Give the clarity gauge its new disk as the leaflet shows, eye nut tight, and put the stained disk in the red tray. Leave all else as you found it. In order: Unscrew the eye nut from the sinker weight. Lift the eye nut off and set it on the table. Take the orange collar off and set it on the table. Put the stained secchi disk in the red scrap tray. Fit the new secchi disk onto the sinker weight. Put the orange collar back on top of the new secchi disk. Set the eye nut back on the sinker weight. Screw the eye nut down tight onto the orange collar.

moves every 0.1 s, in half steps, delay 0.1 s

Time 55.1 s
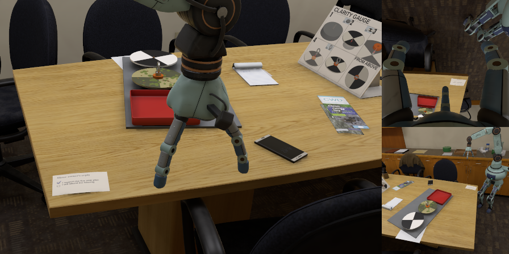C528 R508597410500600499401500514142t500418647i571541647m429541647e433507377

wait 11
B501502499
B503504497
B504505496
B505507495
B507509494
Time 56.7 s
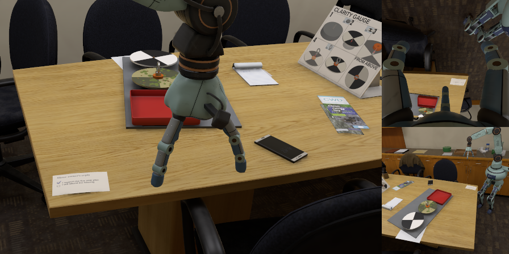C528 R507597411500600499401500515142t500418647i571541647m429541647e431507378

B508511493
B509512492
B510514491
B511515489
B513517488
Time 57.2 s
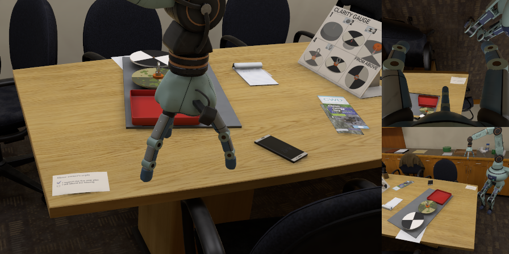C528 R502597414500600499402500518142t500418647i571541647m429541647e425507384

B514519487
B515520487
B516522485
B517523484
B519524483
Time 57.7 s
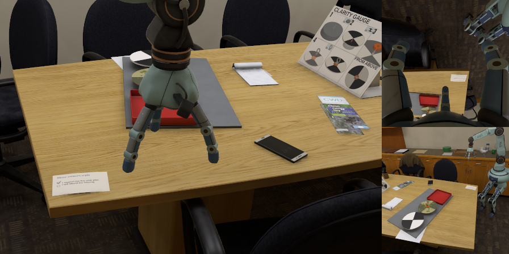C528 R495597419500600499403500523142t500418647i571541647m429541647e417507393

B520526482
B520527482
B521529481
B523530479
B523530479
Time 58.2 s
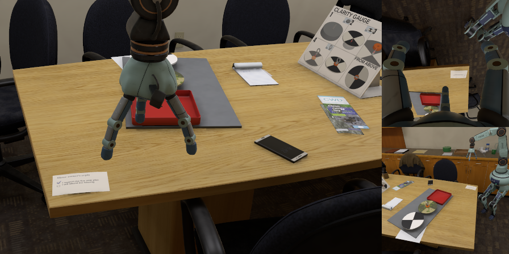C528 R486597427500600499405500530142t500418647i571541647m429541647e406507407

B524532478
B525533477
B526534477
B527535476
B527535476
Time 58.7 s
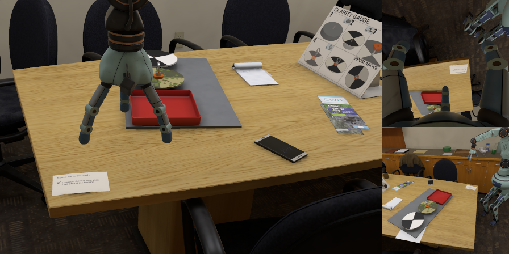C528 R475597438500600499408500538142t500418647i571541647m429541647e394507425

B527536475
B528537474
B529538473
B529538474
B530538474
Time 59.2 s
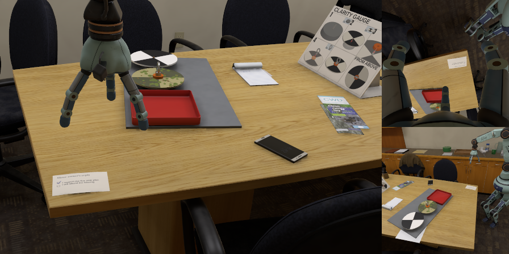C528 R465597450500600499412500547142t500418647i571541647m429541647e382507445

B531540473
B530539473
B530540472
B531540472
B531541472
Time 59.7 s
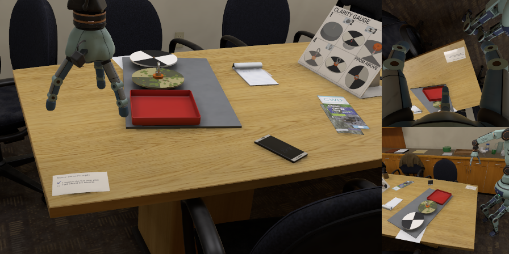C528 R455597464500600499417500556142t500418647i571541647m429541647e373507468

B531540472
B531541472
B531541472
B530540473
B531539473
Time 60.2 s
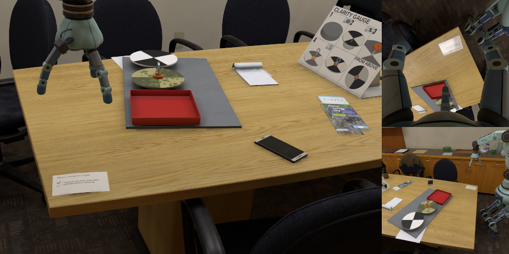C528 R446597480500600499424500565142t500418647i571541647m429541647e365507493

B530539473
B529538473
B529538473
B529538474
B529537475
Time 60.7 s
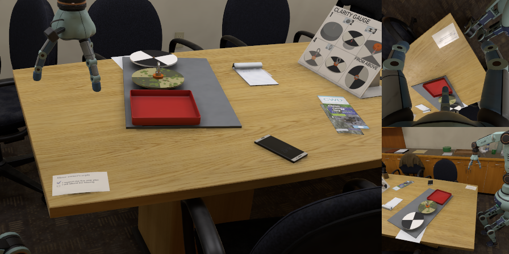C528 R440597496500600499431500572142t500418647i571541647m429541647e360507516

B528537475
B527536475
B527536475
B527535476
B526533477
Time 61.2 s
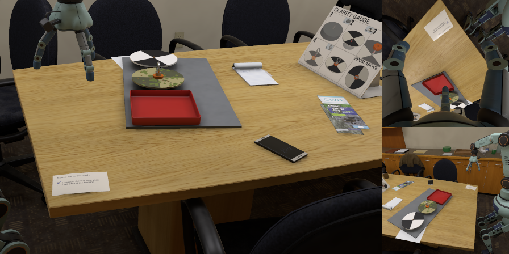C528 R436597511500600499438500578142t500418647i571541647m429541647e358507539

B525532477
B524531478
B522530479
B522530480
B521528481
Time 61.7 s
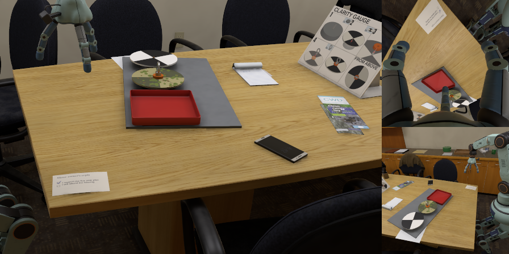C528 R433597524499600499444500583142t500418647i571541647m429541647e358507559

B520526482
B519525483
B517523484
B517523485
B516521486
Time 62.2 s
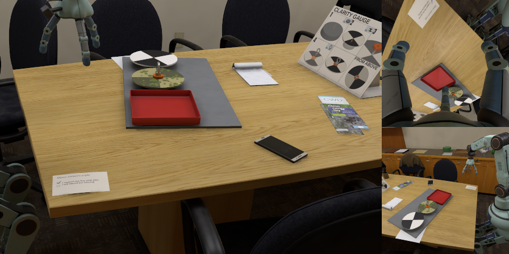C528 R432597535499600499450500586142t500418647i571541647m429541647e359507574

B515520487
B513518488
B511516489
B510514489
B510513491
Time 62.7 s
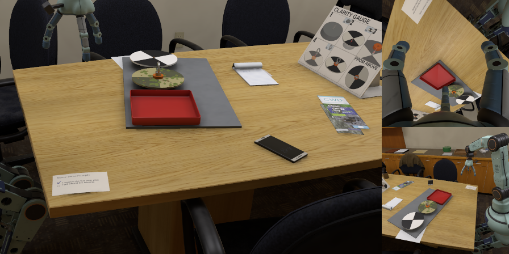C528 R431597543499600499454500589142t500418647i571541647m429541647e360507585

B509511493
B507509494
B505508494
B504506495
B503504497
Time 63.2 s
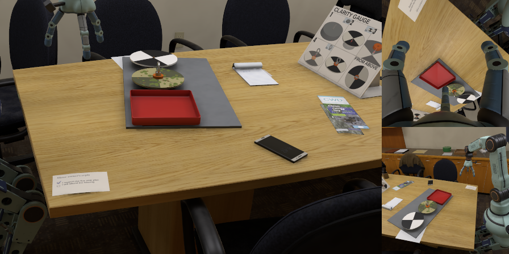C528 R431597547499600499456500590142t500418647i571541647m429541647e361507590

B502503499
hold
hold
hold
hold
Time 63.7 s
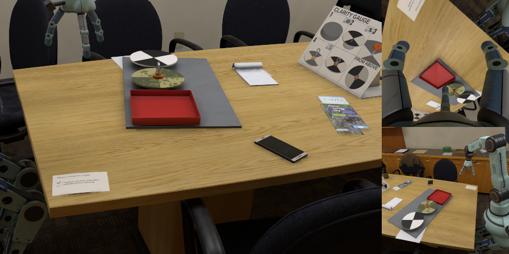C528 R431597547499600499456500590142t500418647i571541647m429541647e361507591

hold
R504504513500512500500t500502500i498499500m502499500
R510510526500526500500t500512500i490494500m510494500
R518516543500542500500m510494500
R525520560500558500500t500510500i491495500m509495500
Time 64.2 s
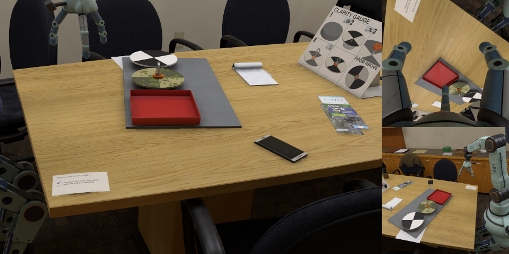C528 R433599552499600499473501596128t500428647i563536647m437536647e361507592

R533526578500574500500t500507499i491495499m509495499
R537530589500586500500t500506500i491495500m509495500
R539532593502592500500t500505500i491495500m509495500
R540534595502596498500t500506500i490494500m510494500
R540534595500594498500t500507500i490494500m510494500
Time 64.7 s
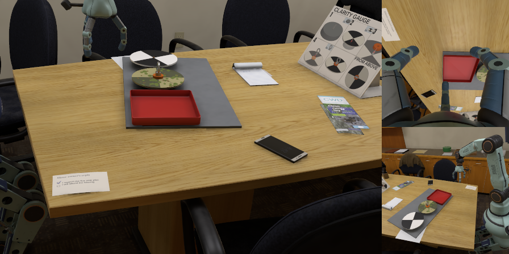C528 R443607576499600499551502586103t500437647i550529647m450529647e366509595

R538532595500592498500t500508500i490494500m510494500
R540534595502594498500t500508500i490494498m510494498
R540534595502596498500t500508500i490494494m510494494
R540534595502596500500t500508500i490494490m510494490
R539532593502592500500t500508500i490495488m510495488
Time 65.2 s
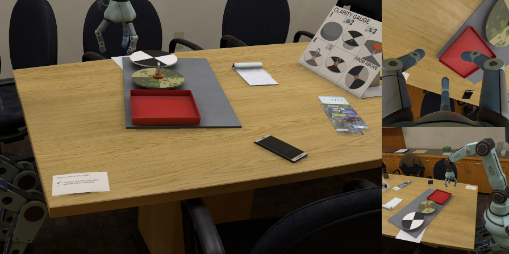C528 R454616602499600499599501515070t500449647i534519642m466519642e377514600

R541532593502592498500t500511494i496498494m504498494
R540534595502594498500t500512491i497498495m503498495
R540534597502596498500t500512489
R540534597500596500500t500509494i497498498m503498498
R540534595500596500500t500509499i490495495m510495495
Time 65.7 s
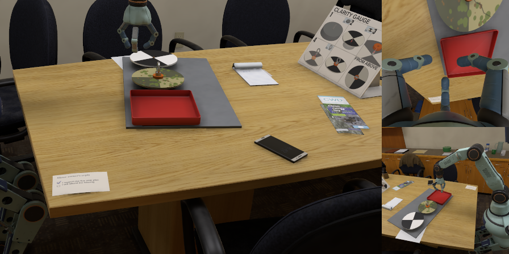C528 R465625628499600499575500433049t500466636i528516633m472516633e390524610

R541534593502594498500t500499501i500501500m500501500
R541532591502592498500t500500497i501501501m499501501
R539532589500588498500t500498497i505503502m495503502
R535528578500578498500
R529524565502564498500t500500498
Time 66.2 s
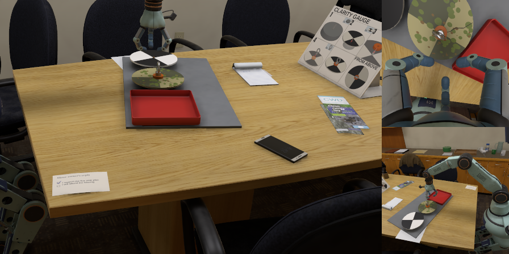C528 R475634652500600499501499400048t500468634i527516633m473516633e401539621

R519516545502548500500t500500499
R514510530502532500500
R508506515
R503502505500504498500
R500500498
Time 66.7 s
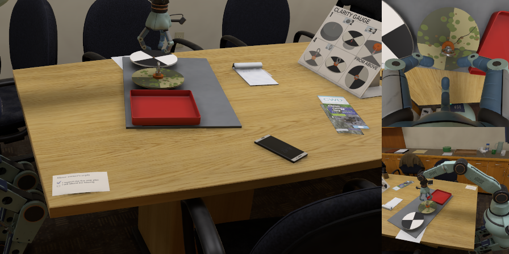C528 R479637660500600500476500403048t500468633i528516633m472516633e404546625

hold
R500504498
R505518495
R509536491
R509560491
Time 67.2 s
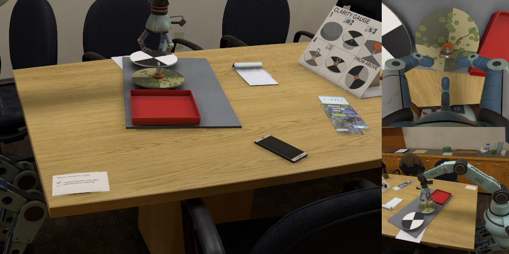C528 R479640658500600500476500403048t500468633i528516633m472516633e405547625

R505578495
R502572498
R500560500
R500544500
R500528500
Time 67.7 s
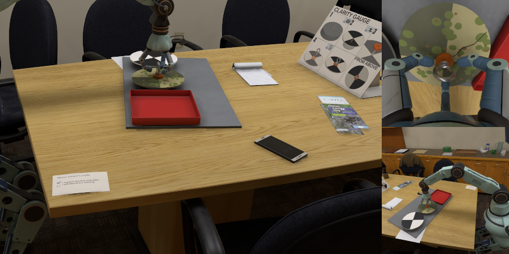C528 R480658658500600500476500403048t500468633i528516633m472516633e409555627

R500514500
R500504500
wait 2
Rt500505500i496497500m504497500
hold
Ri496497500m504497500
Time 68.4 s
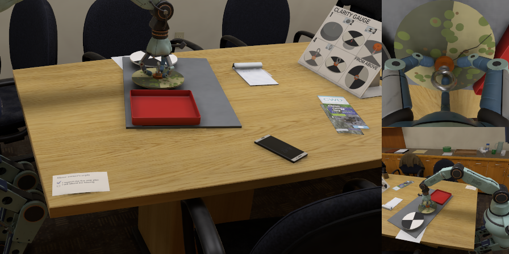C528 R480660658500600500476500403045t500470633i526515633m474515633e410556627

Rt500505500i495497500m505497500
Rt500507500i495498500m505497500
Ri495498500
Ri495497500m505497500
Rt500502500i496497500m505498500
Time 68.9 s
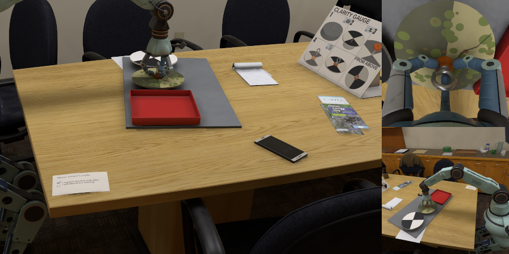C528 R480660658500600500476500403028t500479633i519511633m481511633e410556627

Rt500503500i496497500m505497500
Rt500503500i495497500m505497500
Rt500504500i495497500m505497500
Rt500499499i495497500m500500499
Rt500501499i499499499m502499499
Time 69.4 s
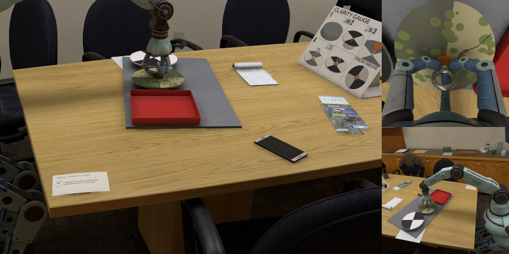C528 R480659658500600500476500403018t500481634i514508634m486508634e410556627

Rt500503498i497498497m505497497
Rt500505497i496498496m506496496
hold
Rt500503498m505497497
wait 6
Rt500505497i494496496m507495495
R500498500500494500500t500508495i490494493m511493492
R500496500500468500500
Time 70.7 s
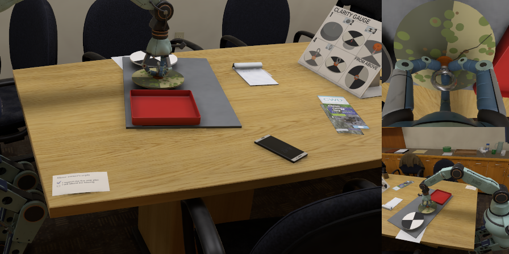C528 R480660658500600500478500403016t500482632i513507632m486508633e410556627

R500496502500438500500
R500496502500414498500
R500496502500398498500m512494492
R498496502500392500500t500509494i489492491m513493490
R498496502500390500500t500510494i487491490m515492489
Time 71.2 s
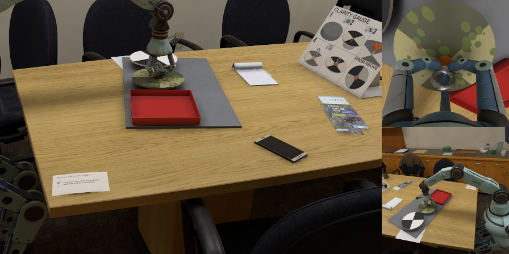C528 R480660658500600500555500417016t500482632i513508632m486508633e410556627

R498496500500392500500t500511493i486490488m516491487
R498496500500392500500
R496496499500390500500
R496496499502390500500
R496496499502392500500
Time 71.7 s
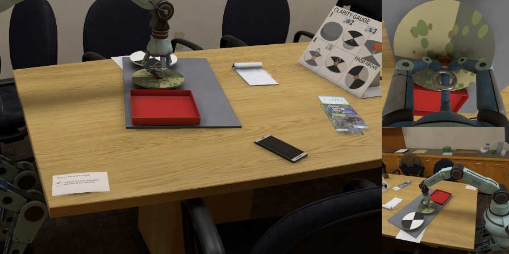C528 R480660658500600500600500504016t500483632i513508632m487508633e410556627

R496496497500392500500
R496496497500390500500
R498496498500392500500
R499496496500390500500
R499496496500390498500
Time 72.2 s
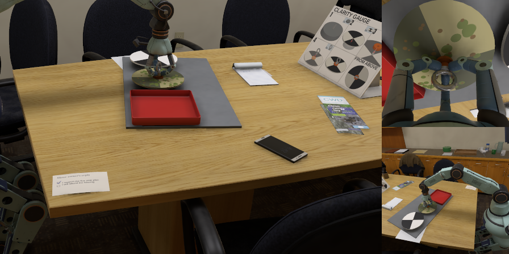C528 R480660659500600500548500588016t500483632i513508632m487508633e410556627

R499496496500392498500
R501496496500390500500
R501496496498392500500
R501496496500390498500
R503496496500390498500
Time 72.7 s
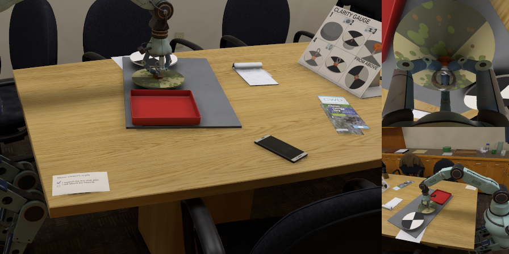C528 R480660658500600500442500581016t500483632i513508632m487508633e409556627

R503496496500390498500
R503496496500390498500
R502496498500394498500
R504496499500404498500
R504496499500420498500
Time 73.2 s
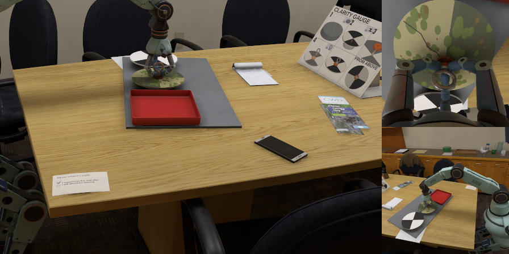C528 R480660658500600500400500506016t500483632i513508632m487508633e409556627

R504496501500454498500
hold
R504496501500498500500
hold
hold
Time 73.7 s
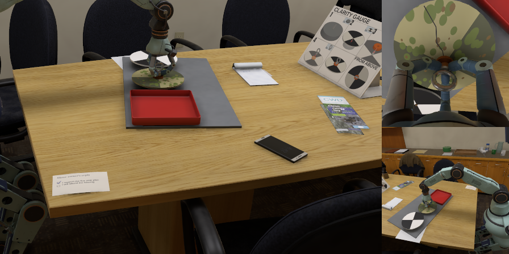C528 R480660658499600500401499485016t500483632i513508632m487508633e410556627

R502496500500502498500t500508495i489492491m513492490
R502496500500508498500t500503498i496497497m505497497
R504496501500536500500t500499500i501501500m499501500
R504496501500568500500t500497500i503502500m497501500
R502498500500592500500t500497500m497501500
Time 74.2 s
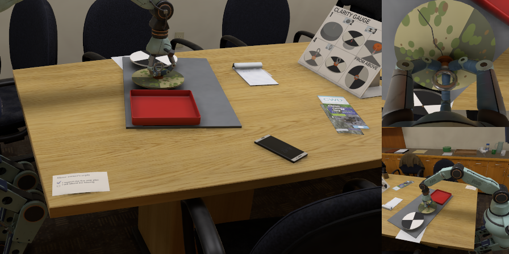C528 R480659658500600500401500511020t500482633i515509633m485510633e409556627

R500500500500610500500
R500500498500614502500
R500500500500616502500
R500500500500618502500
R500500500500614500500
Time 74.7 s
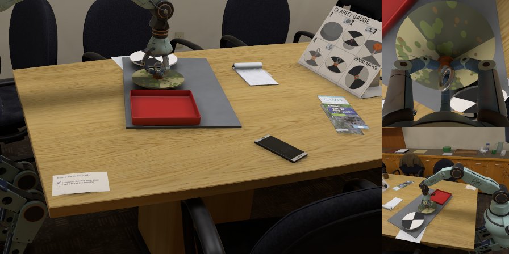C528 R480659658500600500461500592023t500480633i516510633m484510633e409556627

R500500498500614500500
R500500500500616502500
R500500500500616502500
R500502500500614502500
R500500500500614500500
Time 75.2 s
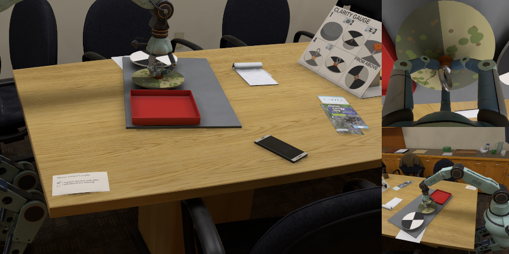C528 R480659658500600500563500577023t500480633i516510633m484510633e409556627

R500500500500616500500
R500500500500614502500
R500500500500614502500
R500500500500614500500
R500500500500616500500
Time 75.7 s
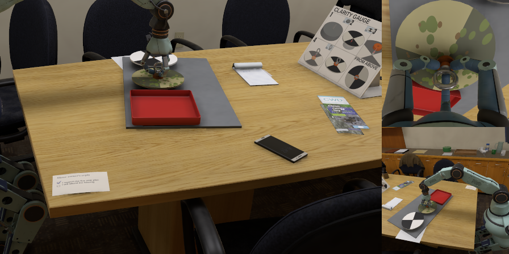C528 R480659658500600500598500479023t500480633i516510632m484510633e409556627

R500500500500614500500
R500500498500618500500
R500498500500618500500
R500500500500616502500i501500500m499500500
R500500500500612502500
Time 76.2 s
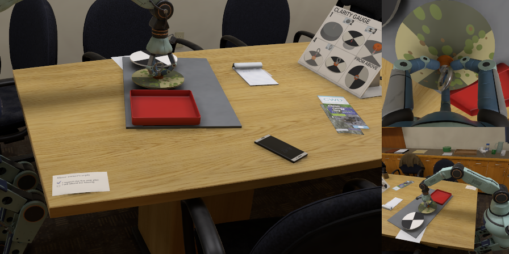C528 R480659658500600500528500404023t500480633i516510632m484510633e410556627

R500500500500614500500
R500500500500602500500
R500500500500582500500t500501500
R500500500500548500500
R500500500500516500500
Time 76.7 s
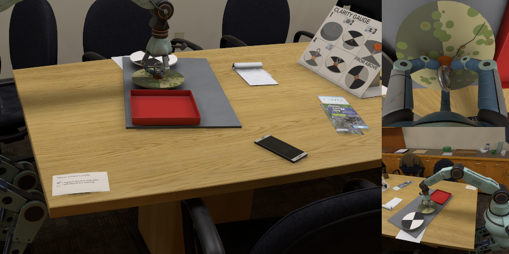C528 R480659658500600500449500414024t500480633i517510633m483510633e409556627

hold
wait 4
R498502500
hold
R500500500
hold
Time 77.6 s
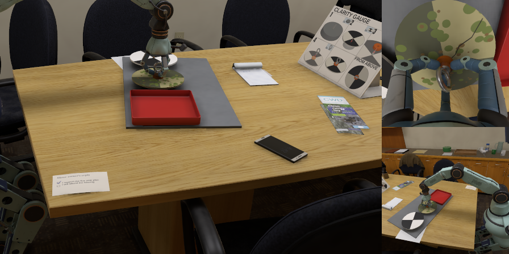C528 R480659658500600500448500414024t500480633i517510633m483510633e409556627

Rt500505500i496498500m505497499
hold
Rt500502500i496498500
R500500500500498500500i499500499m501499499
R500500500500492500500t500504497i495497496m505496496
R500500500500466500500t500508494i490494492m510494492
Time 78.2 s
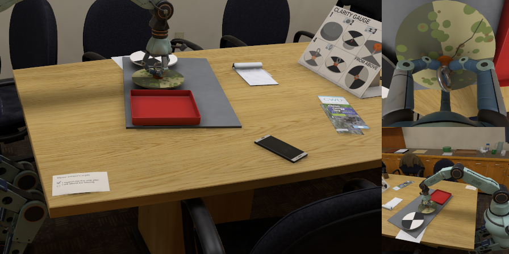C528 R480659658500600500450500414019t500482633i515509633m485509633e410556627

R500500500500436500500t500511493i487492491m514492490
R500498500500410498500
R500498500500394498500i489493492m513493491
R500498500500386500500
R498498500500386500500
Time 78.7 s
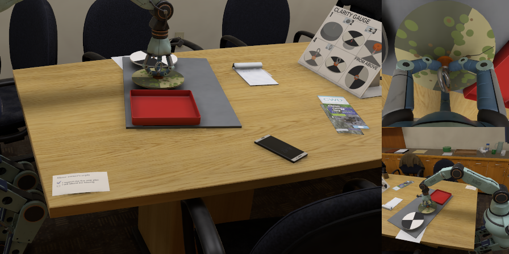C528 R480660658500600500522500402016t500483632i513508632m486508632e410556627

R498498500500384500500i489492492
R498498500500382498500
R498498500500384498500
R498498498500386500500
R500498498500386500500
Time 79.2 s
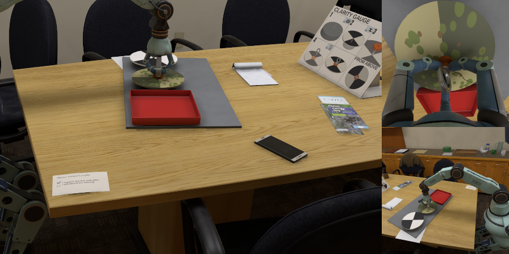C528 R480659658501600500597499475016t500484632i514508632m486508632e409556627

R500498498500386500500
R500498498500384500500
R500498498500384498500
R500498498500384498500
R500498498500386500500
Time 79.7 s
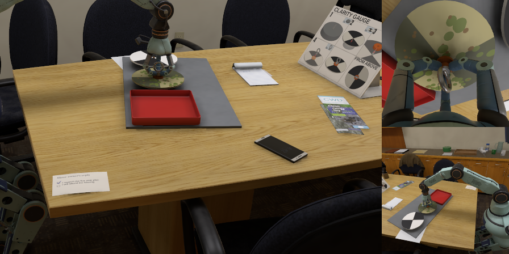C528 R480659658500600500568500574016t500484632i514508632m487508632e409556627

R500498498500384500500
R500498498500384498500
R500498498500384498500
R500498498500384498500
R502498498500386500500
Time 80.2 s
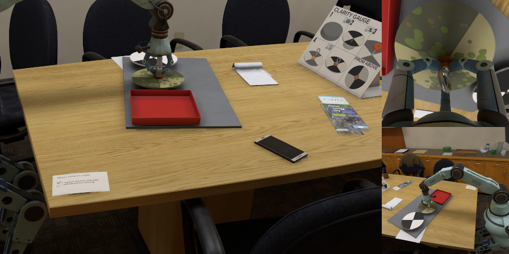C528 R480659658500600500466500594016t500484632i513508632m486508632e409556627

R502498498500386500500
R502498500500382498500
R500498500500386498500
R500498500500398498500
R500498500500418500500
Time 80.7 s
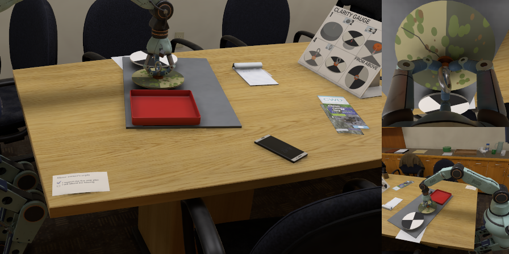C528 R480659658500600500400500507016t500484632i513508632m486508632e409556627

R500498500500452500500
R500498500502484500500
hold
hold
hold
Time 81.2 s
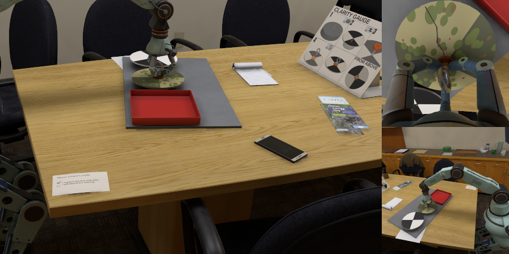C528 R480659658500600500401500486016t500484632i513508632m486508632e409556627

hold
hold
R500496500
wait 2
Rt500505497i494495496m507496495
R500496500500506500500t500499500i499500500m501500500
R500496500500534500500t500498500i502501500m498501500
R500498500500566500500t500497500i503502500m497501500
R500500500500592502500
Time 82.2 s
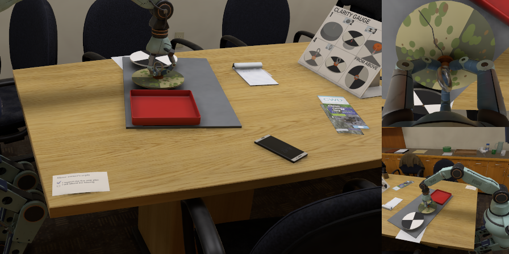C528 R480659658500600500401500512021t500481633i516509632m484510633e409555627

R500500500500606502500
R500500500500614502500
R500500500500618500500m500501500
R500502500500616500500
R500500500500616502500
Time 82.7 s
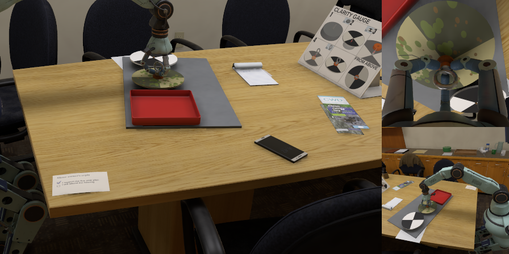C528 R480659658501600500461500592023t500480633i517510632m483510633e409555627

R500500500500614502500
R500500500500614502500
R500500500500618502500
R500500500500614500500
R500500500500616500500
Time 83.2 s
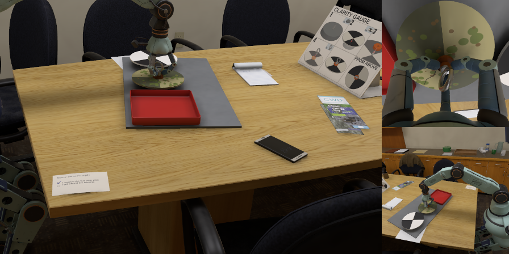C528 R480659658500600500564500577023t500480633i517510632m483510633e409556627

R500500500500614502500
R500500500500618502500
R500500500500614500500
R500500500500616500500
R500500500500616500500
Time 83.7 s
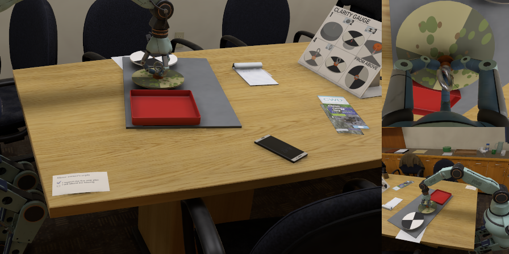C528 R480659658500600500598500480024t500480633i517510632m483510633e409556627

R500500500500616500500
R500500500500614500500
R500500500500616502500
R500500500500614502500
R500500500500616500500
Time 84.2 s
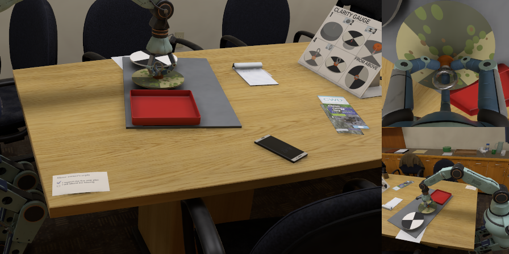C528 R480659658500600500518500402024t500480633i517510632m483510633e410556627

R500500500500614500500
R500500500500602500500
R500500500500582500500
R500498500500548500500
hold
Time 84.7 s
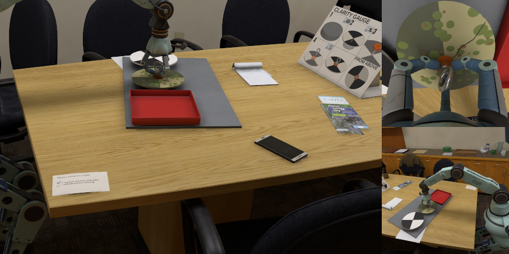C528 R480659658500600500448500414024t500480633i517510632m483510633e409556627

R500500500500502500500
hold
Rt500505500i496497500m504497500
hold
Rt500505500m504497500
R500500500500498500500t500501499i498499499m503498498
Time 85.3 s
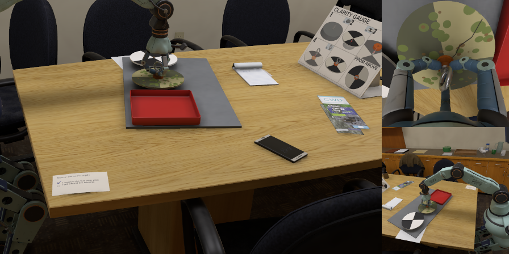C528 R480659658500600500448500414018t500483633i515509633m485509634e409556627

R500502500500492500500t500505496i493496495m508495494
R500502500500466500500t500509494i488493491m512492490
R500500500500436500500t500510493i487493490m513492489
R500498500500408500500t500509494m513493490
R500498500500394498500
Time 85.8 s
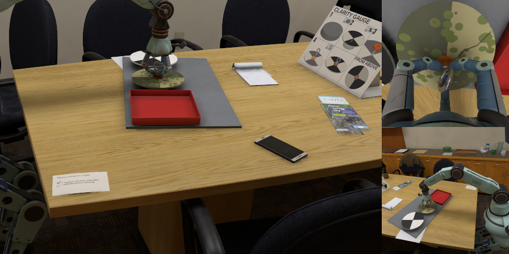C528 R480659658500600500491500400016t500484632i513509632m485508632e410556627

R500498498500388498500i489492492
R500498498500384498500
R500498498500384500500
R500498498500386500500
R500498500500384498500
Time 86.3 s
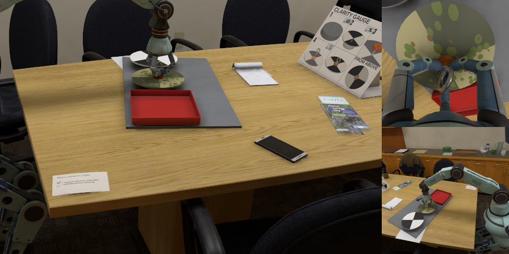C528 R480659658500600500583500445016t500484632i514508632m486507632e409556627

R500498500500384498500
R500500498500384500500
R500500498500384500500
R500500498500384498500
R500500500500382498500
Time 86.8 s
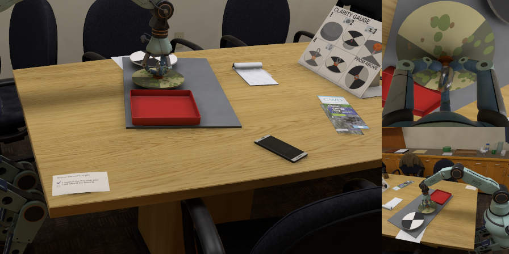C528 R480659658500600500588500548016t500484632i514508632m486508632e409556627

R500500500500384500500t500508495m513494491
R500500500500384500500
R500500500500386498500
R500500500500382498500
R500500500500384500500
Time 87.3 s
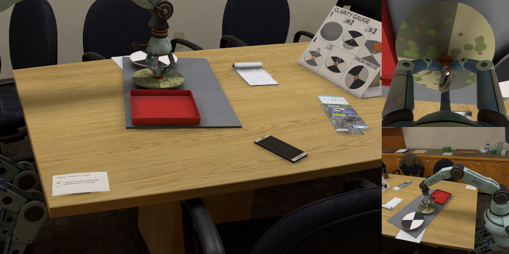C528 R480659658501600500498500600016t500484631i514508632m486508632e409556627

R500500500500386500500
R500500500500384500500
R500500500500382500500
R500500500500384498500
R500500500500388498500
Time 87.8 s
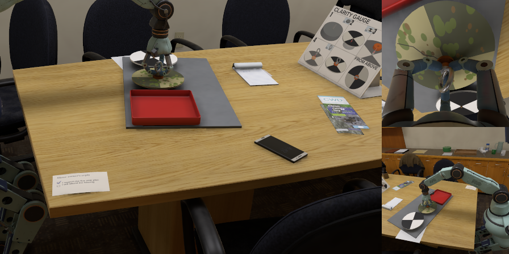C528 R480659658500600500411500545016t500484631i514508632m486508632e409556627

R500500500500398500500
R500500500500418500500i489492491
R500500500500450500500
R500500500500484500500
hold
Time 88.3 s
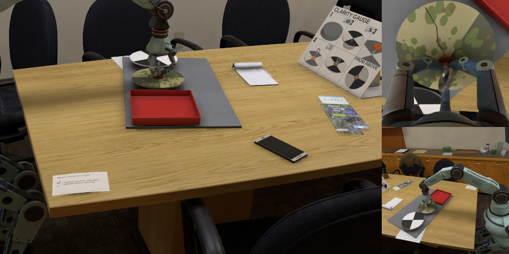C528 R480659658500600500401500485016t500484631i514508632m486508632e409556627

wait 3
R500502500
hold
hold
Rt500504498i494495496m507497496
R500502498500506500500t500501500i499500500m501500500
R500502500500534500500t500498500i502501500m498501500
R500502500500566500500t500497500m498501500
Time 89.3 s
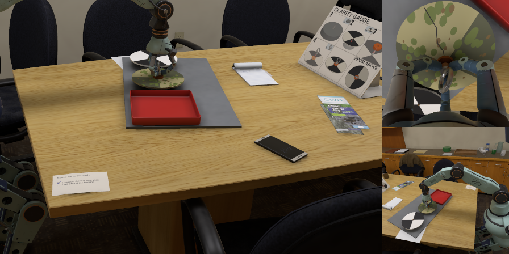C528 R480659658500600500400500496018t500483632i515509632m485509633e409556627

R500502500500592502500
R500500500500608502500
R500500500500616500500
R500500500500618500500
R500500500500616502500i501501500
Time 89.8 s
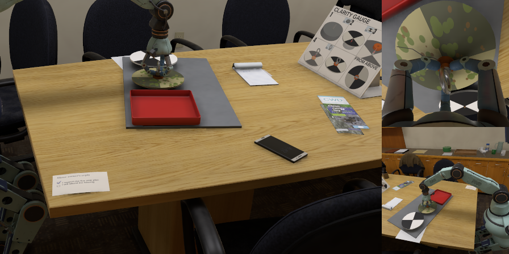C528 R480659658500600500442500581022t500481632i516509632m484510632e409556627

R500500500500616502500
R500500500500616500500
R500500500500616500500m499500500
R500500500500616500500t500500501
R500500500500614502500
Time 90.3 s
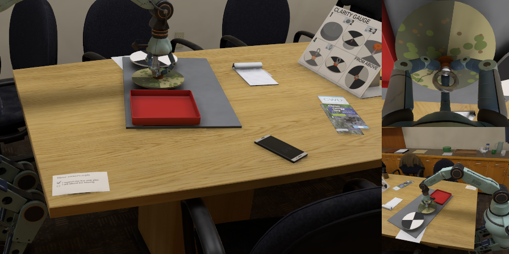C528 R480659658500600500544500590023t500481632i517510632m483509632e409556627

R500500500500618502500i501500501
R500500500500616500500t500499500
R500500500500614500500
R500500500500614500500
R500500500500614500500
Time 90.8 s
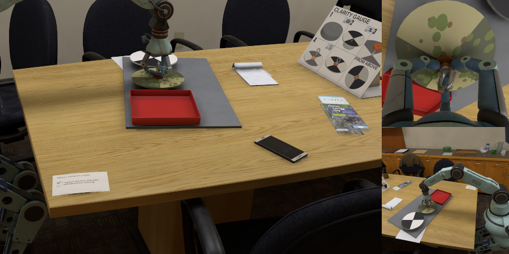C528 R480659658500600500600500501024t500480632i517510633m483510633e409556627

R500500500500616500500
R500500500502616500500
R500500500502616500500
R500500500500614502500
R500500500500616502500
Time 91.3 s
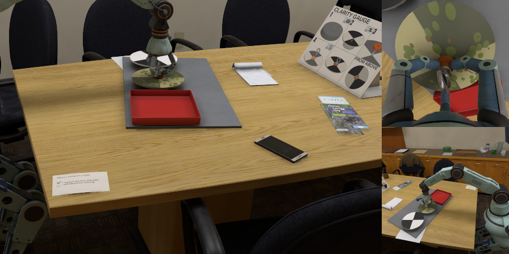C528 R480659658500600500548500412024t500480632i517510633m483510633e410556627

R500500500500616500500
R500500500500612500500
R500500500500600502500
R500500500500582502500
R500500500500550500500
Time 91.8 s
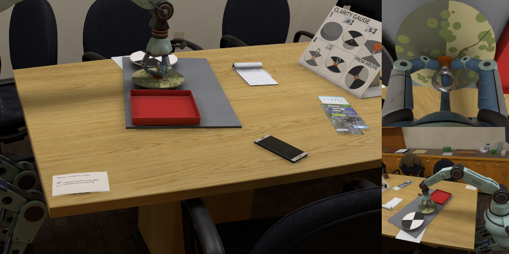C528 R480659658500600500451500413024t500480632i517510633m483510633e410556627

hold
hold
hold
Rt500505500i495498500m504498500
hold
R500500500500498500500i495497500m504498500
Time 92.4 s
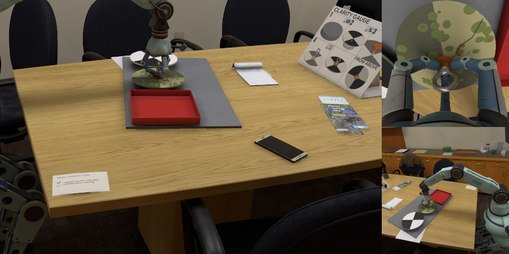C528 R480659658500600500448500414019t500482633i515509633m484509633e409556627

R500500500500492500500t500499500m500501500
R500500500500466500500t500503498i495497496m505497496
R500500500500436500500t500507495i490494492m510494492
R500500500500410500500t500509494i488492490m513493491
R500498500500392498500t500509494i488491490m513493491
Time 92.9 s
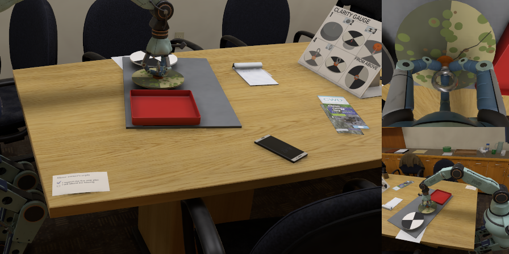C528 R480659658500600500490500400016t500483632i513509632m485507632e410556627

R500498500500386498500m513494492
R500498502500384500500
R500498502500384500500
R498498500500382498500
R498498500500384498500
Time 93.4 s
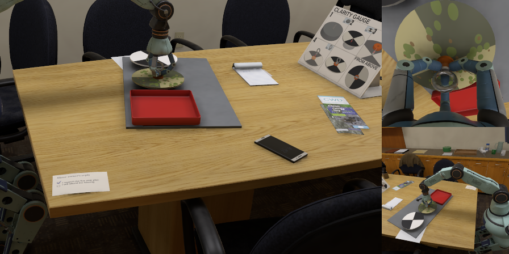C528 R480659658501600500584499445016t500484632i513509632m486507632e409556627

R498498500500386500500
R498498500500382500500
R498498500500382500500
R498498500500386500500
R498498500500384500500
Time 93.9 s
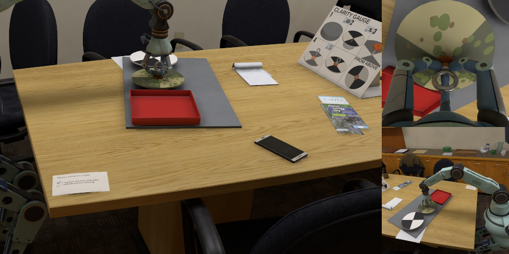C528 R480659658500600500587500549016t500484632i513509633m486507632e409556627

R498496500500386500500
R498496498500384500500i489490490
R498498498500384498500
R498496498500386498500
R498496498500384500500
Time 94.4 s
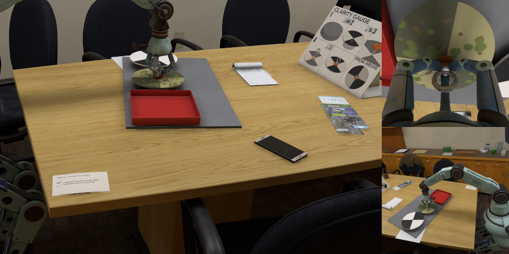C528 R480659658500600500498500600016t500484632i513509633m486507632e409556627

R500496498500384500500
R500496498500386498500
R500496498500384498500
R500496498500386498500
R500496498500386498500
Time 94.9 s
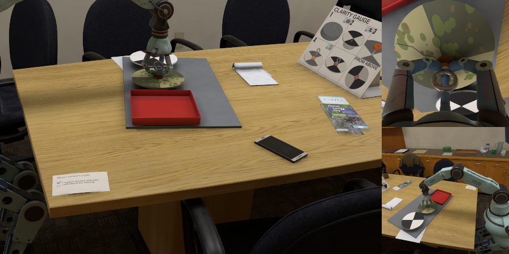C528 R480659658500600500411500545016t500484632i513509633m486507632e409556627

R500496498500398498500
R500496500500416500500
R500496500500452500500
Ri489489490m513494492
hold
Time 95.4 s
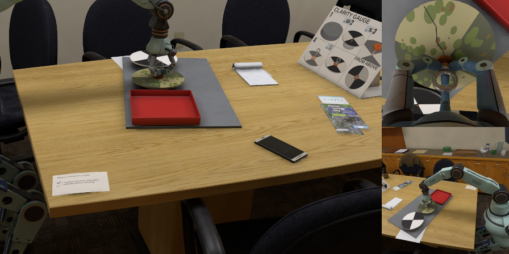C528 R480659658500600500401500486016t500484632i513508633m486508632e409556627

hold
Rt500505497i494494495m506497496
R502498498500506500500t500501500i499500500m500499500
R502498498500534500500t500498500i501501500m498501500
R500498500500566500500t500497500i503502500m497501500
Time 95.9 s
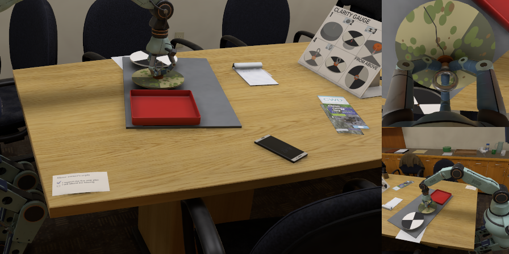C528 R480659658500600500400500497018t500483633i514509633m485509633e409556627

R500498500500592500500i502501499
R500500500500608500500
R498502500500616502500
R498502500500616502500
R500500500500614502500i501501500m500501500
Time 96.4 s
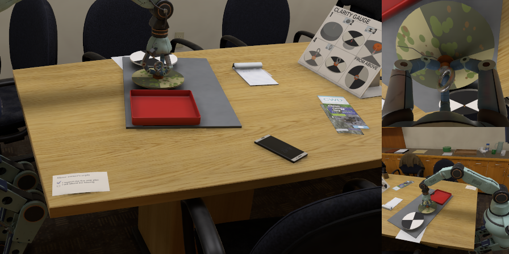C528 R480659658500600500442500581022t500480632i516510633m483509633e409556627

R500500500500614500500i501500500
R500500500500616500500
R500500500500618502500
R500500500500618502500
R500500500500616500500
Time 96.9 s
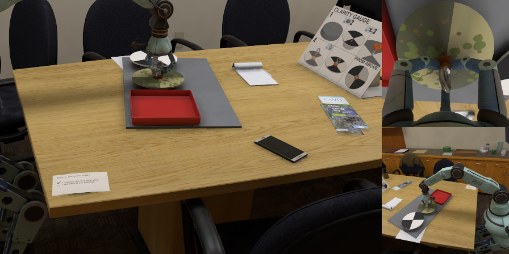C528 R480659658500600500546500589023t500480632i517510633m483510633e409556627

R500500500500614500500
R500500500500614502500
R500500500500616502500
R500500500500616500500
R500500500500614500500
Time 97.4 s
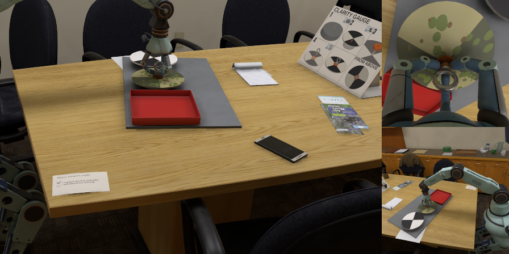C528 R480659658500600500600500501023t500480632i517510633m483510633e409556627

R500500500500616500500
R500500500500616500500
R500500500500614500500
R500500500500614500500
R500500500500614500500
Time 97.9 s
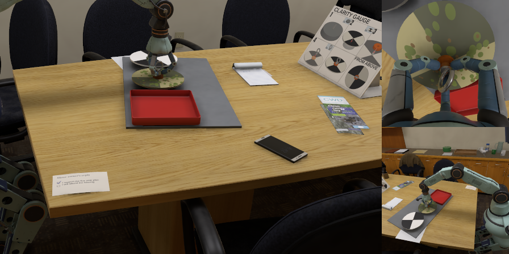C528 R480659658500600500548500412023t500480632i517510633m483510633e409556627

R500500500500616500500
R500500500500612500500
R500500500500604502500
R500500500500584502500
R500500500500546500500
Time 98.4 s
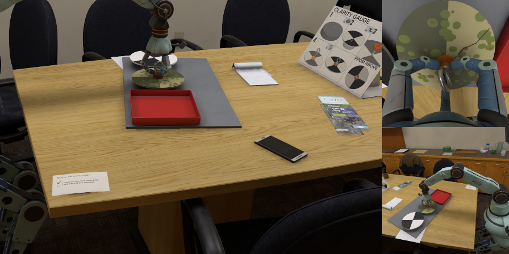C528 R480659658500600500455500411023t500480632i517510633m483510633e409556627

R500500500500518500500
hold
hold
Rt500505500i496498500m504497500
R500500500500498498500
Ri496498500m504497500
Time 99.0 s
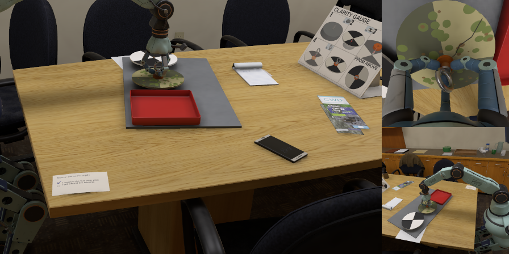C528 R480659658500600500448500415020t500482632i516509633m484509633e409556627

R500500500500492500500t500500499i499499499m501499499
R500500500500466500500t500503497i494496495m506497495
R500500500500436500500t500507495i490494492m511494492
R500500500500408500500t500508495i489493492m512494492
R500498502500392500500t500507496i491494494m509495494
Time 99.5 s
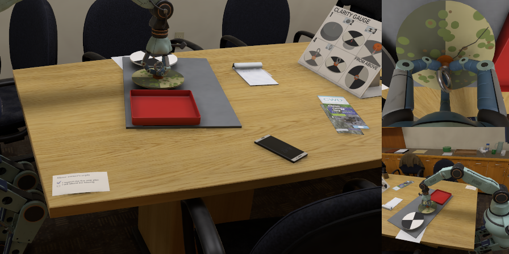C528 R480659658500600500480500402016t500483632i513509632m486507632e409556627

R500498502500384498500t500508495i490493493m510495493
R500498502500382498500i489492492m512494492
R500498502500384500500t500509494i489491491m512493491
R500498502500384500500
R500498500500386500500
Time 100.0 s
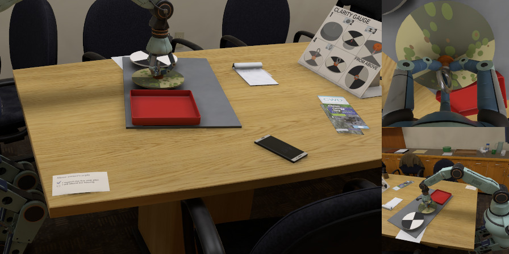C528 R480659658500600500584500445016t500484632i513509632m486508632e409556627

R498498500500386500500
R498498502502386500500
R498498502502384500500
R498498500500382498500
R498498500500384498500
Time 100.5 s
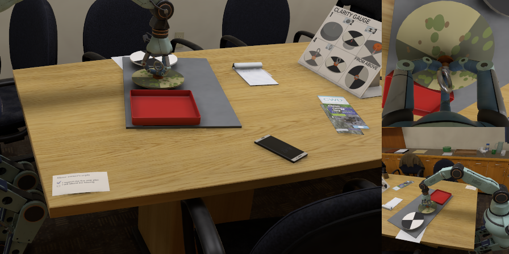C528 R480659658500600500592500538016t500484632i513509632m486507632e409556627

R498498500500384500500
R498498500500384500500
R498498500500386500500i490490491m513494491
R500498500500386498500
R500500500500384498500
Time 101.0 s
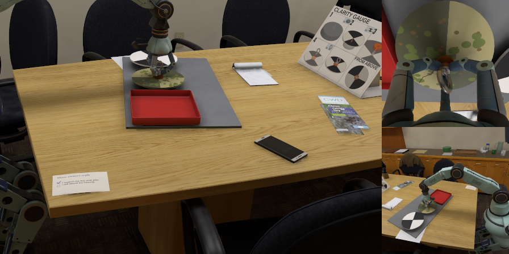C528 R480659658500600500509500600016t500484632i514509632m486508632e409556627

R498500500500384500500
R498500500500384500500
R500500500500386498500
R500500500500386498500
R500500500500386500500
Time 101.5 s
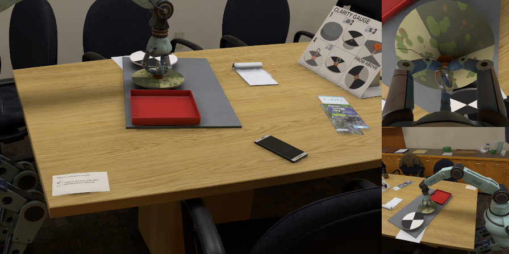C528 R480659658500600500410500545016t500484632i515507632m487508632e409556627

R500500500500398500500
R500500498500418498500m511493492
R500498498500454498500
R500496500500484500500
R500496500t500508495i490493493m509493493
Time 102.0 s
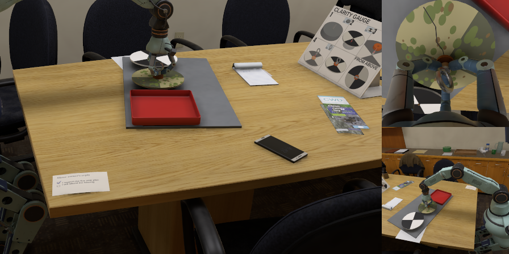C528 R480659658500600500401500486016t500484632i515507632m487508632e409556627

R500496500t500506496i492494495m507494495
hold
R500498500
R500498500
hold
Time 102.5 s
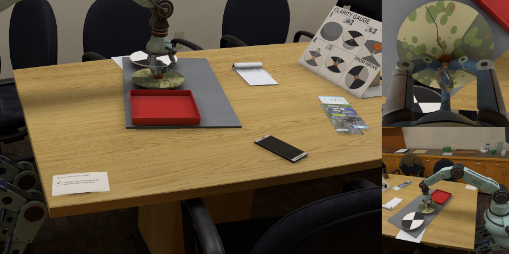C528 R480658658500600500401500486016t500483632i515507632m487508632e409555627

hold
hold
R500486500
R498474500
R493472495500504500500
R484476485500512500500t500507496i491495494m507494495
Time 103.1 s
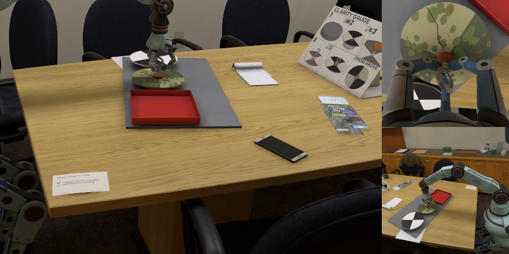C528 R479654658500600500401500487016t500483632i515507632m487508632e408552626

R464486470500526500500t500508495i490494493m508493494
R446496455500538500500t500509495i488493492m509492493
R432498443500548502500t500510494i488492491m510492492
R423498436500554502500
R421500435500556502500
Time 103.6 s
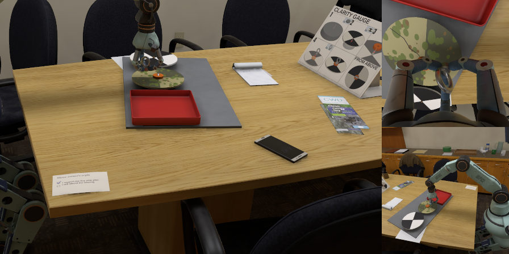C528 R464652645500600500403500524016t500483632i514507632m487508632e399537620

R421500435498556502500
R419500433498556502500
R419498433500556502500
R423498436500556502500
R423502436498554502500
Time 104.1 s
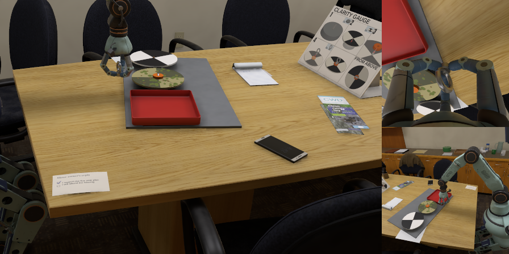C528 R442652627500600501429500570016t500483632i514507632m487508632e387523611

R428518443498550502500
R441536451500542502500
R466560471500526502500
R489576490
R498568500
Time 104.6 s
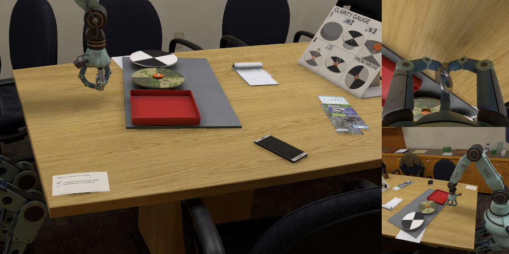C528 R429664617500600500453500589016t500483632i514507632m487508632e390524610

R500550500
R500532500
R500520500500500498500
R500510500m510491493
hold
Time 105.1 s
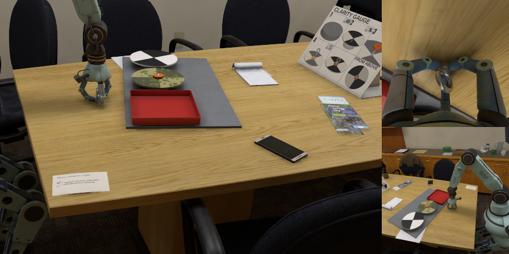C528 R429673617500600500453500588016t500483632i514507632m487507632e396530611

hold
Rt500505497i494496496m505495496
Rt500500499i499500500m501500500
Rt500498500i502501500m498501500
R500498500t500496500i504502500m496502500
R500494500t500490500i510505500m490506500
R500492500t500484501i514508500m486508500
R500488500t500488502i511507501m489507501
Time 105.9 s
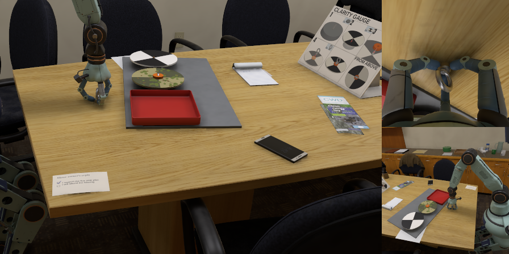C528 R429672617500600500453500588030t500476632i520511632m481511632e395529611

R500484500t500495501i506504501
R500480500
R500476500
R500466500
R500456500
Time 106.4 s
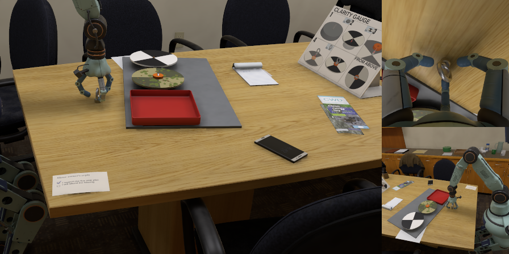C528 R429666617500600500453500588048t500468633i528516633m472516633e390525610

R507438505500502500500
R518424515500506500500
R545446539500518502500
R572480559500530502500
R587500570500536502500
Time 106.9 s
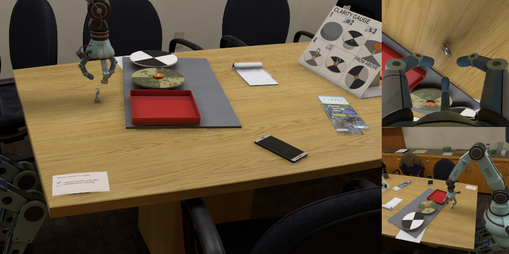C528 R436652623500600500462500593048t500468633i528516633m472516633e386521610

R586502572500536500500
R586500572500536498500
R586500572502536498500
R585502569502536500500
R583502567500536500500
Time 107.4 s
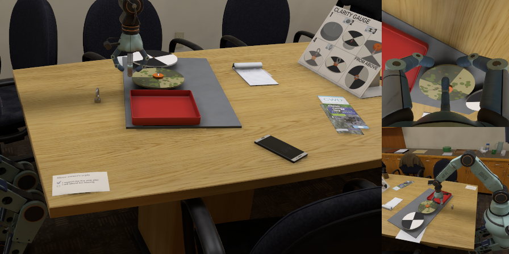C528 R460652642499600500496500600048t500468633i528516633m472516633e399536619

R579500567500534498500
R572500561502530498500
R556500545502522498500
R536500528500514498500
R516500513500506498500
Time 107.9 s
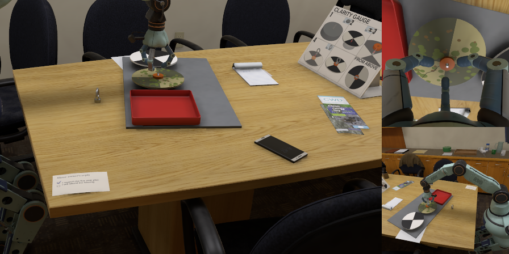C528 R479652657499600499523501597048t500468633i528516633m472516633e407552626

R505500505
hold
hold
R500514498
R502530498502500500500
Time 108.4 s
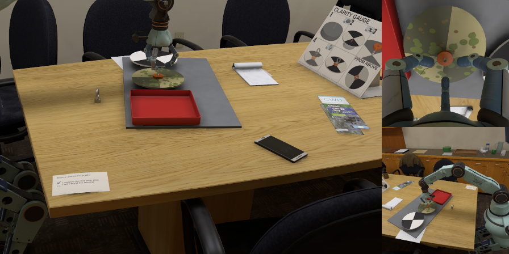C528 R480653658500600500524500597048t500468633i528516633m472516633e408553626

R502538500
R502536500
R498532500
R500524500
hold
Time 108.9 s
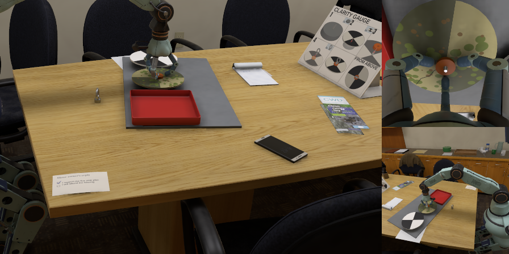C528 R480662658500600500524500597048t500468633i528516633m472516633e410557627

R500504500
hold
hold
Rt500504499i495498499m504497499
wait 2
Rt500503500i496497500m505498500
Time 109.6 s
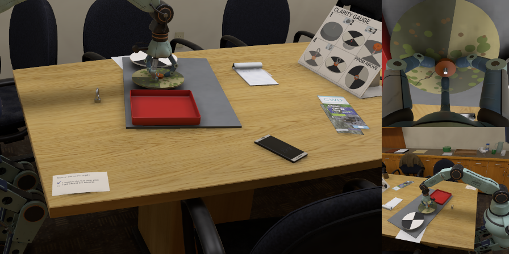C528 R480662658500600501524500597041t500471632i525514632m475514633e410558627

Rt500507500i496497500m504498500
Rm504498500
Rt500499500i499500500m501500500
Rt500500499i497498498m503498498
Rt500502498i495497497m505496497
Rm505497497
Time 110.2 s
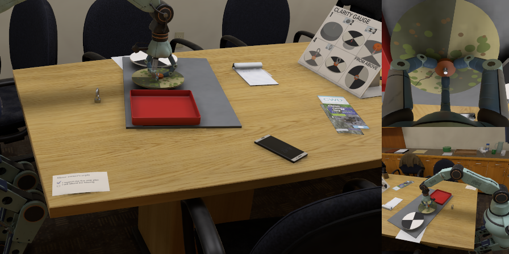C528 R480662658500600501524500597035t500474633i522513633m478513633e410558627

hold
hold
R500486500
R500474500
R498464500
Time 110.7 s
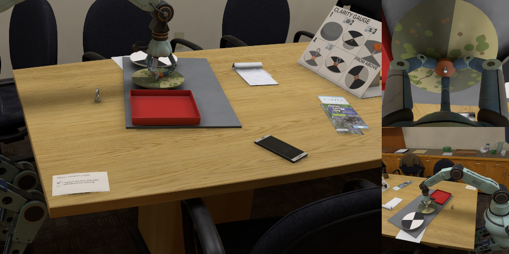C528 R480660658500600500524500597034t500474632i521512632m479512632e410556627

R498460500500502500500
R490466502500506500500
R472476508500510500500
R445488516500520500500
R420496522500530500500
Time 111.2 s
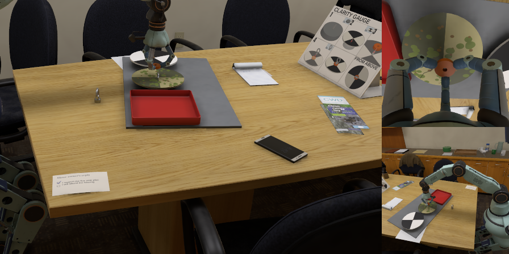C528 R474652660500600501533499594034t500474632i521512632m479512632e404547627

R403498528500536502500
R397498529500538502500
R394500530500540502500
R392500530500540502500
R394500530500538502500
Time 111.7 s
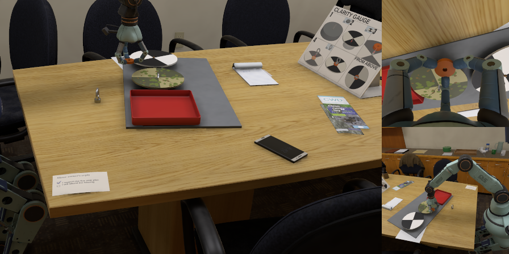C528 R446652668501600501564499577034t500474632i521512632m479512632e391533629

R394500530500538502500
R398508529500538502500
R407522526500536502500
R441554517500524502500
R478580509
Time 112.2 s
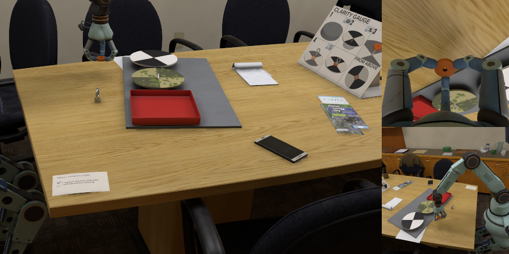C528 R421658675501600500585499553034t500474632i521512632m479512632e382529634

R495578503
R500554500
R500538498
R502526500
R500514500
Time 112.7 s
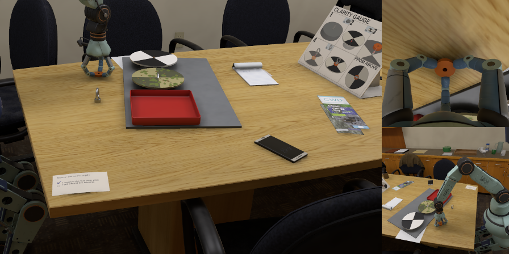C528 R421672676500600500585500553034t500474632i521512632m479512632e388537639

hold
hold
hold
R502498500i497497499m503498499
Rt500501500i499499500m501499500
R500494500t500499500i501501500m499501500
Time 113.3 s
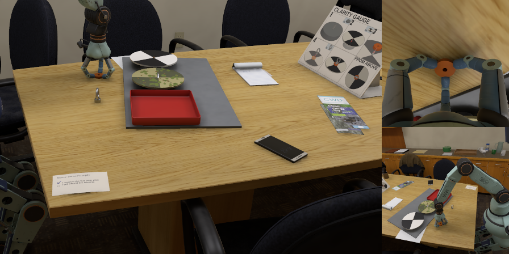C528 R421673675500600500585500553034t500474632i522512632m479513632e388538639

R500490500t500497500i503502500m497502500
R500484500t500495500i504503500m496503500
R500476498502502498500t500491507i515509513m485508513
R507450493511512492500t500479513i521512514m478512514
R518428487523526483500t500475513i519511511m481510511
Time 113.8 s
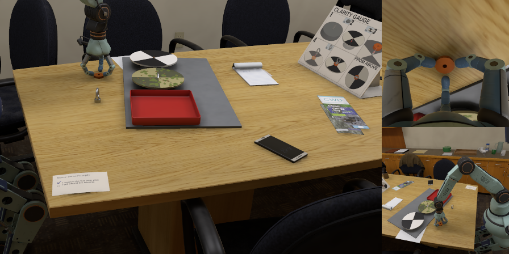C528 R421668675501600502586498551053t500467636i531518639m470518639e385532635

R530426476538546473500i513507504m486508504
R539436468552566465500i507504501m493504501
R548448461556574462500
R555458460557576460500t500499499
R557468456553572457500
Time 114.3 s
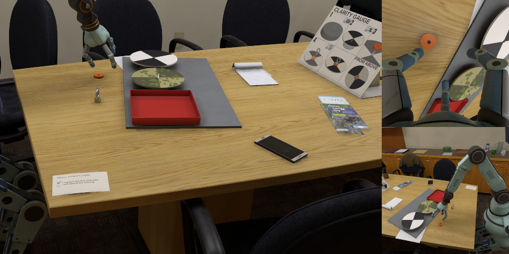C528 R432650669539586532592461492095t500444647i548528647m452528647e376519621

R555476456549566457500
R553484457546560452500
R544492460542554450500
R531500468534544449500
R518508474528536448500
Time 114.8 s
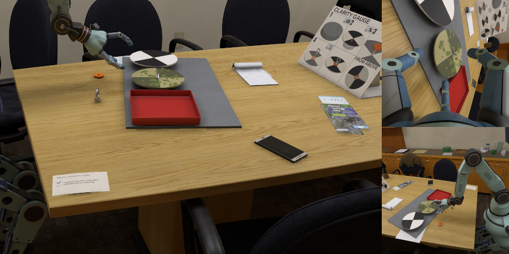C528 R447643657585545527549449429096t500444647i548528647m452528647e386531632

R505510483523526453500
R494512489516516462500
R491512495508508473500
R488510498505504483500
hold
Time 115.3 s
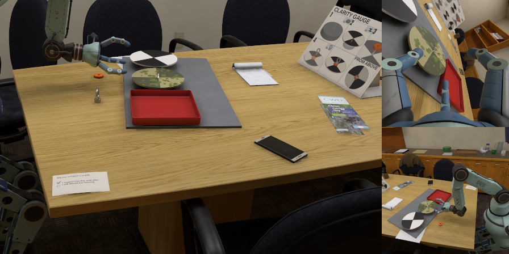C528 R447644653598511515519451415096t500444647i548528647m452528647e394551646

hold
hold
hold
hold
R502502502
hold
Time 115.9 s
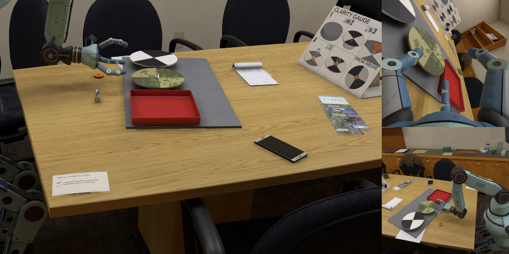C528 R447644653598509515517451415096t500444647i548528647m452528647e394552647

R500502500
hold
hold
R500514502
R500532502
R499552504
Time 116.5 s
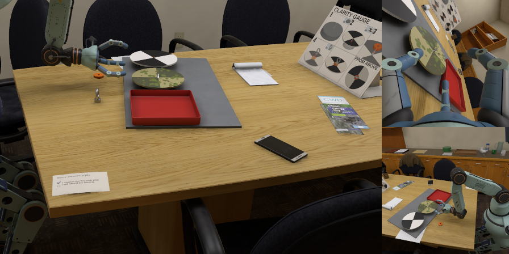C528 R447648653598509515517451415096t500444647i548528647m452528647e396556648

R503562505
R525552508498500500500
R549536511
R561518511
R563504510
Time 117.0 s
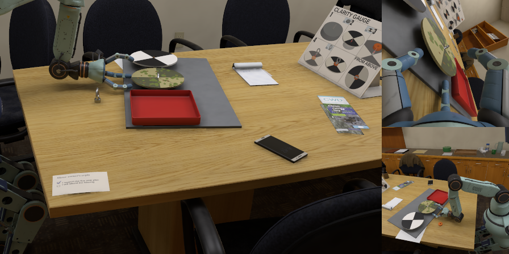C528 R456660656599508515517450415096t500444647i548528647m452528647e401568648

R555498508
R544498507
R532500505
R524500504
R514500502
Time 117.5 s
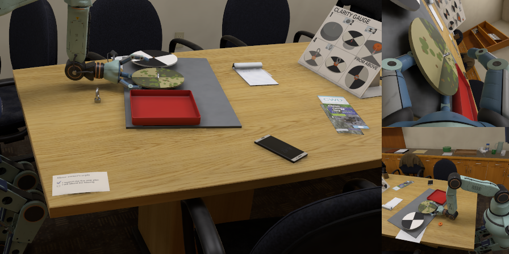C528 R467660657599509515517450415096t500444647i548528647m452528647e404567644

hold
hold
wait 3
R498500498
hold
R500498500
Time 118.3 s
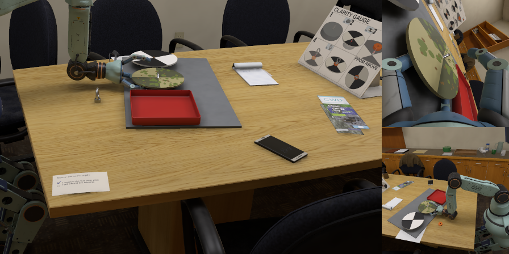C528 R467659657599509515517450415096t500444647i548528647m452528647e404567644

hold
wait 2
Ri499499500
Ri486492500
Ri494496503
Ri484491498
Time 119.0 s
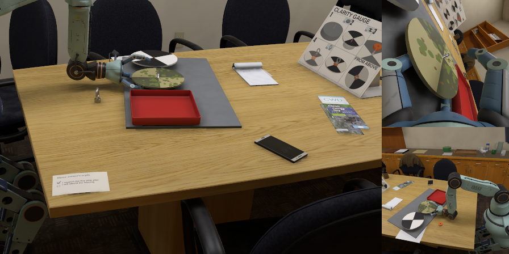C528 R467659657599509515517450415091t500444647i543525647m452528647e404567644

Ri485491497
Ri484491497
Ri485492496
Ri486492494
Ri486492494
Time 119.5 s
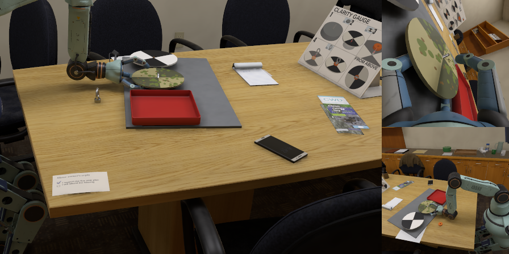C528 R467659657599509515517450415076t500444647i523513644m452528647e404567644

Ri487492493
Ri487492492
Ri488493491
Ri488493490
Ri489494490
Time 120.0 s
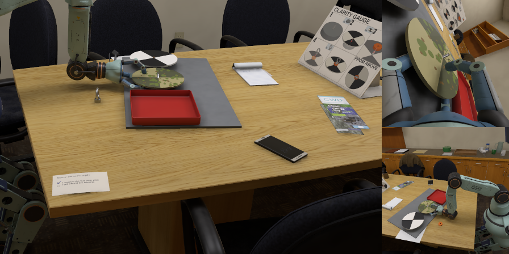C528 R467659657599509515517450415061t500444647i503502632m452528647e404567644

R500498500i490494489
R500494500i490494489
R500492500i491495488
R500490500i492495488
R498486500i492496487
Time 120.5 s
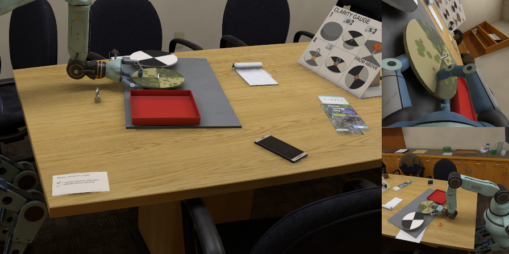C528 R468658657599509515517450415066t500444647i491495620m451527647e404565644

R498484500i492496487
R500480500i492496487m503502500
R500478500i493496487m505503500
R498474500i493496487
R498474500t500503500
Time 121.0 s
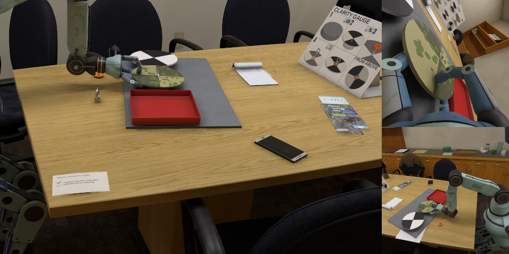C528 R468653657598509515517450415070t500442647i489494615m447524646e402560642

R498478500
R498482500
R498486502
R500490500
hold
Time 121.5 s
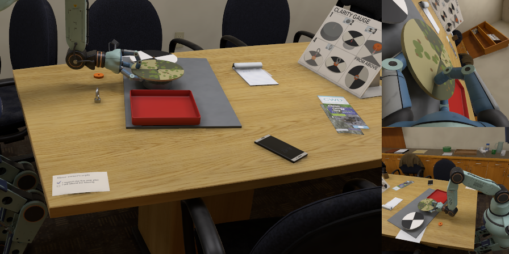C528 R467648657598509515517450415070t500442646i489494613m448525646e401556641

hold
hold
R502496484
R507492465500500500500
R513486439499500504500
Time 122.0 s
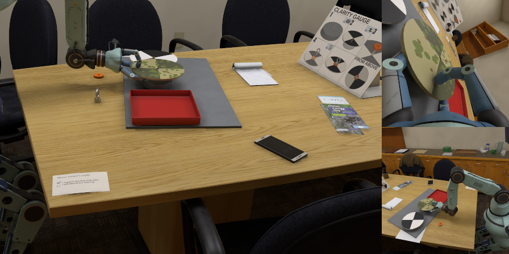C528 R468647654598509515518450415070t500441646i489494613m448525646e402555639

R517482418499500506500
R518480406497500506500
R522480398497500508500
R522486398497500510500
R520490398496502512500
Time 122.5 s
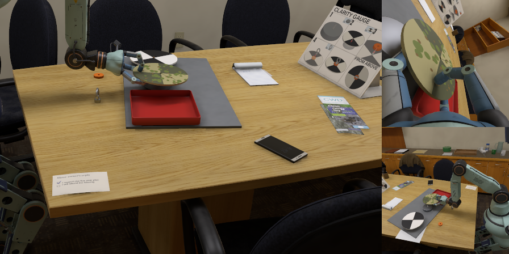C528 R473643631598516515521449416070t500442646i489494613m448525646e406545619

R522494396496502516500
R521500400496500516500
R517514414496500514500
R514528431496500512500
R508536461499502508500
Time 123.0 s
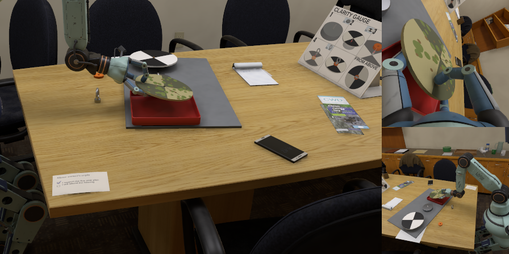C528 R478645605595530514528449418070t500442646i489494613m448525646e408541601

R502536484
R500532498
R500524500
R498512502
hold
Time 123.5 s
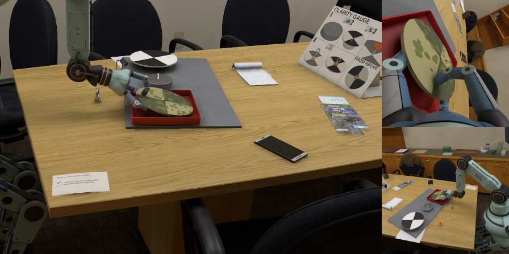C528 R478654602594532513528450418070t500442646i489494613m448525646e412547600

R500498500
hold
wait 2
Rt500493500i505503509m495503501
Rt500484496i509505512m487507498
Rt500477493m484510497
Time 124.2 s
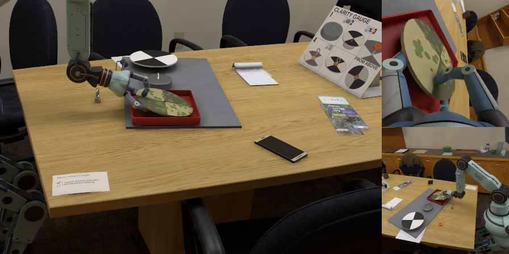C528 R478654602594532513528450418073t500439647i489494615m446526647e412547600

Rt500478491i510506511m485511496
Rt500481491i511506510m487513494
Rt500488494i511507510m488514493
Rt500492495i512507509m490513493
Rt500492495i513507508m492509495
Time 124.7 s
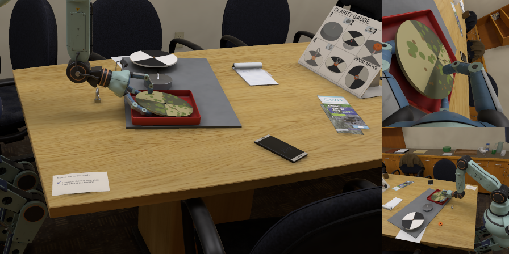C528 R478654602594532513528450418107t500409635i505503633m424543639e412547600

Rt500490495i513507507m494504497
hold
R500502500t500497502i514508506m495498500
R500502500t500497501i514508505m496499500
Rt500495499i515509504m497501500
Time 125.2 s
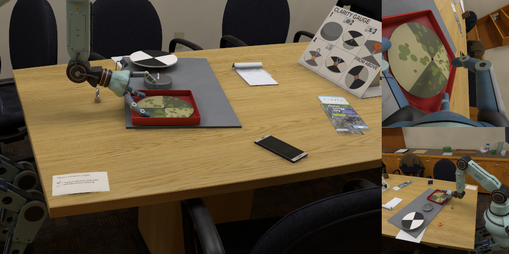C528 R478654602594532513528450418134t500399631i523513643m415548636e412547600

Rt500492496i515509503m497503498
Rt500492496i516509502m496504497
Rt500494497i513508501m495504497
Rt500497498i509505500m496503497
Rm496502497
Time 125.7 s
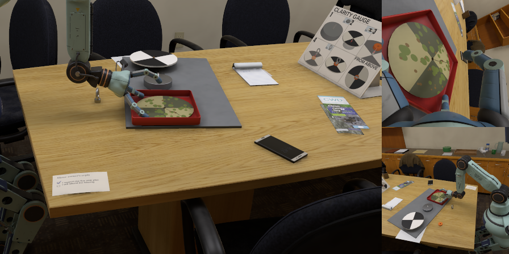C528 R478654602594532513528450418142t500389627i544526647m409553633e412547600

hold
R498494500t500528517i502501500m531482515
R494480499t500542520m533482516
R490464500
R484450502m517490503
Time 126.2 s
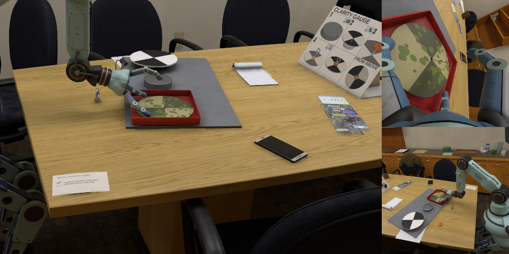C528 R477651602594532513528450418127t500418644i548528647m433539645e409543600

R476450523t500508502m512493501
R466464564501498496500m510494500
R461482599501498494500t500503500m504497500
R458496615501500492500t500505499m504498500
R458504619503500490500t500509499m504498500
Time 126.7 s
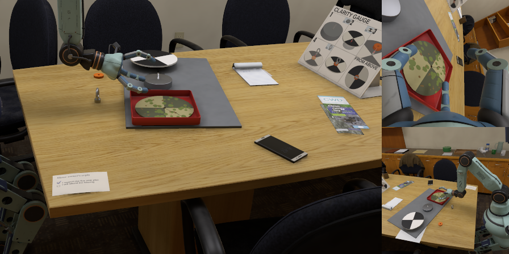C528 R469641617595529514527450418106t500433647i548528647m448530647e402537614

R458508617503500492500t500503500i498498500
R458506619503500492500t500510500i487492499m515491499
R458506619501500492500t500505500i501500500m501499500
R458506619501500492500t500508500i495497500m507496500
R457506621503500492500t500501500i507505500m494504500
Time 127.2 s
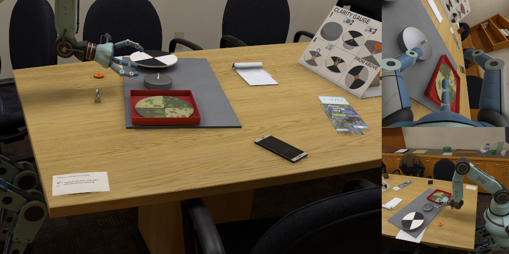C528 R458643650597522514523449417087t500444646i543524647m457525646e394543639

R458506619503500492500t500499500i505503500
R458506619501498492500m495503500
R457506621501498492500
R458506617503500492500
R461506613503500492500
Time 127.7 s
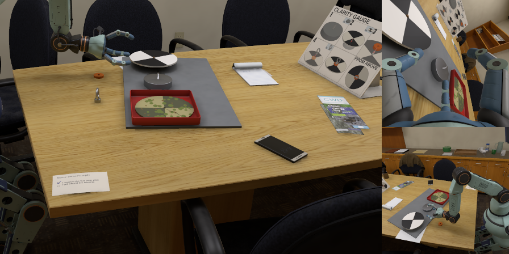C528 R447644682598514514519449416095t500444646i548528647m452528647e381551658

R464506604503498494500
R471506583503498494500
R479504556
R487500530
R496500514
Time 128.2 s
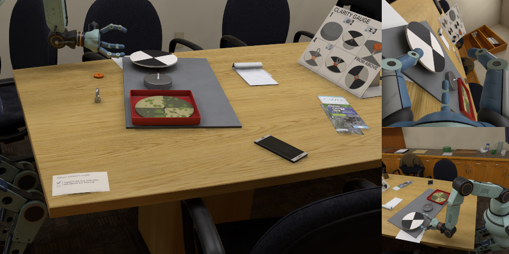C528 R439645705599509514517450415096t500444646i548528647m452528647e373558667

hold
R500500500
hold
R500508500
R500526502
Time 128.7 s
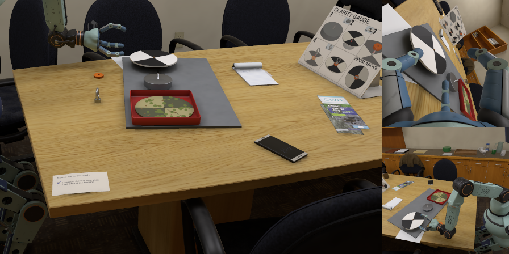C528 R439646706598509515517450415096t500444646i548528647m452528647e373559667

R505546505
R517562509
R537554512
R561530511
R571510511500498500500
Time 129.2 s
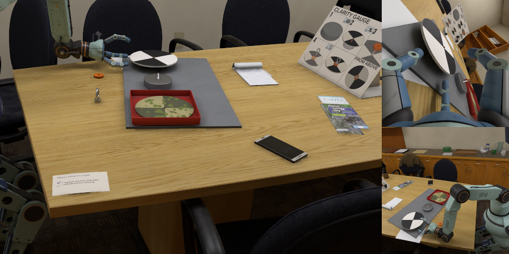C528 R446658708599509514517450415096t500444646i548528647m452528647e378571670

R565502510
R551500508
R540498506
R526498504
R512500502
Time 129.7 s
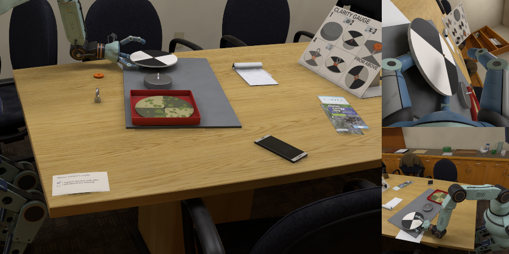C528 R459658710598508515517450415096t500444646i548528647m452528647e384574667

hold
hold
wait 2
Ri494497500
Ri487493501
Ri493496503
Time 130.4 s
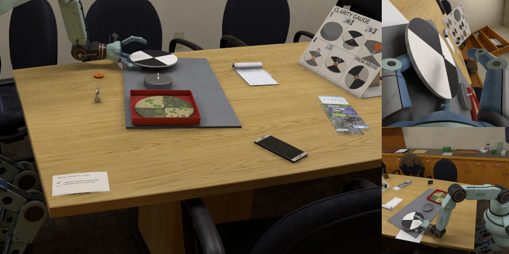C528 R460658710598508515518450415092t500444646i544526647m452528647e384574667

Ri485491498
Ri485491497
Ri485491497
Ri485492495
Ri486492494
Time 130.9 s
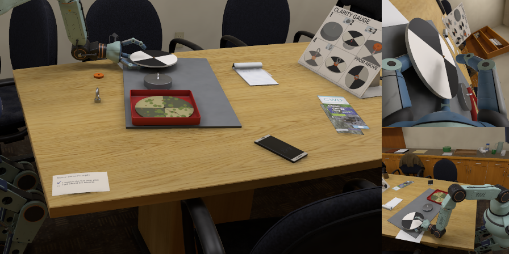C528 R460658710598508515518450415075t500444647i522513644m452528647e384574667

Ri486492494
Ri487492493
Ri487492492
Ri488493491
Ri488493490
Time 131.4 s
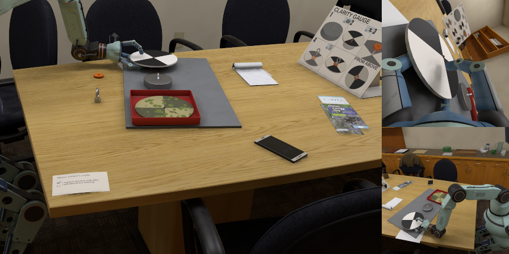C528 R460658710598508515518450415062t500444647i504502634m452528647e384574667

R500496500i489494489
R500494500i490494489
R500492500i490495488
R500490500i491495488
R500486500i492495487
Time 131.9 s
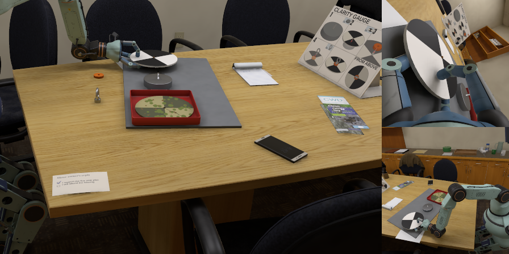C528 R460657710598508515518450415066t500443646i491495620m451527647e384572666

R500484500i492495487
R500480500i492496487m503502500
R500476500t500502500i493496487
R500474500i493496487
R500476500i493496487
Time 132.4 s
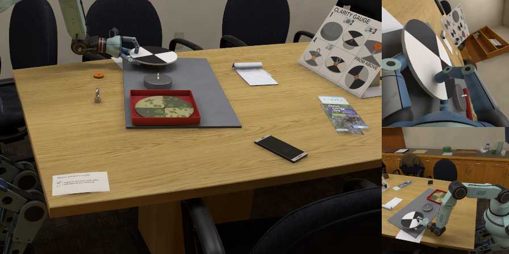C528 R460651710598509515518450415070t500442646i489494615m448525646e383568665

R500478500
R500482500
R500486500500500498500
R500492500
R498496500
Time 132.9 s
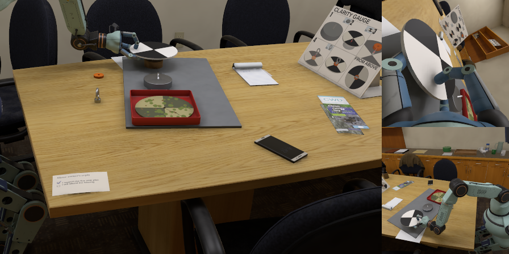C528 R460647710598508515518450415070t500441646i489494613m448525646e383564664

hold
hold
hold
R503498482
R508498461
R512498433498500498500
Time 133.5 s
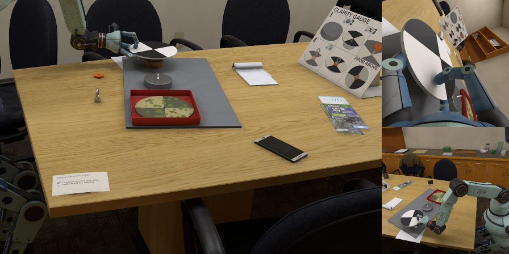C528 R460647707598508515518450415071t500441646i489494613m448525646e384563662

R513498415
R516498405
R516496405498502498500
R517498401
R517498401
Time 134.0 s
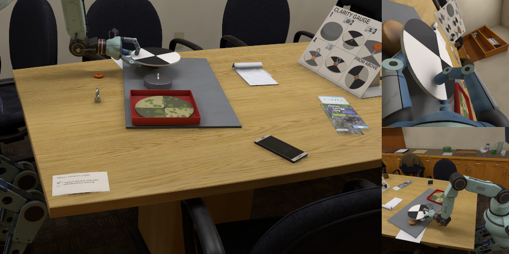C528 R464647684598508515517449416071t500441646i489494613m448525646e392557653

R517498401498500498500
R516498407
R511502425
R509506443
R505512466
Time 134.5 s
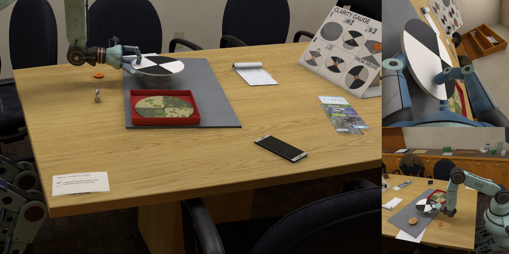C528 R467647660598508516518448416071t500441646i488494613m448525646e401556642

R502516484498502500500
R501512496
hold
hold
hold
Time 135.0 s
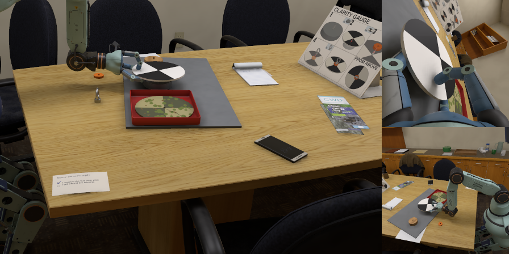C528 R468650657599508515517447417071t500441646i488494613m448525646e402558641

R500500500
R500502500
R500506500
R500508500
R500508500
R500508500
R500508500
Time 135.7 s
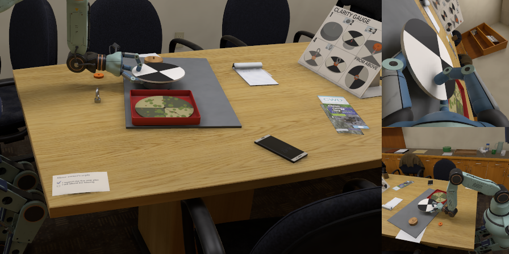C528 R468652657599508515517448417071t500441646i488494613m448525646e403560642

R500508500
R500506500
hold
hold
hold
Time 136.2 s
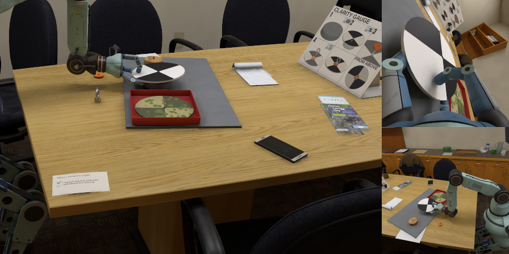C528 R468653657599508515517448417070t500442646i488494612m448525646e403561642

R500494500
R500488500
R500488500
R500490500
R500492502
R501496504
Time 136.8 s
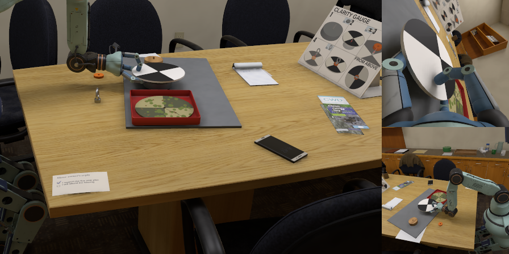C528 R468651657599508515517447417071t500441646i488494613m448525646e402558642

R501502504
R500506502
R498506500
R500506500
R500508500
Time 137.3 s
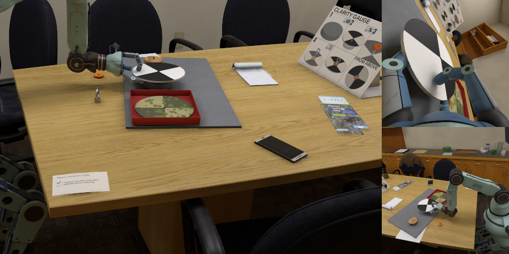C528 R468652657599508515517448417071t500441646i488494612m448525646e402560642

R500508500
hold
hold
hold
R500508500
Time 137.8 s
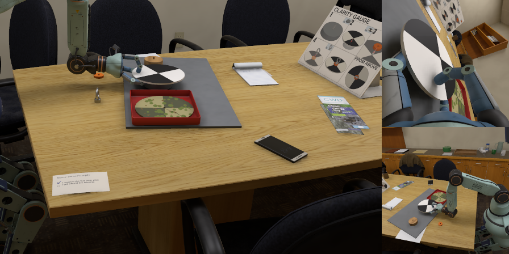C528 R468653657599508515517447417071t500441646i488494612m447525646e403561642

R500516500
R500518500
R500516500
R500512500
R500502500
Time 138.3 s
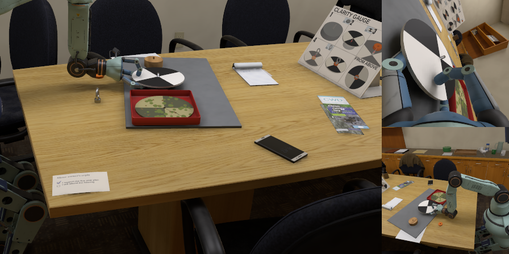C528 R468657657599508515517448417071t500441646i488494612m447525646e404565643

hold
hold
Rt500490498i505503510m492505500
Rt500487496i508505512m490506499
Rt500490496m488507499
Rt500496498i510506511m489507497
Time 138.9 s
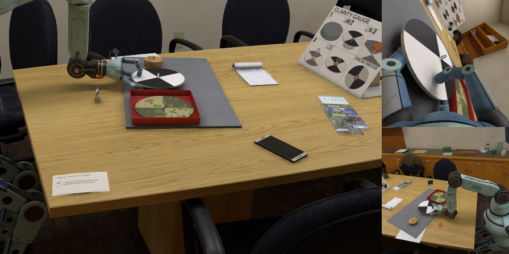C528 R468657657599508515517448416080t500432644i493496621m440529646e404565643

Rt500503502i511506511m497503500
R500502500t500502503i511506510m504501501
Rt500498503i512506509m507499502
Rt500498502i513507508m506500501
Rt500497501i511506507m504500501
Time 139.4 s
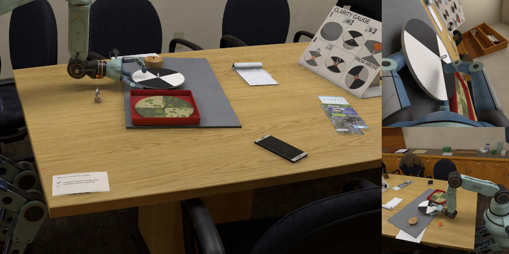C528 R468657657599508515517448417083t500430646i508505635m439533646e404565644

Rt500498501i509505506
Rt500498500i506503505m503500501
Ri505503504m504500501
Rt500499500i504503504
R500502500i504503503m504500500
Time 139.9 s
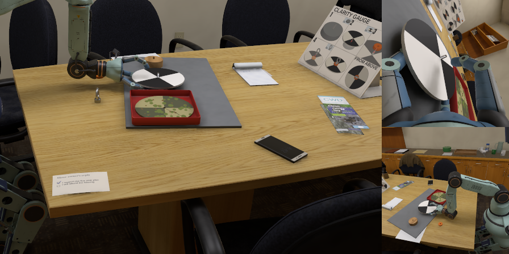C528 R468657657599508515517448417092t500427647i519511644m442534647e404565644

R498506500m503500500
R488504498i502501501m502500500
R476502496m499500500
R460500494m498500500
R449500490m497500500
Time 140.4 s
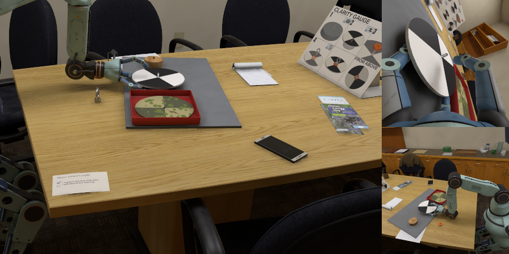C528 R464658657599508515517448417094t500427647i523514646m444534647e403566645

R443500491
R447500492
R458500494
R472500496
R486502498
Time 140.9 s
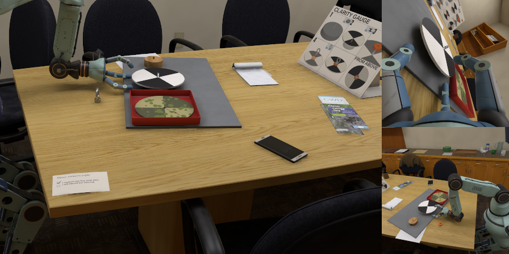C528 R451658655599508515517448417095t500427647i523514646m442533647e400567650

hold
hold
hold
R500490500t500522500i505503487m510494500
R498480502499498504500
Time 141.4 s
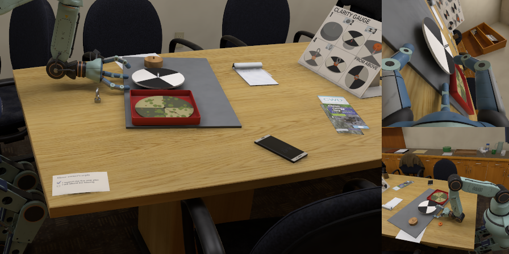C528 R450657655599508515517448417092t500430647i523514644m443533647e399566650

R497472504494496511500t500519500m510495500
R497466508489492521500t500511499m510495500
R492464513483486530500t500508500m510494500
R487464516478480537500t500511495m510494499
R482468524469472542500t500512491m510494494
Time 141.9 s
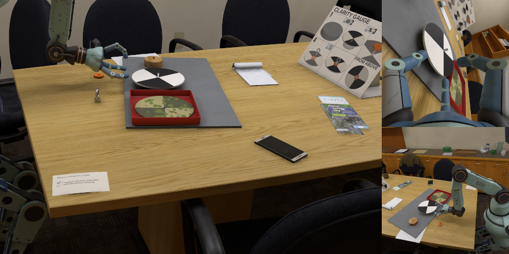C528 R448649658593531522537443426067t500455646i528516633m459524647e392543641

R477474531463462545500t500512488m510494490
R471480534459454542500t500507493m510494488
R468486538458448540500t500502497m503498494
R466494539456442538500m503499495
R462500539452436535500t500500499
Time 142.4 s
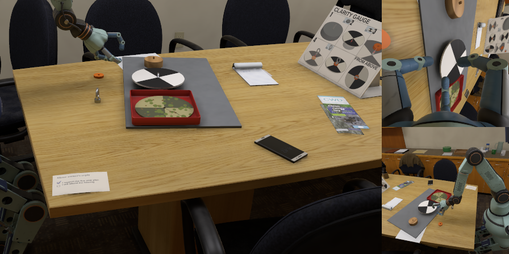C528 R439646667561571535580445475051t500466636i528517633m471517635e378521623

R460506536449432533500t500501498m501499498
R458510536446426534500t500502500i497498498m502498499
R457512532448426535500t500504500i494496497m506496497
R460514524449430529500t500501499i501500500m500500499
R463516519456438526500i502501501m498501500
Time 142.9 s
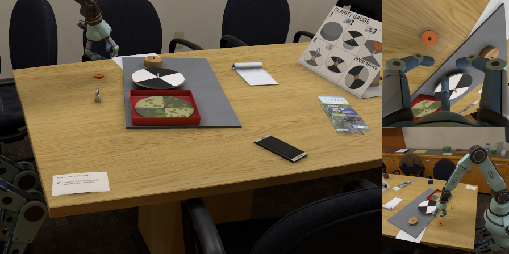C528 R427650674516597519582476552042t500469635i524514631m475514631e377521625

R468516511464450523500
R477512507477468517500t500499499m498501501
R483508504486482510500
R492506501493492505500
hold
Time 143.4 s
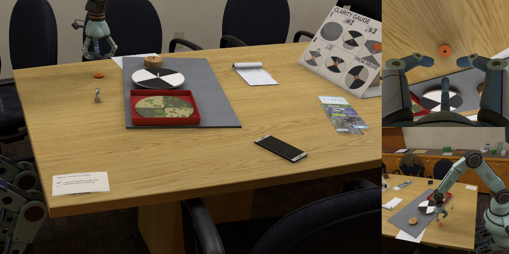C528 R420652675501600500565499576048t500468633i527516633m472516633e380526631

hold
hold
R500516502
R500536500
R500556500498500502500
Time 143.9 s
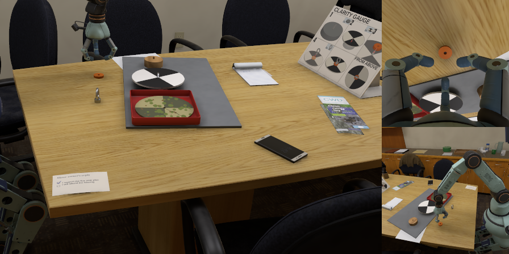C528 R420656675500600500565500576048t500468633i527516633m472516633e381528633

R502570500
R500564500500500500500
R500548500
R500534500
R500524500
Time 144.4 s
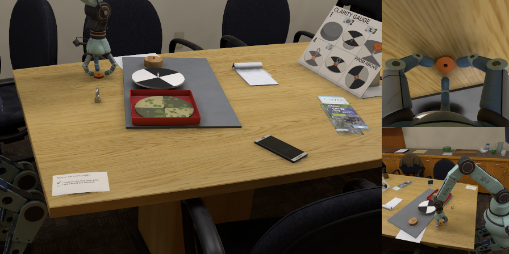C528 R420671675500600500565501576048t500468633i527516633m472516633e387537639

R500512500
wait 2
R500500500
Rt500505500i496497500m505498500
hold
Ri496497500m505498500
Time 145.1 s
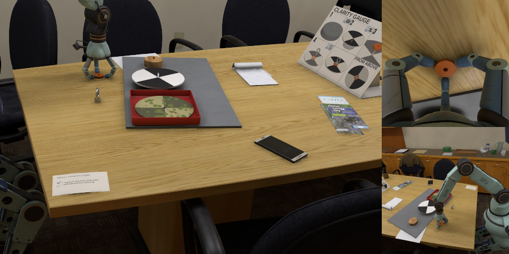C528 R420673675500600500565500576042t500471633i525514633m475515633e388538639

Rt500507500i495498500m504497500
Ri495498500m504497500
Ri495498500m504497500
Rt500500498i498498498m503498498
Rt500502497i496497496m505497496
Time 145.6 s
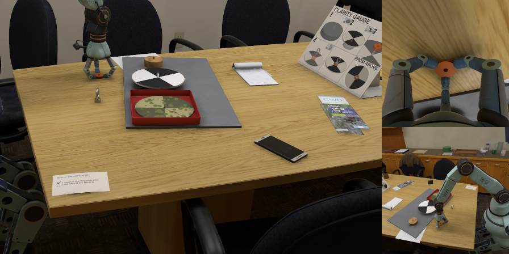C528 R420672675500600500565500576034t500475634i522513633m478513634e388538639

hold
Ri496498498m504498498
hold
hold
R500482500
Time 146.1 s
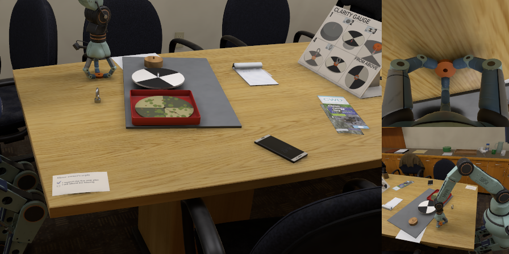C528 R420673675500600500565500576034t500475632i522512632m478513632e388538639

R500462500
R500438500
R504420499
R528424492500494500500
R557444486500490500500
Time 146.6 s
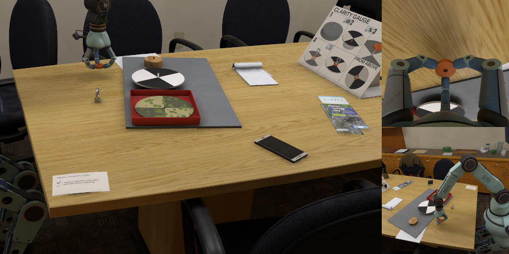C528 R421658675500600500565500576034t500475632i522512632m478513632e382528633

R582470480500486500500
R595490476500482500500
R599500473500482500500
R599500473500482500500
R599500473500482500500
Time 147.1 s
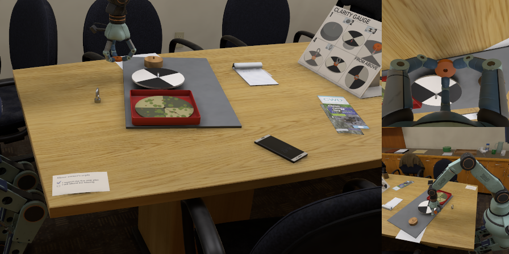C528 R445652668499600500553500585034t500475632i522512632m478513632e392535629

R601502473500482498500
R603502473500482498500
R597500474500482498500
R584504478500484498500
R569510482500488498500
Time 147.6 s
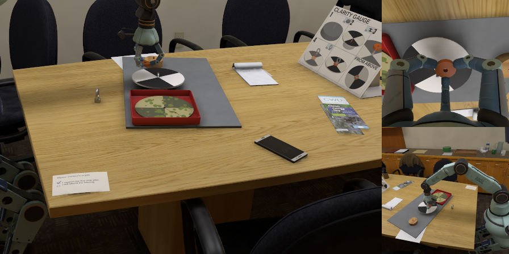C528 R472652661499600500538500593034t500475632i522512632m478513632e405549627

R542518490498494498500
R517522494
R502514498500500498500
R500504500
hold
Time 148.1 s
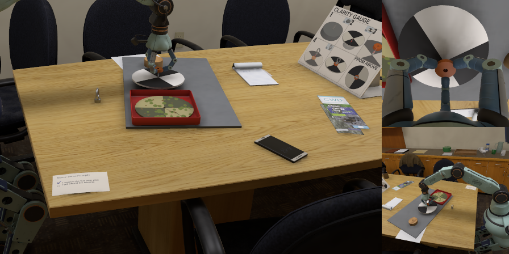C528 R479656659500600500534500594034t500475632i522512632m478513632e409554627

Rt500502499m505497497
R500502500
R503502496
R505504493
R503508494
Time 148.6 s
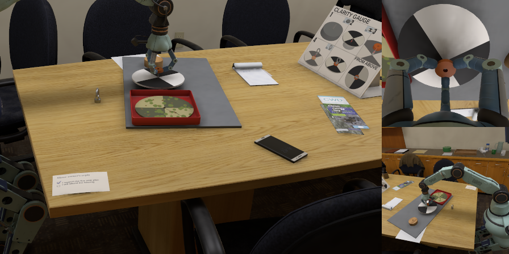C528 R480657658500600500534500594034t500475632i522512632m479513632e409555627

R500512498
R500512500
R500510500
hold
hold
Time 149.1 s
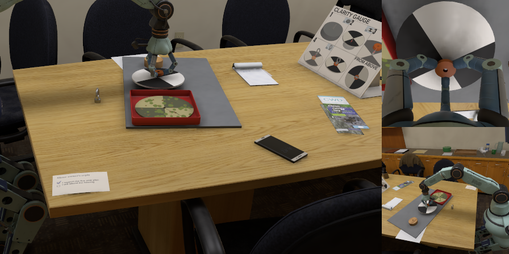C528 R480659658500600500534500594034t500475632i522512632m479513632e409556627

hold
R502506500
R500514500
R500516500
R500514500
hold
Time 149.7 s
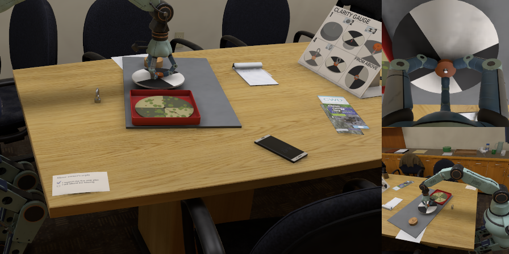C528 R480662658500600500534500594034t500475632i522512632m479513632e410558627

hold
hold
R500500500500498500500t500501500i497499499m502499499
R500498500t500499500i499500500m501500500
R500496500t500498500i502501500m498501500
R500492500t500496500i504502500m496502500
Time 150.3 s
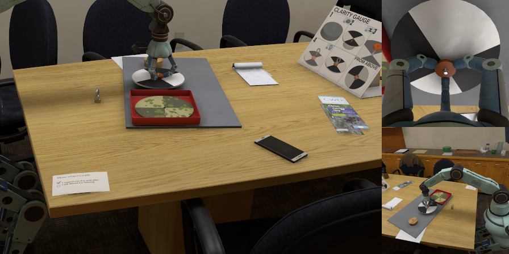C528 R480662658500600500533500594035t500474632i522512632m478513632e410558627

R500486500t500494500i506504500m494503500
R500480500
R500470500m497502501
R498462498500498500500
R480458483500492500500t500500501
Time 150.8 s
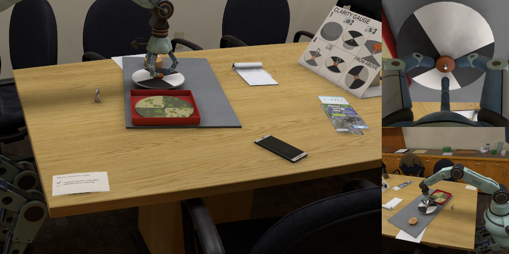C528 R480656658500600500533500594048t500468632i528516633m472516632e408554626

R459460465500484500500
R439474450500476500500
R426494440500470502500
R421502435500468502500
R419504433498466500500i499500500
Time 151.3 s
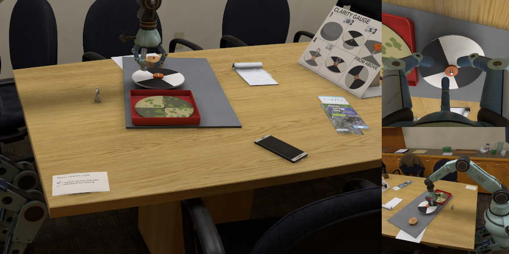C528 R466650646500600500513500599049t500468633i528516633m472516633e398535619

R419502433498466500500
R421502433500468502500
R421504433500468502500
R421504433498468502500
R424502440498470502500
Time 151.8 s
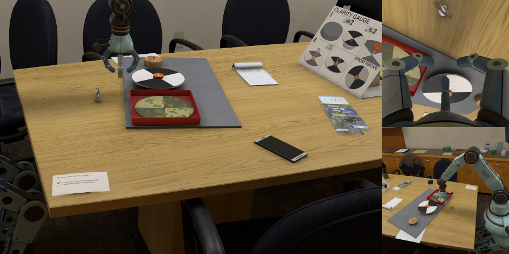C528 R443651628500600500481500598048t500468633i528516633m472516633e386522611

R435502448500474500500
R453502461500480500500
R470502473498486502500
R484502487
hold
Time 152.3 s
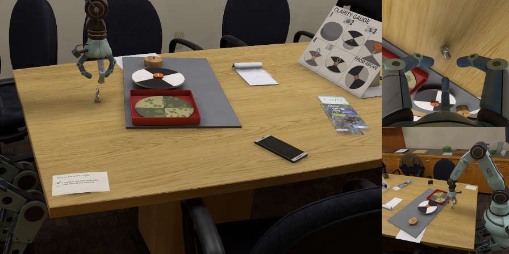C528 R430651617500600500462500593048t500468633i528516633m472516633e380517607

hold
hold
R500516500500504500500
R502538500500506500500
R502560500500506500500
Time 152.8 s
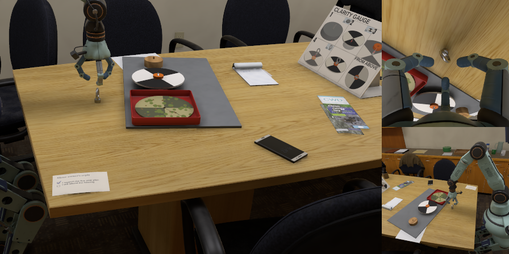C528 R429655617500600500465500594048t500468633i528516633m472516633e383519608

R500572500
R498566500
R500552500
R500538500
R500524500
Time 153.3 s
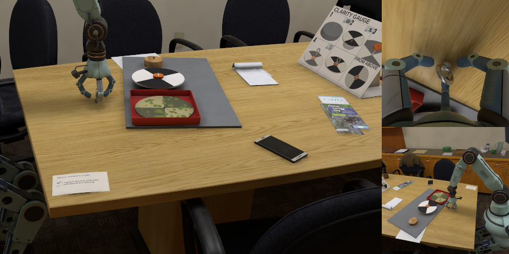C528 R430672617500600500466500594048t500468633i528516633m472516633e395529611

R500512500
R500504500
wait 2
Rt500504500i496497500m504497500
hold
Ri496497500
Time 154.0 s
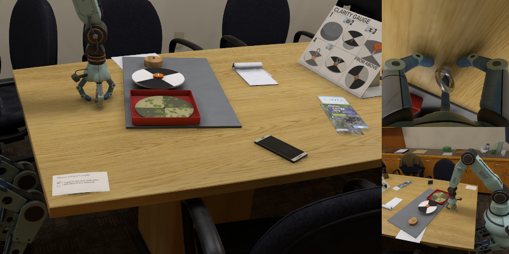C528 R430673617500600500466500594042t500471633i525514633m474515633e396530611

Rt500503500i496498500m505497500
Rt500507500i496498500
Rt500506500i496498500m505498500
Ri496498500m505498500
Rt500503500i496498500m504498500
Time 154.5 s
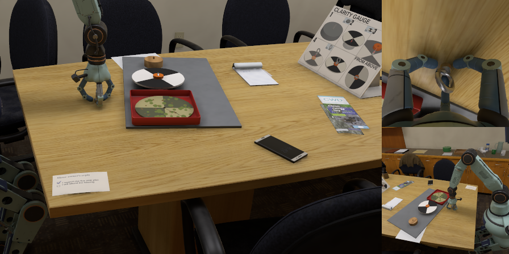C528 R430673617500600500466500594030t500477633i520512633m480512633e396530611

Ri496498500m504497500
Rt500503500i496498500m504497500
Rt500503500i496498500m504497500
Rt500504500i496498500m505497500
Rt500504500i496497500m500500499
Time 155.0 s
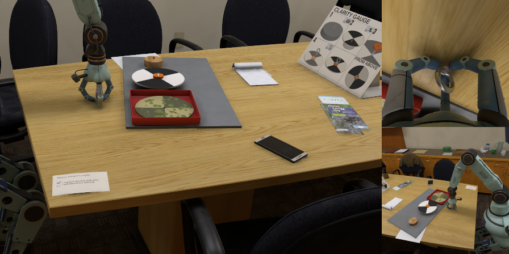C528 R430673617500600500466500594019t500482633i515509633m485508633e396530611

Rt500499500i499500500m501500500
Rt500501498i497498497m504498497
Rt500503497i494497496m508496496
Rt500503498i496497497m506497497
hold
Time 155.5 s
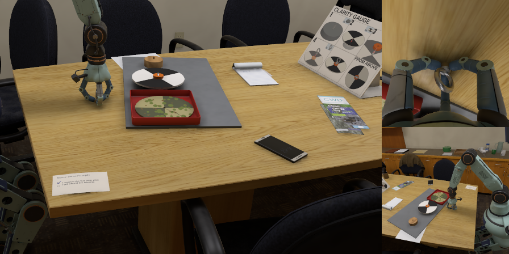C528 R430673617500600500466500594017t500482632i514508632m487507632e396530611

Rm504498498
hold
Ri495498497
R500490500t500505497i493497495m507496495
R500472500t500508496i490495493m510494493
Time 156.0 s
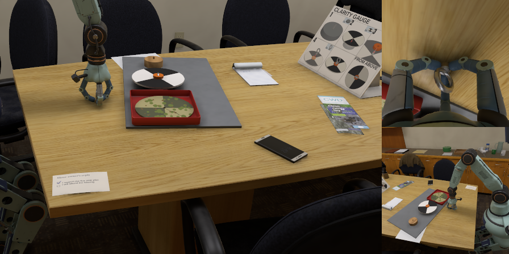C528 R430672617500600500466500594017t500482632i514508632m487507632e395529611

R500446500t500508495i490494493
R500418500i489494493m510494493
R512416512500488502500
R539438534500468502500t500508495i488493492m512493492
R565464554500452500500t500509495i488492491m512493491
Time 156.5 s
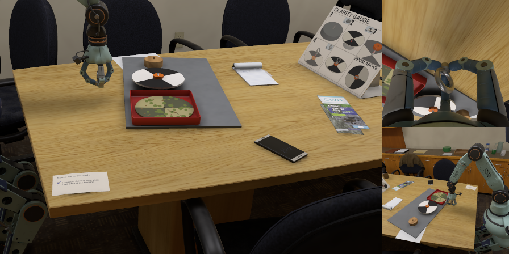C528 R433654620500600500456500590016t500483632i514508632m487507632e385520609

R579486567500444500500
R582498571502440500500
R583500569502436500500
R583500569500436498500
R584500571500436498500
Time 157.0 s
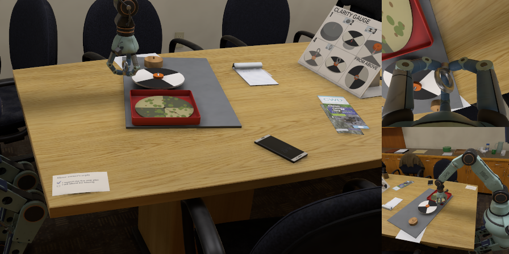C528 R456652639499600499414500551016t500483632i514508632m487507632e395531617

R584500571502438498500
R583500569502438498500
R577502564502442498500
R565506554502452498500
R543514537502468498500
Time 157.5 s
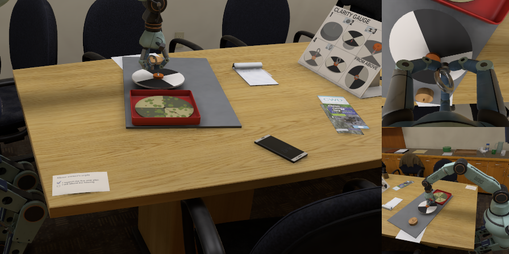C528 R477653656499600500400499500016t500483632i514508632m487507632e407550625

R521522519500484498500
R507520505
hold
R500502498502500498500
R500500500
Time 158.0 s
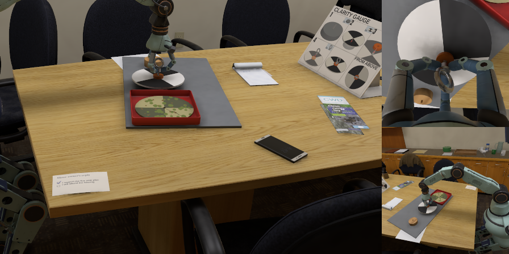C528 R480656659500600500400500492016t500483632i514508632m487507632e409555627

hold
R502500500
hold
R502504498
R502508498
R502510500
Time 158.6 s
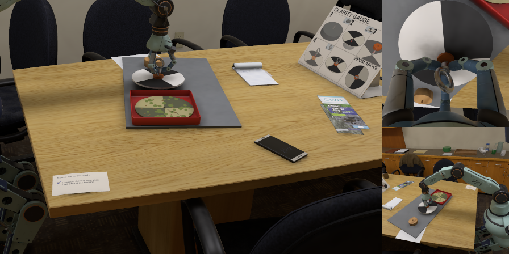C528 R480657658500600500400500492016t500483632i514508632m487507632e409555627

R500508500
R500506500
hold
R500506500498500500500
hold
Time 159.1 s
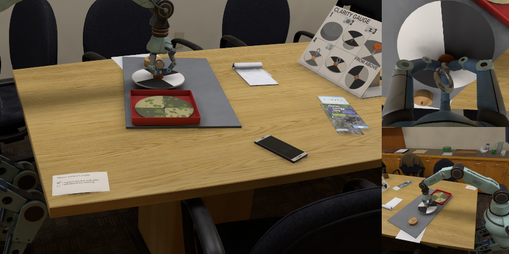C528 R480658658500600500400500492016t500483632i514508632m487507632e409556627

hold
R500502500
R500498500
R500494500
R500492500
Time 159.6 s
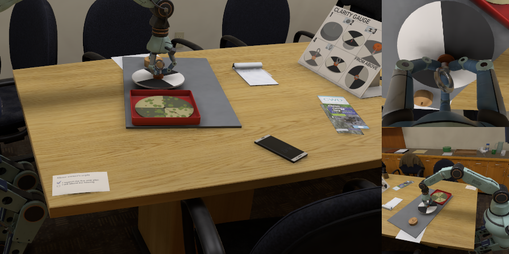C528 R480657659500600500400500492016t500483632i514508632m487507632e409556627

R500494502
R499500504
R499504504
R500506502
R502506500
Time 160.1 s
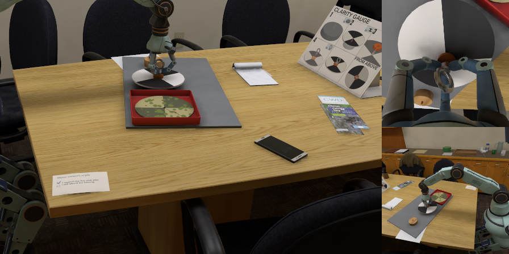C528 R480658659500600500400500492016t500483632i514508632m487507632e409556627

R502506500
R500506500
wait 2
R500502500t500509494i488491491m511493492
R500498500
R500494500
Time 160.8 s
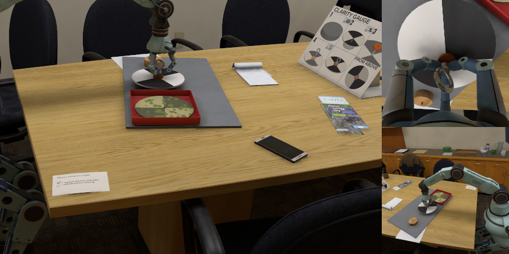C528 R480658659500600500400500492016t500483632i514508632m487507632e409556627

R500492500
R498496498
R496500497
R498502498
R498506500
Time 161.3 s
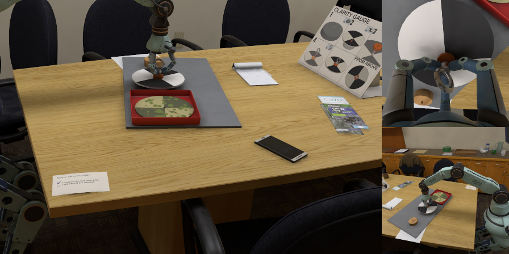C528 R480657659500600500400500492016t500483632i514508632m487507632e409555627

R500508500
R500508500
hold
hold
R500500500
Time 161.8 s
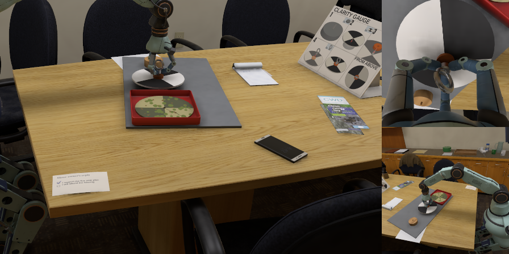C528 R480658659500600500400500492016t500483632i514508632m487507632e409556627

R500498500
R500494500
R500492500
R500496498
R499500496
R499502496
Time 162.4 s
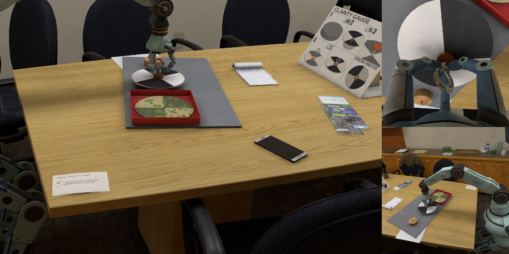C528 R480657658500600500400500492016t500483632i514508632m487507632e409555627

R500504500
R500508500
R500508500
hold
hold
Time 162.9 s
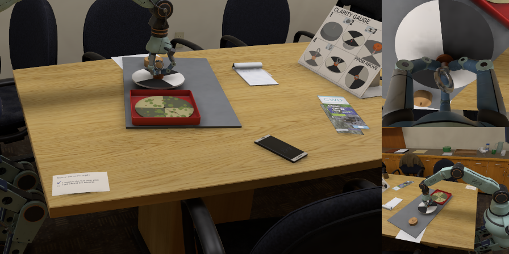C528 R480659658500600500400500492016t500483632i514507632m487507632e409556627

hold
R500502500
R500502500500506500500
R500500500500532500500
R502500500500564500500
R502500498500588500500
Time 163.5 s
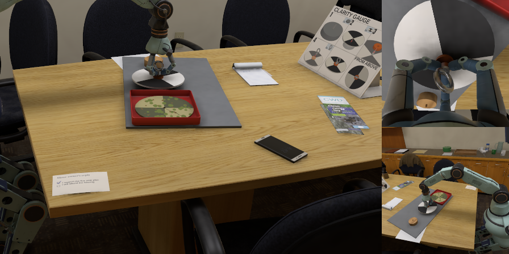C528 R480659659500600500401500517016t500483632i514507632m487507632e409556627

R502500498500602500500m510492493
R502500498502610502500
R500500498502612502500
R500500498500610500500
R500498498500612500500
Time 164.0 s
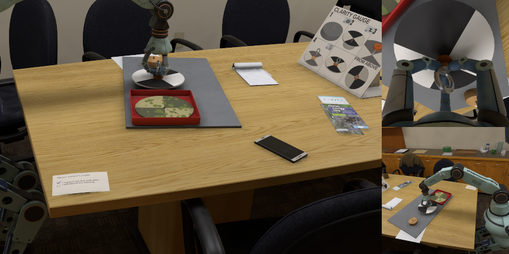C528 R480659659500600500461500592016t500483632i514507632m487507632e409556627

R501498496500612502500
R501500496500612502500
R498500498500612502500
R498498498500610500500
R498498498500612500500
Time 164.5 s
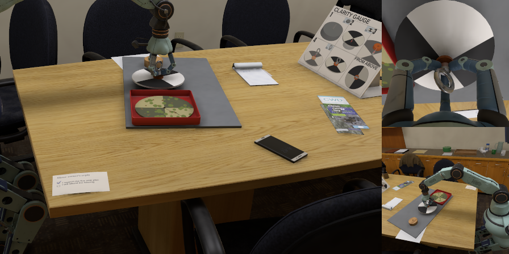C528 R480659658500600500560500580016t500483632i514507632m487507632e409556627

R498498498500612502500
R498498500500610502500
R498498500500610500500
R498498500500610500500
R498498502500612500500
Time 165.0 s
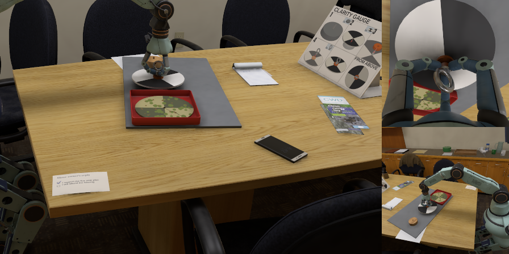C528 R480659658500600500599500489016t500483632i514507632m487507632e410556627

R498498502500614500500
R498498502500610500500
R498498502500612502500
R500498502500612502500
R499498504500610500500
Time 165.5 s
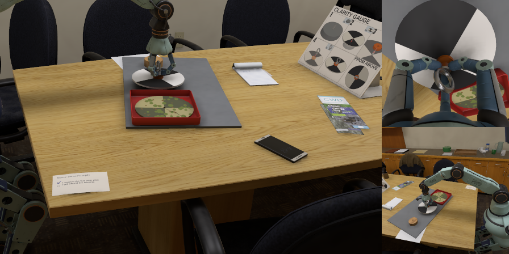C528 R480659658500600500539500408016t500483632i514507632m487507632e410556627

R499498504500612500500
R502498502500610500500
R502498502500606500500
R502498502500598500500
R502498502500580500500
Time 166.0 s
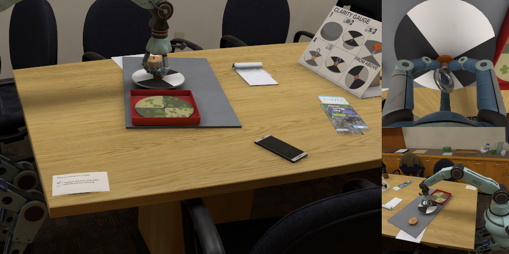C528 R480659658500600500444500417016t500483632i514507632m487507632e409556627

R502496502500548500500i487493490m511491492
hold
R504494501
hold
hold
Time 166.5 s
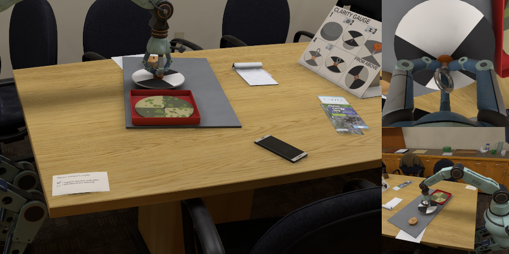C528 R480659658500600500428500431016t500483632i513508632m486507633e409556627

R502494502t500507496i491494493m509493494
R502494502500492500500t500502499i497498498m503498498
R502494500500466500500t500499500i501500500m499500500
R502494500500436498500t500497500i503501500m497502500
R502496500500410498500
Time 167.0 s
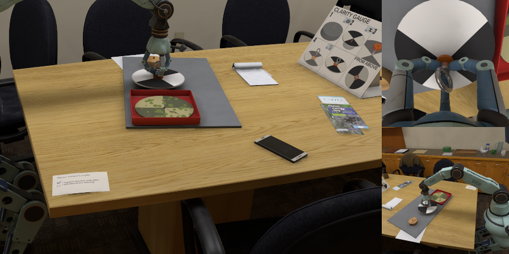C528 R480659658500600500447500415020t500481633i515509633m484507633e409556627

R500500502500396500500
R500502500500390500500
R500500500502390500500
R500500500502390500500
R500502500500390500500i500501500m499501500
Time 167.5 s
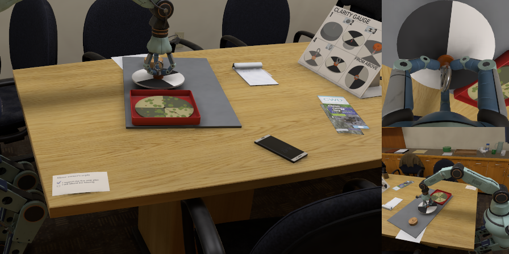C528 R480658658500600500544500410022t500480632i517509633m483509633e409556627

R500502500500390498500
R500500500500386498500i501501500
R500498500500390500500
R500500500500390500500
R500502500500390500500
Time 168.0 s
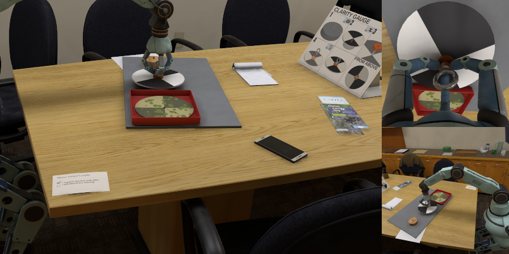C528 R480659658500600500600500503024t500480632i517510633m483510633e409556627

R500500500500390500500
R500500500500390500500
R500500500500390498500
R500502500500388498500
R500500500500390500500
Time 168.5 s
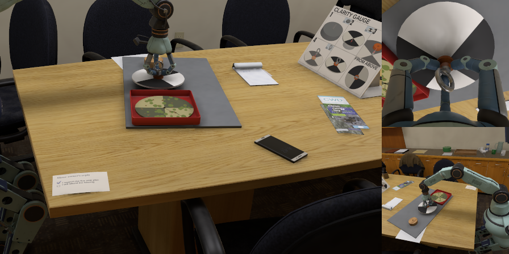C528 R480659658500600500557500582024t500480632i517510633m483510633e409556627

R500500500500390500500
R500500500500388500500
R500500500500390500500
R500502500500390498500
R500500500500390498500
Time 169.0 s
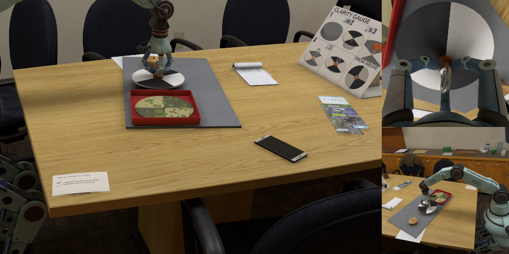C528 R480659658500600500457500590024t500480632i517510633m483510633e409556627

R500500500500390500500
R500500500500390500500
R500502500500390498500
R500500500500402498500
R500500500500420500500
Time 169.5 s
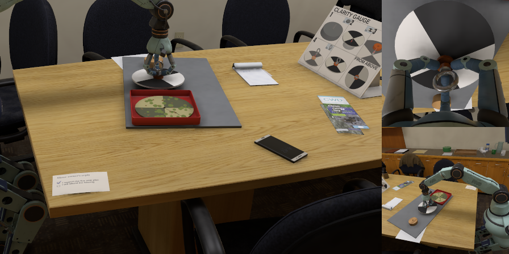C528 R480659658500600500401500512024t500480632i517510633m482510633e409556627

R500500500500454500500
hold
hold
hold
Rt500505501i496497500m505498500
hold
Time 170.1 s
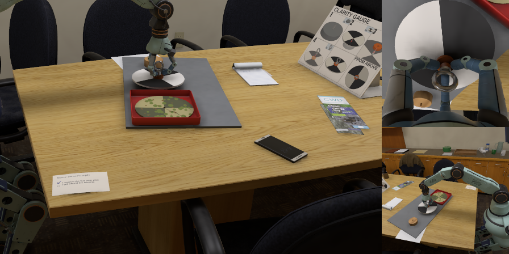C528 R480659658500600500400500492023t500480632i517510633m483509633e409556627

Rt500505500i496498500m505498500
R500500500500506500500t500500499i499500499m501499499
R500500500500532500500t500503496i494497495m506496495
R500500500500562500500t500507494i489494492m511493491
R500500500500590500500t500509494i489494492m512493491
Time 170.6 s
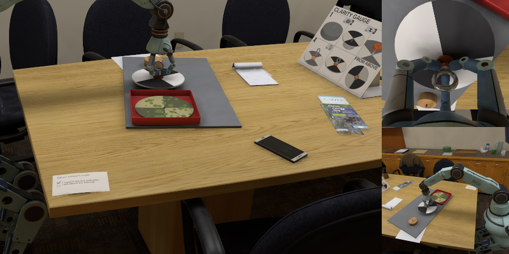C528 R480659658500600500401500516016t500483632i514508632m487509632e409556627

R502500498500604502500t500507496i491495494m509493493
R502498498500610502500
R500498498500610500500t500508496i489494493m510492492
R500498498500612500500t500509495i488493492m511491491
R500500498500610500500
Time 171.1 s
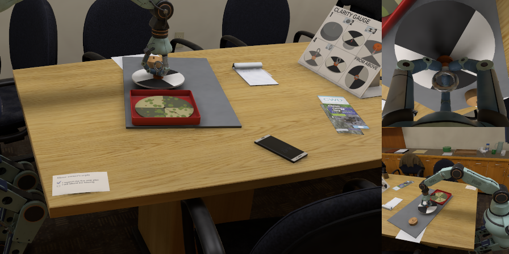C528 R480659658500600500462500592016t500484632i514508632m487509632e409556627

R500500500500610502500
R500500500500610502500
R500500498500612500500
R500500498500610500500
R500500500500610500500
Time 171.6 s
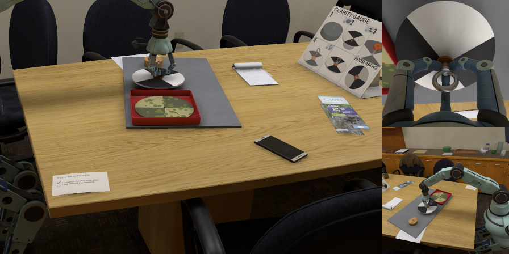C528 R480659658500600500561500579016t500484632i514508632m487509632e410556627

R500500500500610500500
R500500500500612500500
R500500500500612500500
R500500500500610500500
R500500500500610500500
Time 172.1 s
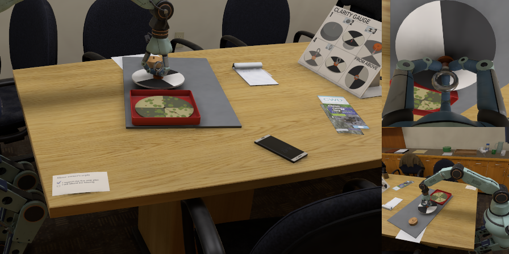C528 R480659658500600500599500487016t500484632i514508632m487509632e410556627

R500500500500610500500
R500500500500610500500
R500500500500608500500m511490491
R500500500500612500500
R500500500500612502500
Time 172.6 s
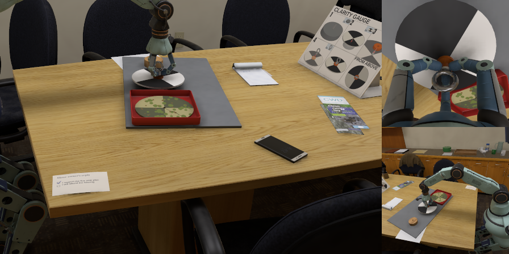C528 R480659658500600500539500408016t500484632i514508632m487508632e409556627

R500500500500612502500
R500500500500610500500
R500500500500606500500
R500500500500598500500
R502500500500582502500
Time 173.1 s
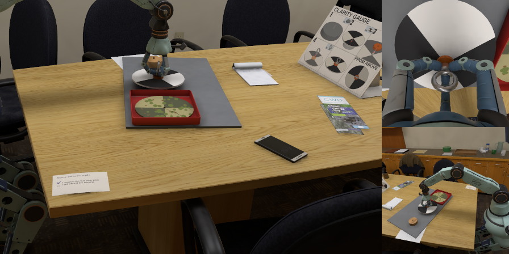C528 R480659658500600500444500417016t500484632i513508632m486508632e409556627

R502500500500546502500
R502500500500516500500
hold
hold
Rt500507495i492494494m509492493
R502500500500492500500t500502499i497498498m503497498
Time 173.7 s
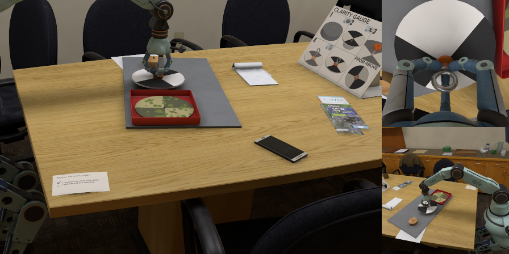C528 R480659658500600500428500431016t500484632i513508632m486508632e410556627

R502500500500466500500t500499500i501500500m499500500
R502500500500436500500t500497500i503502500m497502500
R500500500500410500500t500497500i503501500
R500500502500396500500
R500500502500390498500
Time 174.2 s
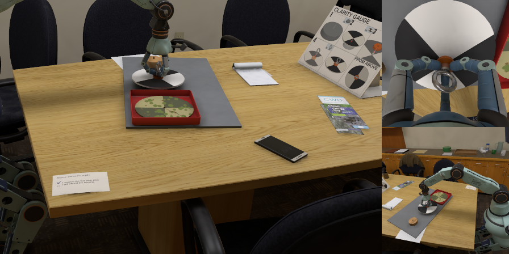C528 R480659658500600500482500402022t500481632i516510632m483510632e410557627

R500500500500388498500
R500500498500390500500i501500500
R498500500500392500500
R500500500500390500500
R500500500500388500500
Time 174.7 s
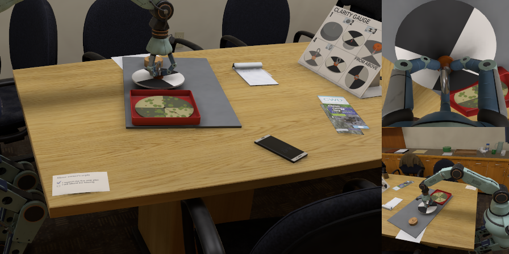C528 R480659658500600500569500427023t500480632i517510632m483510632e409556627

R500500500500388500500
R500500500502388500500
R500500500500388500500
R500500500500390498500
R500500500500388500500
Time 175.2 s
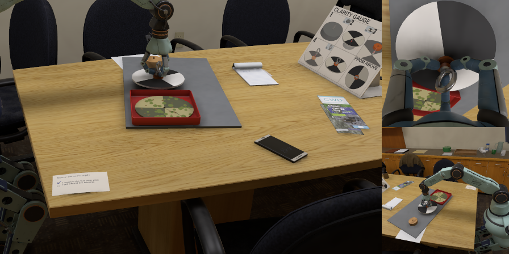C528 R480659658500600500597500523023t500480632i517510632m483510632e409556627

R500500500500390500500
R500500500500390500500
R500500500500390498500
R500500500500390498500
R500500500500390500500
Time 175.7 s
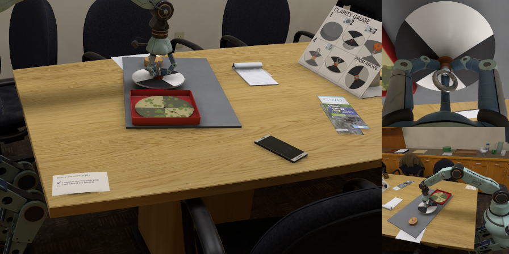C528 R480659658500600500528500596023t500480632i517510632m483510632e409556627

R500500500500390500500
R500500500500388500500
R500500500500390498500
R500500500500388498500
R500500500500388500500
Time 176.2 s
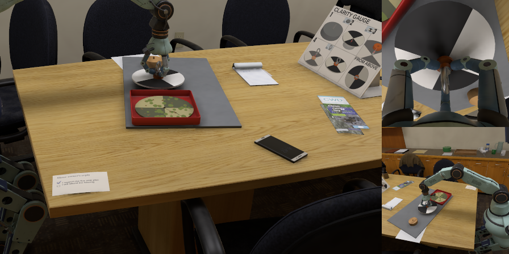C528 R480659658500600500431500573023t500480632i517510632m483510632e409556627

R500500500500392500500
R500500500500404498500
R500500500500422498500
R500500500500456500500
R500500500500484500500
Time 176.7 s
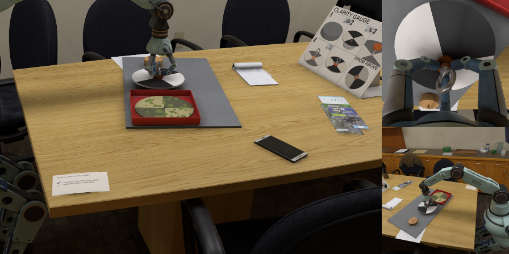C528 R480659658500600500400500495023t500480632i517510632m483510632e410556627

hold
R500500500500500500500
hold
R500500500t500505500i496498500m504498500
hold
R500500500500502500500m504498500
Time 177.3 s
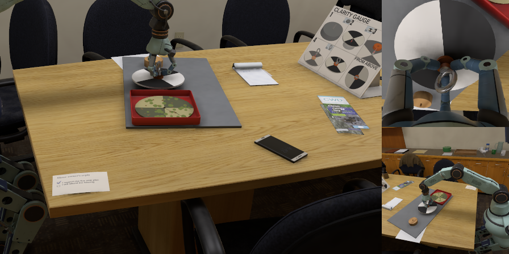C528 R480659658500600500400500492020t500482632i516509632m484509633e410556627

Rt500500499i499499499m502499499
R500500500500506500500t500504497i494496496m507496495
R500500500500532500500t500508494i489493491m511493491
R500500500500562500500t500509494i487493491m513492490
R500500500500588500500m511492491
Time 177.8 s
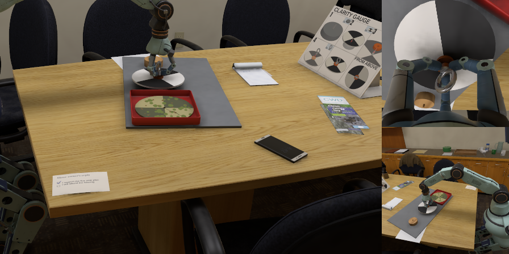C528 R480660658500600500400500509016t500484632i514508632m487509632e409556627

R500498500500604500500i488494492
R500498500500608502500
R500498500500610502500
R500498500500612500500
R500498500500610500500
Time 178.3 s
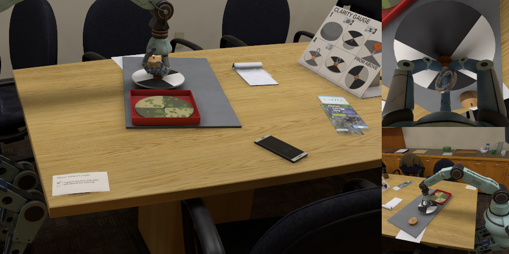C528 R480660658500600500453500588016t500484632i514508632m487509632e409556627

R500498500500610502500
R498500500500612502500
R498500500500610500500
R498498500500612500500
R498498500500612502500
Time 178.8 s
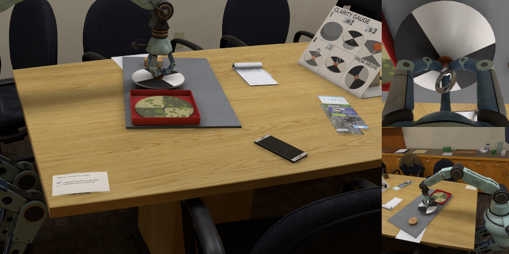C528 R480660658500600500552500585016t500484632i514508632m486509632e409556627

R498500500500610502500
R498500500500610500500
R498498500500612500500
R498498500500610500500
R498500500500610500500m510491492
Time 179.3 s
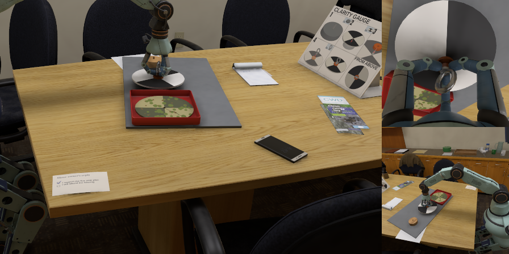C528 R480660658500600500600500498016t500484632i514508632m487509632e409556627

R498500500500610502500
R498500500502612502500
R498500500500610500500
R498498500500612500500
R498500500500612500500
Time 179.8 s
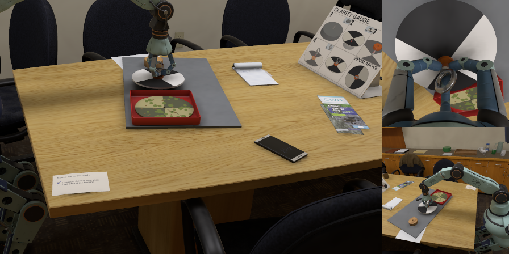C528 R480660658500600500548500412016t500484632i514508632m486509632e410556627

R500500500500610502500
R500498500500610502500
R500500500500610500500
R500500502500598500500
R500498502500580500500
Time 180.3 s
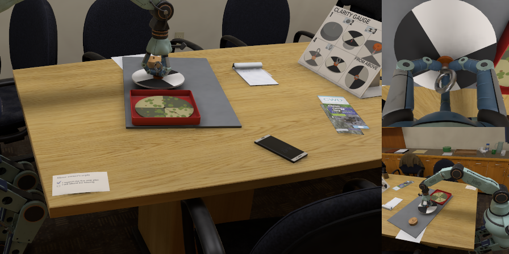C528 R480660658500600500451500413016t500484632i514508632m486508632e410556627

R500500500500548500500
hold
hold
hold
Rt500504497i494497496m506495496
R500498500500494500500t500500501i499500500m501500500
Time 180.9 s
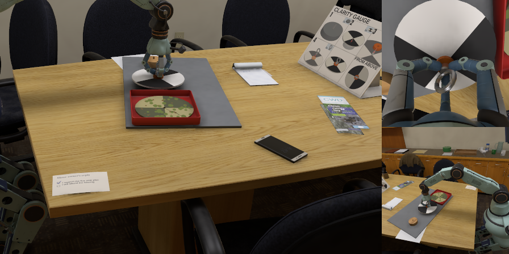C528 R480660658500600500428500431016t500484632i514508632m486508632e410556627

R500498500500468500500t500498500i502501500m498501500
R500500500500438500500t500497500
R500500500500412500500t500498499
R500500502500396500500
R500500500500390498500
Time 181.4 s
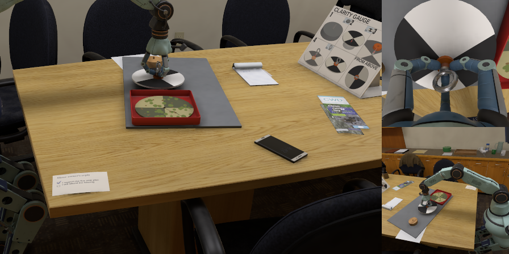C528 R480660658500600500473500404021t500481632i516509632m484509632e410556627

R500500500500390498500
R500500500500388500500
R500500500500388500500
R500500500500388500500
R500500500500388500500
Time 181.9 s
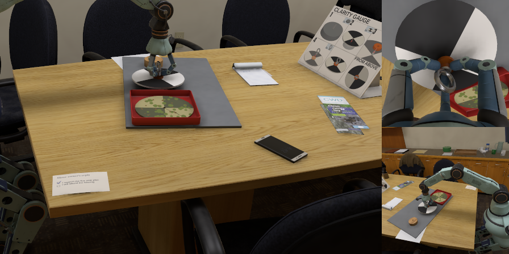C528 R480660658500600500576500435021t500481632i516509632m484509632e409556627

R500500500500388500500
R500500500500388500500
R500500500500390500500
R500500500502390500500
R500500500502390500500
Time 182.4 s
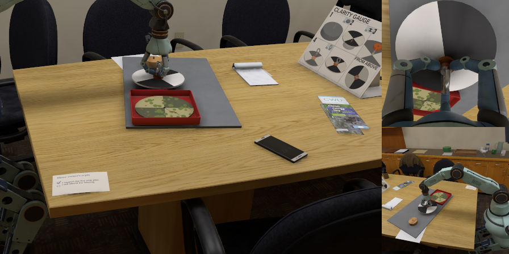C528 R480660658500600500597500524021t500481632i516509632m484509632e410556627

R500500500500390498500
R500500500500388498500
R500500500500388500500
R500500500500390500500
R500500500500388498500
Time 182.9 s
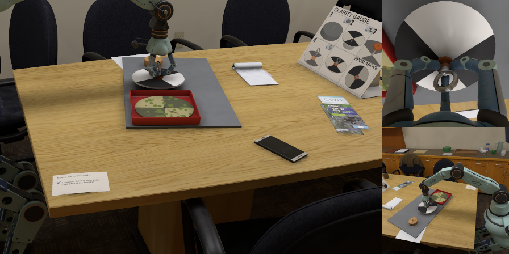C528 R480660658500600500528500596021t500481632i516509632m484509632e410556627

R500500500500390498500m500501500
R498500500500388500500
R500500500500388500500
R500500500500390498500i501500500
R500500500500392498500
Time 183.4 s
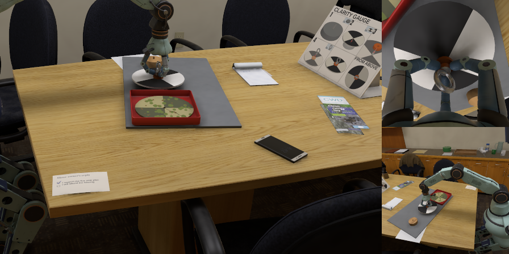C528 R480660658500600500424500565022t500481632i516509632m484510632e410556627

R500500500500390498500m499500500
R500500500500402500500t500500501i501501501
R500500500500422500500
R500500500500456500500
R500500500500486500500
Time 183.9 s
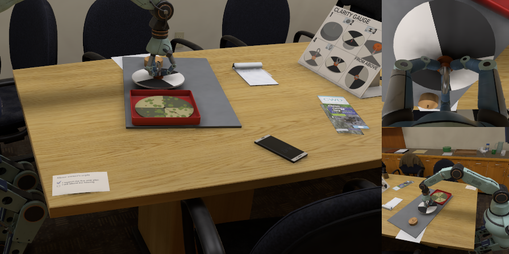C528 R480660658500600500400500494023t500481632i517510632m483510632e410556627

Rt500499500
hold
Rt500505500i496498500m504498500
Rt500505500
Rt500505500i496498500
Rt500500499i499500499m500499500
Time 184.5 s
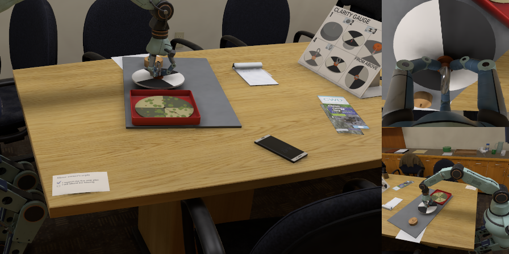C528 R480660658500600500400500492018t500483633i515509633m485509632e410557627

R500500500500506500500t500503497i495497496m504497497
R500500500500532500500t500507495i490494492m509494493
R500500500500562500500t500510493i487492490m513492490
R500498500500590500500t500509494m512492491
R500498500500606500500i488493492
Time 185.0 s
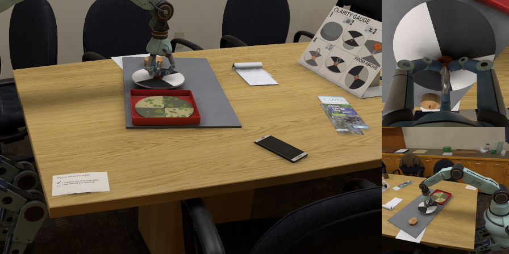C528 R480660658500600500403500524016t500484632i514508632m487509632e410556627

R500498500500610500500
R500498500500610502500
R500498498500610502500
R500498498500612500500
R500498498500612500500
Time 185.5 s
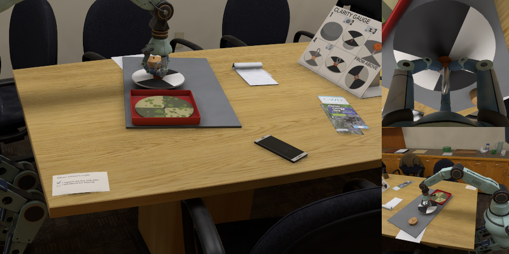C528 R480660658500600500472500596016t500484632i514508632m487509632e409556627

R500498500500610502500
R500498500500610502500
R500498498500610502500
R500498498500612500500
R498498500500612500500
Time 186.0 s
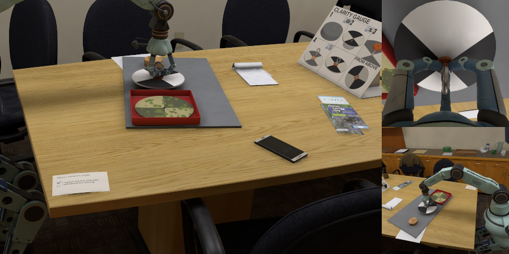C528 R480660658500600500576500565016t500484632i514508632m487509632e410556627

R498498500500610502500
R498498500500612502500
R498498500500610500500m510491491
R500498500500612500500
R500498500500610502500
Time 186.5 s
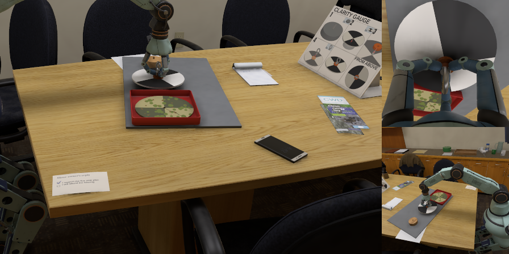C528 R480660658500600500597500477016t500484632i514508632m487509632e410557627

R498498500500610502500
R498498500500612500500
R500498500500612500500
R500498502500610500500
R500498502500610500500
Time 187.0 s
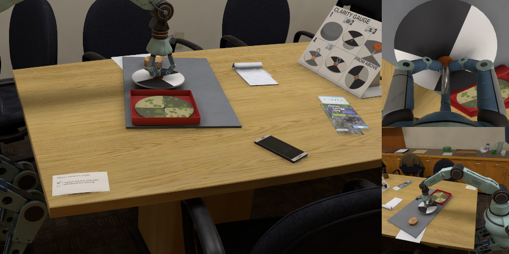C528 R480660658500600500529500404016t500484632i514508632m487508632e410557627

R500498502500612500500
R500498502500608500500
R500498500500598502500
R500498500500580502500
R500498500500548500500
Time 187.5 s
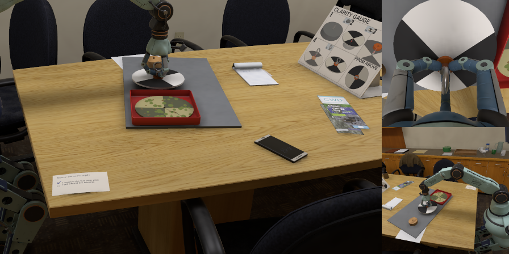C528 R480660658500600500438500422016t500484632i514508632m486508632e410557627

Rt500507496i490495494m509491493
hold
Rt500506497i492496495m507492494
hold
hold
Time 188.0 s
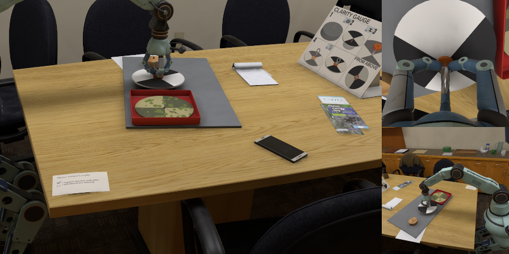C528 R480660658500600500428500431016t500484632i514508632m486508632e410556627

R502496502m507493494
hold
Rt500507496i491495494m508493493
Rt500508495i490494493m509492492
Rt500509494i489493492m511491491
Ri488493491m511491490
Rt500505497i494496496m506495495
Rt500499500i499500500m501500500
R502496500500482500500t500498500i502501500m498501500
R500496500500452500500t500497500i503502500m497501500
R500498500500424500500i502501499
R500500500500404498500
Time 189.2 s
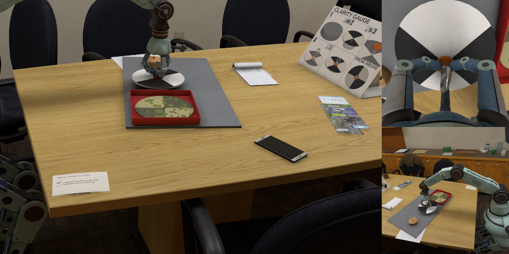C528 R480659658500600500454500411022t500481633i516510632m484509632e410556627

R500502500500392498500
R500500500500390500500
R500500500500388500500
R500500500500390500500i501500500
R500500500500388500500
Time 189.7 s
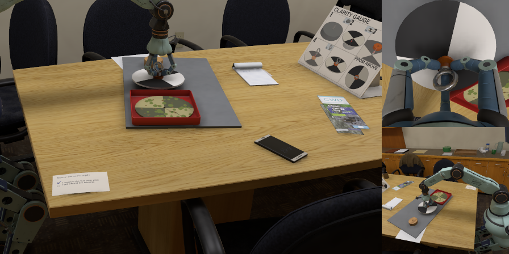C528 R480659658500600500552500415023t500481632i516510632m483509632e410556627

R500500500500388500500t500499500
R500500500500390500500m500501500
R500500500500392500500
R500500500502390500500
R500500500502390500500
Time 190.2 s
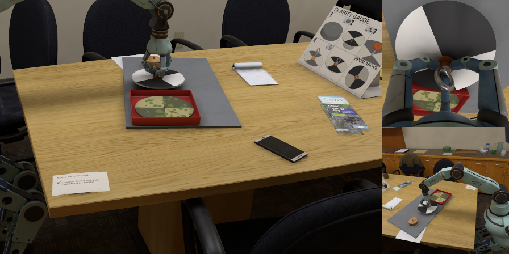C528 R480659658500600500600500503024t500480632i517510632m483510632e410556627

R500500500500390498500
R500500500500388498500
R500500500500388500500
R500500500500390500500
R500500500500392498500
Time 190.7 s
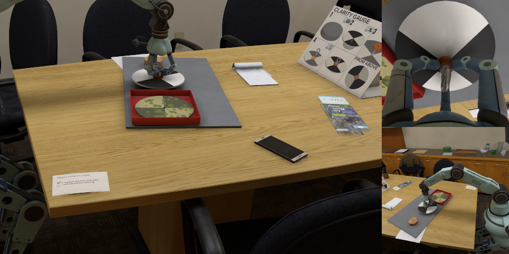C528 R480659658500600500538500592024t500480632i517510632m483510632e410556627

R500500500500390498500
R500500500500390500500
R500500500500390500500
R500500500500388498500
R500500500500390498500
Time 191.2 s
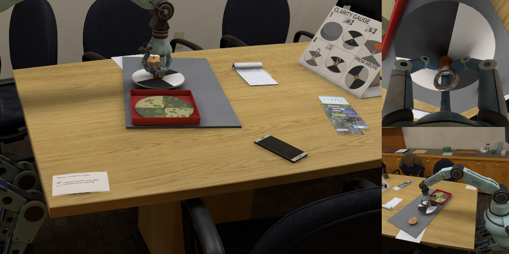C528 R480659658500600500448500586024t500480632i517510632m483510632e410556627

R500500500500388498500
R500500500500388500500
R500500500500396500500
R500500500500410498500
R500500500500438498500
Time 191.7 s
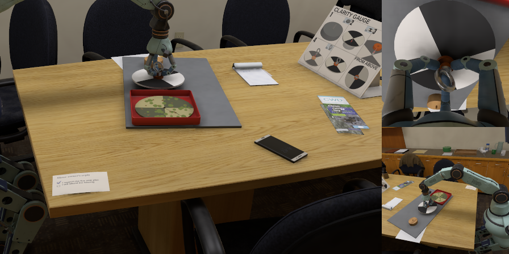C528 R480659658500600500400500504024t500480632i517510632m483510632e410556627

R500500500500472500500
hold
hold
Rt500505500i496498500m504497500
R500500500500502500500
Rt500505500i496498500
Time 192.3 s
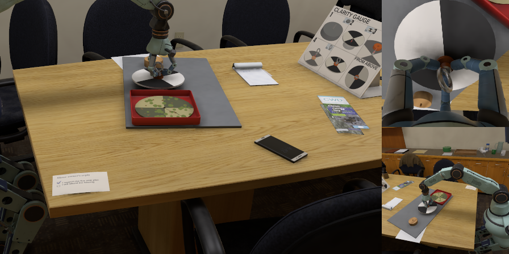C528 R480660658500600500400500492019t500483633i515509632m485509633e410557627

R500500500500508500500t500499500i500499500m501499500
R500500500500534500500t500505496i492495494m508495494
R500500500500564500500t500511492i485491488m516491487
R500500500500590500500t500515489i480489483m520488482
R500498500500604500500t500514490i481491485m518488484
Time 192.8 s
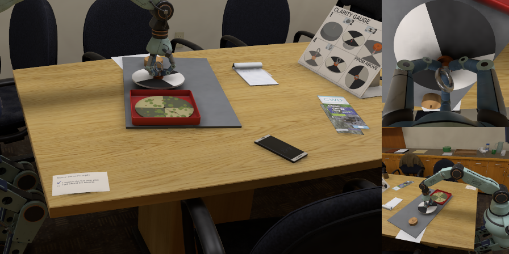C528 R480660658500600500404500527016t500484632i514507631m487509632e410556627

R500498498500612502500
R500498498500614502500
R500498500498614500500
R500498500498614500500m518487484
R500498498500616502500
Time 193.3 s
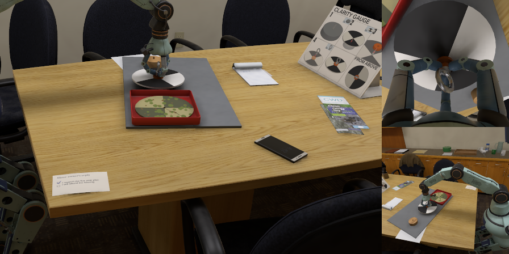C528 R480660658500600500475501597016t500484632i514507631m487509632e409556627

R500498498502616502500
R500498498500614500500
R500498498500614500500
R500498500500616502500
R500498500500616502500
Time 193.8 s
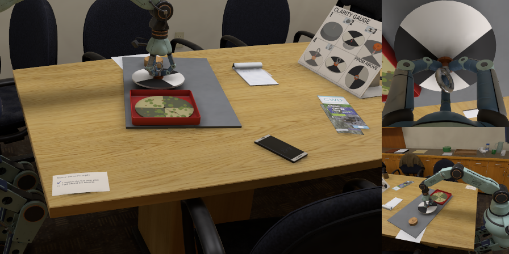C528 R480660658500600500574500568016t500484632i514508632m487509632e410556627

R500498498500614502500
R500498498500614500500
R498498500500616500500
R498498500500614502500
R500498500500612502500
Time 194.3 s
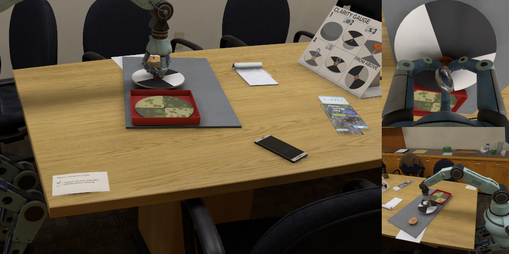C528 R480660658500600500594500466016t500484632i514507632m487509632e410556627

R500498500500614500500
R500498500500616500500
R500498500500612500500i480493485m517486484
R500498500500602500500
R502498500500584500500m515483485
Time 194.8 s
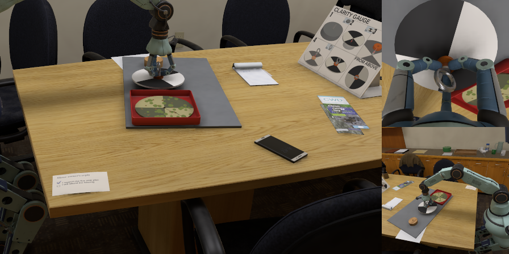C528 R480660658500600500518500402016t500484632i516505632m489511632e409556627

R500498498500550500500i478496485
R500498498500518500500
Ri477499485m514481484
hold
Rt500511493i482497489m513487488
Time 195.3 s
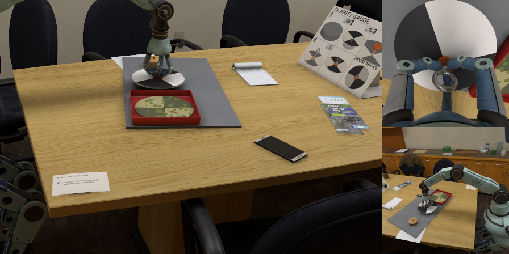C528 R480660658500600500488500401016t500484632i516503631m488512632e410557627

R498498500t500504498i494500497m504494497
R498498500500494500500t500499500i501500500m499500500
R500498500500466500500t500497500i503502500m497502500
R500500500500436500500t500495500i505503500m495503500
R500500500502410500500t500490500i507508500m490503500
R500500500502394500500t500491500i505508501m491501501
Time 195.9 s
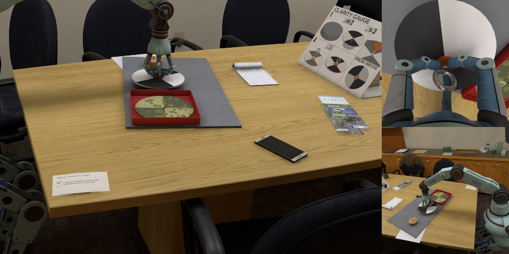C528 R480660658500600499522500402024t500480633i519504632m485514632e410557627

R502500498500388498500t500495500
R502500500500386498500i500504500m498499500
R500500500500388500500t500501500i500502500m499499500
R500500500500388500500
R500500500500388500500
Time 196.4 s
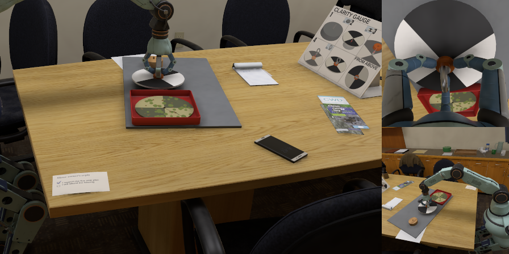C528 R480660658500600500596500470036t500473633i523513632m478514633e410557627

R500500500500386500500
R500500500500386500500
R500500500500390498500
R500500500500400498500
R498498500500418500500
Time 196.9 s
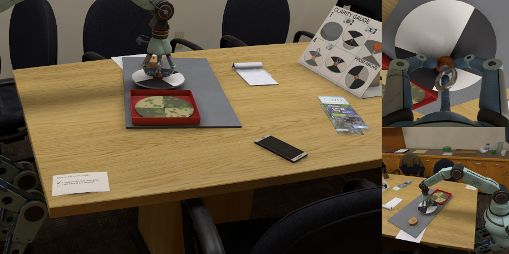C528 R480660658500600500573500568036t500474633i523513632m477513633e410556627

R497490495500452500500
R495480491
R494474489
R494472489
R495482493
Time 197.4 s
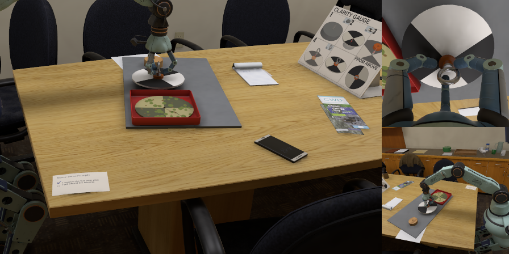C528 R479655656501600500550500587036t500474633i523513632m477513633e408552625

hold
hold
hold
hold
R500500500500510500500
R500500500500520500500t500504499i496498498m505497498
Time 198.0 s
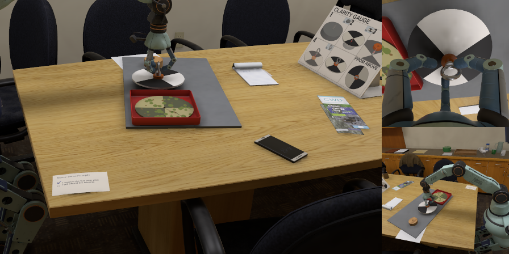C528 R479654656500600500553500585036t500474633i523513632m477513633e407551625

R500500502500530500500t500503500i497499500m502498500
R498500502500538502500t500504498i494497497m506496497
R497500504500542502500t500499501i501501501m500500501
R497500504500544500500t500503499i496498498m505497498
R497500504500540500500t500499501i501501502m498501502
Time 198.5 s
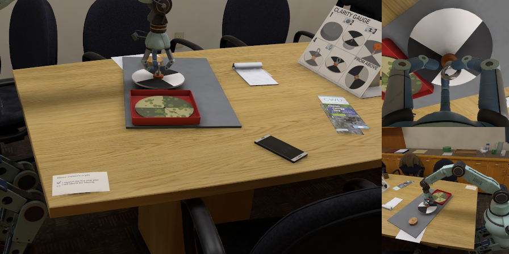C528 R478654656500600500579500561028t500477632i520510631m481511632e407551625

R497500504500534500500i501503502m498501501
R498500502500530500500
R500500502500524500500i501505502
R502502502500520500500i501506502
R502502502500520500500m500497500
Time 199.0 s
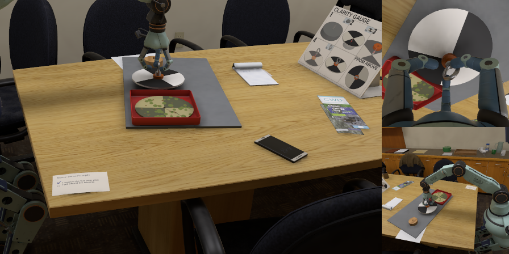C528 R478654657500600500592500539031t500477632i521507632m479515633e407551626

R500502502500520500500i501507502m500496499
R502502502500518500500m501495499
R502502502500518502500i501509503m502493499
R502502502500520502500i501510503
R502502502500522500500i501511503m503492498
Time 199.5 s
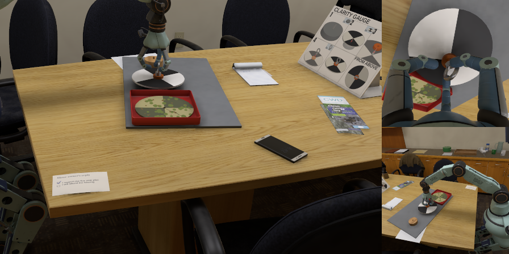C528 R477654657500600500597500522033t500476633i521505632m477515634e407551626

R501502504500524500500i501512502m504492497
R501502504500524500500i500513503m506492497
R503502505500524500500i500514503m507492496
R505502505500524500500i500515503m509494496
R508502503500526500500i500515503m508496496
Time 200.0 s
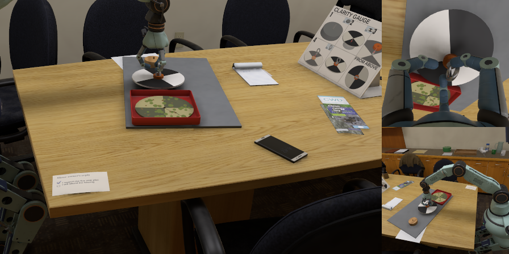C528 R476654658500600500600500501029t500476633i521506632m479506632e406550626

R508502501500524500500i500516502
R510502501500524500500i500517503m502500499
R510502500500522500500i501518503m499505501
R510502498500520500500m497506502
R510502498500522500500i501519503m497506502
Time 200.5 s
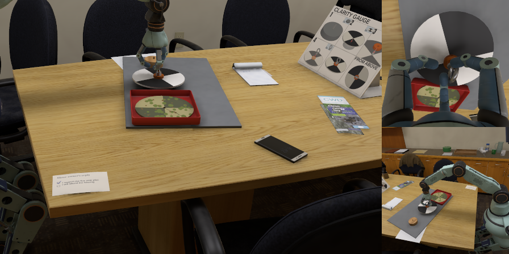C528 R476653659500600500598500482028t500477633i522507632m482508631e406550627

R511502496500520502500i500519503
R511504494500512502500i498519502
R509504493500506500500i497519502
Ri496519502
Ri495519502
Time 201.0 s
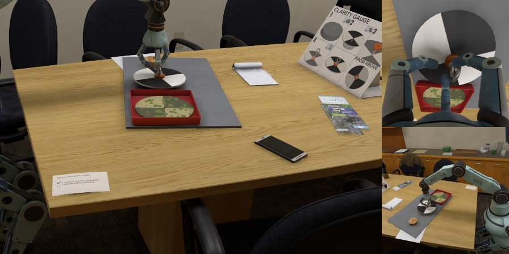C528 R476653660500600500596500473032t500476633i524509633m480512632e406551627

R511504492500506502500i494520501
R511504492500522502500
R511504494500536500500i493520501
R509504491500528500500i492520500
Ri489519500
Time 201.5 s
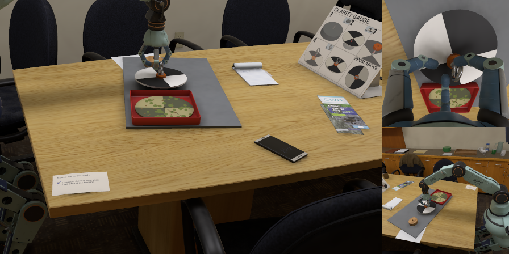C528 R477653661501600501591499458034t500476633i527512634m480512632e406551627

Ri487518498
R506506487498504502500i485517498
R506506487i484515497
Ri483514496
Ri483512495
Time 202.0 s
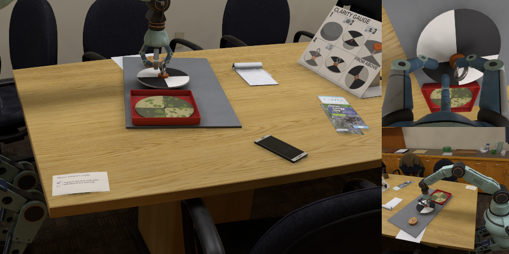C528 R477653661501600500591499458034t500476633i523517635m480512632e407551627

Ri484510495
Ri485510495
Ri487506495
Ri488503495
Rt500498500i490503495m498501500
R500502488502496502500i491503496m497501501
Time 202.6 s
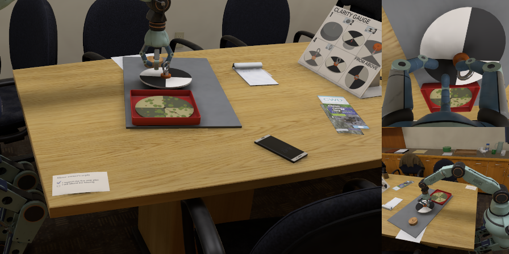C528 R478653661501600499591499458033t500476633i519520633m480512632e407552628

R498502490502482502500t500498500i492502496
R497500491500472500500i493502497
R497494495500468500500i496501498
R498484498502468500500i499500499
R498476498500468500500i505496501
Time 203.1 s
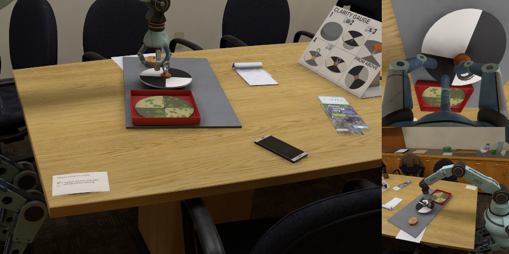C528 R477652660500600500598500482034t500474633i512521630m478513633e406550627

R499470496500468500500i509494502
R501466496500466500500i509494503
R512470498500464500500i506496502
R528480502500460502500
R534492505500462502500
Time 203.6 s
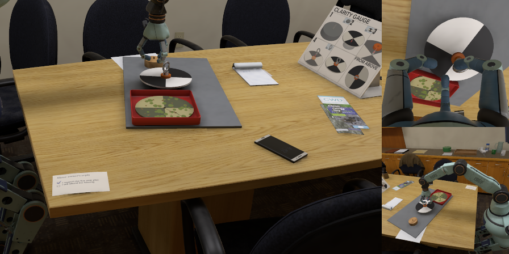C528 R478645659500600500599500511035t500474633i522513633m478513633e406549626

R532498505500466500500
R520502503500478498500
R508502501500490498500
hold
R500500500500500500500
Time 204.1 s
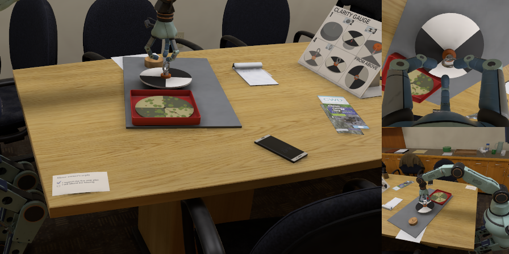C528 R484644660500600500595500533035t500474633i522513633m478513633e408554626

hold
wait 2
R502506500500498500500t500501500i499499500m501499499
R504514499500496500500t500504499i496497498m505498498
R504522499t500501500i500499500m501500500
R502526498t500503499i496498498m505498498
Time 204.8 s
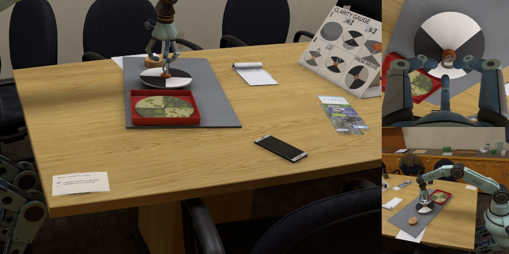C528 R485647660500600500594500534030t500477632i520511632m480511632e409556627

R500528500500502500500t500499501i500501501m499500501
R500526500500506500500t500502499i497498499m503498499
R500522502500510500500t500500501i501501501m498501501
R500516502500516500500
R500508502500528500500
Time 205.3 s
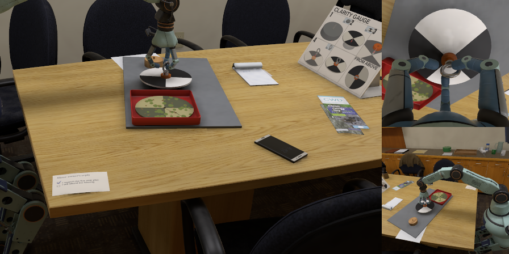C528 R485653660500600500596500527029t500477633i519511632m481511632e411559627

R499502504500538500500
R499500504500540500500
R499500504500540500500
R499500504500538500500
R502500502500532500500
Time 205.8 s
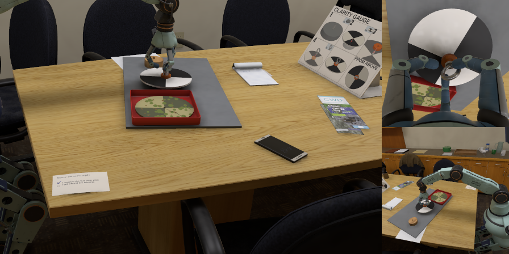C528 R484654661500600500600500491030t500477633i520510632m479512632e411559628

R502500502500526500500
R502500500500520500500i499503501m501499500
R502500500500512500500
Ri499505501m501497500
hold
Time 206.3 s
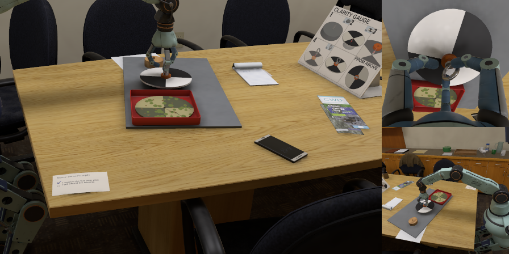C528 R485654661500600500597500476031t500477633i521508632m479513633e411559628

Ri499506501m502497499
R500500498500502500500t500501499i497504500
R502500500500518500500t500503498i495501498m504496497
R502502502500530500500t500505498i492499497m507495496
R502502500500524500500t500505498i491500496m508494495
R500500500i492502498m507493496
Rt500497502i500507502m502496500
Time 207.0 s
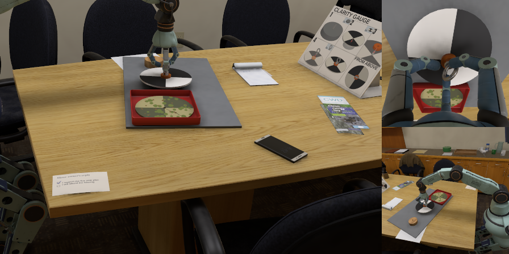C528 R485654662501600500592499461026t500482631i519504631m480515633e411560628

Rt500496502i500509502m502495500
R498500500500504502500i500510502m502494500
R500502500500520502500i499510501m503493498
R504502503500532500500i498510501m504492498
R502502502502524500500i498511501m504491497
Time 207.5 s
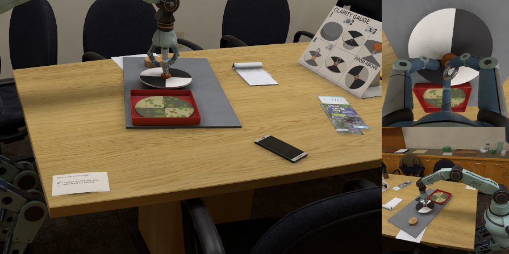C528 R485653662500600499589500453031t500479632i521505632m479516634e411560628

R502502500i497512501m505490497
Ri497513501m505489496
Ri497514501m506488496
R502502500500506500500i496514501m506487495
R502502500500520500500i496515501m506486495
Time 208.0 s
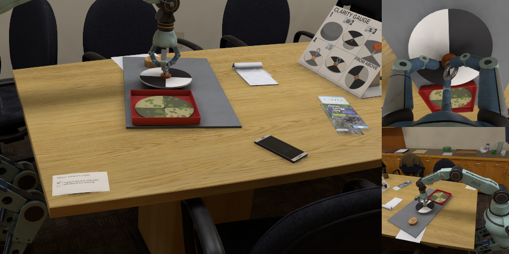C528 R485653662500600500585500448031t500478632i521506632m479516634e411560628

R504502503500532500500i496516501m507486495
R504502501500526500500i495517501m507485494
R502502500m507484494
Ri495518501m508483493
Ri494519501
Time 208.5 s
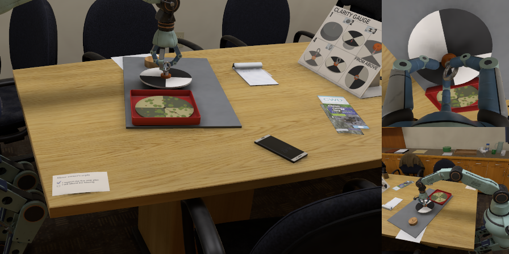C528 R485653663500600500576500435030t500478632i521506632m479515634e411561629

R502502500500506500500i494520501m509482492
R502502500500518500500i495518501
R502502500500530500500i495519500m510482491
R502502500500526500500i494520500m510481490
Rm511481490
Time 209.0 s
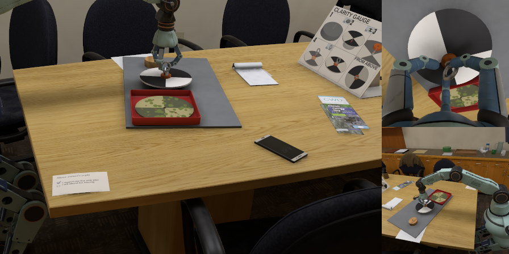C528 R485653663500600499567499426030t500478632i521506632m478514634e411561629

hold
Ri494521500m512480489
R500502498502502500500t500493500i500525500m506482490
R500502498502486500500t500488504i512535508m496486503
R499500496500468500500t500483511i517539512m492487509
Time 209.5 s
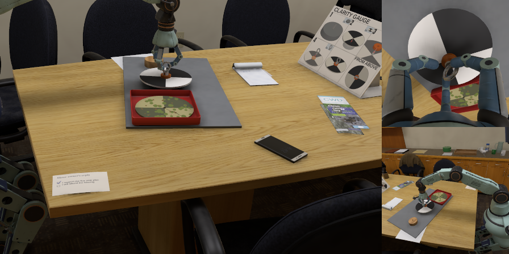C528 R485653663501600500571500430038t500473633i525511634m477513634e411561629

R499500496500460500500t500485512i515539510m490489510
R498494498500458500500i507502506m491503509
R498484498500464500500i500484502m492515504
R498476498500474500500t500498501i498480501m495517502
R498466498500486500500t500499500i498487500
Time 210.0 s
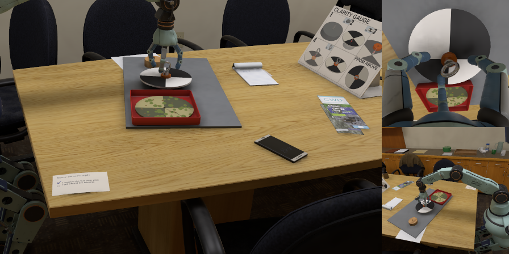C528 R485651662500600500591500457069t500458646i537530646m464514646e410558628

R498454500i501491500m498507500
R490434499
R476416496
R445426492
R417440487
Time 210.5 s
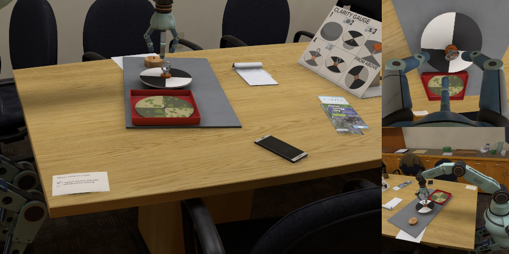C528 R479633661501600500591499459070t500457646i538522646m463521646e403545625

R405452486i499500500
R411462487
R431472490
R455482493
R478492497
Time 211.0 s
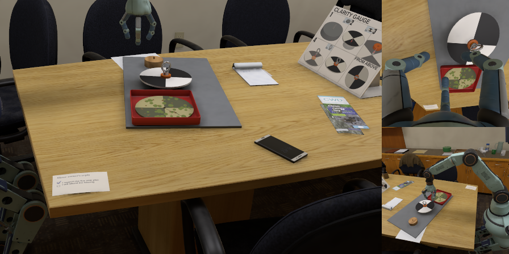C528 R458624658501600500591499459070t500457646i537522646m463521646e387526620

hold
hold
hold
hold
hold
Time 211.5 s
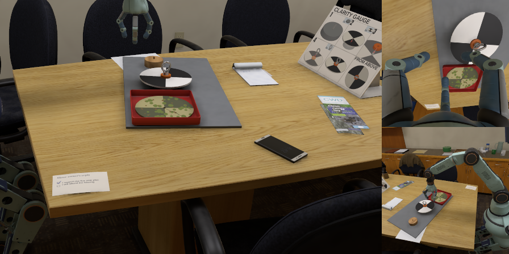C528 R458623657500600500591500459070t500457646i537522646m463521646e387526620

hold
hold
hold
hold
hold
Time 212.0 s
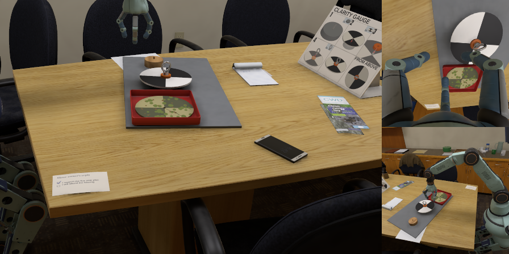C528 R458624657500600500591500459070t500457646i537522646m463521646e387526620

done
